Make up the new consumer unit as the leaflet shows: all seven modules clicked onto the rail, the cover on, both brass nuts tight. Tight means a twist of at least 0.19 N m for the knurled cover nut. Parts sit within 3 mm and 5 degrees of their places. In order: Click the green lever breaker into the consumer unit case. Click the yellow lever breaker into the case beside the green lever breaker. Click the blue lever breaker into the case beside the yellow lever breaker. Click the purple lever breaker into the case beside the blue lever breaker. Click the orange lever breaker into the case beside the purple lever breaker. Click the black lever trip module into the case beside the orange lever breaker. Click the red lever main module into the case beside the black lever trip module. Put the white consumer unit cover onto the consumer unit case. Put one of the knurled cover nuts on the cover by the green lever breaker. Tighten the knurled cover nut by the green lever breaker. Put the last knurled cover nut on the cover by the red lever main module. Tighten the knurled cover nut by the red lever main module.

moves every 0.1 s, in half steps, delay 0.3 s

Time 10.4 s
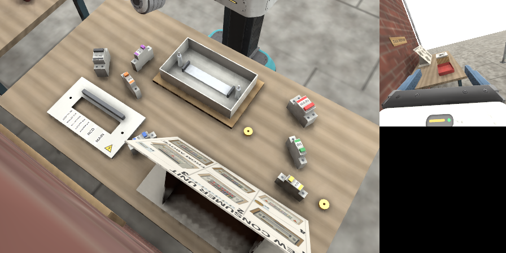C564 R426648445424507564565513575110e491560442

hold
R511502490493500501500
R529508473483502504460
R554516449469504506460
R578522425457506508463
R594526412448508510500
R600528408445512511500
R603528407446514509500
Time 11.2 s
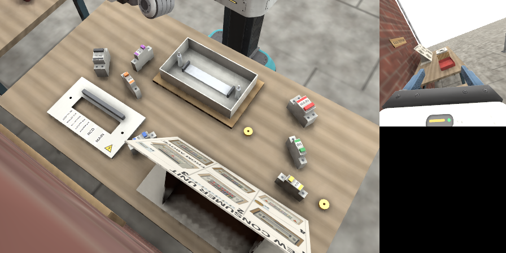C564 R432650439425513564565524572092e495560440

R606528406446516509500
R608528407447518508500
R609528410449520508500
R609526410449524507500
R610526410450526505500
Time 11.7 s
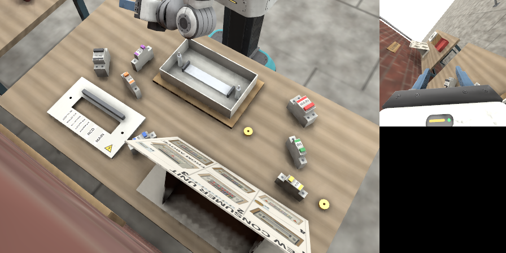C564 R461658412429538560567562540064e510561433

R610526410451526503500
R612526411451528503500
R614526412452530499500
R613526414452530495500
R615526415453532493500
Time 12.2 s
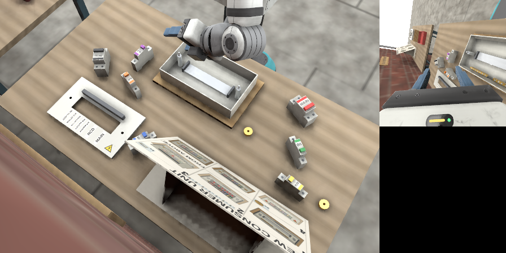C564 R487664391438557553567574498064e523566426

R618526413453534488500
R619528412452536484500
R620524414454536480500
R621522415456538477500
R622520413456538475500
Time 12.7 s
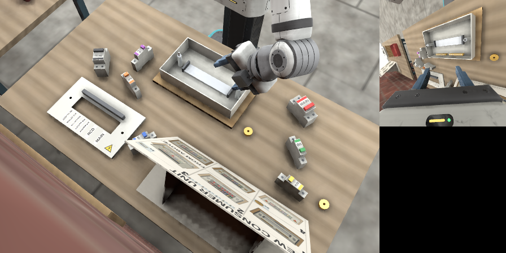C564 R521671365456582538560558445064e533573420

R624518414460538472500
R623518416461540468500
R607538428467534471500
R578572446477526477500
R545582467487516484500
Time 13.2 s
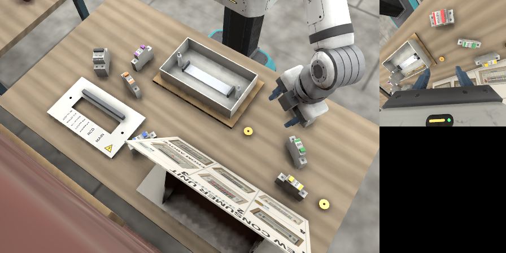C564 R554677342484598513542519411064e541580416

R518564484
R502536496
R499520502
R500510500
R500504500
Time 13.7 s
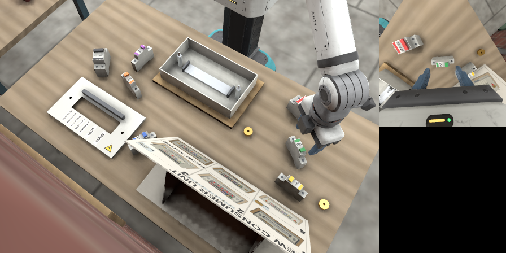C564 R568691332500600501528501404064e546589410

hold
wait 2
R500516500
R499534502
R499550502499500502500
R500552500
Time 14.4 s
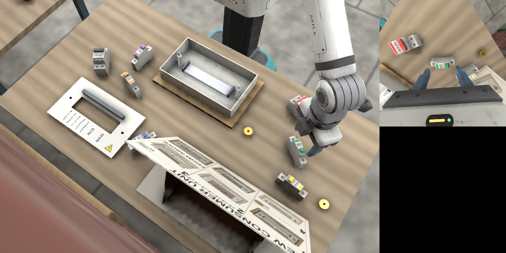C564 R568694332500600501528500404064e546591410

R500544500
R498532499498500499488
R497518501
R499508502
hold
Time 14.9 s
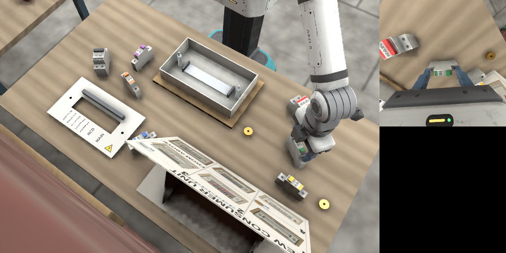C564 R568705332499600500528501404064e547597407

hold
R500498500500500500460
R500498500500500500460
R500500500500500500460
R500500500500500500490
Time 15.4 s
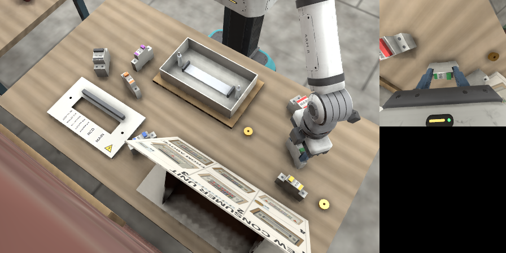C564 R568708332500600500528500404052e547597406

R500500500500500500490
R500500500500500500490
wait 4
R500476500
R500448500500498500500
R496410505500494500500
R490388513500486500500
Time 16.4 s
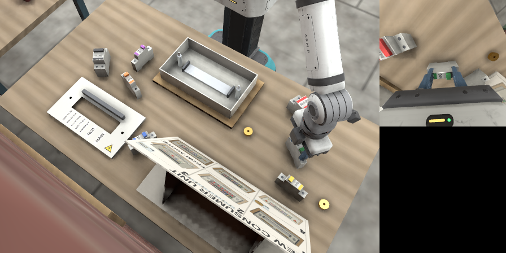C564 R568708332499600500528500404044e547598406

R474390530500464500500
R457410549502442501500
R443444561502426501500
R437476566502418501500
R436496568502416501500
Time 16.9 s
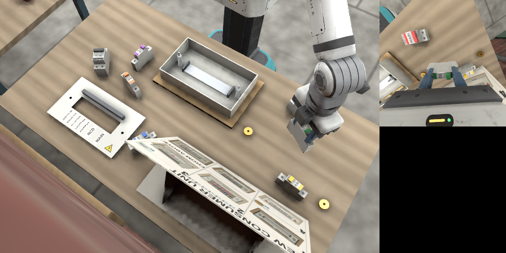C564 R564684337500600499546499411044e544583414

R438498569501416503500
R438498569501414503500
R437498571502414501500
R438500569502416501500
R436500568501416503500
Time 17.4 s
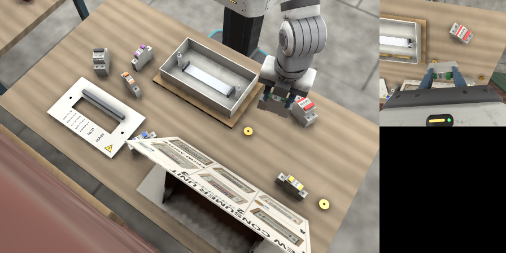C564 R548679355500600499594500467044e535566427

R438498567501416503500
R438498567502416501500
R438504569502416501500
R442516564501420503500
R460554544501444503500
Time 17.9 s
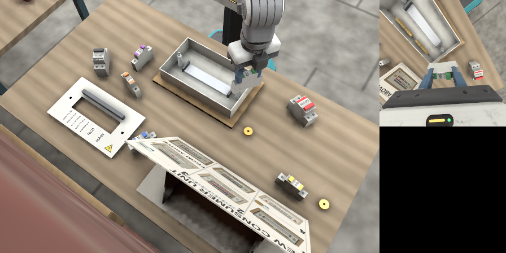C564 R531679373500600499590500543044e527556439

R480588522502472501500
R493582506502490501500
R499552502
R501524503498500499500
R502512501
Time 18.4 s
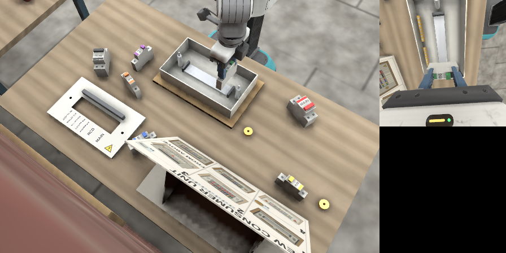C564 R521692385500600501558500581044e521556439

hold
R500500500
R500500500
hold
hold
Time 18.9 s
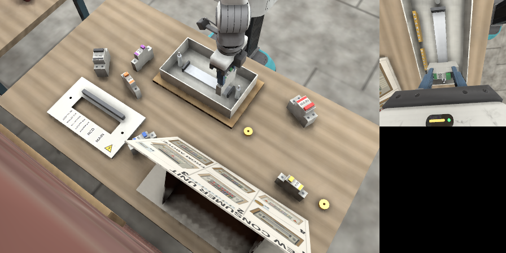C564 R521697385500600500558500582044e521560434

hold
R505504498
R509510495501500498500
R509514495
R506514496
R503514497
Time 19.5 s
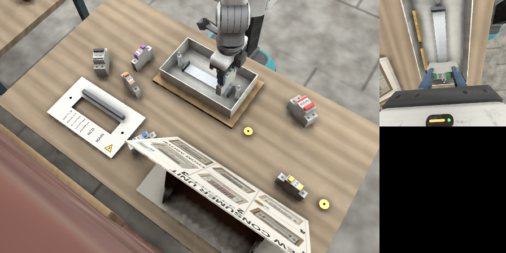C564 R521698385500600500558500581044e521560433

R500516500
R500518500
R500518500
R500518500
R500520500
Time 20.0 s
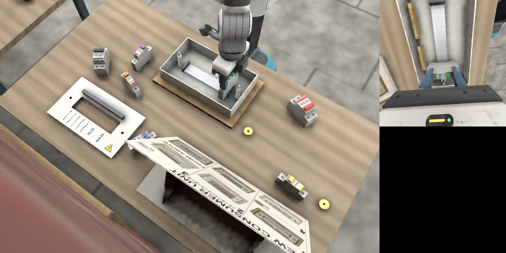C564 R522702384501600500558499582044e522563430

R500520500
R500516500
R500508500
R500500500
R500496500
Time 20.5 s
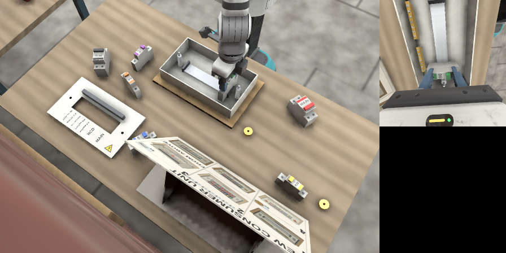C564 R522704384501600500558500581044e522564428

hold
R500494500
hold
hold
R500498500
R500500500500500500512
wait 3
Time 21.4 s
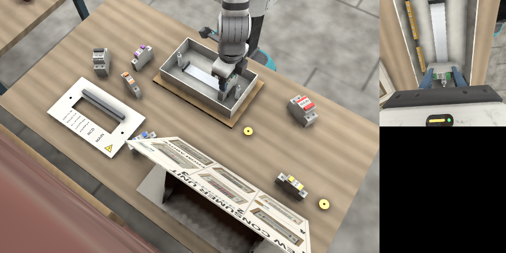C564 R522704384501600500558499581044e522564429

R500496500
R500478500
R500450500500498500508
R505416493496496500500
R512398477487490501500
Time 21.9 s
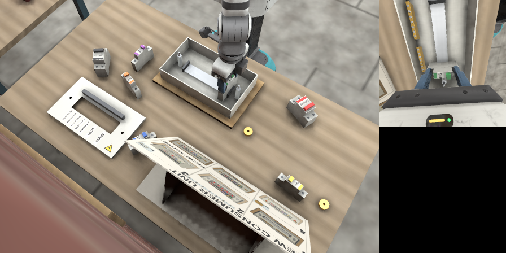C564 R522703384501600501558499581056e522564429

R523418447462476501500
R534450421443466502500
R534478425445468502500
R527490442453476504500
R516496459465484505500
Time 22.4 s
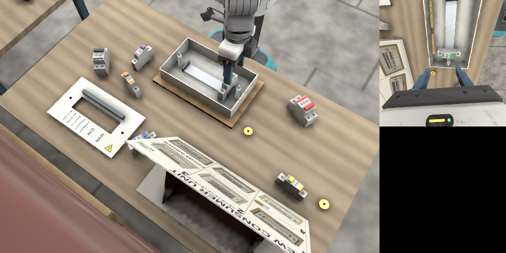C564 R525684378501599487550511586064e523554443

R508498471474488504500
R511500481481490503500
R512498481483492499500
R523496457468484504500
R537494424446472514500
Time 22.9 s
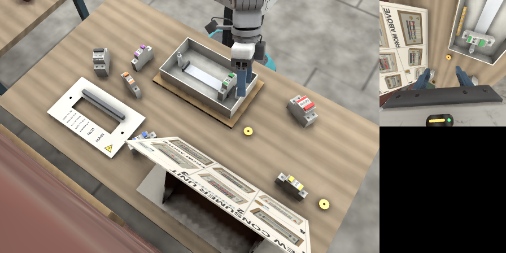C564 R530681363503587451531545583064e525553445

R547492401444462524500
R556492389455458533500
R556496389482458538500
R555504397512460542500
R541504424526468535500
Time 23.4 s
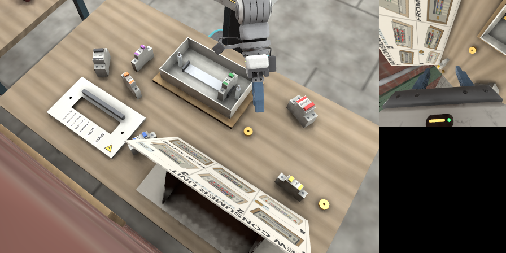C564 R539679345510564424504576565064e528559436

R525504456525480522500
R512502472523488517500
R513502475522488514500
R520506469532482516500
R526508461548476521500
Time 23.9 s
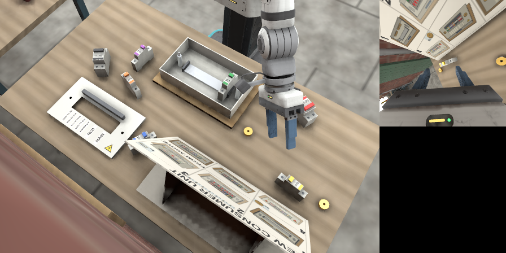C564 R550680325511576435465564569064e533568426

R525506456553472523500
R524506460552472520500
R521504466546476515500
R518504469538478512500
R516520472529480508500
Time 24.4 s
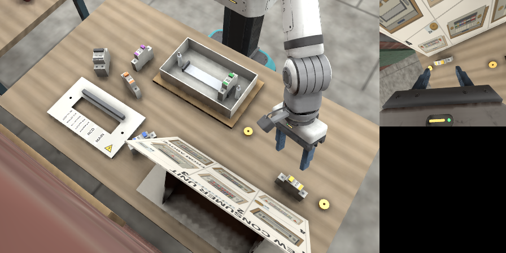C564 R555682315506595470441528576064e536580415

R514544478521484507500
R509554484512490503500
R503548493
R498530499
R500516500
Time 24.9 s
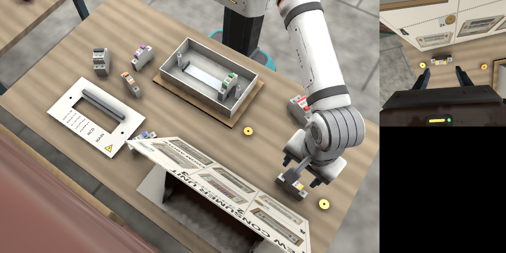C564 R560686308500600498427501568064e541613399

R501508498
R500504500
hold
hold
hold
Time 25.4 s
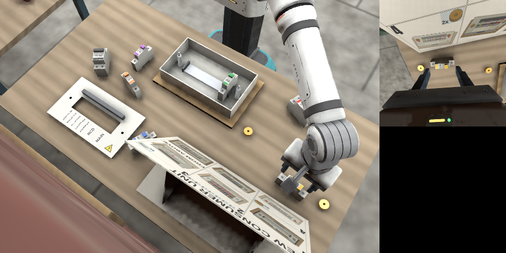C564 R560694307500600500426500567064e542622397

R501516498
R503532499502500501500
R503548499503498499500
R503552499
R500544500
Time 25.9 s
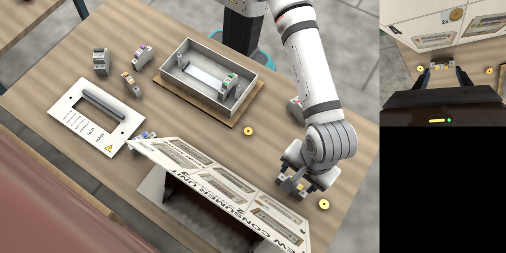C564 R560697307500600500426500567064e541622397

R500530500500500500488
R500518500
hold
hold
R500500500500500500460
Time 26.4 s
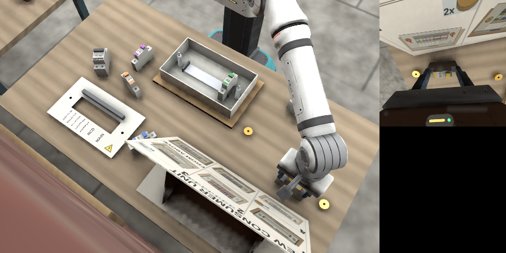C564 R561707307501600501425500567064e542631395

R500500500500500500460
R500500500500500500460
R500500500500500500490
R500500500500500500490
R500500500500500500490
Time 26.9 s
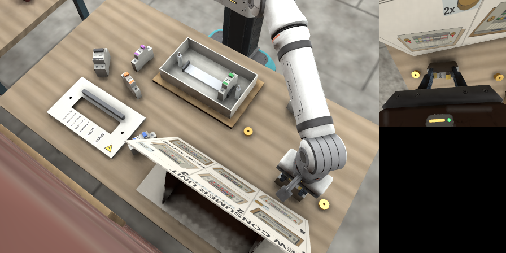C564 R561708307501600501425500567044e542632395

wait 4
R500478500
R499450502500502500500
R497414507500504500500
R490394518500508500500
R480394537500518500500
R468410558500530500500
R457440580500542500500
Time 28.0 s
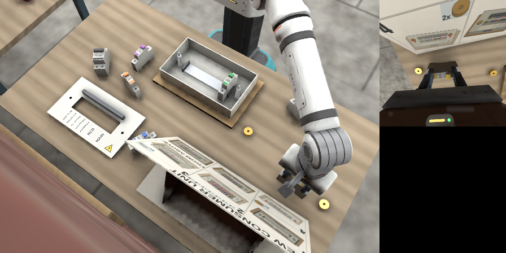C564 R560698307501600501426500568044e541625396

R449468593502548501500
R444490604502552501500
R443498608502554501500
R439500611502556501500
R438498613502558501500
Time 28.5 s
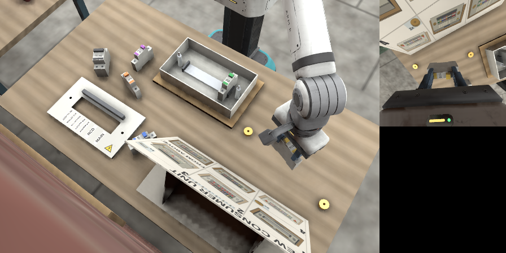C564 R553679321501600500446500584044e536588409

R438500615502560501500
R438500615502558501500
R438500613502558501500
R438500613502558501500
R438506613502558501500
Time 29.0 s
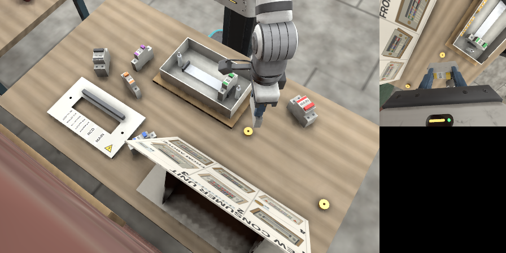C564 R535679353501600500501500600044e528565428

R442520604502554501500
R462556568502536501500
R482588531502516501500
R496580509
R499550502
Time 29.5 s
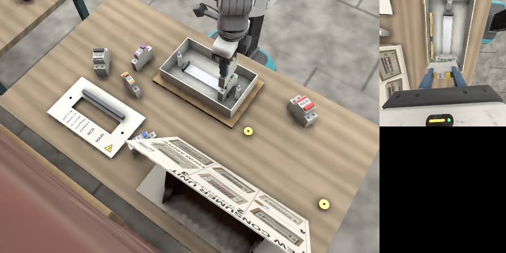C564 R519681383501600500552500586044e520553445

R501522503498500499500
R500512500
hold
hold
hold
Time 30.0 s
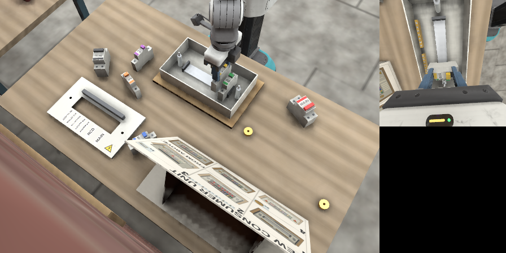C564 R517696388500600501558499582044e519559436

hold
R500500500
hold
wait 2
R506506496
R511512494
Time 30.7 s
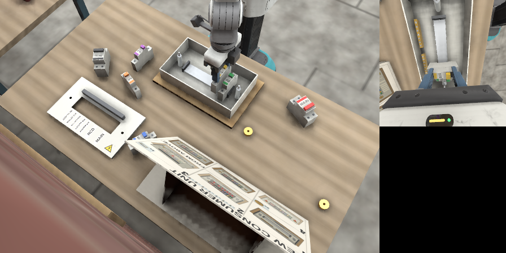C564 R517697387500600500558500582044e519559435

R509516495
R503518499
R500520500
R501520498
R500520500
R502522501
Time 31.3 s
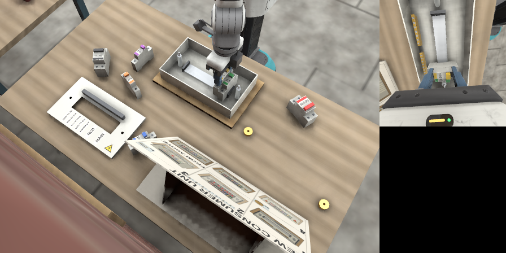C564 R518701387500600500558500582044e520561432

R502520501
hold
R502508501
R502500501
R502496501
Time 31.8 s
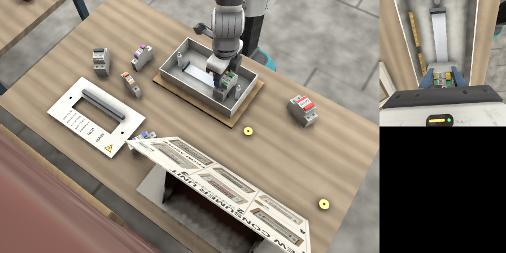C564 R518703386500600500558500582044e520563430

R502494501
hold
hold
R502496501
R502500501500500500512
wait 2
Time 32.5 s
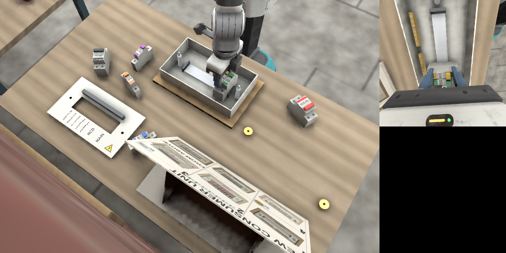C564 R518703386500600500558500582044e520563430

hold
R498496499
R498474499
R498446499500500500508
R488412493500502500500
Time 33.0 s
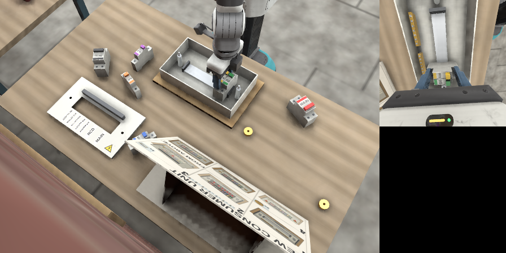C564 R519703387500600500558500582056e520563430

R472396479499506497500
R438418452495514496500
R407458427493520495500
R392486412493522495500
R388498411492524494500
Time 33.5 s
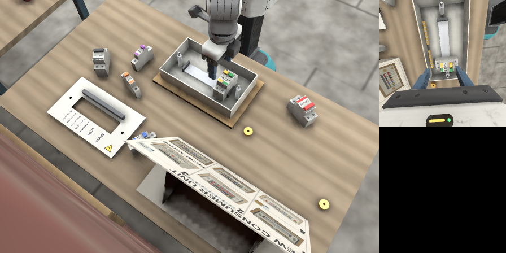C564 R514684383501600499560500580064e518555441

R387500412492524494500
R387500412492524494500
R388502411492524494500
R391506414492524492500
R406528425492520492500
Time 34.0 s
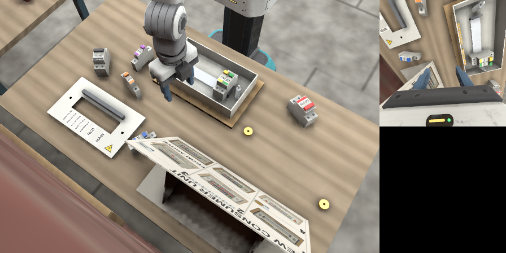C564 R489681363506600492574501567064e504561434

R426550440493516495500
R459554465
R486546487
R500530500
R502516501
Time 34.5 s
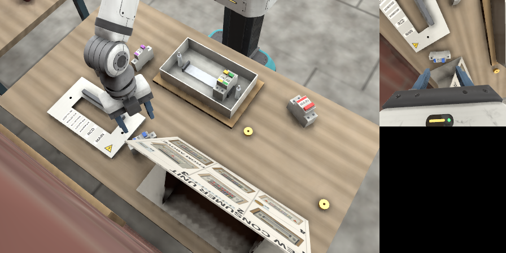C564 R461688341510598485586499551064e489578422

hold
R502502501
hold
hold
hold
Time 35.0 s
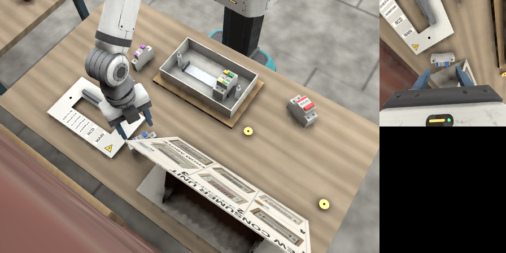C564 R461693340510598484586499550064e487583419

R500516500498500499500
R501534498
R501550498499500497500
R501552498
R500546500498500499500
R502532501498500499488
R502518501
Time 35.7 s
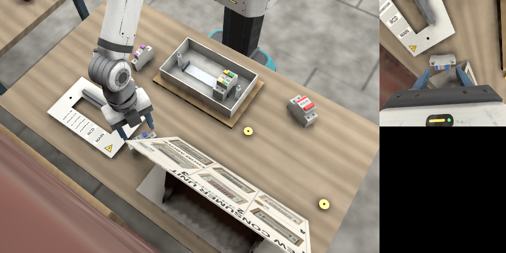C564 R461698340510598483586499551064e486586417

R500508500
hold
hold
R500498500500500500460
R500498500500500500460
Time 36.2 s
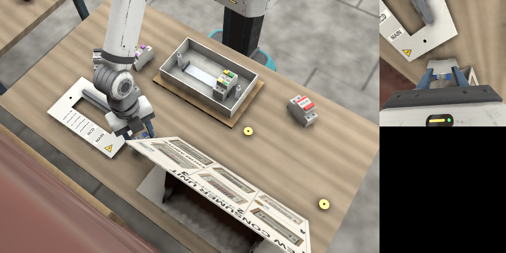C564 R461708340511598483586499550052e484591415

R500500500499500502460
R501500503499500502490
R501500503500500500490
R500500500500500500490
hold
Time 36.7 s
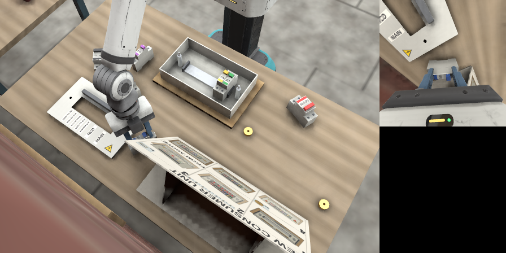C564 R461708340511598483586499550044e485590415

hold
hold
hold
R500476500
R502448501
R508412508
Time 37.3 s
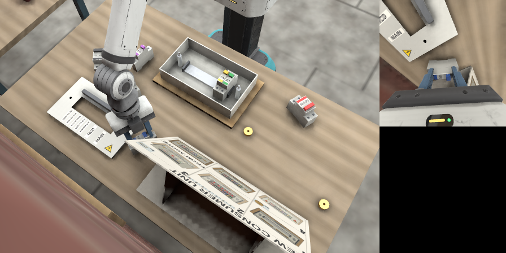C564 R461708340511598482586499550044e485590415

R516392518502496501500
R538392538502490501500
R562410559502486501500
R582442577500482500500
R593472588501478498500
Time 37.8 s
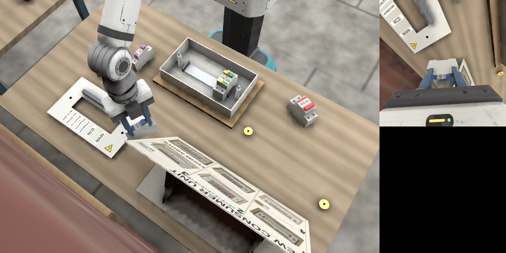C564 R463689342511598483585500552044e488580421

R597492594503476499500
R599498595502476501500
R599500595502476501500
R599500595503478499500
R598506592501478498500
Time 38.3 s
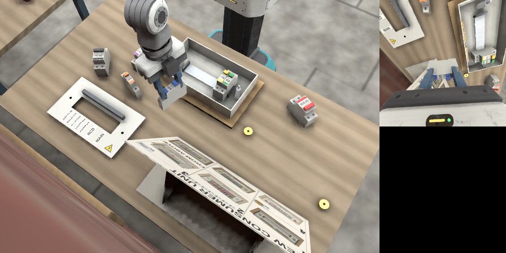C564 R486678364513598485574500567044e501560437

R592518585501478498500
R563554560501484498500
R531588529
R509584508
R501552503
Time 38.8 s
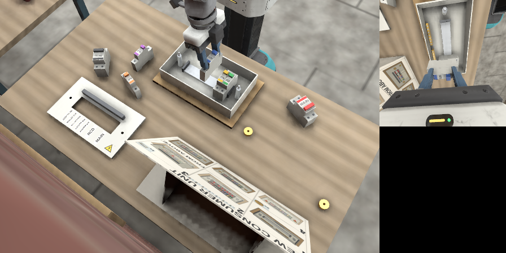C564 R509680386515598488561500579044e512550450

R499524502
R500512500
hold
hold
hold
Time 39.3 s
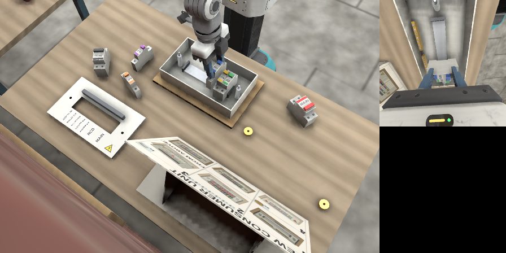C564 R513697390516598489558500581044e512557439

hold
R500500500
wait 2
R503506497500498500500
R508514497
R508518497
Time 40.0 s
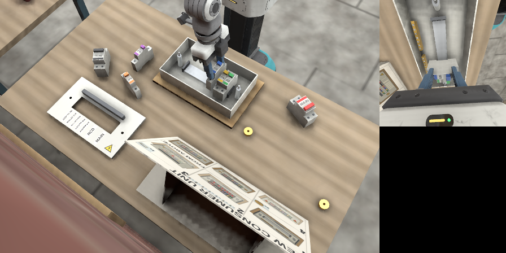C564 R513697390516598489559500581044e512557439

R503520497
R501520498
R500520500
R500520500
R502522501
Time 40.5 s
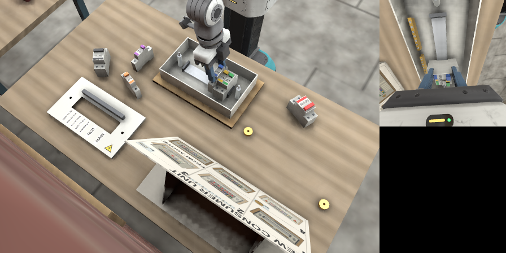C564 R515701389516598489558499582044e512560435

R500524500502500501500
R500516500
R500508500
R500500500
R500496500
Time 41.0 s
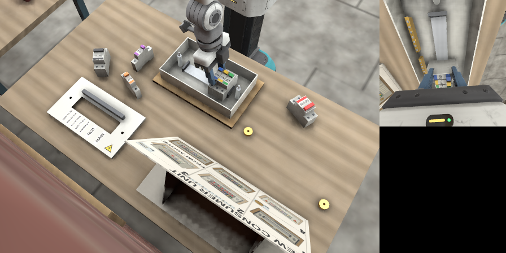C564 R515703389517598489558500581044e511561433

hold
R499494502
hold
hold
R499498502
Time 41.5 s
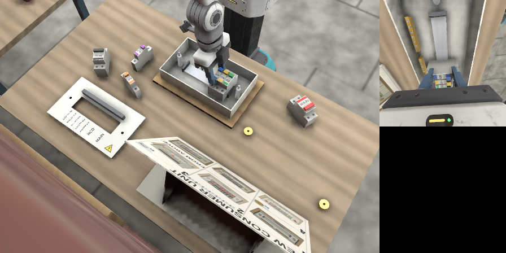C564 R515703389516598489558499581044e511561433

R499500502500500500512
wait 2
R502500501
R502496501
R500478500
R497454501500500500508
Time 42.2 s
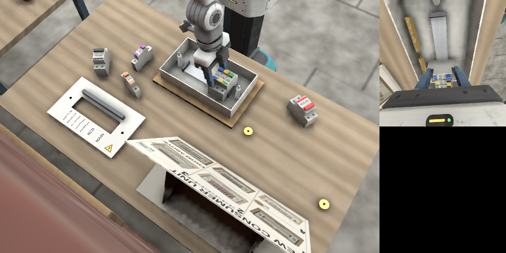C564 R515703389516598489558499581056e511561433

R491422505
R478404510502500501500
R441418525505502504500
R405450540508504508500
R384478548507504509500
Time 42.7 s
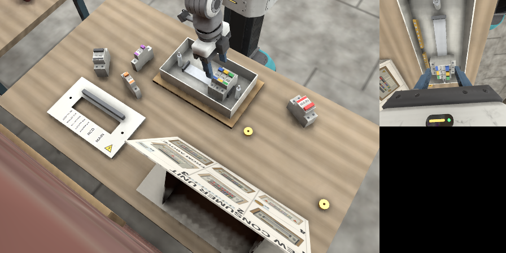C564 R514691390516598489558499581063e512556441

R378494552507504509500
R377502554509504510500
R375504553509504510500
R375502553509504510500
R379506553506504511500
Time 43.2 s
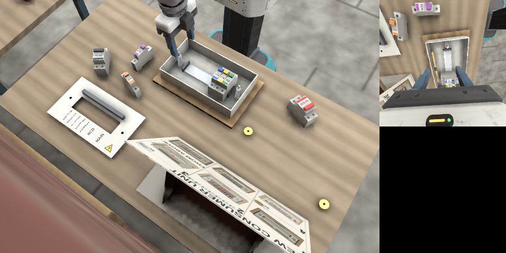C564 R487681401510599494561499580064e506549455

R399532543505504509500
R426558531506502507500
R460560518
R487544505501500503500
R499526502
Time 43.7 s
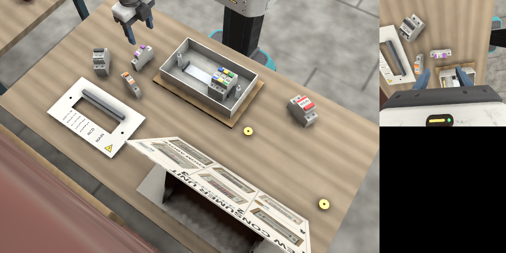C564 R458685414502600499564499577064e493551458

R502514501
R500506500
hold
hold
hold
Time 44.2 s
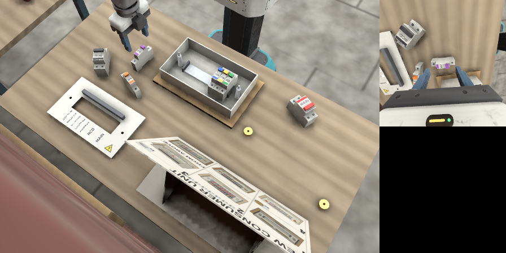C564 R455694415501600500563499577064e486556452

hold
R502518501
R502534501
R501548498498502499500
R500552500
R502546501
R500534500500500500488
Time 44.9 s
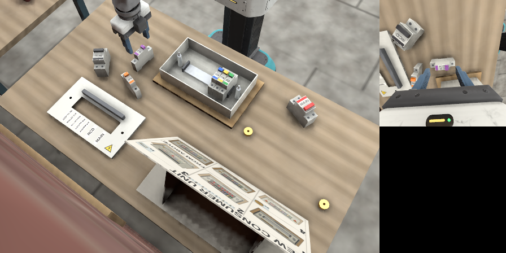C564 R455698415501600500563499577064e484558450

R500518500
R500506500
hold
R500500500500500500460
R500500500500500500460
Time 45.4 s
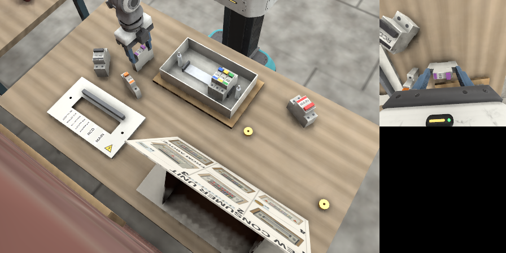C564 R455708415501600500564499577061e479564444

R500500500500500500460
R500500500500500500490
R500500500500500500490
R500500500500500500490
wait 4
R499476502
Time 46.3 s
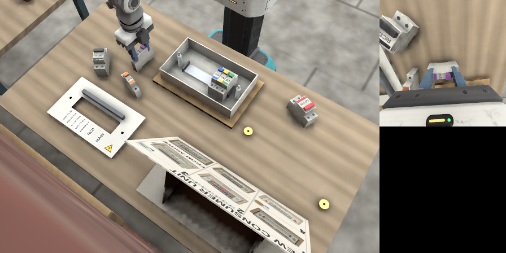C564 R455708415501600500564500577044e479565444

R502448501
R510412498
R524392491500498500500
R553394479
R583412468500496500500
R608444457500496500500
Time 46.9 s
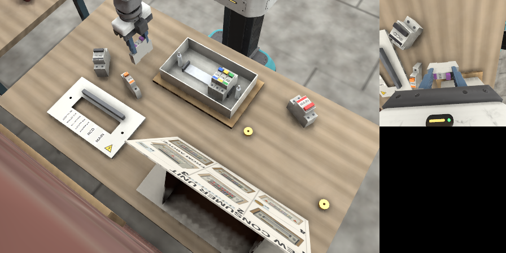C564 R456695414501600499564500577044e485558450

R622474450500496500500
R627494448501494498500
R627500448501494498500
R626506450501496498500
R620518454499496497500
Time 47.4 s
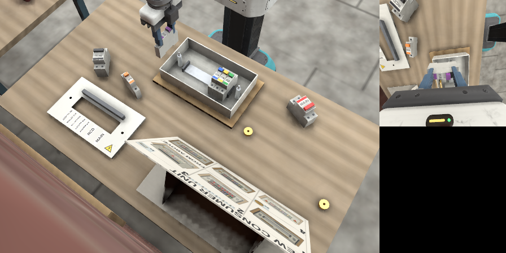C564 R481679404500600500561500579044e504548458

R584556466499496497500
R543590481
R515584491
R505556498
R501528503
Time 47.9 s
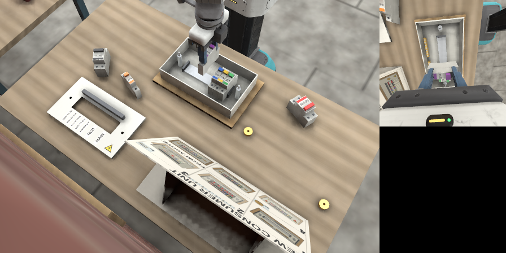C564 R509686393500600501558499581044e515551449

R499514502
hold
hold
R500500500
hold
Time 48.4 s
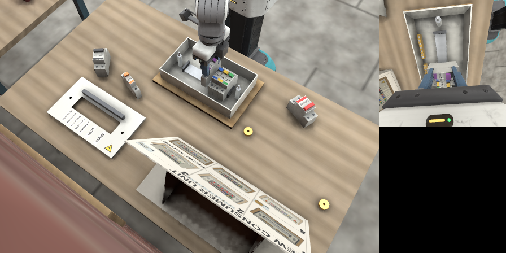C564 R510697393501600500558499581044e515558438

hold
hold
R505504498
R509512493499500502500
R509518493
R505520498
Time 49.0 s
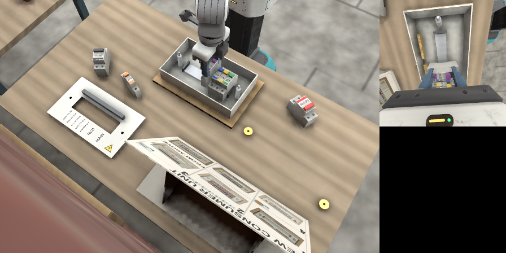C564 R510698393501600500558499581044e515558437

R500520500
R500520500
R500520500
R502522501
R500522500
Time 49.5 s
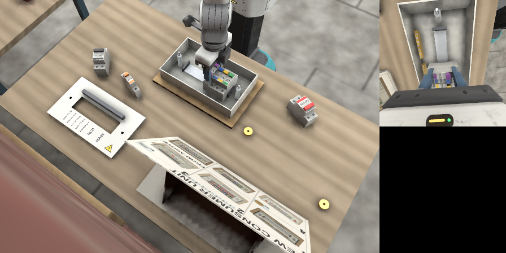C564 R511702392500600500558500581044e515561433

hold
R500508500
R500500500
R500496500
hold
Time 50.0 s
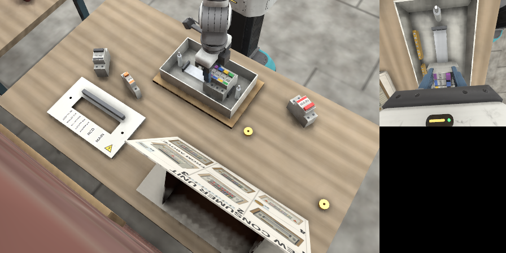C564 R511704392500600500558500581044e515562432

R500494500
hold
hold
R500498500
R500500500500500500512
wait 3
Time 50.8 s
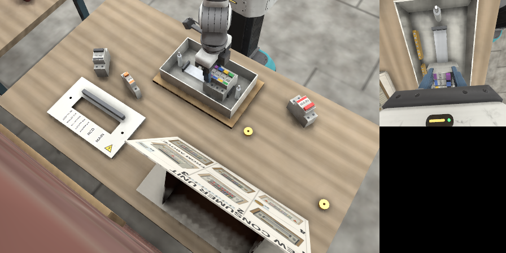C564 R511704392500600500558500581044e515562432

R502496501
R502476501
R497448501500498500508
R487414501500492500500
R472396499500484500500
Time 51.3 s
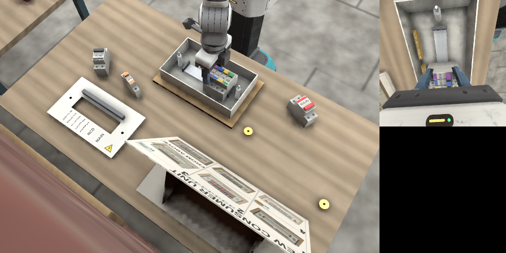C564 R511704391500600500558500581056e515561432

R436420497502464501500
R399458496502444501500
R379486492502432501500
R377496493500430500500
R376500495500428500500
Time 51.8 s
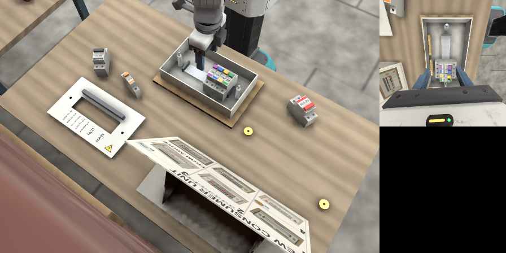C564 R505684391500600500546500589064e514552447

R374502494502428501500
R374502494501428503500
R379506494499430502500
R393528495499438502500
R416554497500452500500
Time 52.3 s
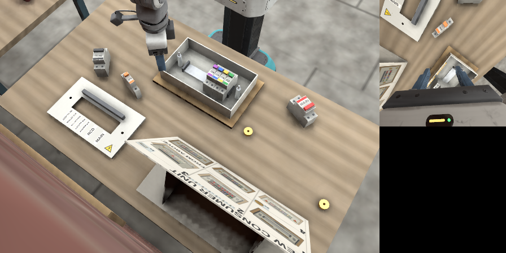C564 R472682389501600500484500599064e499555446

R453558497500472500500
R483546499
R498526499
R502514501
R500506500
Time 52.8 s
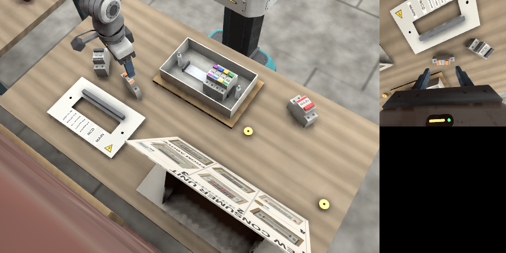C564 R448690388502600500439501579064e484564440

R502504501
hold
hold
hold
R500516500
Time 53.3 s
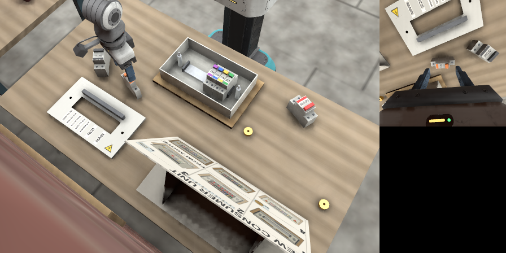C564 R448694388501600500439500579064e483566438

R500532500
R498548499502502501500
R498552499
R500546500
R500532500500500500488
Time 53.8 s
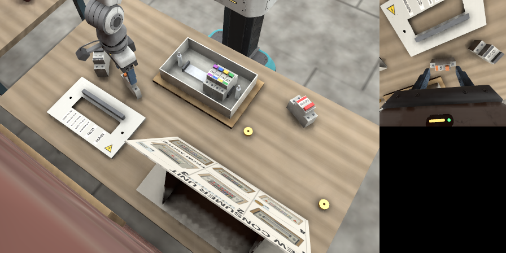C564 R448698388501600500439500579064e482568437

R500516500
R502506501
R502502501
R500500500
hold
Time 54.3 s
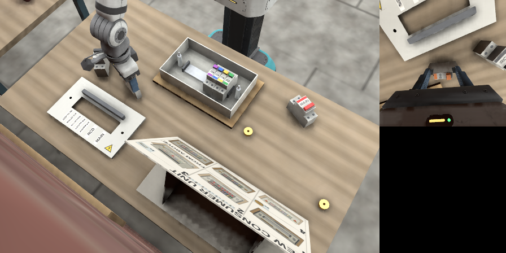C564 R448708388501600501440499580058e479574432

R500500500500500500460
R502500501500500500460
R500500500500500500460
R500500500500500500490
R500500500500500500490
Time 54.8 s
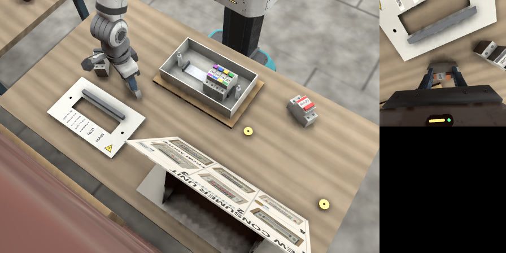C564 R448708388500600501440499580045e479574432

R500500500500500500490
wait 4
R500476500
R502450501
R507416503500502500500
R516396503500510500500
R541392505500526500500
R570406510500542500500
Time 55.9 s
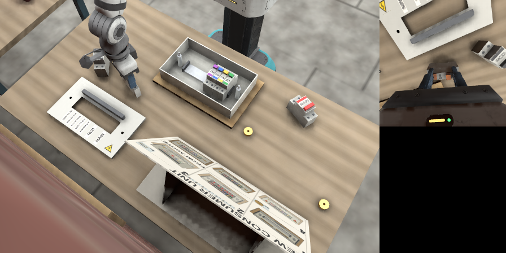C564 R448703388500600501440500580044e480571434

R593438512500556500500
R606472513500566500500
R610494512500570500500
R611498515501570498500
R611498515499570497500
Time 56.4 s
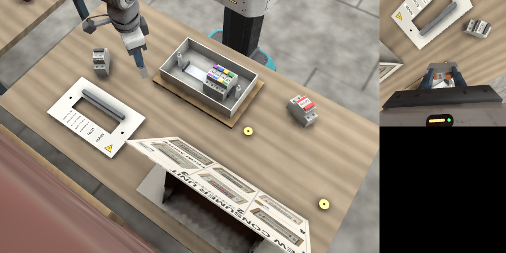C564 R462679390500600500465500594044e495556447

R609502514498568499500
R610508512498568499500
R601522513501564498500
R567556507501542498500
R530588502501518498500
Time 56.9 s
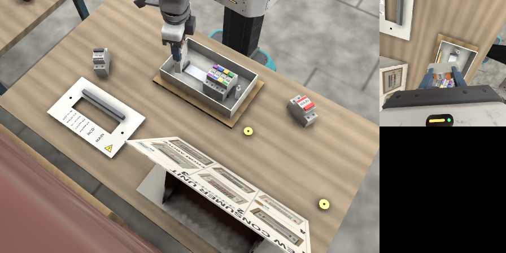C564 R488679393500600500523500597044e509550452

R509582499501506498500
R502552501
R501522503
R500510500
hold
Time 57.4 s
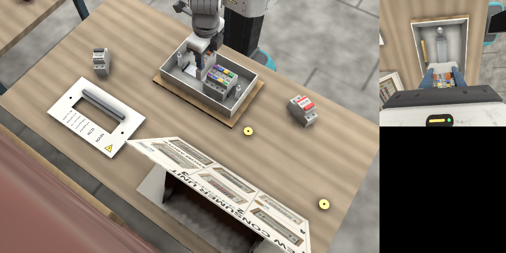C564 R506694395500600501558499582044e513555442

R500502500
hold
hold
hold
R503506497
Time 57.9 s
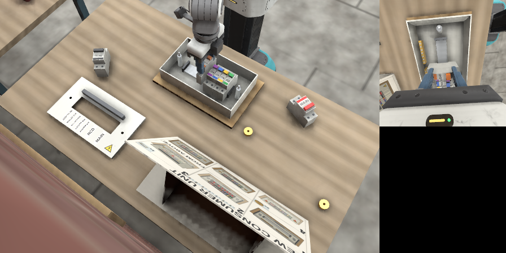C564 R506697395500600501558499582044e513557439

R507514494
R507520494501502498500
R503520497
R500520500500500500500
R500520500
R501520503
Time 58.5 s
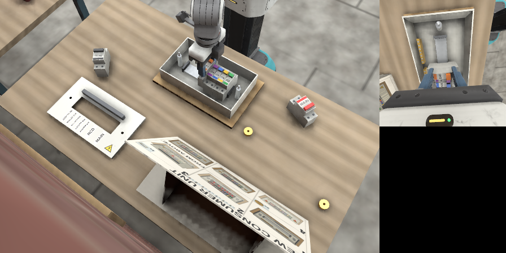C564 R507700394501600501558499581044e513559436

R501520503
R500522500
hold
R500508500
R500500500
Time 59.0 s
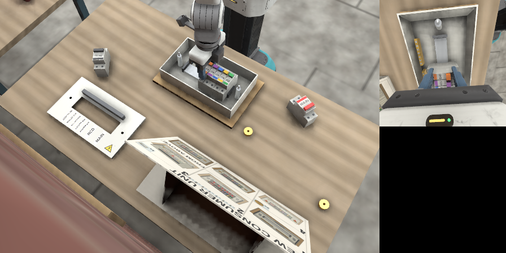C564 R507704394501600501558499581044e513561433

R500496500
hold
R500494500
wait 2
R500498500
R500500500500500500512
hold
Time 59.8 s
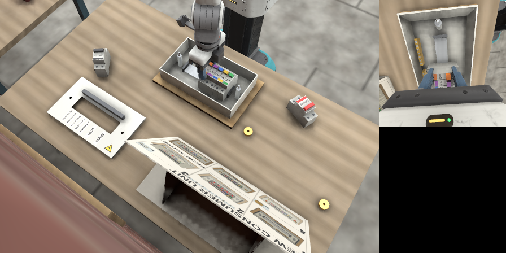C564 R507704394501600501558499581044e513561433

hold
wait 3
R499496502
R499476502
R499448502500500500508
R488414503500498500500
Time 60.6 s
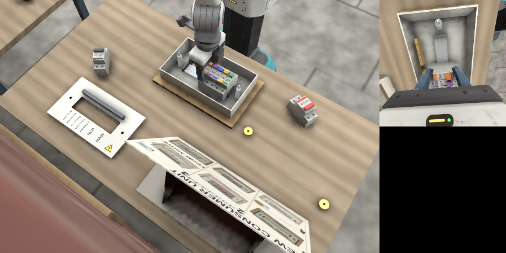C564 R507704394501600501558499581056e513561433

R466396507500492500500
R426420516500484500500
R388458523500476500500
R367486526500472500500
R363496526502470501500
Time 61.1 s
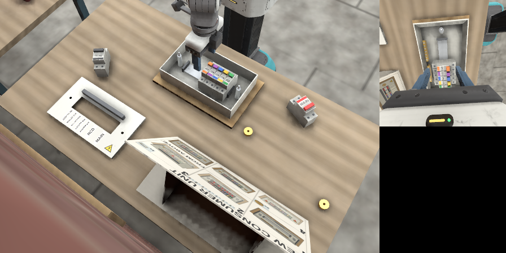C564 R505690395501600501557499582064e513552446

R362500528501470503500
R360502527499470502500
R359502529499470502500
R361502530501470503500
R361502530501470503500
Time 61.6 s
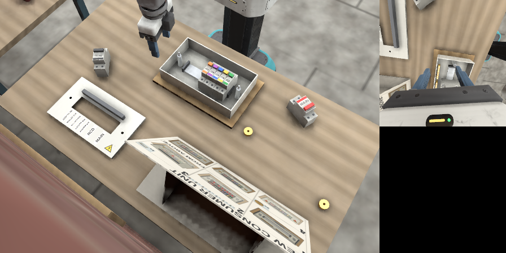C564 R475682401501600501537499593064e499551453

R364506527500470500500
R383530524500474500500
R407554519501480503500
R448558510501488503500
R481546503
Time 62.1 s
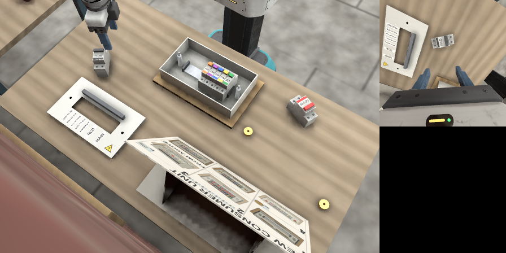C564 R435682409501600500508500600064e481557454

R498528499
R500516500
R500508500
hold
hold
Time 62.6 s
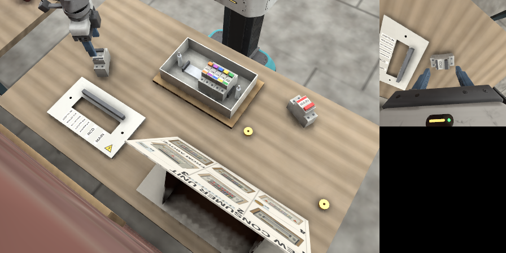C564 R423693411501600500498500600064e470566451

hold
hold
R500516500
R500534500
R500548500
R501550498498500499500
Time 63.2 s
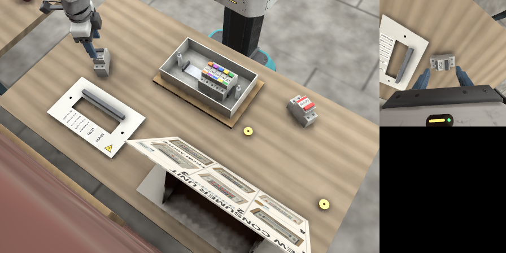C564 R423694411501600500498500600064e470566450

R500544500
R500532500500500500488
R500518500
R500508500
hold
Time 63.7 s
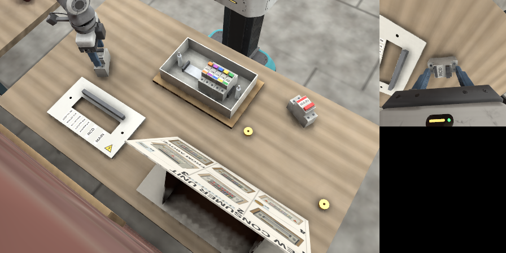C564 R423706411501600500498500600064e465572447

hold
R500500500500500500460
R500500500500500500460
R500500500500500500460
R500500500500500500490
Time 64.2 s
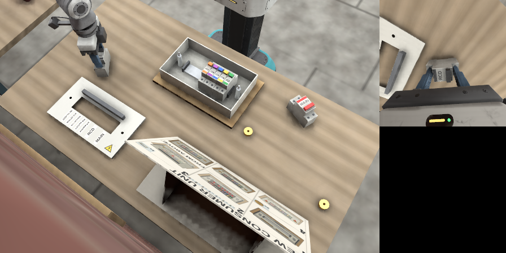C564 R423708411501600500498500600052e464574446

R500500500500500500490
R500500500500500500490
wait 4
R502474501
R503442499
R512404498500502500500
R529384497500506500500
R565390491500514500500
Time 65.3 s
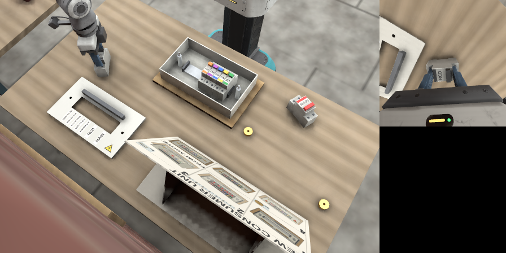C564 R423708411501600500498500600044e464573446

R598414485500522500500
R623450481500528500500
R636480478501532498500
R640496478501534498500
R642498478501534498500
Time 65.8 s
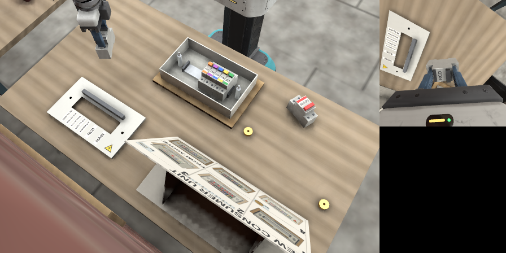C564 R432683410501600500505500600044e482557455

R642500478500534500500
R642500478498532499500
R642502478499532497500
R635512480499532497500
R598552484501522498500
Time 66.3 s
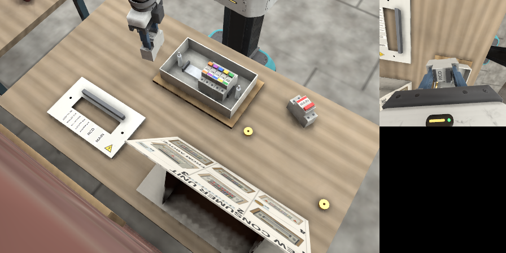C564 R472679403500600500538500593044e501550456

R555590489501512498500
R519586495
R506558501
R501528503
R500514500
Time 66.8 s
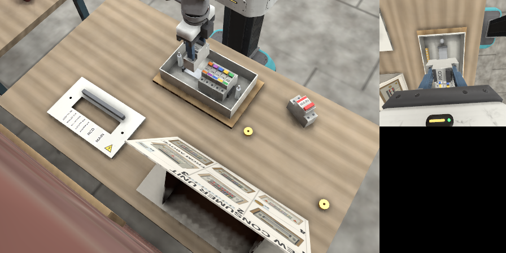C564 R500689399500600501557499582044e511552448

hold
R500502500
hold
hold
hold
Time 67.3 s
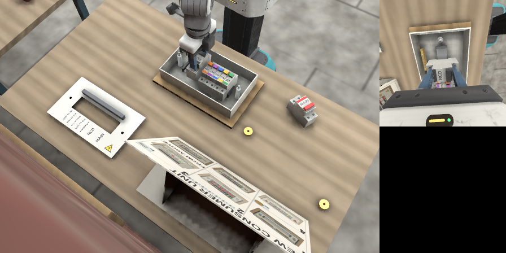C564 R501697399501600501558499582044e510556440

R503506497498502499500
R509514495
R509518495
R504518495
R501520498
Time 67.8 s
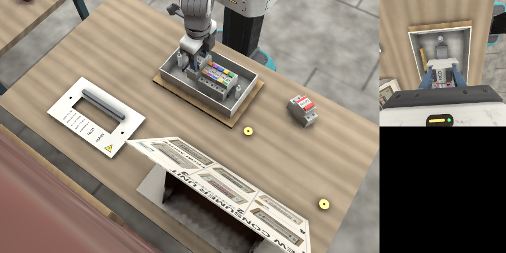C564 R501698399501600500558500581044e510557440

R500520500
R500518500
R500520500
R500520500
hold
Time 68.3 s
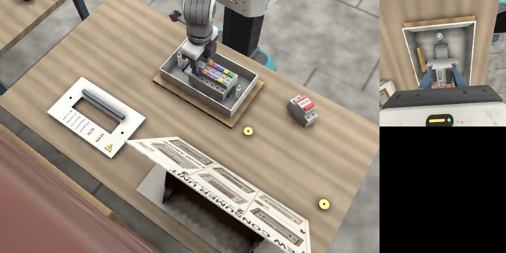C564 R502703398501600500558499581044e510560435

R500508500
R500500500
R500498500
R500496500
hold
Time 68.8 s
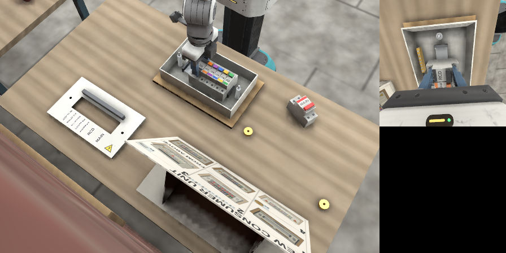C564 R502704398501600500558500581044e509560434

hold
R500498500
R500500500500500500512
R500502500
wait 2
R502498501
R500476500
R502448501500502500508
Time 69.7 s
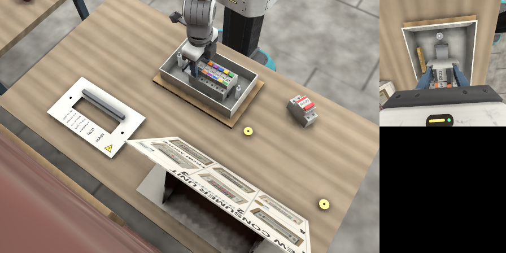C564 R502704398501600500558500581053e509560434

R510414498498508499500
R524396491500518500500
R552418476500540500500
R580456465501560498500
R598484455503572499500
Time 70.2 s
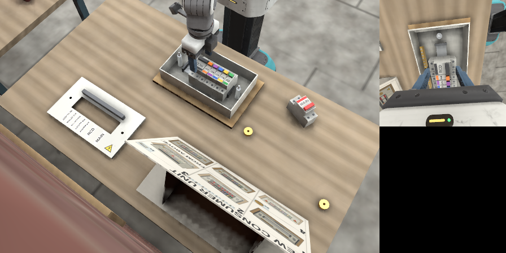C564 R503697398501600500559500580064e512554443

R600496454503576499500
R601500457501578498500
R602502455499578497500
R602502455501578498500
R602502455501578498500
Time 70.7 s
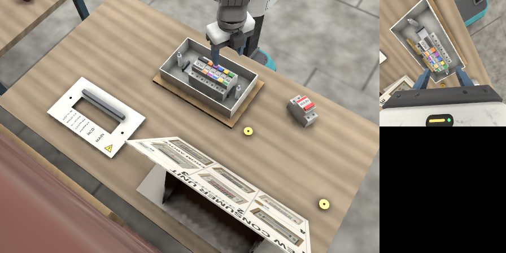C564 R523682388500600500593500538064e522552447

R603500453500578500500
R605500454498580499500
R605502454499580497500
R602506455499578497500
R586528461501568498500
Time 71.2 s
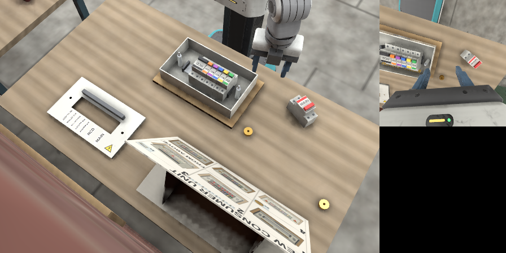C564 R550682376500600500595500467064e535557439

R567552470501552498500
R538556482498530499500
R514544493498512499500
R500526500
R497514501
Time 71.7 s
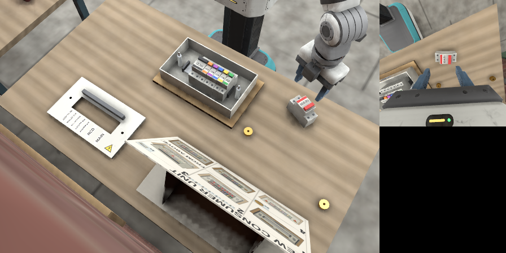C564 R573686366500600501559501419064e548568429

R499506502
R499502502
hold
hold
R500500500
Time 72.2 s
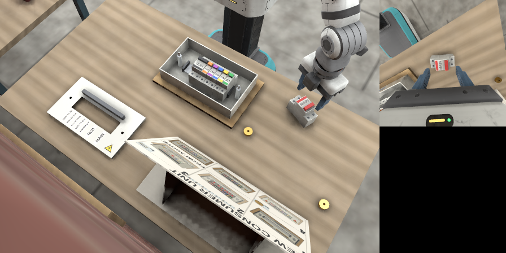C564 R576694364500600500551500414064e550572426

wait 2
R500516500
R500534500
R500548500
R500550500
R500544500
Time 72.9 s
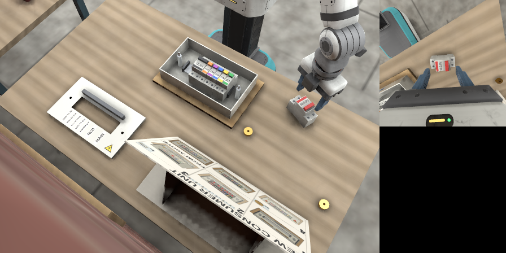C564 R576697364500600500552500414064e550572426

R500532500499498502488
R500518500
R500508500500500500500
hold
hold
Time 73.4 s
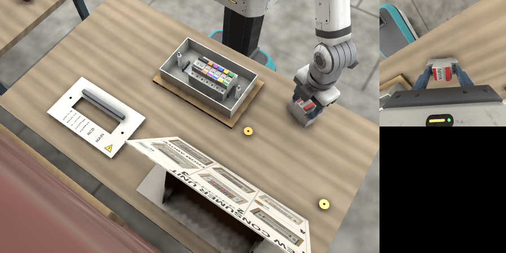C564 R576707364500600500552500415064e552579421

R499498502500500500460
R499498502500500500460
R500500500500500500460
R500500500500500500490
R500500500500500500490
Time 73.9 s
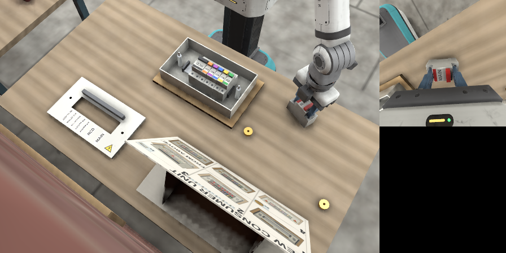C564 R576708364500600500552500415045e552579420

R500500500500500500490
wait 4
R500474500
R500444500
R492408503500494500500
R480386511500486500500
R451388523500468500500
R423410537502448501500
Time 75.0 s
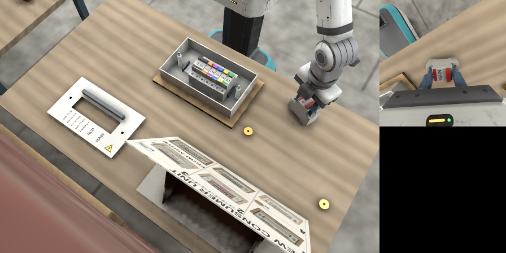C564 R576703364500600500552500415044e551576423

R402448545502434501500
R394480550502428501500
R388496552500426500500
R388498552500424500500
R390498553501424503500
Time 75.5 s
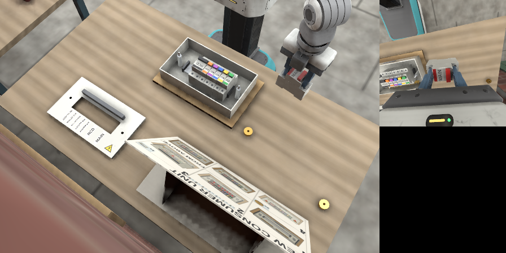C564 R561679371500600500579500439044e539559438

R391498551501426503500
R392500549500426500500
R391500551500426500500
R393500552501428503500
R395498551501428503500
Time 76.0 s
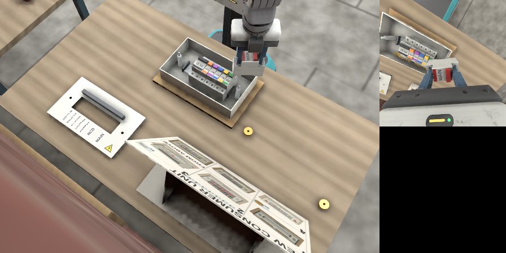C564 R532679385500600500600500503044e526551448

R394502550499428502500
R400512546500432500500
R429552533502452501500
R462590516501474503500
R485586504
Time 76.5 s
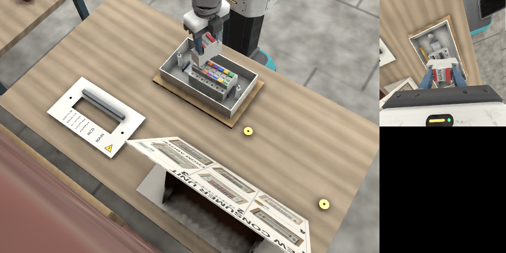C564 R504679399501600500576499565044e514548456

R495556502500496500500
R499526502
R500512500
R501506498
hold
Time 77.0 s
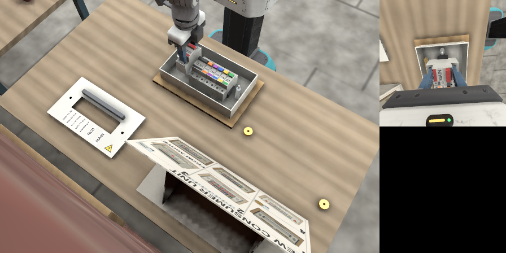C564 R494695404501600501558499581044e506554444

hold
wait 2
R504506500
R510512498499502502500
R510516498
R505518498
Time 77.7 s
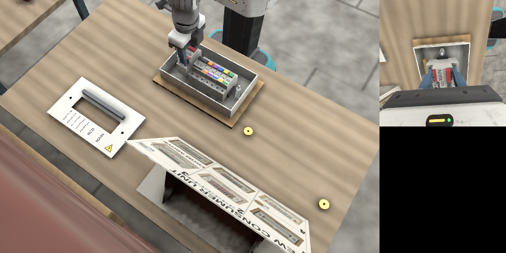C564 R494697404501600500558499582044e506556443

R502520501
R501520498
R502518501
R500520500
R500518500
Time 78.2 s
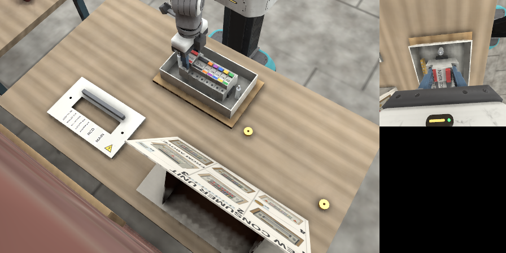C564 R495702403500600500559500581044e506558438

hold
R500506500
R500498500500500500500
R500496500
R500494500
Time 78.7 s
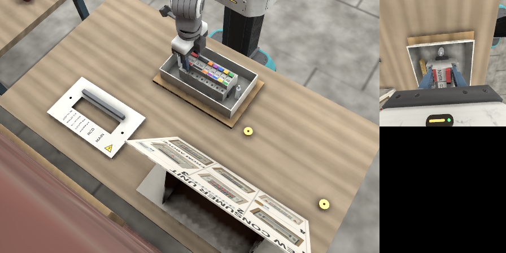C564 R495704403500600500559500581044e505559437

hold
hold
R500496500
R500500500500500500512
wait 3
R501496503
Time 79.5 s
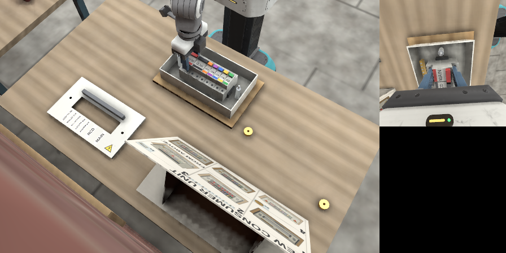C564 R495704403500600500559500581044e505559437

R501474503
R498448499
R482422492497500501500
R456410481496500505472
R417436464492500508500
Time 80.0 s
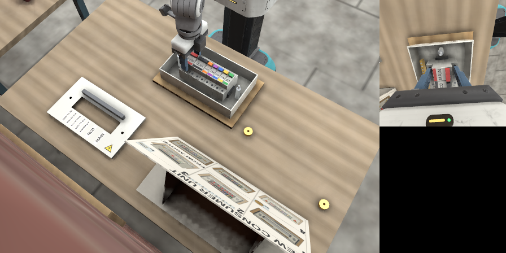C564 R495702403500600500559500581056e506558439

R387474449488500508500
R370498442487500510500
R369500441486500512500
R370500442486498512500
R369500441484498511500
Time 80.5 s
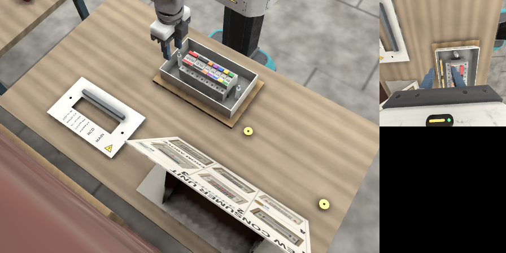C564 R479685396496600494558507581037e503552450

R367502440484500511500
R372508443486500512500
R398540454489500510500
R425572466491500507500
R460572481
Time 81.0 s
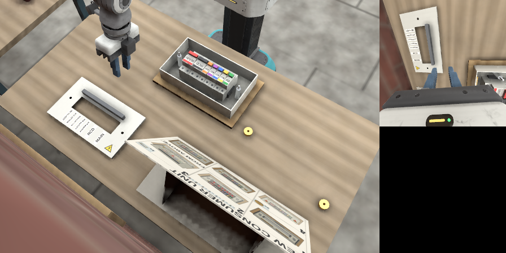C564 R445685380488597481556523580028e488560444

R487552494
R502528501
R502514501
R500508500
hold
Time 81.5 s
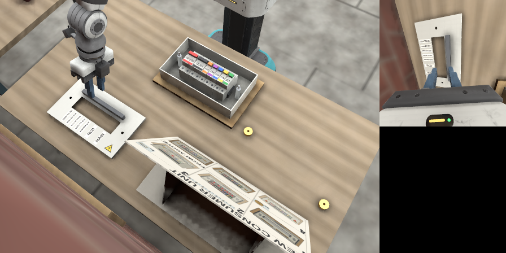C564 R428698373483595475555530578028e476573435

hold
hold
hold
R500518500
R500534500
R500548500
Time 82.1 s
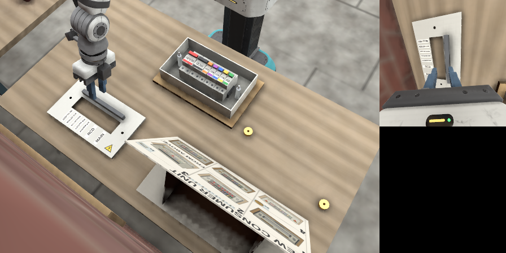C564 R428700373483595475555530578028e475574435

R500552500499500502500
R500546500
R500534500500500500496
R500518500
R500506500
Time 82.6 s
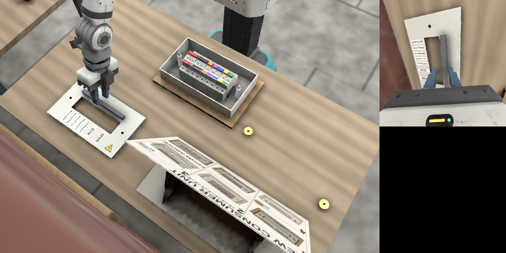C564 R428708373483595475555530578028e472579431

R500500500500500500497
hold
R500500500500500500496
hold
R502500501500500500496
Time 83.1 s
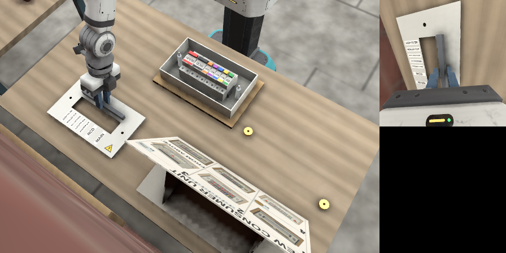C564 R428714373483595475555530578021e471582429

hold
R500500500500500500496
hold
hold
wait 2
R499476502
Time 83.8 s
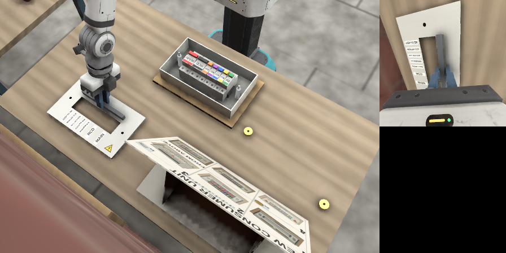C564 R428715373483595475555530578015e471583429

R502448501
R504412502498504499500
R510390502499510497500
R520386504499524493500
R532398507498536488500
R541426507500546485500
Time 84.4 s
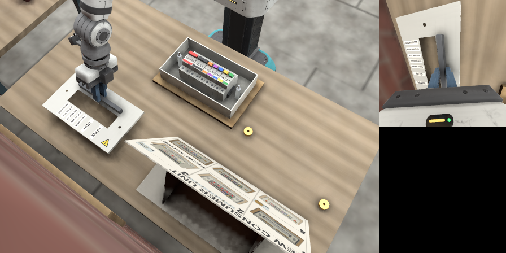C564 R428702373483595475557530577015e474576433

R544452508501552483500
R547476507501554483500
R547488507501554483500
R546496509503556484500
R546498509504556486500
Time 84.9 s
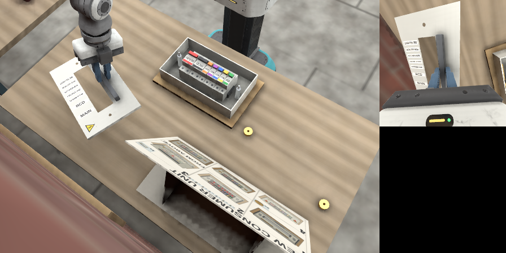C564 R438682375487597482585521549015e484563441

R546498509504556486500
R549498508504554486500
R548498510505556489500
R546498509507556490500
R546498509507556490500
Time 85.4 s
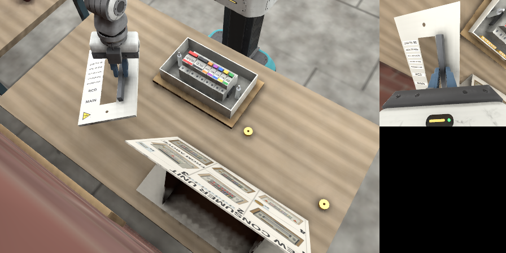C564 R450682377493599490600507499015e489561441

R546498509508556492500
R549498508508556492500
R549498508509556493500
R546498509509556493500
R546498509511556496500
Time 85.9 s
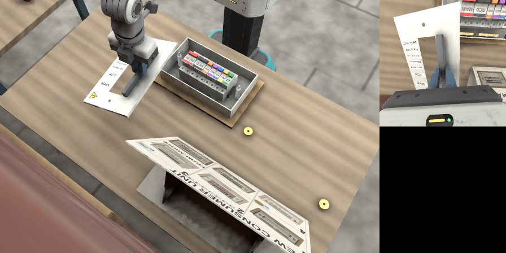C564 R463682379499600499586500449014e494560441

R548496510512556497500
R548496510512556498500
R546498509512556498500
R546498509513556499500
R547498507515556500500
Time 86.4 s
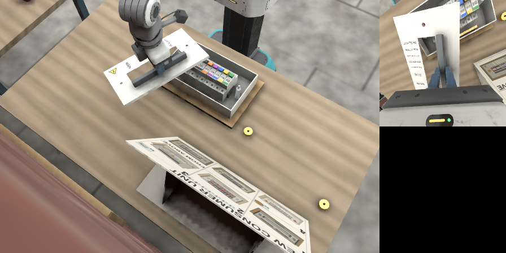C564 R476682381506600508549504413014e498559439

R546498509515556500500
R548498510514556502500
R548496510516554503500
R547496507517554505500
R546502509517554505500
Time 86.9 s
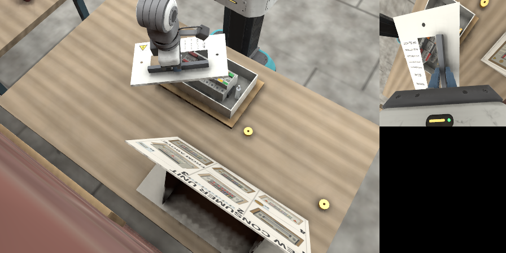C564 R488682384512598516498516401014e502559438

R544518508515550504500
R538534508515544504500
R522542505510526502500
R508538501504510500500
R501524503
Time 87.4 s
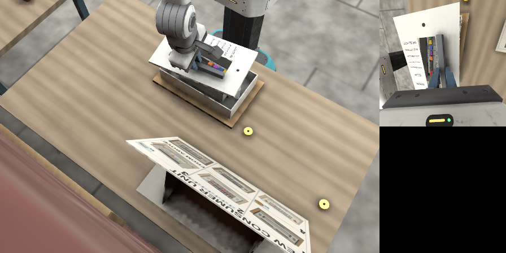C564 R499683385516596523455528415014e506561435

R500510500
R500504500
hold
hold
hold
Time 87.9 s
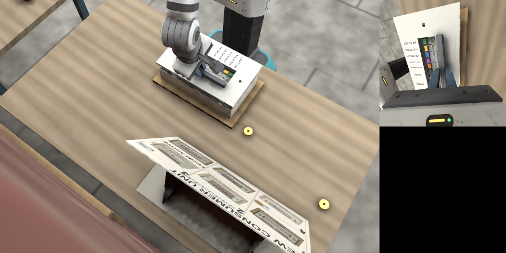C564 R502692386518595525445531423014e506565429

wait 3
R499502502497500501500
R501506503492500503500
R501508503492500503500
R502510501497500503500
R500510500499500502500
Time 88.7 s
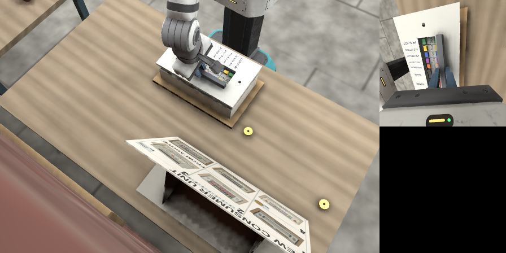C564 R502693386517596524444529422014e506565429

R500510500
R499508502
R499510502
R500510500
R502508501
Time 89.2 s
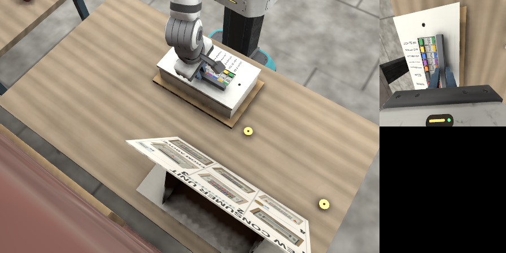C564 R502695386515597521444526421014e506565429

R502508501
R500510500
R500510500
R500508500
hold
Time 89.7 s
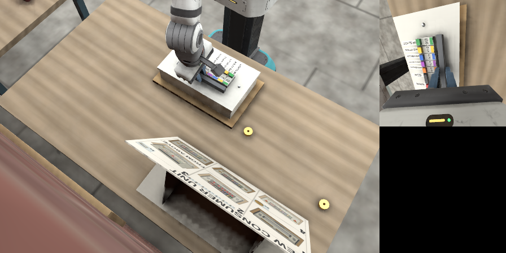C564 R502698386515597520444525421014e506567427

R500498500500500500500
hold
hold
hold
hold
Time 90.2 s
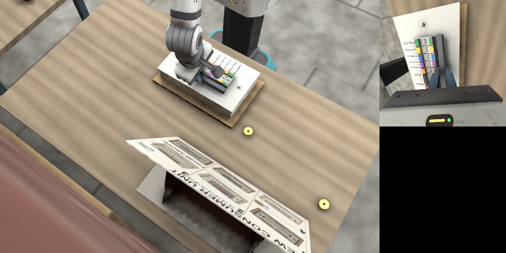C564 R502700386516597521444526421014e506567426

hold
R501500503498500499510
R501500503498500499507
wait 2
R502498501
R500478500
R500452500500498500521
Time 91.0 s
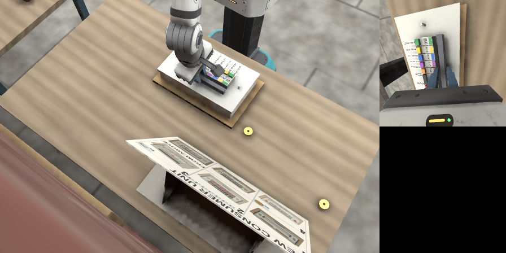C564 R502700386515597520444525421019e506567427

R507422494496488498500
R516406483493474497500
R532432466487448494500
R545474452482424492500
R551498441480412491500
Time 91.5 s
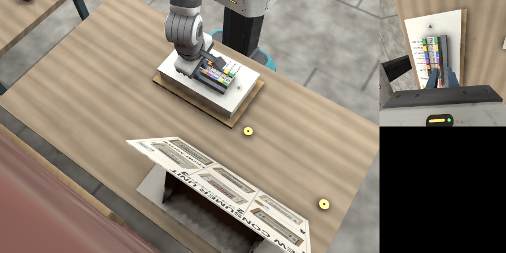C564 R503690386516597520447525419026e507562432

R551500441482410492500
R553498442481408494500
R553500442481408494500
R551502441482410497500
R551500441483410499500
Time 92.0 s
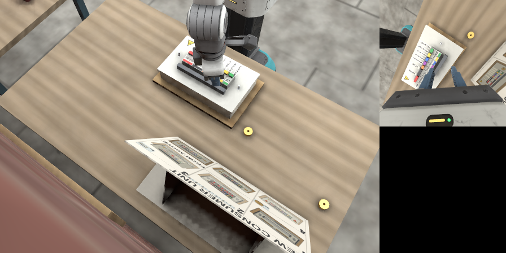C564 R514681373511599513511512401042e515560434

R553500442484408502500
R553498442484408502500
R550500443486408503500
R550498443487408505500
R552500444486408507500
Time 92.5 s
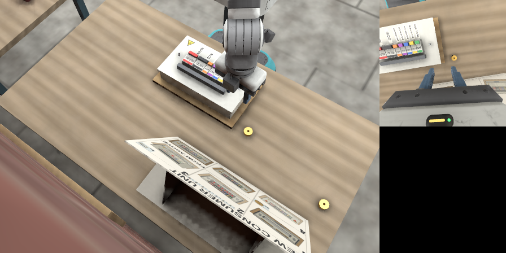C564 R528681358506600504582497443042e523565428

R553498442487408510500
R551500441489410510500
R551500441491410511500
R550498443490408513500
R552498444491408516500
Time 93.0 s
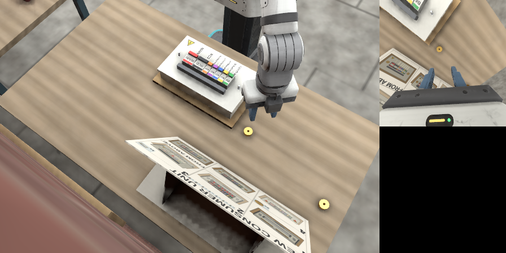C564 R542681342501600494597500525042e531571422

R552498444492410518500
R551500441491410520500
R551498441493410521500
R550498443495410522500
R552498444496410524500
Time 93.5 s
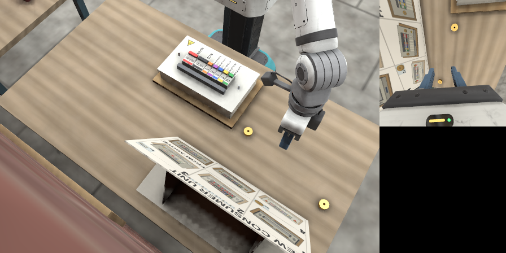C564 R555681327496599486545514588042e539580415

R550500443495412526500
R550500443497412527500
R550502443499414528500
R550526445499418528500
R545558450499424528500
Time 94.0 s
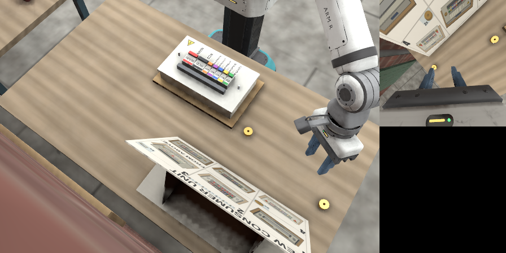C564 R569681311491597476461519590042e548594409

R533592464499446522500
R518608479499470513500
R506590492498488504500
R502558496498496499500
R501528498
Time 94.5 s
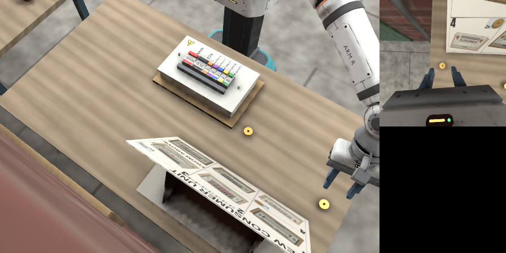C564 R580689298488594470411503546042e556620401

R500514500
R500506500
hold
hold
hold
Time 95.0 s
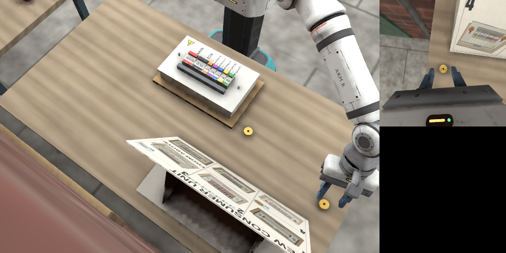C564 R582707296488594468408501538042e557631400

hold
R500522500
R498544499
R498552499502500501500
R500542500500500500490
R499526502500500500500
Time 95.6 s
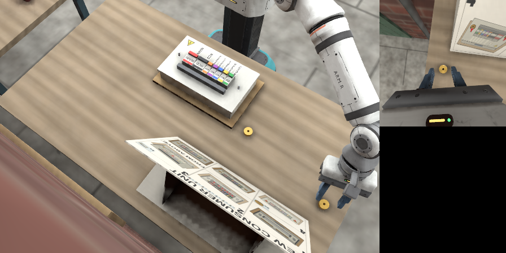C564 R582710297488594468408501539042e557632400

R500512500
hold
hold
hold
R499498502500500500468
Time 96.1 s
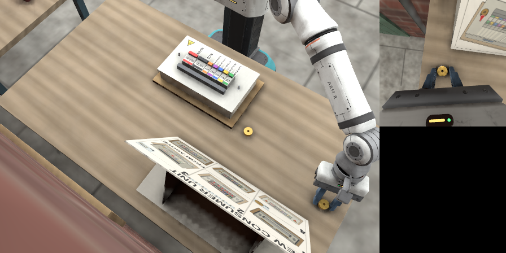C564 R582718296487594469408501539032e557641399

hold
hold
hold
hold
hold
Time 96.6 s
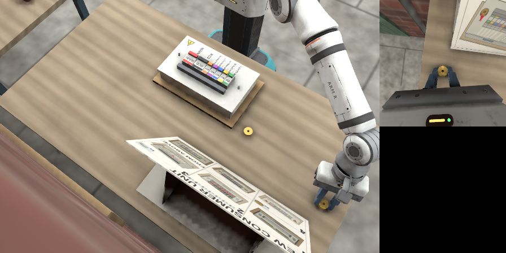C564 R581718296487594469408501539024e557640399

R500474500
R499444502
R496406509
R489382519500504500500
R477376538500508500500
R464388563502512501500
R450414585503516499500
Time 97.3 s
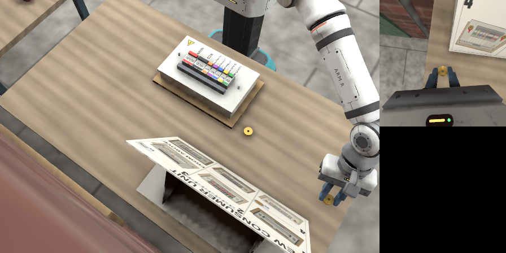C564 R581704297488594468408501539024e557629400

R441440601503520499500
R434468613504522500500
R432486619504524502500
R428498622502526501500
R427500623502526501500
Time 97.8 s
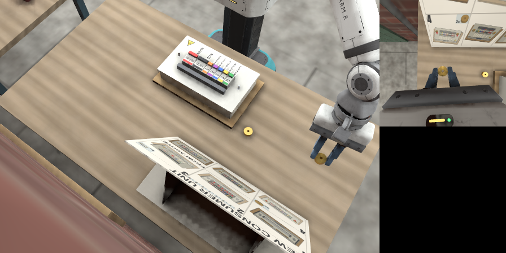C564 R571681315485594470413502549024e551589413

R427500625502524501500
R427502623502524501500
R427502623502526501500
R428506622502526501500
R434520613501522503500
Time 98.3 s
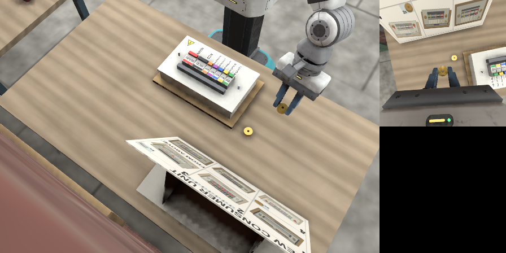C564 R552679347478594475426501567024e542565431

R444538596501518503500
R466546555500512500500
R488542519
R498528504
R500516500
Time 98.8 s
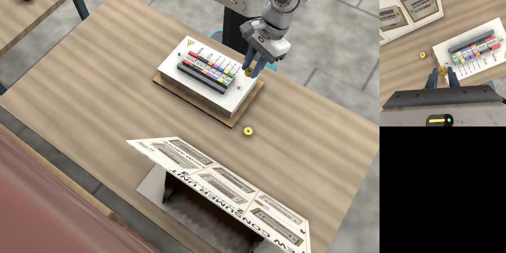C564 R534685380473594480442500582024e535554444

hold
R500502500
hold
hold
hold
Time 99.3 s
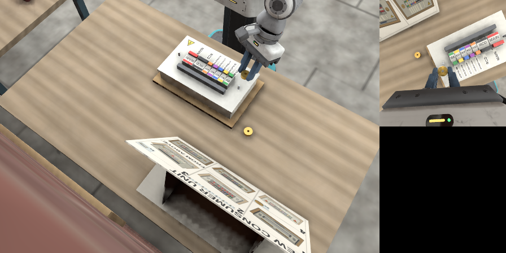C564 R533690381473594480443501582024e536557441

R499502497
R495504496
R493506497502500501500
R493508497
R493508495
R492506494
R491506496
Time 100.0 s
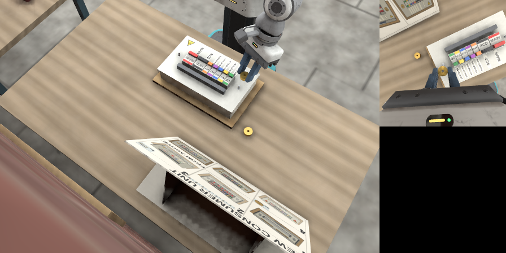C564 R532691380473594480443501582024e536557439

R493508497499502502500
R495508496
R497510497502500501500
R498510499
R498510499
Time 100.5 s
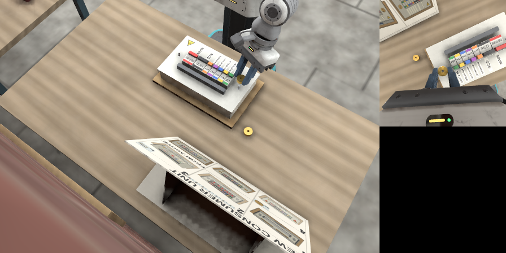C564 R530693379472594481444500583024e535559437

R500510500
R500512500
R500512500
R500510500
R500510500
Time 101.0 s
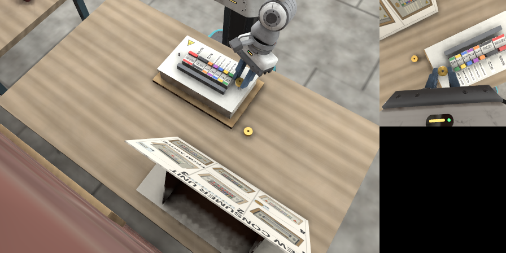C564 R529696378472594482444499583024e535561435

R500510500
R500512500
R500512500
R500508500
R500504500
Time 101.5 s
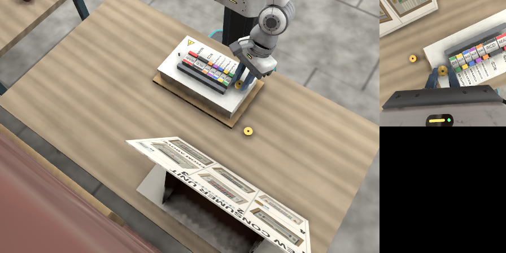C564 R529699378472594482444499583024e536562432

hold
R500506500
hold
R500500500
hold
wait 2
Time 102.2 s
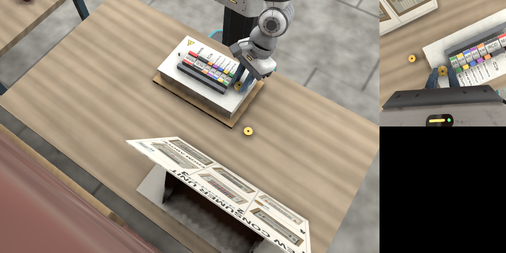C564 R529700378471594482443499582024e536563431

hold
hold
R500500500500500500510
R500500500500500500504
hold
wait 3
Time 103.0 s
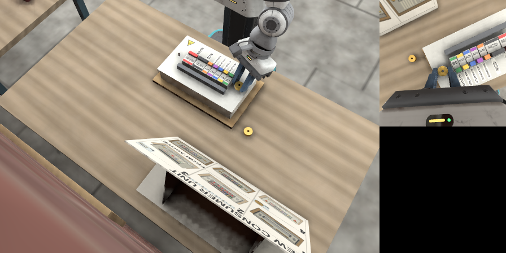C564 R529700378472594482443499582025e536563431

hold
R500500500503492497500
R500500500508482497500
R500500500512474497500
R500500500516470494500
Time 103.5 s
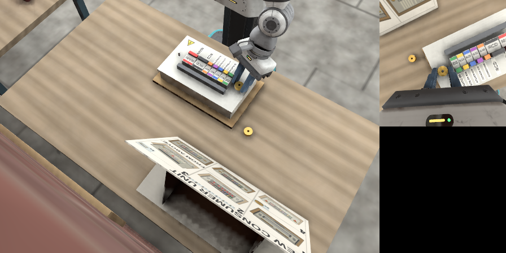C564 R529701378472594482443499582028e536563431

R500500500517468492500
R500502500514468493500
R502502501512466492500
R500502500512466492500
R498500499513466490500
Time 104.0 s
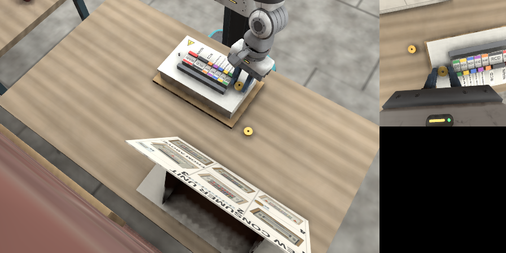C564 R529701378481597488424493565028e533563431

R500502500513464490500
R499502502511464490500
R499500502511464490500
R500500500508468491500
R502500501506476492500
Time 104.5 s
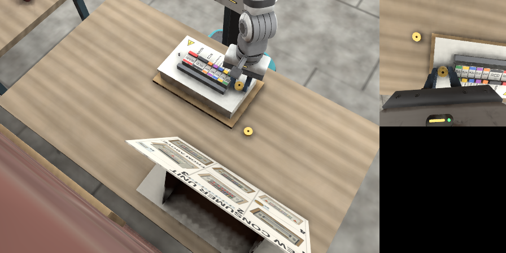C564 R530701378492600494407495537028e529563430

R502500501504486495500
R500500500503494499500
hold
R499500502500498500500
hold
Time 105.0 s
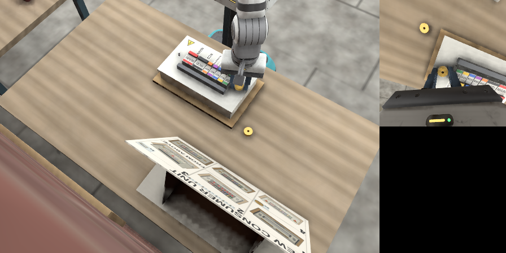C564 R530701378500600500401500516028e526564429

hold
R500500500500520500472
R500500500500546500500
R500500500500578500500
R498500499501604498500
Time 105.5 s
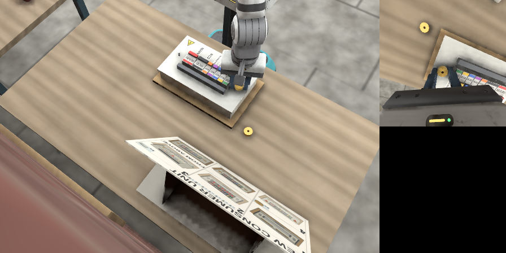C564 R530701379500600500401500515028e526564428

R498500499499618497500
R498500499498620499500
R498500499500620500500
R498500499500622500500
R498500499500622500500
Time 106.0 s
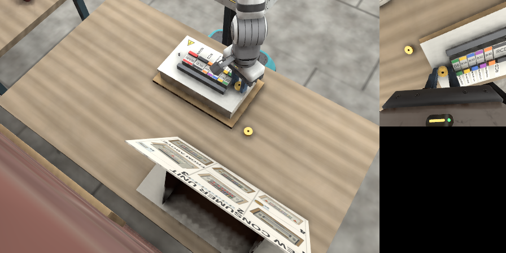C564 R530701378501600500438500578024e526564428

R498498499500620500500
R498498499500620500500
R497498501498620499500
R497498501498620499500
R497498501501616498500
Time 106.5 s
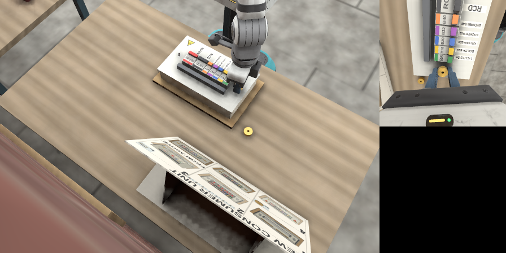C564 R530701378500600500553500585024e526564428

R499498502501588498500
R499498502500558500500
R500498500500544500500
R500498500500540500500
R500498500500540500500
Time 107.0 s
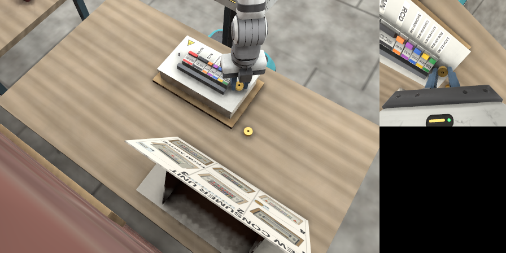C564 R530701378500600500600500506024e526564428

R500498500500540500500
R500498500500540500500
R500498500500538500500
R500498500500538500500
R500498500498540499500
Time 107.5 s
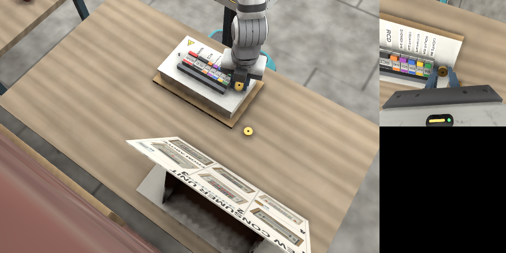C564 R530701378500600500595500469024e526564428

R500498500498540499500
R500498500501540498500
R500498500501540498500
R500498500500540500500
R500498500498540499500
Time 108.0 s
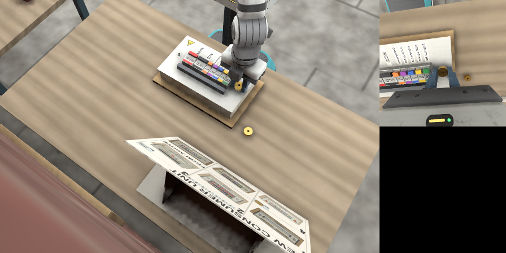C564 R530701378500600500577500437024e526564428

R500498500498540499500
R500498500500538500500
R500498500500544500500
R500498500500572500500
R500498500500602500500
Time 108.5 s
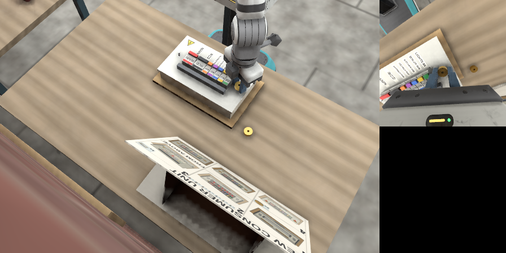C564 R530701378500600500552500414024e526564428

R500498500498618499500
R500498500498620499500
R500498500500620500500
R500498500500618500500
R500498500498606499500
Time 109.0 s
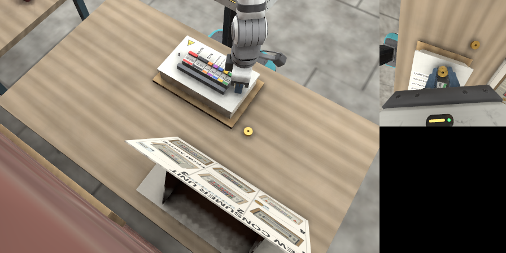C564 R530701378500600500480500402024e526564428

R500498500498584499510
R500498500500532500504
R500498500500476500500
R499498502500426500500
R499500502500396500500
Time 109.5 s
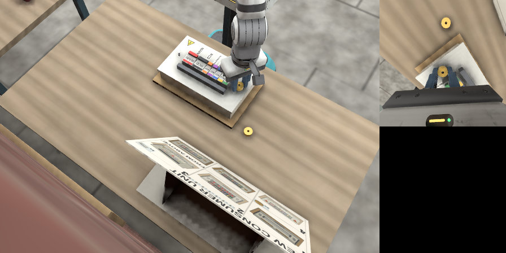C564 R530702378500600500406500466025e526564428

R500500500500382500500
R500500500500380500500
R500500500499380502500
R500500500499384502500
R500500500502412501500
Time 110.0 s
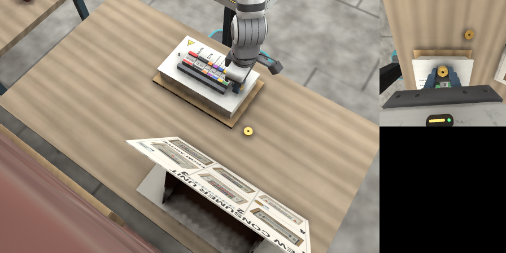C564 R530701378500600500460500408028e526564428

R500500500502442501500
R500500500500456500500
R500498500500460500500
R499498502500462500500
R500500500500462500500
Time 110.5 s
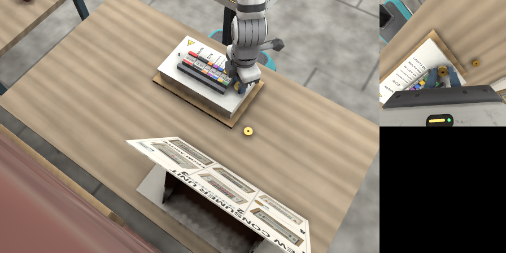C564 R530701378500600500539500408028e526564428

R500500500500460500500
R500500500500460500500
R500500500500460500500
R500500500500460500500
R500500500500462500500
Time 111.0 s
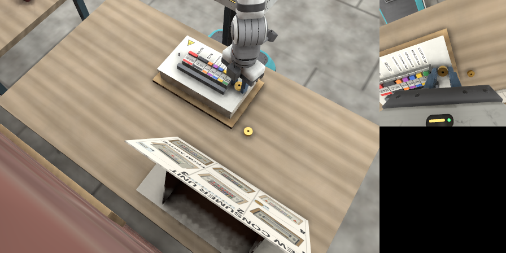C564 R530701378500600500567500426028e526564428

R499500502499456502500
R499500502499428502500
R500498500500398500500
R501498498502382501500
R500500500501380503500
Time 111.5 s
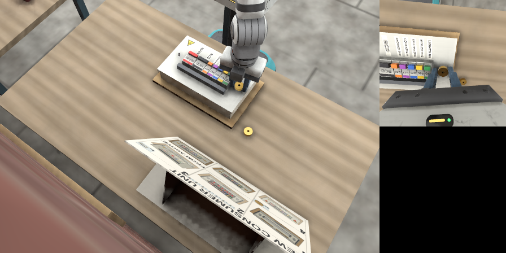C564 R530701379500600499593500462028e526564428

R502500501499380502500
R500500500500380500500
R500500500500378500500
R500500500500378500500
R499498502499380502500
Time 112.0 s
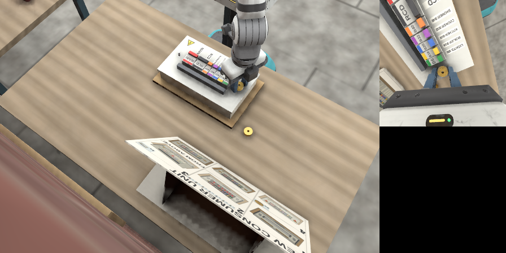C564 R530701378500600500577500563028e526564428

R500498500499380502500
R500500500499380502500
R500500500502380501500
R500500500502380501500
R500500500500382500500
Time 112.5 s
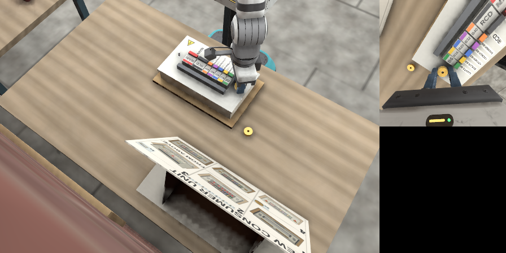C564 R530701378500600499477501597028e526564428

R500500500500394500500
R499500502499412502500
R500500500500448500500
R500498500500482500500
hold
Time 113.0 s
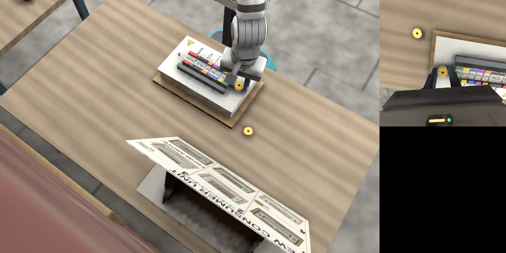C564 R530701378500600500404500530028e526564428

hold
R502500501500520500472
R502500501500544500500
R500500500498578499500
R500500500498606499500
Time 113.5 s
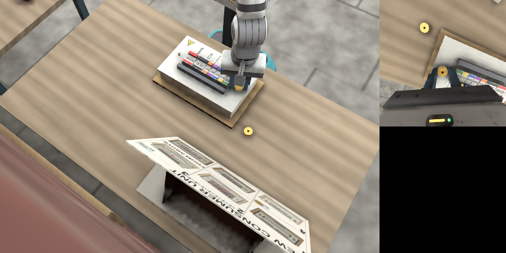C564 R530701378500600500401500516028e526564428

R500500500501618498500
R500500500501620498500
R500500500498620499500
R500500500498622499500
R500500500499622497500
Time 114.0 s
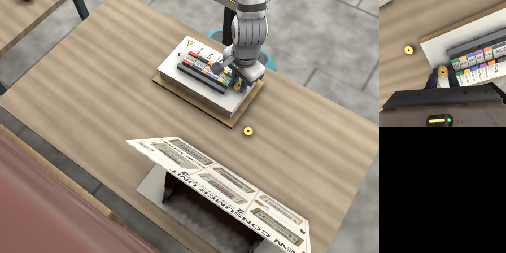C564 R530701378500600500447500585023e526564428

R500500500499620497500
R500500500498620499500
R500500500500622500500
R500500500499622497500
R500500500498614499500
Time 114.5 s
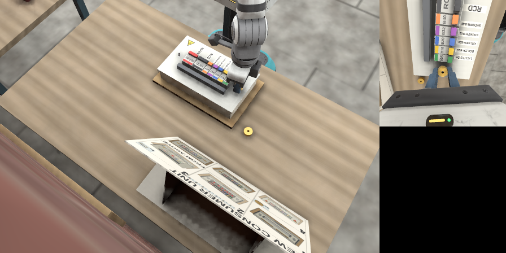C564 R530701378500600500553500585023e526564428

R500500500500586500500
R500500500500558500500
R500500500500544500500
R500500500500540500500
R500500500498540499500
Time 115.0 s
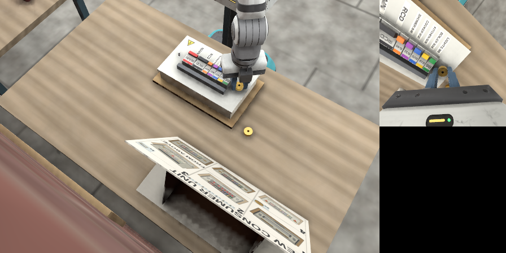C564 R530701378500600500600500506023e526564428

R500500500498540499500
R500500500500540500500
R500500500501540498500
R500500500501540498500
R500500500500538500500
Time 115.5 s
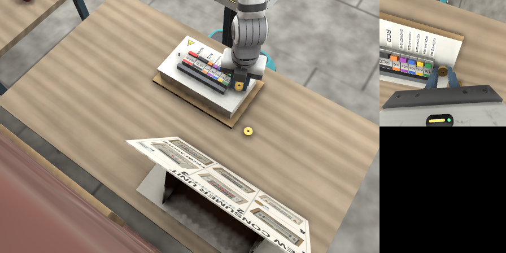C564 R530701378500600500596500472023e526564428

R500500500498538499500
R500500500498540499500
R500498500500540500500
R500498500500540500500
R500498500498540499500
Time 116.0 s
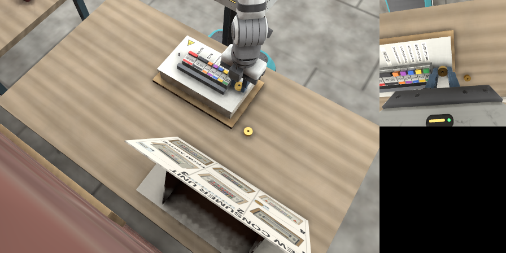C564 R530701378500600500580500440023e526564428

R500498500498540499500
R500498500498540499500
R500498500499544497500
R500498500499572497500
R500498500498602499500
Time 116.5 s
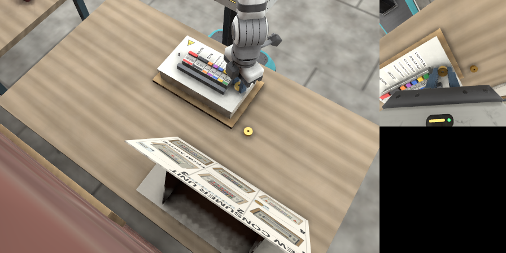C564 R530701378500600500549500413023e526564428

R500498500498618499500
R500498500498620499500
R500498500498620499500
R500498500498618499500
R500498500498606499500
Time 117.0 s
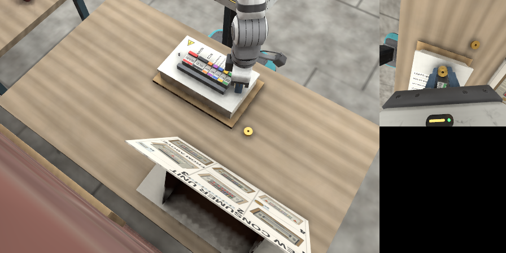C564 R530701378500600500480500402023e526564428

R500498500498584499510
R500498500498532499504
R500498500498476499500
R500498500500426500500
R500500500500396500500
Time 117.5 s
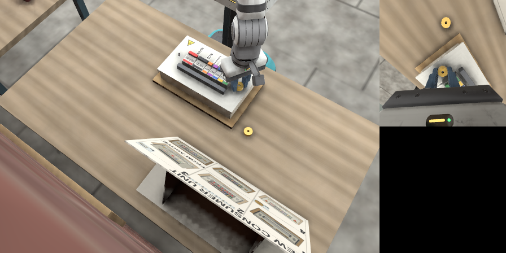C564 R530701378500600500406500466023e526565428

R500500500500382500500
R500500500499380502500
R500500500499378502500
R502500501500384500500
R500500500502412501500
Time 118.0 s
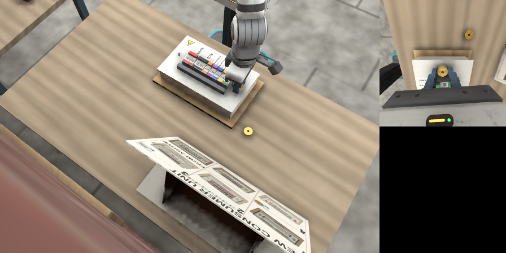C564 R530701378500600500459500409027e526564428

R500500500500442500500
R500500500500458500500
R499500502500462500500
R500500500500460500500
R500500500500460500500
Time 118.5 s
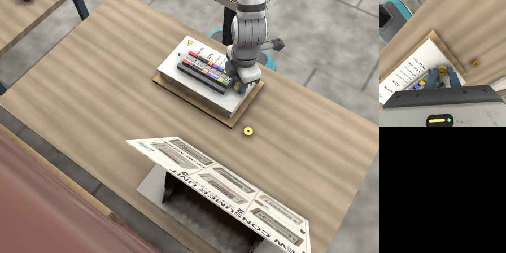C564 R530701378500600500539499408027e526564428

R500498500500460500500
R500498500500462500500
R500500500499462502500
R500500500499460502500
R500500500500460500500
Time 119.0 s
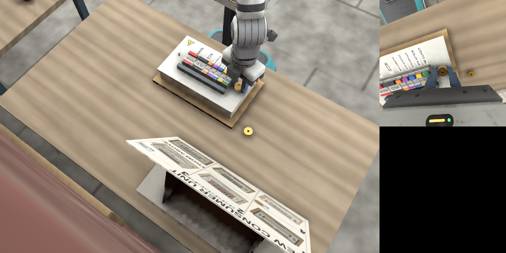C564 R530701378501600500567499426027e526564428

R500500500500456500500
R500500500502428501500
R500500500502398501500
R500498500500382500500
R499500502499380502500
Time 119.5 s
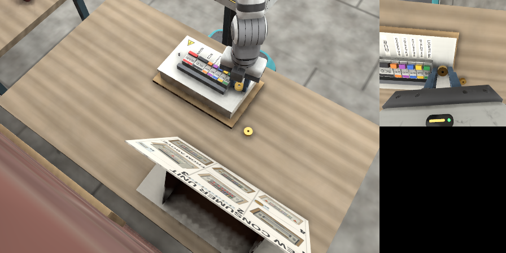C564 R530701378500600499590499456027e526564428

R499500502499380502500
R502500501500380500500
R500498500500378500500
R500498500499378502500
R500500500499380502500
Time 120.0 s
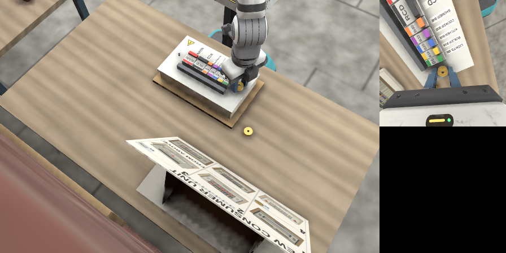C564 R530701378500600500584500554027e526564428

R500500500499380502500
R500500500502380501500
R500500500502380501500
R500500500500380500500
R500500500499382502500
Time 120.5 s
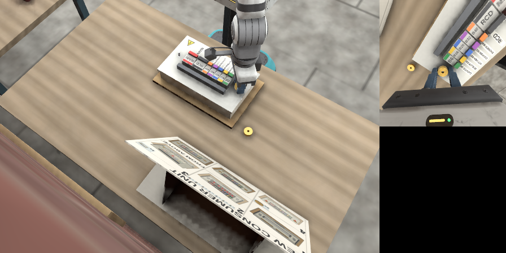C564 R530701378500600500477500597027e526564428

R500498500499394502500
R500500500500412500500
R499500502500448500500
hold
hold
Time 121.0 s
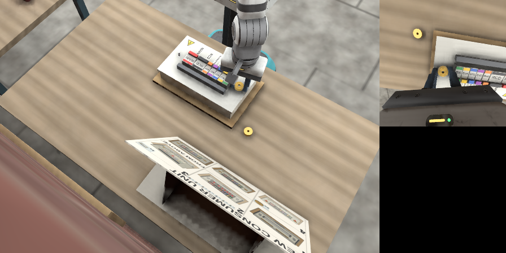C564 R530701378500600500407500537027e526564428

hold
R500500500500520500473
R500500500500544500500
R500500500501578498500
R500500500499604497500
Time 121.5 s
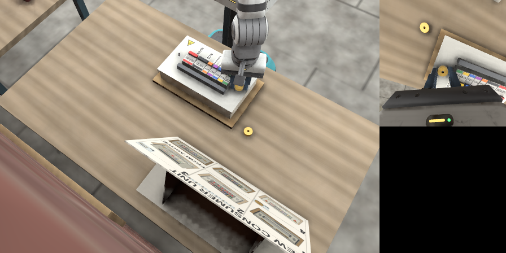C564 R530701378500600500401500515027e526564428

R500500500498618499500
R500498500500620500500
R500498500501620498500
R500498500499620497500
R500498500498622499500
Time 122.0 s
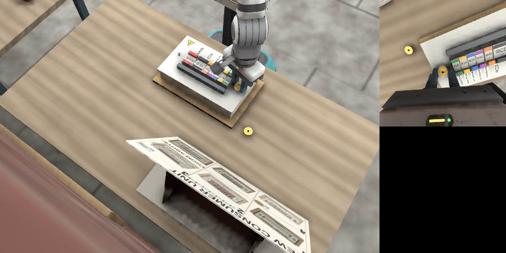C564 R530701378500600500438500578023e526564428

R500498500500622500500
R500498500500620500500
R500498500498620499500
R500498500498620499500
R500498500499616497500
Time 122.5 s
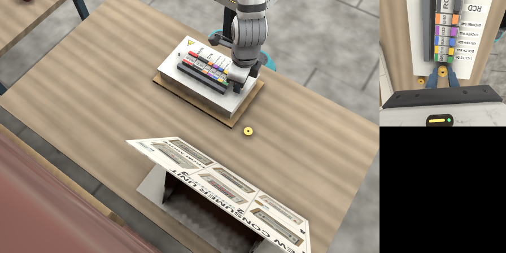C564 R530701378500600500543500590023e526564428

R500498500501588498500
R500498500500558500500
R500498500500542500500
R500498500500540500500
R500498500498540499500
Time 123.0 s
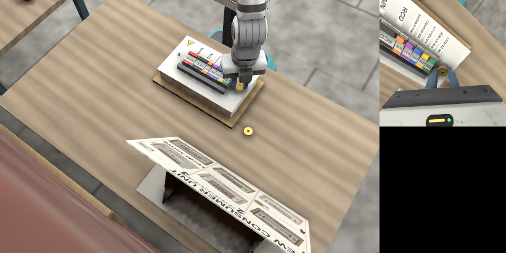C564 R530701378500600500600500506023e526564428

R500498500498540499500
R500498500500540500500
R500498500500540500500
R500498500501540498500
R502498501501538498500
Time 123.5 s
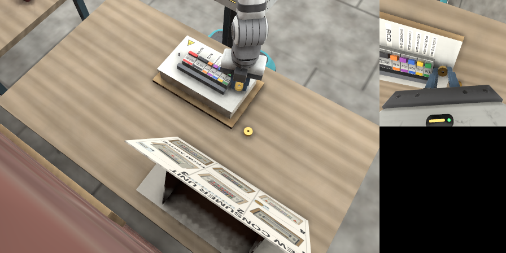C564 R530701378500600500595500469023e526564428

R502498501498538499500
R500498500498540499500
R502498501498540499500
R502498501500540500500
R502498501500540500500
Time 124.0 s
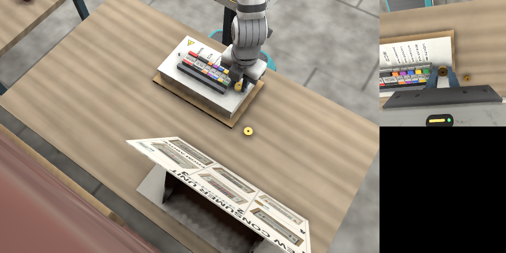C564 R530701378500600500578500437023e526564428

R502498501499540497500
R502498501499538497500
R502498501500544500500
R502498501500572500500
R502498501498602499500
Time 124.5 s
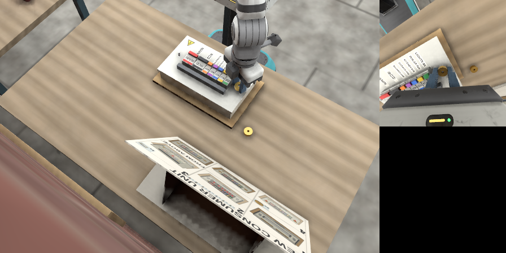C564 R530702378500600500549500413023e526564428

R502498501498618499500
R502498501499620497500
R500498500499620497500
R500498500498618499500
R500498500498606499500
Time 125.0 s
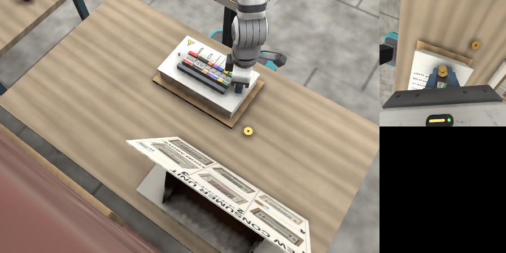C564 R530702378500600500470500405023e526565428

R500498500498584499510
R500498500500532500504
R500498500500476500500
R500498500500426500500
R500500500500396500500
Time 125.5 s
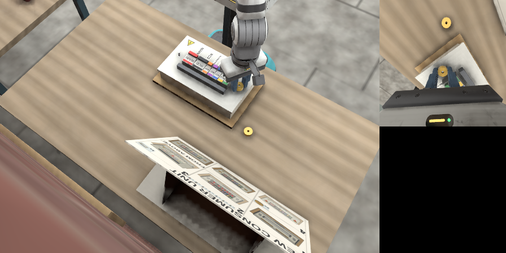C564 R530702378500600500406500465027e526565428

R500500500500382500500
R500500500500380500500
R502500501500380500500
R501500503499384502500
R499500502499412502500
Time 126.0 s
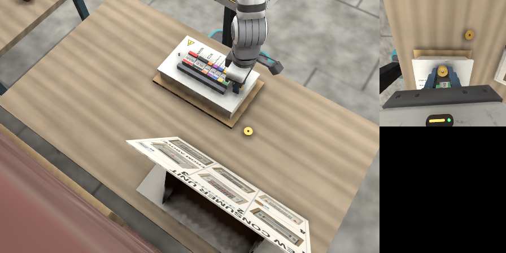C564 R530701378500600500460500408027e526564428

R500498500500442500500
R501498498500456500500
R500500500500460500500
R500500500500462500500
R500500500500462500500
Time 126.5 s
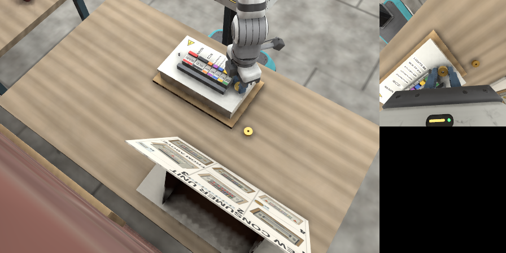C564 R530701378500600500539500408027e526564428

R500500500500460500500
R500500500502460501500
R500500500502460501500
R500500500500460500500
R499500502500462500500
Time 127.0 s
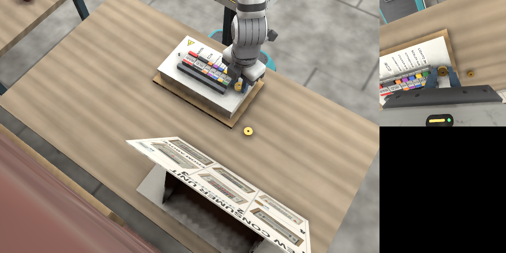C564 R530701378500600499567499426027e526564428

R499498502500456500500
R500498500500428500500
R500500500499398502500
R500500500499382502500
R500500500500380500500
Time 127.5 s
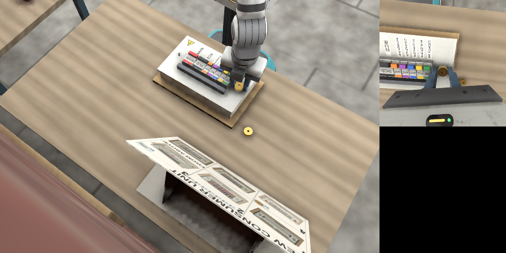C564 R530701378500600500593500463027e526564428

R500500500500380500500
R500500500499380502500
R500500500499378502500
R500498500501378503500
R500500500501380503500
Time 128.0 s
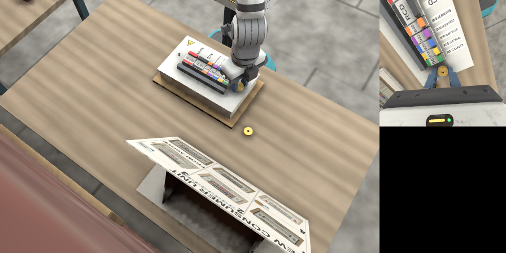C564 R530701378501600500583500555027e526564428

R500500500500380500500
R500500500500380500500
R500498500500380500500
R500500500499380502500
R500500500499382502500
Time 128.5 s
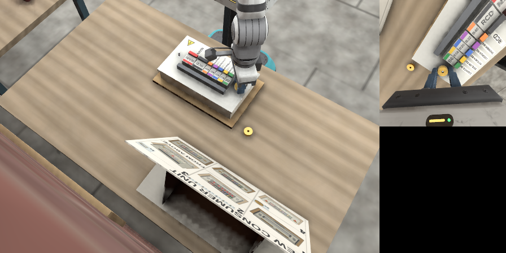C564 R530701378500600500476500597027e526564428

R500500500500394500500
R500498500500412500500
R499500502500448500500
hold
R500500500
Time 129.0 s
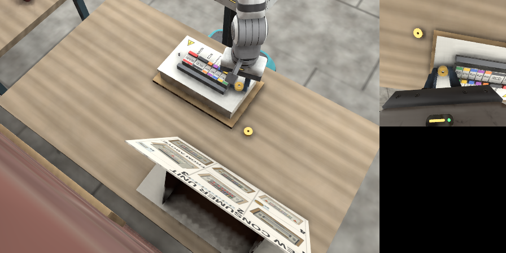C564 R530701378500600500407500536027e526564428

hold
R500498500500504500473
R500500500500520500500
R500500500500542500500
R500500500500576500500
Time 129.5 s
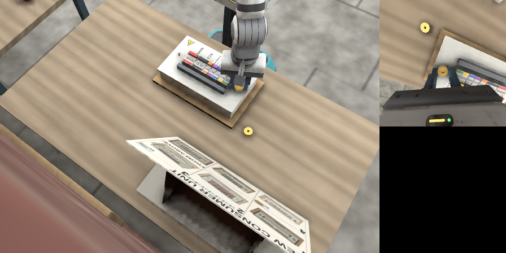C564 R530701378500600500401501514027e526564428

R500500500500606500500
R500500500500618500500
R500500500501620498500
R500500500501622498500
R500500500498622499500
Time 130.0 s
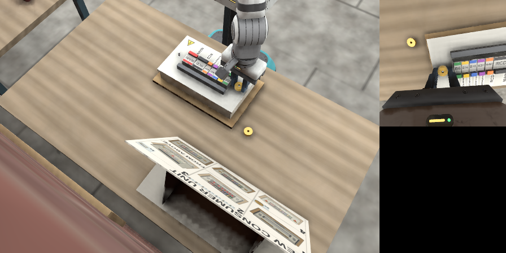C564 R530701378500600500422500563024e526564428

R500500500498620499500
R500500500498620499500
R500500500501622498500
R500500500501622498500
R500500500500622500500
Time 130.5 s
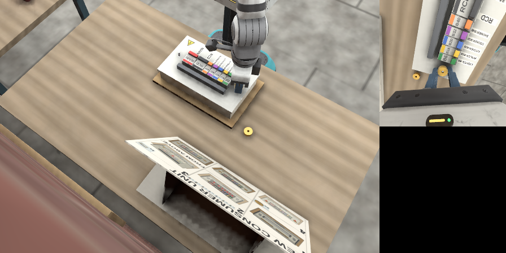C564 R530701378500600500532500595024e526564428

R500500500500616500500
R500500500498588499500
R500500500498558499500
R500500500500542500500
R500500500501540498500
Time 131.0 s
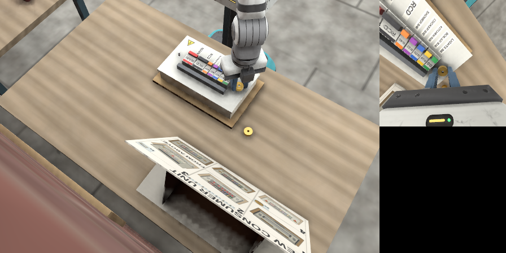C564 R530701378500600500599500516024e526564428

R500500500501540498500
R500500500500540500500
R502500501500540500500
R502500501500540500500
R502500501500540500500
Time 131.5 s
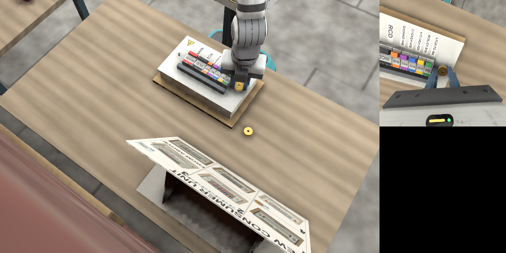C564 R530701378500600500597500476024e526564428

R500500500500538500500
R500500500500538500500
R500500500500540500500
R500500500498540499500
R500500500498540499500
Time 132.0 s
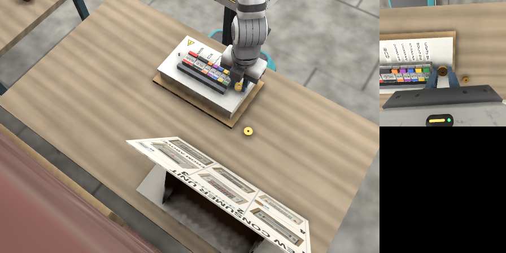C564 R530701378500600500582500442023e526564428

R500500500501540498500
R500498500501540498500
R500498500500540500500
R500498500498546499500
R500498500498572499500
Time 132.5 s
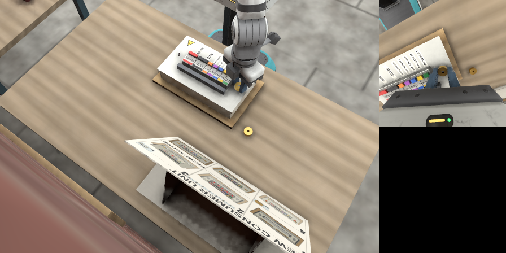C564 R530701378500600500555500416023e526564428

R500498500498602499500
R500498500498618499500
R500498500498620499500
R500498500498620499500
R500498500498618499500
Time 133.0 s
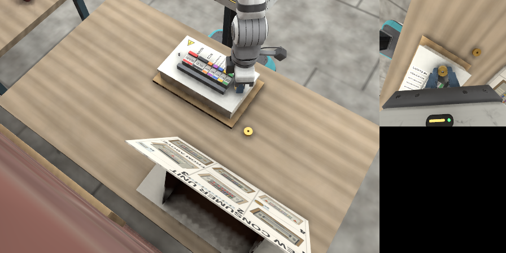C564 R530701378500600500501500400023e526564428

R500498500498606499500
R500498500498584499510
R500498500498532499504
R500498500500476500500
R500500500500428500500
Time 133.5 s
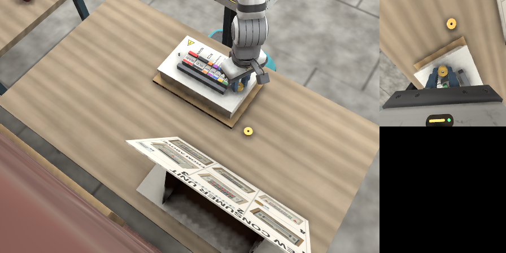C564 R530701378500600500410500457023e526564428

R500500500500396500500
R501500503500382500500
R502500501499380502500
R500500500499378502500
R500500500502378501500
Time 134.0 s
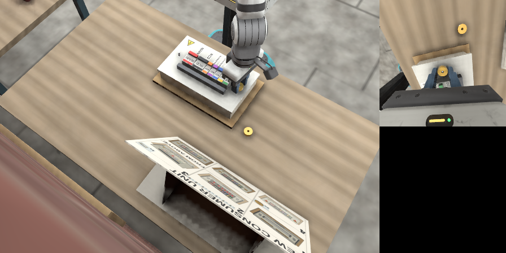C564 R530701378500600500440500420027e526564428

R500500500502380501500
R500500500500386500500
R500500500500412500500
R500498500500442500500
R500500500500458500500
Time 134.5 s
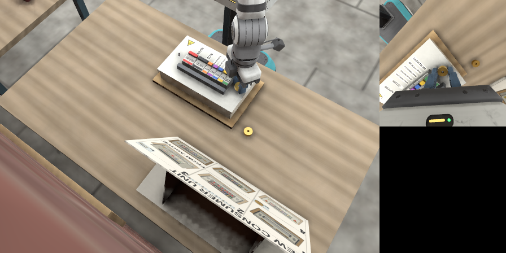C564 R530701378500600500545500410027e526564428

R499500502500460500500
R500500500499460502500
R500498500499460502500
R500500500500460500500
R500500500500462500500
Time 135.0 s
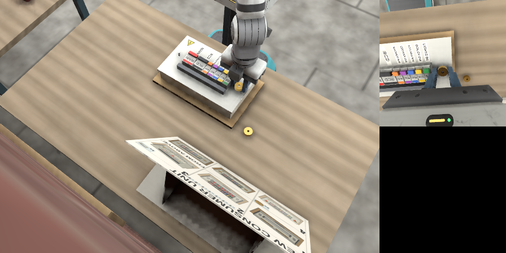C564 R530701378500600500583500444027e526564428

R500500500500462500500
R500498500500460500500
R500500500500460500500
R500500500500456500500
R500500500502428501500
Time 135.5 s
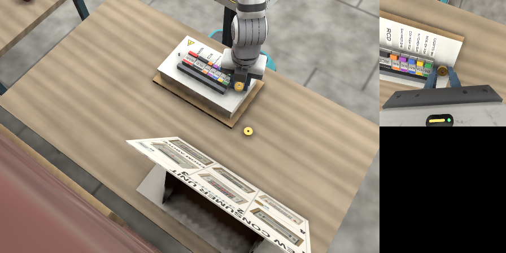C564 R530701378500600500598500478027e526564428

R500498500501398503500
R500500500499382502500
R499500502500380500500
R499500502500380500500
R500500500500380500500
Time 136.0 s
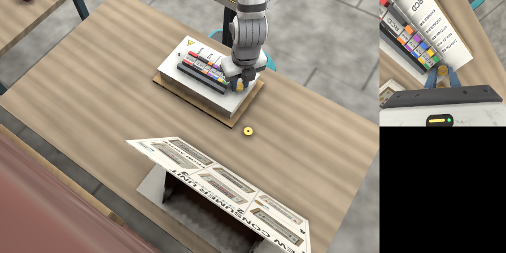C564 R530701378500600500590500544027e526564428

R500500500499378502500
R500500500499378502500
R500498500500380500500
R500498500500380500500
R500500500499380502500
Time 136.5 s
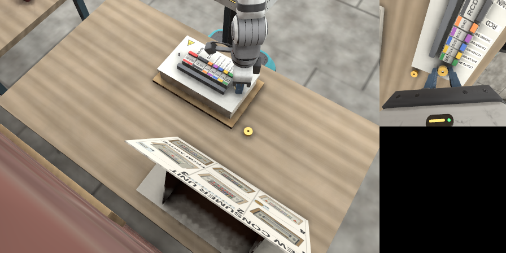C564 R530701378500600500511500599027e526564428

R500500500499382502500
R500500500500394500500
R500500500500414500500
R500500500500450500500
R502500501500482500500
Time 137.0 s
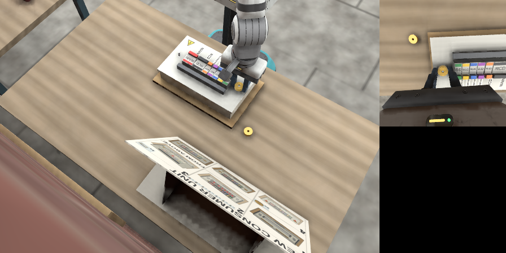C564 R530701378500600500416500554027e526564428

hold
R500500500500500500500
R500498500500502500473
R500498500500520500500
R500500500500542500500
R500500500500574500500
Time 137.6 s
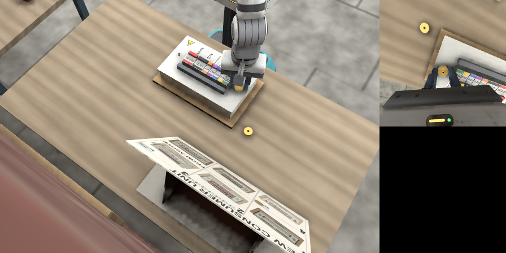C564 R530701378501600500401501516027e526564428

R500500500500602500500
R500500500500616500500
R502500501500618500500
R502500501501618498500
R502500501499616497500
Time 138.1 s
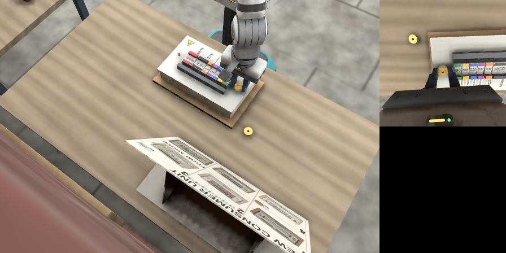C564 R530701378500600500416500554024e526564428

R502500501498616499500
R502500501498618499500
R500500500499618497500
R500500500499618497500
R500500500500618500500
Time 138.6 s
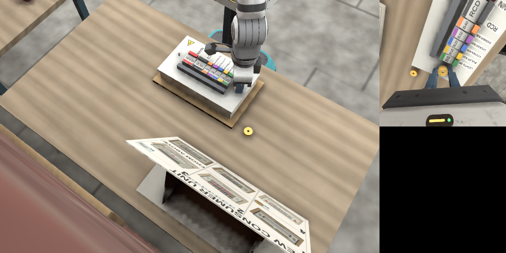C564 R530701378500600500508500600024e526564428

R500498500500618500500
R500498500501618498500
R500498500499612497500
R500500500500586500500
R500500500500556500500
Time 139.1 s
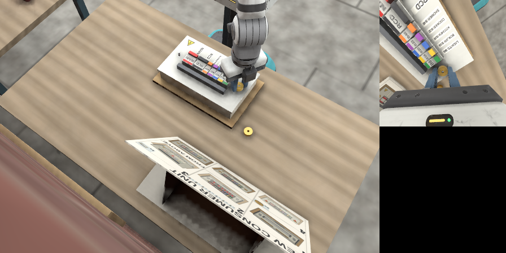C564 R530701378500600500596500529024e526564428

R500500500500474500500
hold
hold
hold
hold
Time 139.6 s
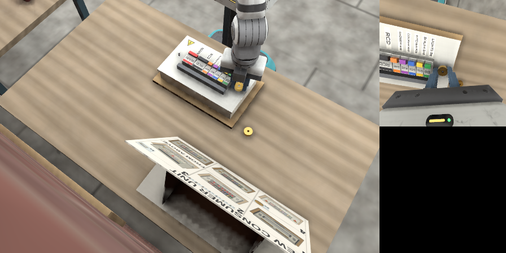C564 R530701378500600500597500477023e526564428

R500500500500506500500
R500500500500514500500
hold
hold
R500500500500502500500
hold
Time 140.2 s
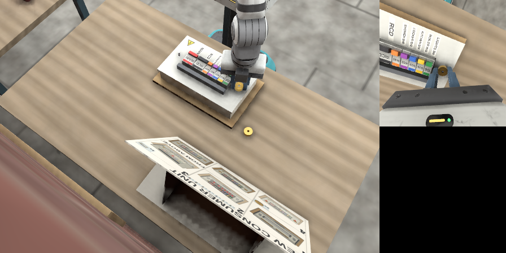C564 R530701378500600500598500483023e526564428

R500500500500502500510
R500500500500502500504
hold
hold
R500496500
R500478500
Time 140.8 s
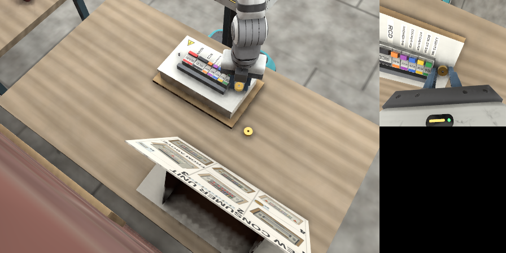C564 R530701378500600500598500479027e526564428

R500452500500498500515
R501422494500490500500
R504408485500478500500
R509434465500452500500
R511472448500428500500
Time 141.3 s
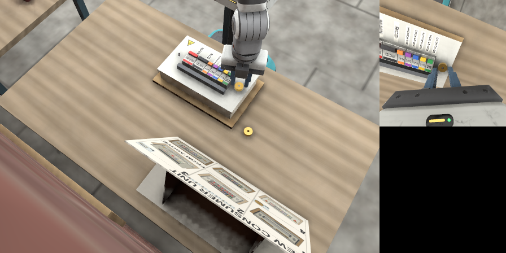C564 R530695378500600500598500480028e526562431

R513496438502416501500
R514500436500414500500
R515500439500414500500
R515506439500416500500
R515534441500420500500
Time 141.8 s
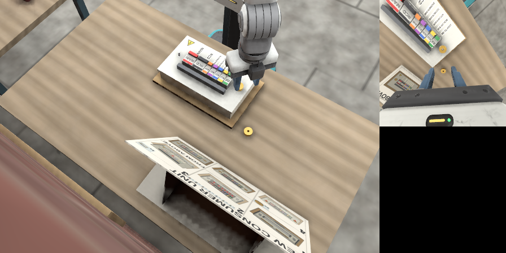C564 R532683366500600500593500536042e526560434

R514564447498428499500
R509590465498450499500
R503598482498474499500
R501580494500490500500
R501550498
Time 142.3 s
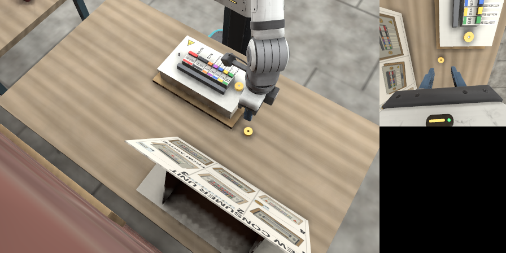C564 R536692351501600501547499588042e528571422

R501524503
R499510502
R500504500
R500502500
hold
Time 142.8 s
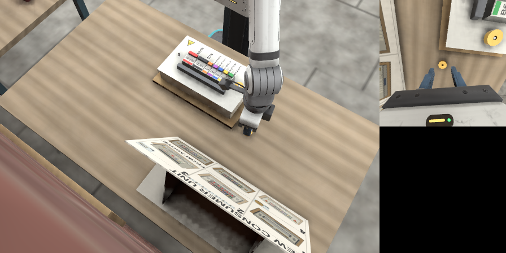C564 R536708350501600501540499591042e530581413

hold
hold
R500520500
R500540500
R500548500
R500540500497500501490
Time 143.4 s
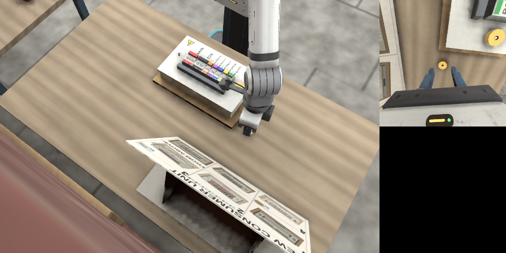C564 R536708350501600501541499591042e530582413

R499524502
R500510500
hold
hold
R500500500500500500468
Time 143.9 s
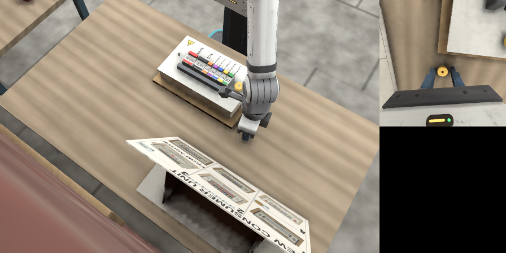C564 R536718350500600500541500591033e530587409

hold
hold
hold
hold
hold
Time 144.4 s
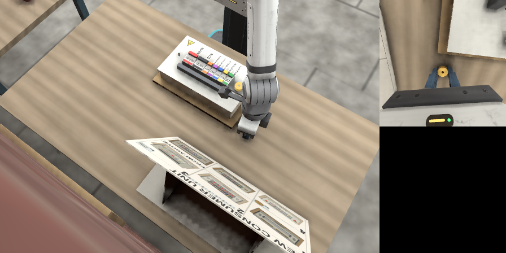C564 R536718350500600500541500591024e530588408

R500474500
R499442502500498500500
R494404508500496500500
R487380516500490500500
R471374531502478501500
R456384553502466501500
R437412575502452501500
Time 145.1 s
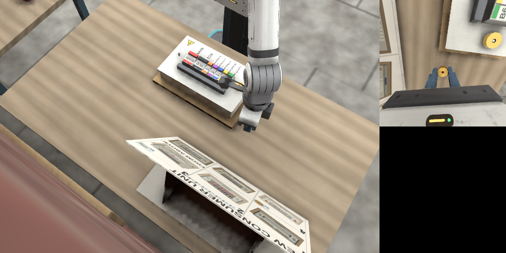C564 R536704351501600499538500592024e529580414

R421444592500440500500
R413474600500434500500
R410492603502432501500
R410500603502432501500
R412500604502432501500
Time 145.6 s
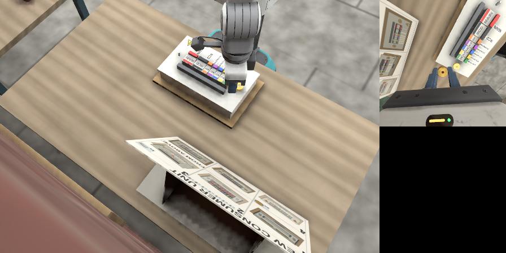C564 R523681366501600499504501600024e522559435

R412500604501432503500
R413504600501432503500
R422520591501438503500
R432538577502448501500
R459546545500470500500
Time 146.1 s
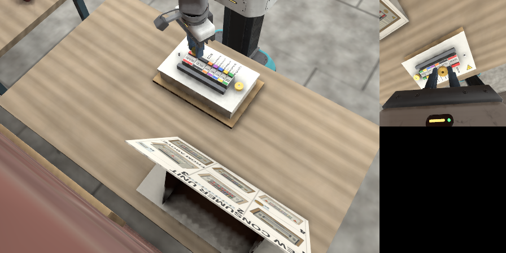C564 R497680396501600500440501580024e512550452

R484542517500488500500
R498530504
R500516500
R500506500
hold
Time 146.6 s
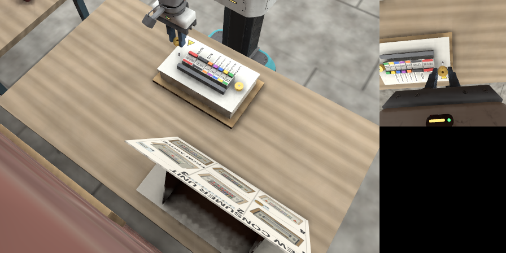C564 R486688409501600500419501558024e504550453

hold
R500500500
hold
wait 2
R500502500
R500506500
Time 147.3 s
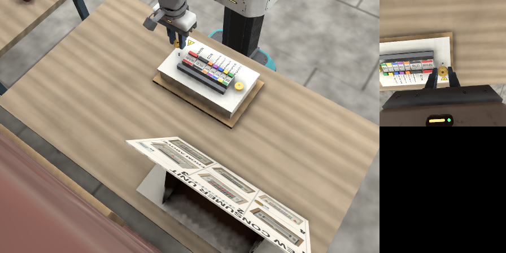C564 R486691409501600500418501558024e503551451

R500510500
R500512500
R502512501502500501500
R502512501
R500510500
R500510500
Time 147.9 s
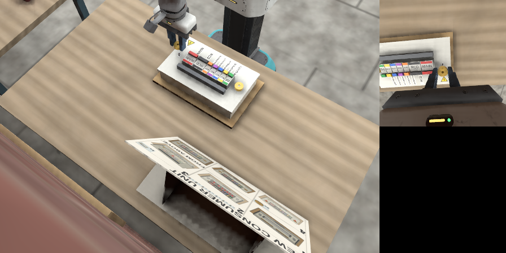C564 R486693409501600500418501558024e503552450

R500510500
R500512500
R500512500
R500510500
R500510500
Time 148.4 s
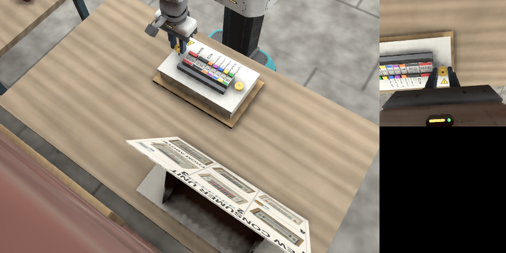C564 R486696409501600501418500558024e502554447

R500512500
R499512502
R500510500
R500510500
R500508500
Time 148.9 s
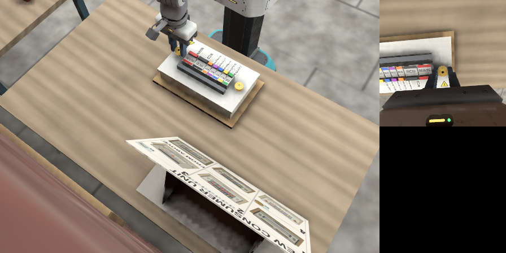C564 R486699409501600501418500558024e501556444

R500504500
R500500500
hold
hold
hold
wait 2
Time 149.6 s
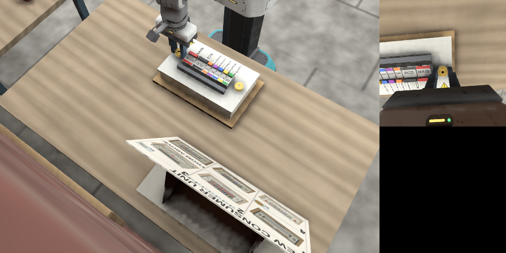C564 R486701409501600501418500558024e500557443

R500500500499520502500
R500500500499544502500
R500500500500578500500
R500500500500606500500
R500500500500618500500
R500500500500620500500
R500500500500620500500
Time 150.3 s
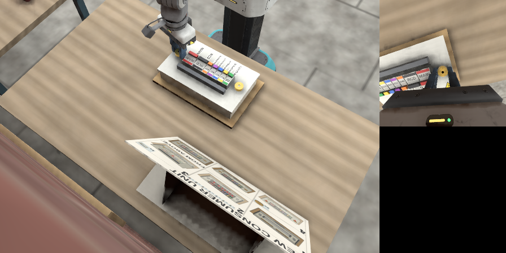C564 R486701409501600501441500581024e500557443

R500498500502620501500
R500498500502622501500
R500498500500622500500
R500498500500620500500
R500498500500616500500
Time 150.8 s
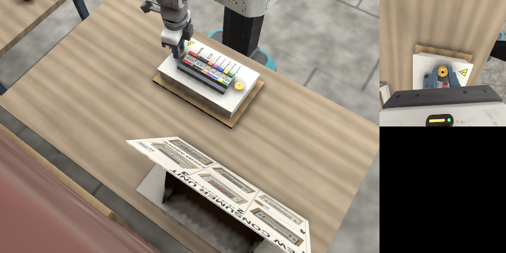C564 R486701409501600501545499589024e500557443

R500498500500588500500
R500498500500558500500
R500498500500544500500
R500498500500540500500
R500498500500540500500
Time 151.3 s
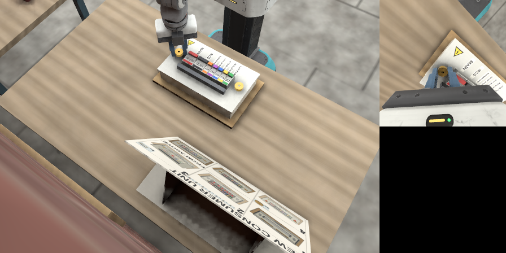C564 R486701409501600501600499508024e500557443

R500498500500540500500
R500498500500540500500
R500498500500540500500
R500498500502540501500
R500498500502538501500
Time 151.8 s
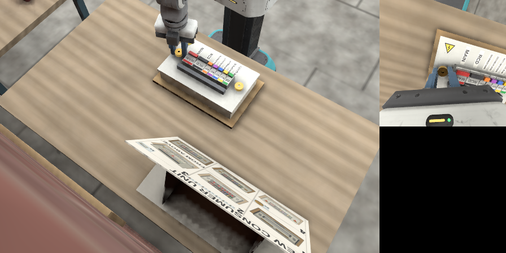C564 R486701409501600500596499473024e500557443

R500498500500538500500
R500498500499546502500
R500498500499574502500
R500498500499602502500
R500498500500616500500
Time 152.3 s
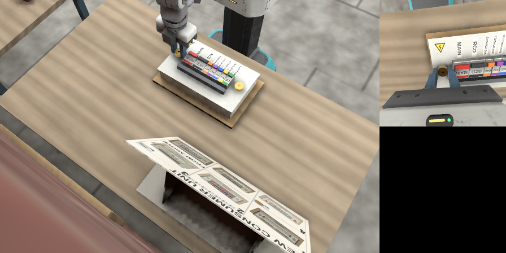C564 R486701409501600501578500438024e500557442

R500498500500620500500
R500498500500622500500
R500498500500622500500
R500498500500622500500
R500498500500620500500
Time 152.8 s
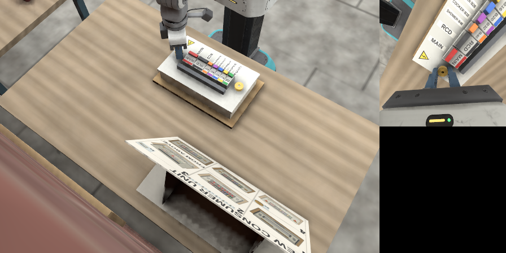C564 R486701409501600501511501401024e500557443

R500498500502620501500
R500498500502618501500
R500498500500606500500
R500498500500586500510
R500498500500534500503
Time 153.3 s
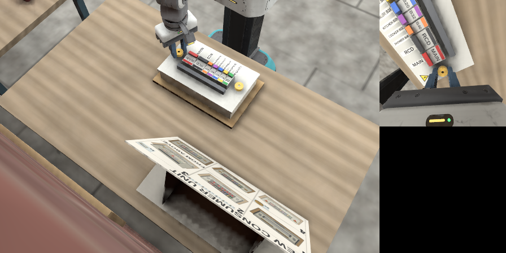C564 R486701409501600501410501457024e500557443

R500498500500476500500
R500498500500426500500
R500500500500394500500
R500500500500382500500
R502500501500380500500
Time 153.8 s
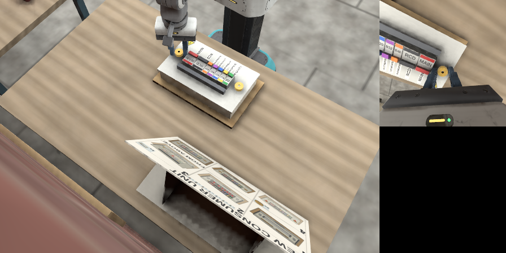C564 R486701409501600501400501504027e500557443

R502500501500380500500
R499500502500378500500
R499500502501378498500
R500500500501386498500
R500500500500414500500
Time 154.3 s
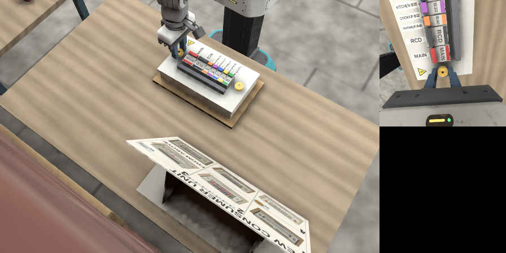C564 R486701409500600501446501416027e500557443

R500500500500442500500
R500498500500456500500
R500498500500460500500
R500500500500460500500
R500500500500460500500
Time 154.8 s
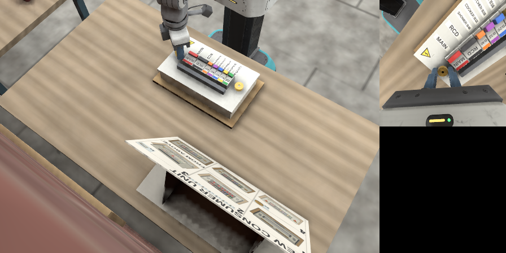C564 R486701409500600501531501405027e500557443

R500500500500462500500
R500500500500462500500
R500500500500460500500
R500500500500460500500
R500498500500460500500
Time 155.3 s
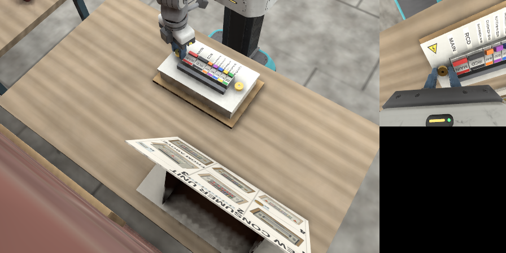C564 R486701409500600501564500423027e500557443

R500498500500460500500
R500500500500462500500
R500500500500462500500
R500500500500460500500
R499500502500460500500
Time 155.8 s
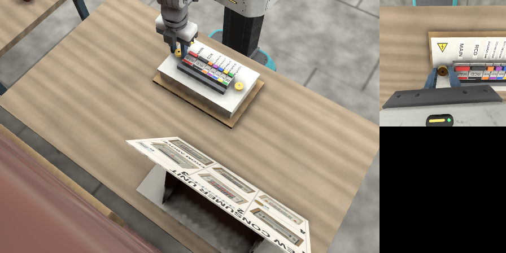C564 R486701409500600500588500452027e500557443

R499500502500460500500
R500500500500456500500
R500500500500428500500
R500500500500398500500
R500498500500384500500
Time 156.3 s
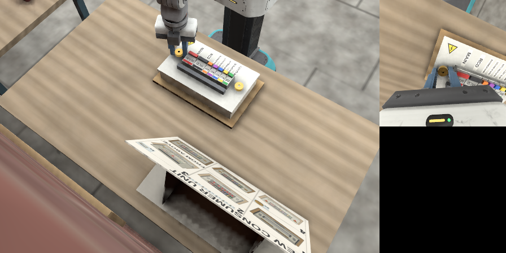C564 R486701409500600500599500483027e500557443

R500498500500380500500
R500500500500378500500
R500500500502378501500
R500500500500380500500
R502500501500380500500
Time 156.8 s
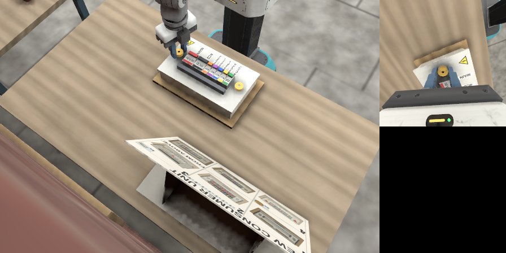C564 R486701409500600500572500569027e500557443

R500500500500380500500
R500500500500382500500
R500500500500394500500
R500498500500414500500
R500498500500448500500
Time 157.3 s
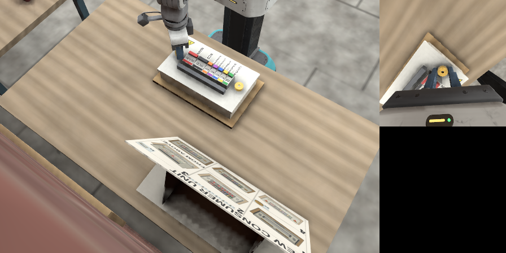C564 R486701409500600501470499595027e500557443

hold
hold
hold
R500500500500520500473
R500500500500544500500
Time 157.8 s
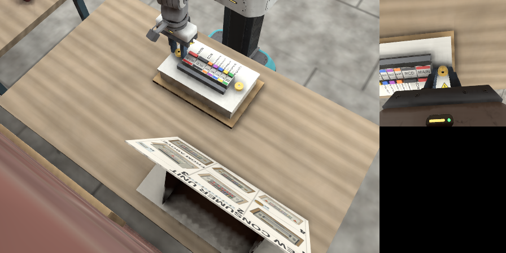C564 R486701409500600501419500559027e500557443

R500500500500578500500
R500500500500606500500
R500500500500618500500
R500500500500620500500
R500500500500620500500
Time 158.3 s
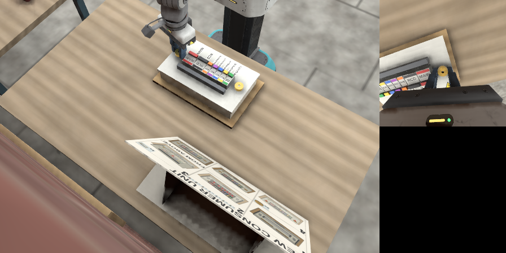C564 R486701409500600501442500581025e500557443

R500500500500620500500
R500500500500620500500
R500500500500620500500
R500500500500620500500
R500500500500616500500
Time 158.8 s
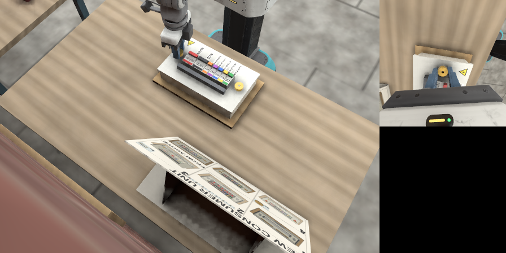C564 R486701409501600501546499589025e500557443

R500500500500588500500
R500500500502558501500
R500500500502542501500
R500500500500540500500
R500500500499540502500
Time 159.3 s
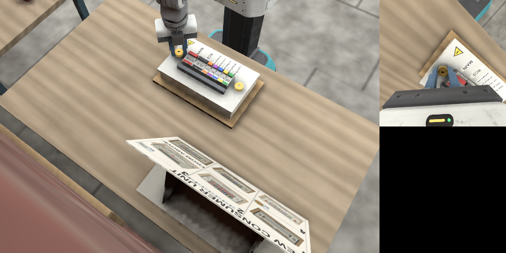C564 R486701410501600500600499508025e500557443

R500500500499540502500
R500500500500538500500
R500500500500538500500
R500500500500540500500
R500500500500540500500
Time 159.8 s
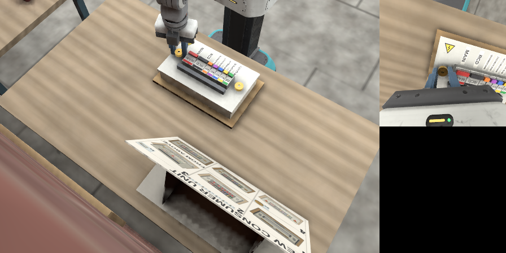C564 R486701410501600501595500470025e500557443

R500500500500540500500
R500500500500540500500
R500498500500540500500
R500498500499538502500
R500498500499538502500
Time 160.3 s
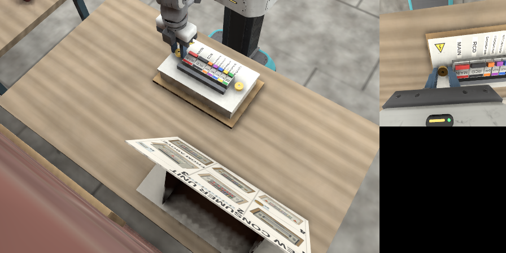C564 R486701410501600501578500437025e500557443

R500498500500540500500
R500500500500496500500
hold
hold
hold
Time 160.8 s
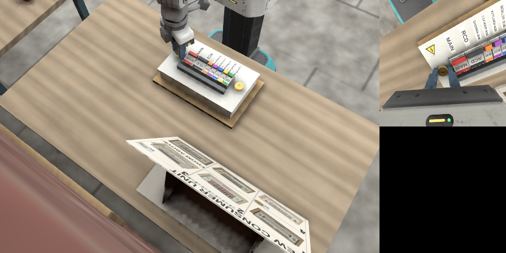C564 R486701409500600500550500413025e500557443

hold
R500500500500500500510
R500500500500500500503
hold
hold
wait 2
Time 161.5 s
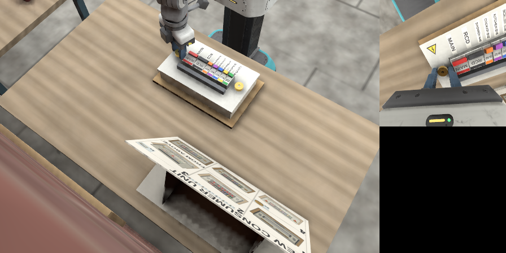C564 R486701409500600500558500418028e500557443

hold
R500500500500518500472
R500500500500540500500
R500500500500568500500
R500500500500590500500
R500500500500602500500
R499498502500606500500
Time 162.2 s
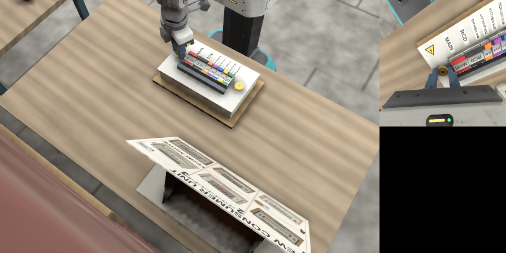C564 R486701409500600500546500411025e500557443

R499498502500606500500
R499498502500604500500
R499498502500604500500
R499498502500606500500
R499498502500606500500
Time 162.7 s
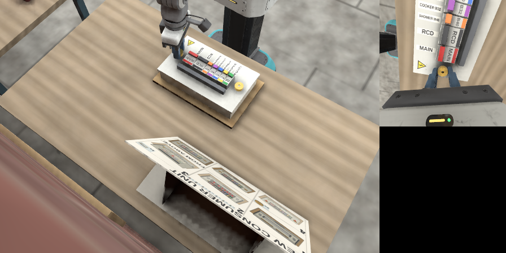C564 R486701409500600500467500406025e500557443

R499498502500602500500
R499498502500592500500
R499498502500572500510
R499498502500526500503
R499498502500474500500
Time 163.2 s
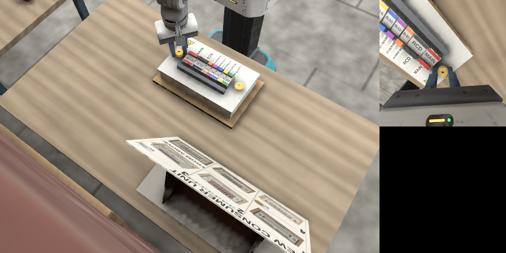C564 R486701409500600500402500482025e500557443

R500498500500426500500
R502500501500394500500
R500500500500382500500
R500500500500380500500
R500500500500380500500
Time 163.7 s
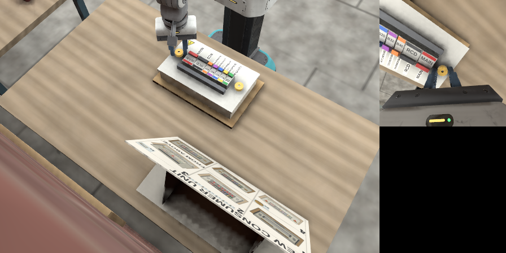C564 R486701410500600500400500497028e500557443

R500500500500378500500
R500500500500378500500
R500500500500380500500
R500500500500380500500
R500500500500380500500
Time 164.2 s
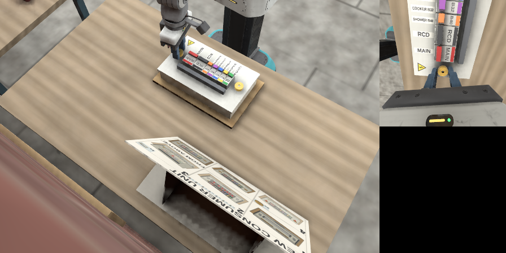C564 R486701410500600500467500406028e500557443

R500498500500380500500
R500498500500380500500
R500500500500378500500
R500500500500378500500
R500500500500380500500
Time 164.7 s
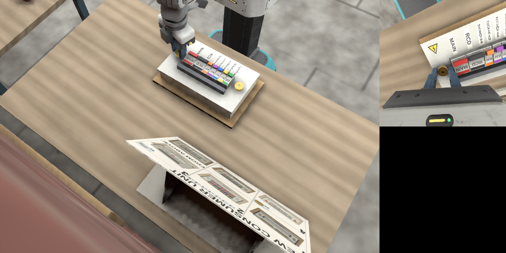C564 R486701409500600500570500429028e500557443

R499500502499380502500
R499500502499380502500
R500500500500380500500
R501500498502378501500
R500500500500378500500
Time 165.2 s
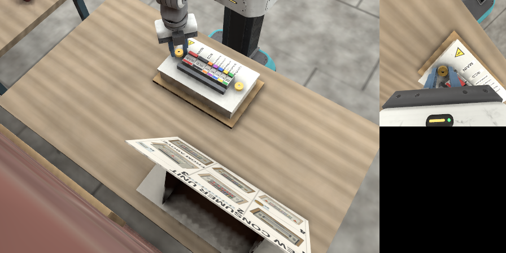C564 R486701409501600500598499521028e500557443

R502498501500380500500
R499498502500380500500
R500500500500380500500
R500500500500382500500
R500500500500394500500
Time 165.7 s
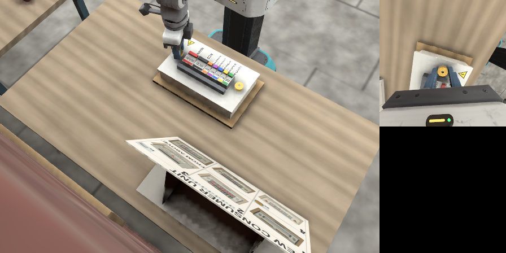C564 R486701410501600500513500599028e500557443

R500500500500414500500
R500500500500450500500
R500500500500482500500
hold
hold
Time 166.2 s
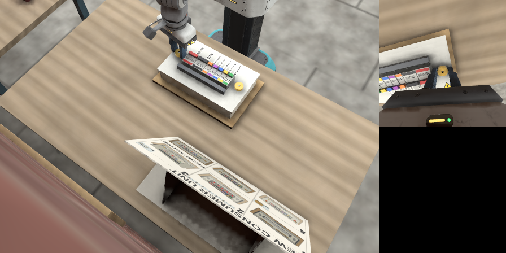C564 R486701410500600501424500565028e500557443

R500498500500520500472
R500498500500544500500
R500500500500578500500
R500500500500604500500
R500500500500618500500
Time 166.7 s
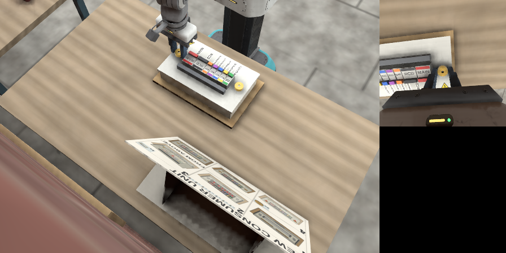C564 R486701410500600501422500563028e500557443

R500500500500620500500
R500500500499620502500
R499500502499620502500
R499500502500622500500
R499500502498622499500
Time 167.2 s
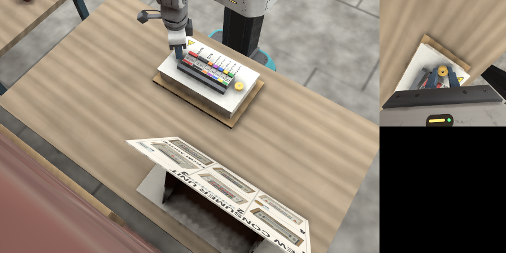C564 R486701409501600501503499600024e500557443

R499500502500620500500
R499500502500620500500
R499500502500620500500
R499500502500616500500
R499500502500588500500
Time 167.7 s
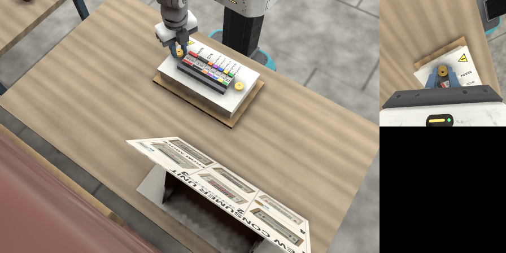C564 R486701409500600500591500541024e500557443

R499500502500558500500
R499500502500542500500
R499500502500540500500
R499500502500540500500
R500500500500540500500
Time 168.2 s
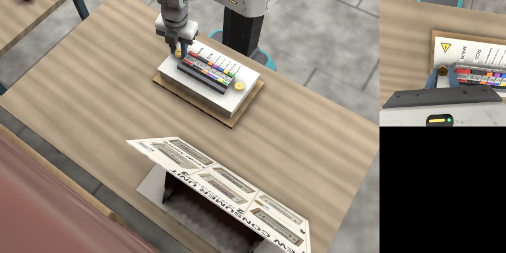C564 R486701409500600500592500460024e500557443

R500500500500540500500
R500500500500540500500
R500500500500538500500
R500500500500538500500
R500500500500540500500
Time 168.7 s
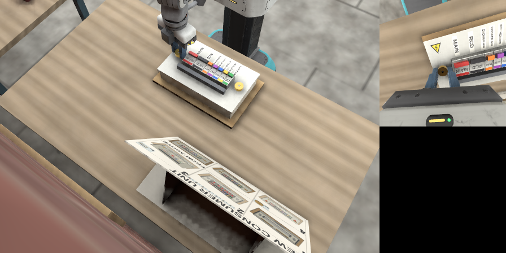C564 R486701409500600500568500426024e500557443

R500500500500546500500
R500500500500572500500
R500500500500602500500
R500500500500616500500
R500500500498620499500
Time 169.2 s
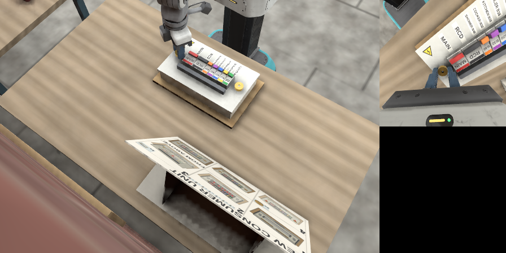C564 R486701409500600500535500406024e500557443

R500498500498620499500
R500498500500620500500
R500498500500622500500
R500498500500618500500
R500498500500606500500
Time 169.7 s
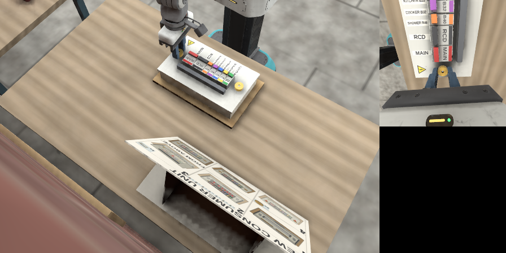C564 R486701409500600500438500422024e500557443

R500498500500584500510
R500498500500532500503
R500498500500476500500
R501500503500426500500
R502500501500394500500
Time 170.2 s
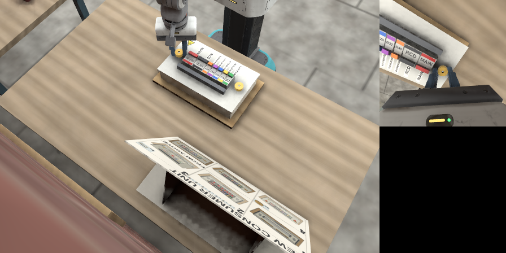C564 R486701409500600500400500502024e500557443

R500500500500382500500
R500500500500380500500
R500500500500380500500
R500500500500378500500
R500500500500378500500
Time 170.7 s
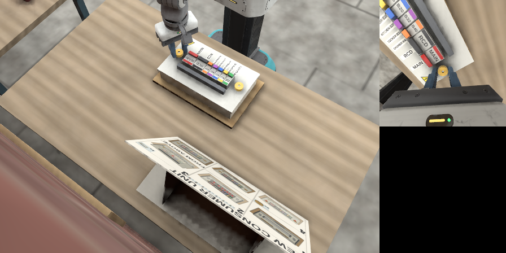C564 R486701409500600500411500455027e500557443

R499500502500380500500
R499500502500380500500
R500500500500386500500
R500500500500412500500
R500498500500442500500
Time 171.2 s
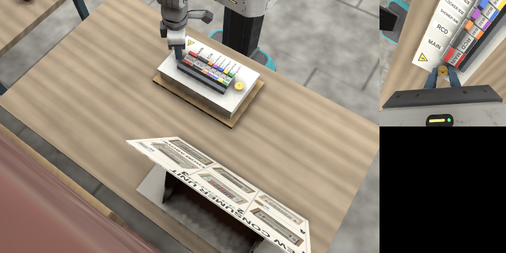C564 R486701410500600500512500401027e500557443

R500498500500456500500
R500500500500460500500
R500500500502462501500
R500500500502462501500
R502500501500460500500
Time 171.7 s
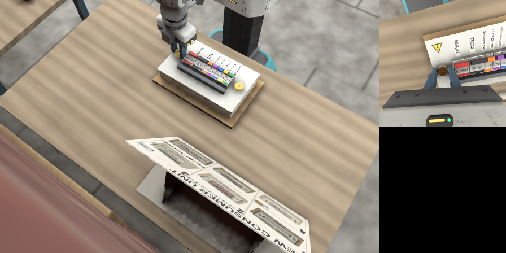C564 R486701410500600500576500435027e500557443

R500500500500460500500
R500500500500460500500
R500500500500460500500
R500500500500460500500
R500498500500456500500
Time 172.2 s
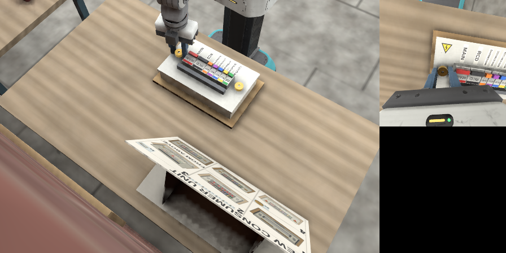C564 R486701410500600500593500463027e500557443

R500498500500428500500
R500500500500398500500
R499500502500384500500
R500500500500380500500
R500500500500380500500
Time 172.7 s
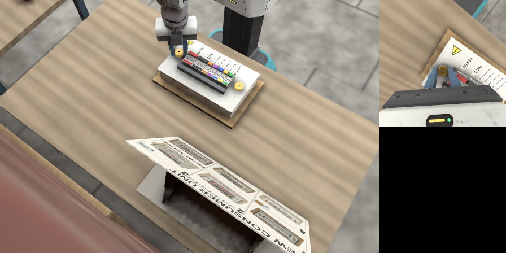C564 R486701409500600500599500513027e500557443

R500500500500380500500
R500500500500378500500
R500498500500378500500
R500498500500380500500
R500500500500382500500
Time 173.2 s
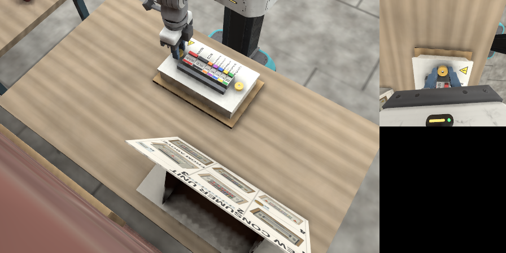C564 R486701409500600500545499589027e500557443

R500500500500394500500
R500500500500414500500
R500500500500450500500
R500500500500482500500
hold
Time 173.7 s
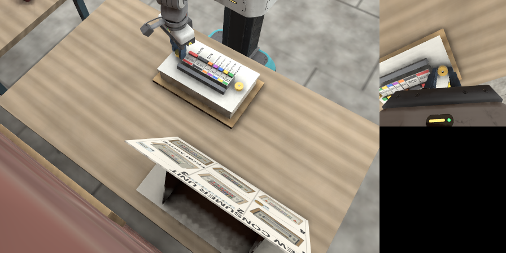C564 R486701409500600501440500580027e500557443

hold
R499500502500520500473
R499500502500544500500
R502500501500578500500
R501500503500606500500
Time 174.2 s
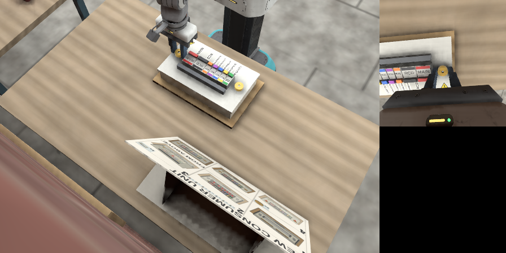C564 R486701409500600501419500558027e500557443

R501498503500618500500
R502498501500620500500
R502498501500620500500
R502498501500620500500
R502498501500622500500
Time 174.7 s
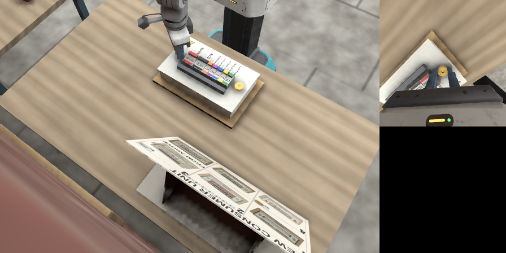C564 R486701409500600501480500598023e500557443

R502498501500622500500
R500498500500620500500
R500498500500620500500
R500498500500622500500
R500498500500616500500
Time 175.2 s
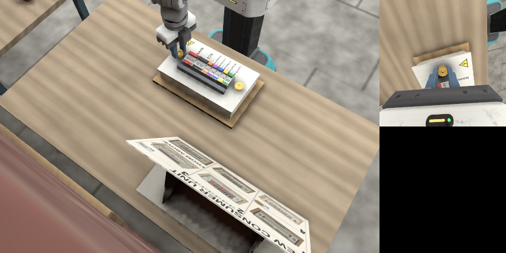C564 R486701410500600501572499569023e500557443

R500498500500588500500
R500498500500558500500
R500498500500542500500
R500498500500540500500
R500498500500540500500
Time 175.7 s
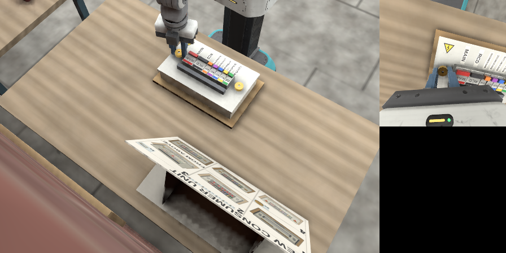C564 R486701410501600500594500465023e500557443

R500498500500540500500
R500498500500540500500
R500498500500540500500
R500498500500538500500
R500498500500538500500
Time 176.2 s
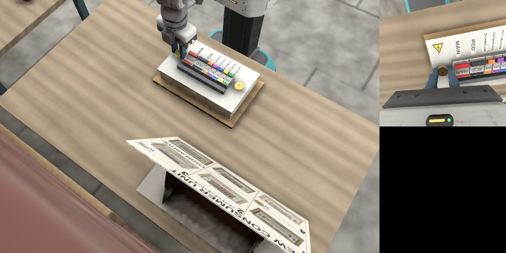C564 R486701410501600500573500432023e500557443

R500498500500540500500
R500498500500540500500
R500498500500540500500
R500498500500540500500
R500498500500540500500
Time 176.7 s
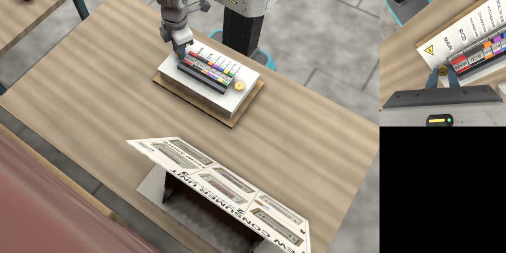C564 R486701409501600500547500412023e500557443

R499498502500540500500
R499498502500540500500
R499498502500544500500
R499498502500572500500
R499498502500602500500
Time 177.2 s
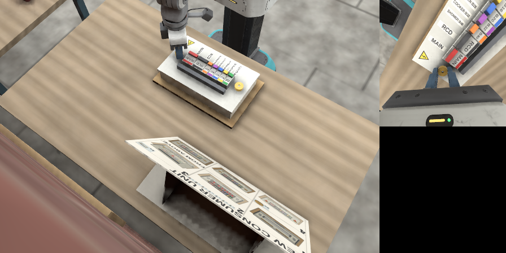C564 R486701409500600500508500400023e500557443

R499498502500616500500
R499498502500620500500
R499498502500622500500
R499498502500618500500
R499498502500606500500
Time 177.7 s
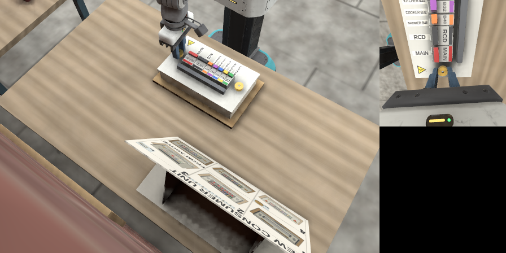C564 R486701409500600500438500421023e500557443

R499498502500584500510
R499498502500532500504
R499498502500476500500
R499498502500426500500
R502498501500394500500
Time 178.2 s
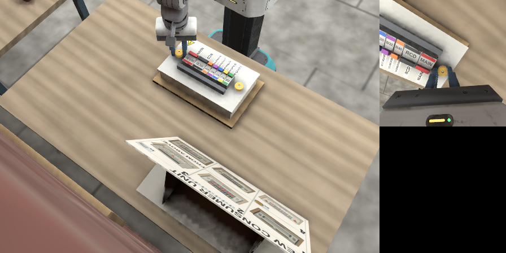C564 R486701409500600500400500508023e500557442

R502500501500382500500
R500500500500380500500
R500500500500380500500
R500500500500380500500
R500500500500378500500
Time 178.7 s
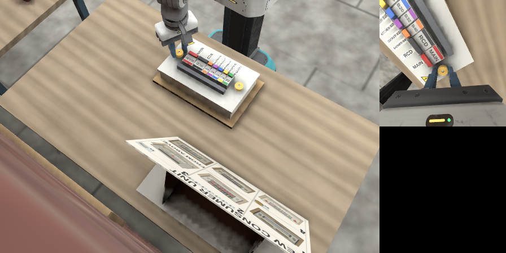C564 R486701410500600500416500445027e500557443

R500500500500378500500
R500498500502380501500
R500498500502386501500
R500500500500412500500
R500500500500442500500
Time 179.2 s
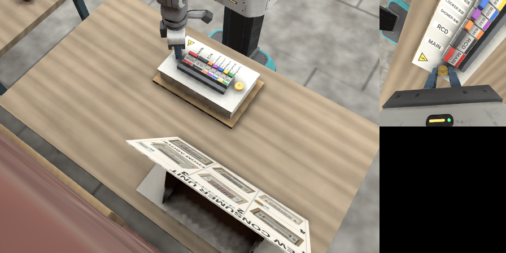C564 R486701409500600500512500401027e500557443

R500500500500458500500
R500500500500460500500
R499500502500460500500
R500500500500460500500
R500498500500462500500
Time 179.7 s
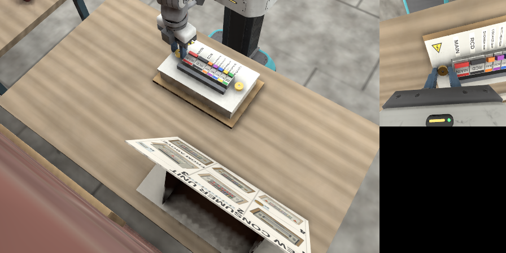C564 R486701409500600500575500434027e500557443

R500500500500462500500
R500500500500460500500
R500500500500460500500
R500498500500460500500
R500498500500456500500
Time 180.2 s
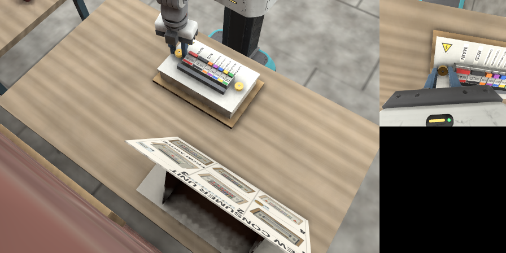C564 R486701409500600500594500466027e500557443

R500500500500428500500
R500500500500398500500
R500500500500382500500
R500500500500380500500
R502500501500380500500
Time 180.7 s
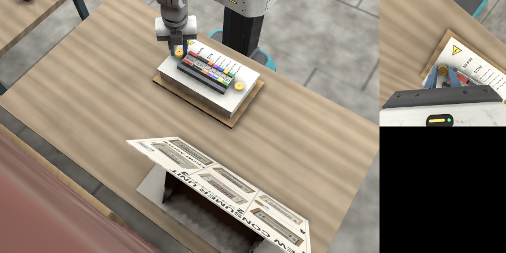C564 R486701409500600500599500513027e500557443

R502500501500380500500
R499500502500380500500
R499500502500378500500
R500498500500378500500
R500498500500382500500
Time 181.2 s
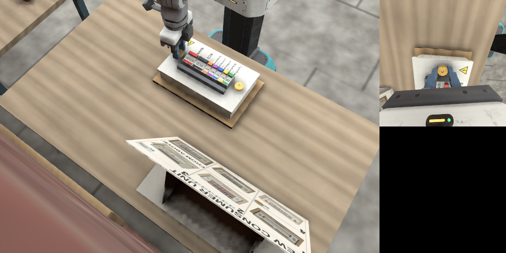C564 R486701409501600500534499594027e500557443

R500500500500394500500
R500500500500414500500
R500500500498450499500
R500500500498482499500
hold
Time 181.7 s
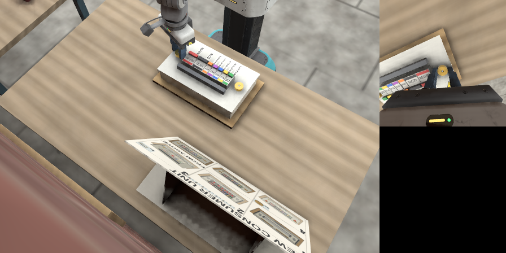C564 R486701410500600501433500575027e500557443

hold
R500500500500520500473
R500498500500544500500
R500498500500576500500
R500498500500602500500
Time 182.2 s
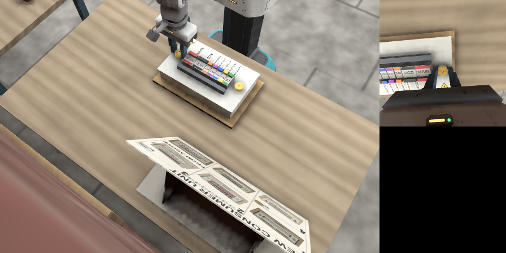C564 R486701410501600500418500558027e500557443

R500498500500616500500
R500498500500618500500
R499498502500618500500
R499498502500618500500
R499498502500618500500
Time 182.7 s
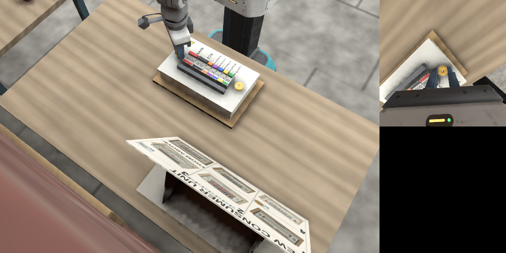C564 R486701409500600500479500598023e500557443

R499498502500618500500
R499498502500618500500
R499498502500618500500
R499498502500618500500
R499498502500614500500
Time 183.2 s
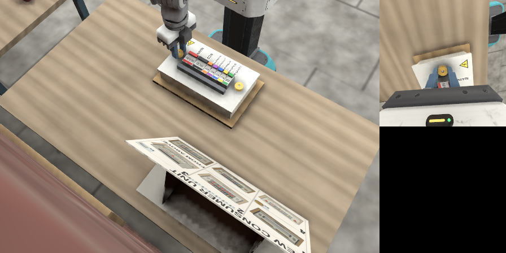C564 R486701409500600500569500572023e500557443

R499498502500586500500
R499498502500558500500
R501498503500544500500
R501498503500540500500
R500500500500490500500
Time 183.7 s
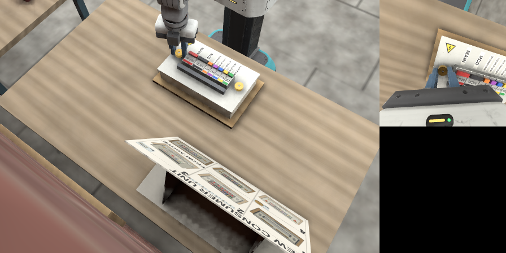C564 R486701409500600500597500476023e500557442

hold
hold
hold
hold
R500500500500508500500
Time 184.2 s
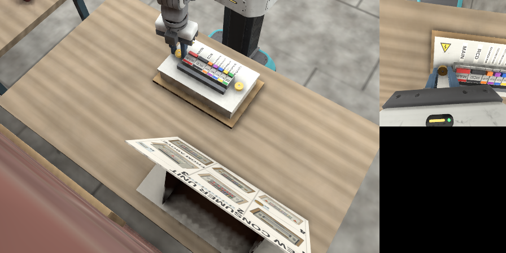C564 R486701409500600500591500459023e500557442

R500500500500518500500
hold
hold
R500500500500504500500
hold
hold
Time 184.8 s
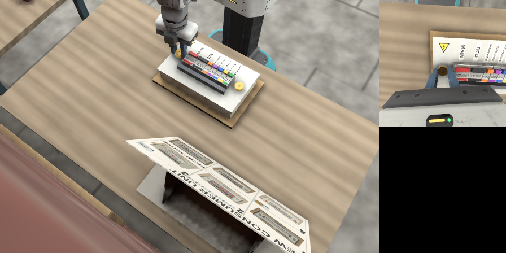C564 R486701409500600500588500453023e500557442

R500500500500502500510
R500500500500502500504
hold
hold
R500496500
R499478502
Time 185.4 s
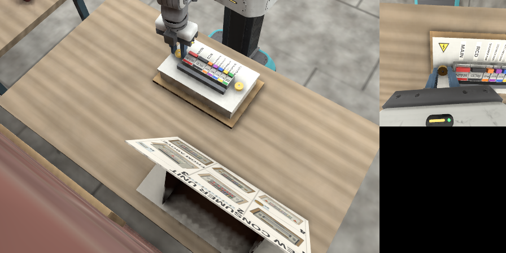C564 R486701409500600500588500452023e500557442

R503454499500498500507
R516428489500490500500
R534416477500478500500
R565440456500458500500
R590476438500442500500
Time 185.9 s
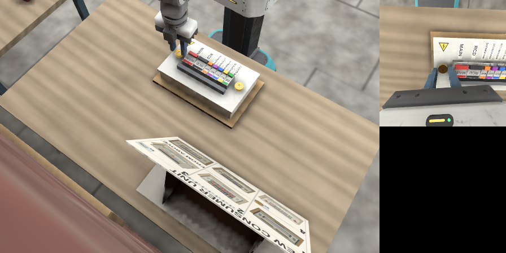C564 R486696409500600500588500452027e502554446

R601496428501434498500
R603500429501432498500
R604500431501432498500
R604506431498434499500
R592522437498440499500
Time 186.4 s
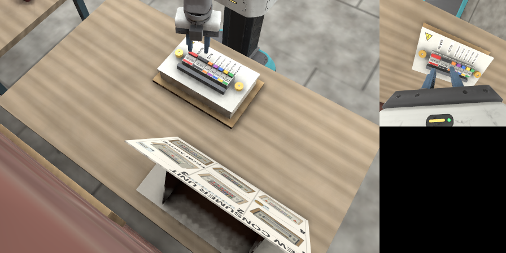C564 R501684399500600500599501485034e514550450

R574538449499450497500
R544542469501470498500
R516538487
R503526499
R499514502
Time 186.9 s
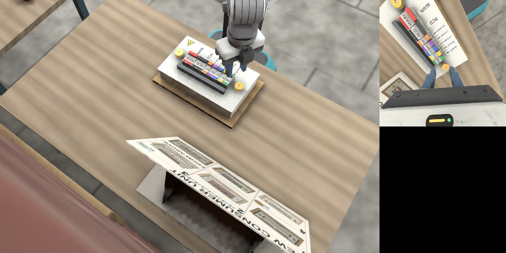C564 R528688380500600500589500545034e525557438

R500506500
hold
hold
hold
hold
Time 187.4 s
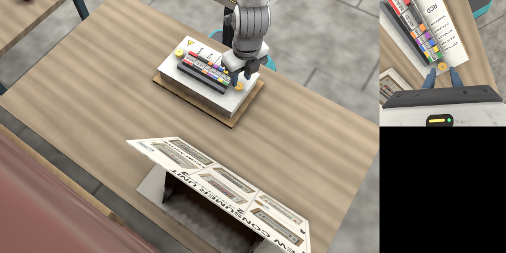C564 R530694378500600501587500549034e526560433

R500516500
R498532499
R498534499
R500528500
R502518501
R500510500
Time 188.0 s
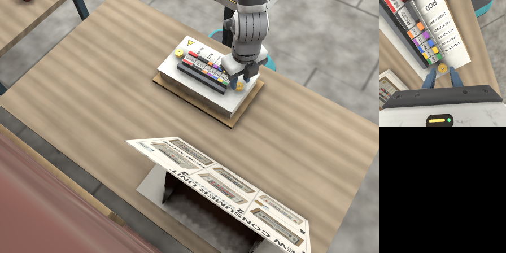C564 R530698378500600501587499549034e526562431

hold
hold
R500500500498500499466
hold
hold
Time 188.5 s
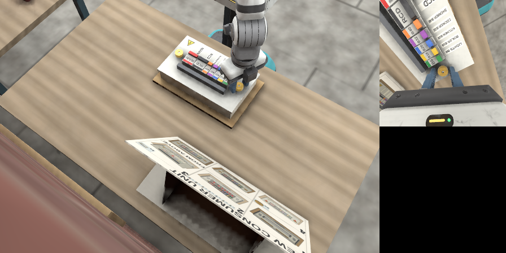C564 R530702378500600500587500549034e526565428

hold
hold
hold
hold
hold
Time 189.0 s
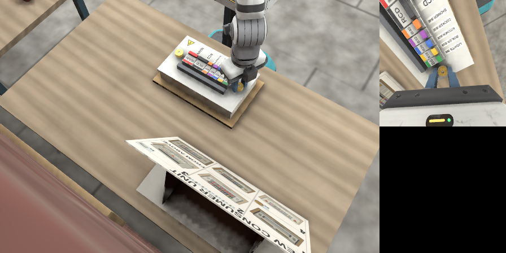C564 R530702378501600500587500549023e526565428

R500498500500510500500
R500498500500518500500
R500498500500514500500
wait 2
R500498500500512500500
R500498500500518500500
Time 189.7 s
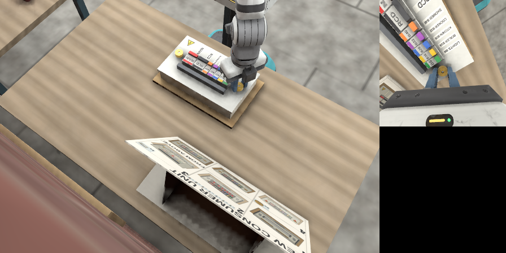C564 R530702378501600500591499542023e526565428

R500498500500514500500
hold
hold
hold
hold
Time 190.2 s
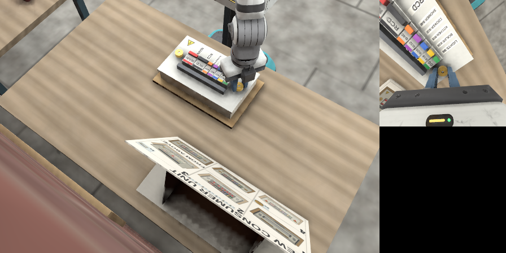C564 R530702378501600500594499535023e526565428

R500498500500512500500
R500498500500522500500
R500498500500518500500
hold
hold
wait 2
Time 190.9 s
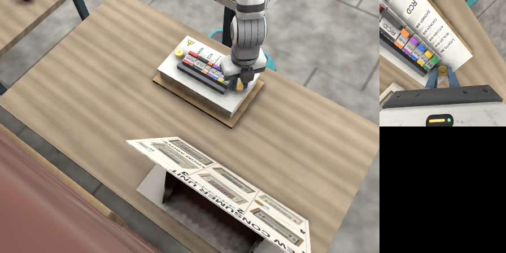C564 R530702378501600500597499526023e526565428

R500498500500502500510
R500498500500502500504
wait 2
R500488500
R500468500
R500440500498500499500
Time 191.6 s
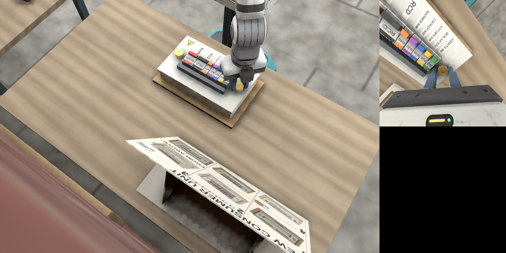C564 R530701378501600500597499524027e526564428

R501412498494500499500
R499396491478500499540
R502392481457500499540
R503400473439500495540
R505410469426500494536
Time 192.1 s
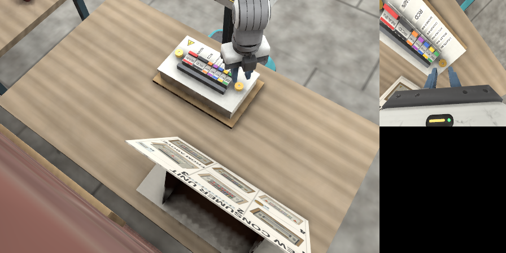C564 R530687378501600496597500524027e525558437

R503420468423500493500
R505424469424498494500
R502434475436500497500
R501452483455500498500
R501472492473500497500
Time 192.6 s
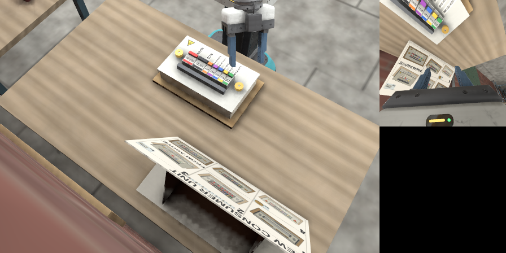C564 R530664371504583445597509521061e524545463

R500488496487500499500
R501496498496500500500
hold
hold
hold
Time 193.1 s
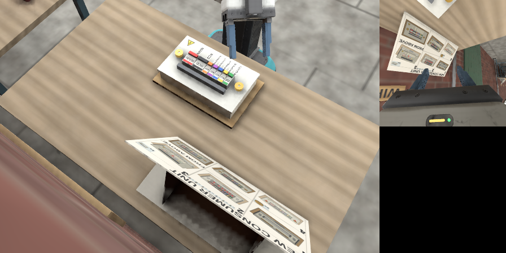C564 R530653367505558419597515517070e523544468

hold
hold
hold
hold
hold
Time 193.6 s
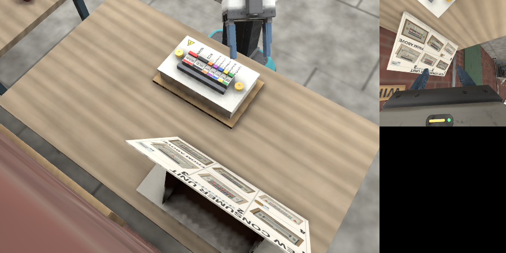C564 R531653367505558418597515517070e523544468

hold
hold
hold
hold
hold
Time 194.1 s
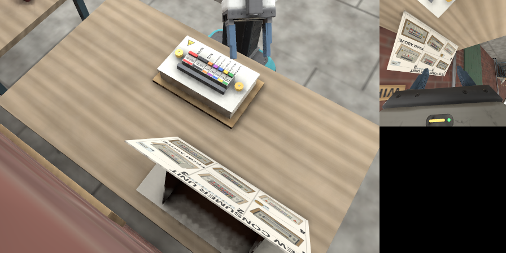C564 R531653367505558419597515517070e523544468

done
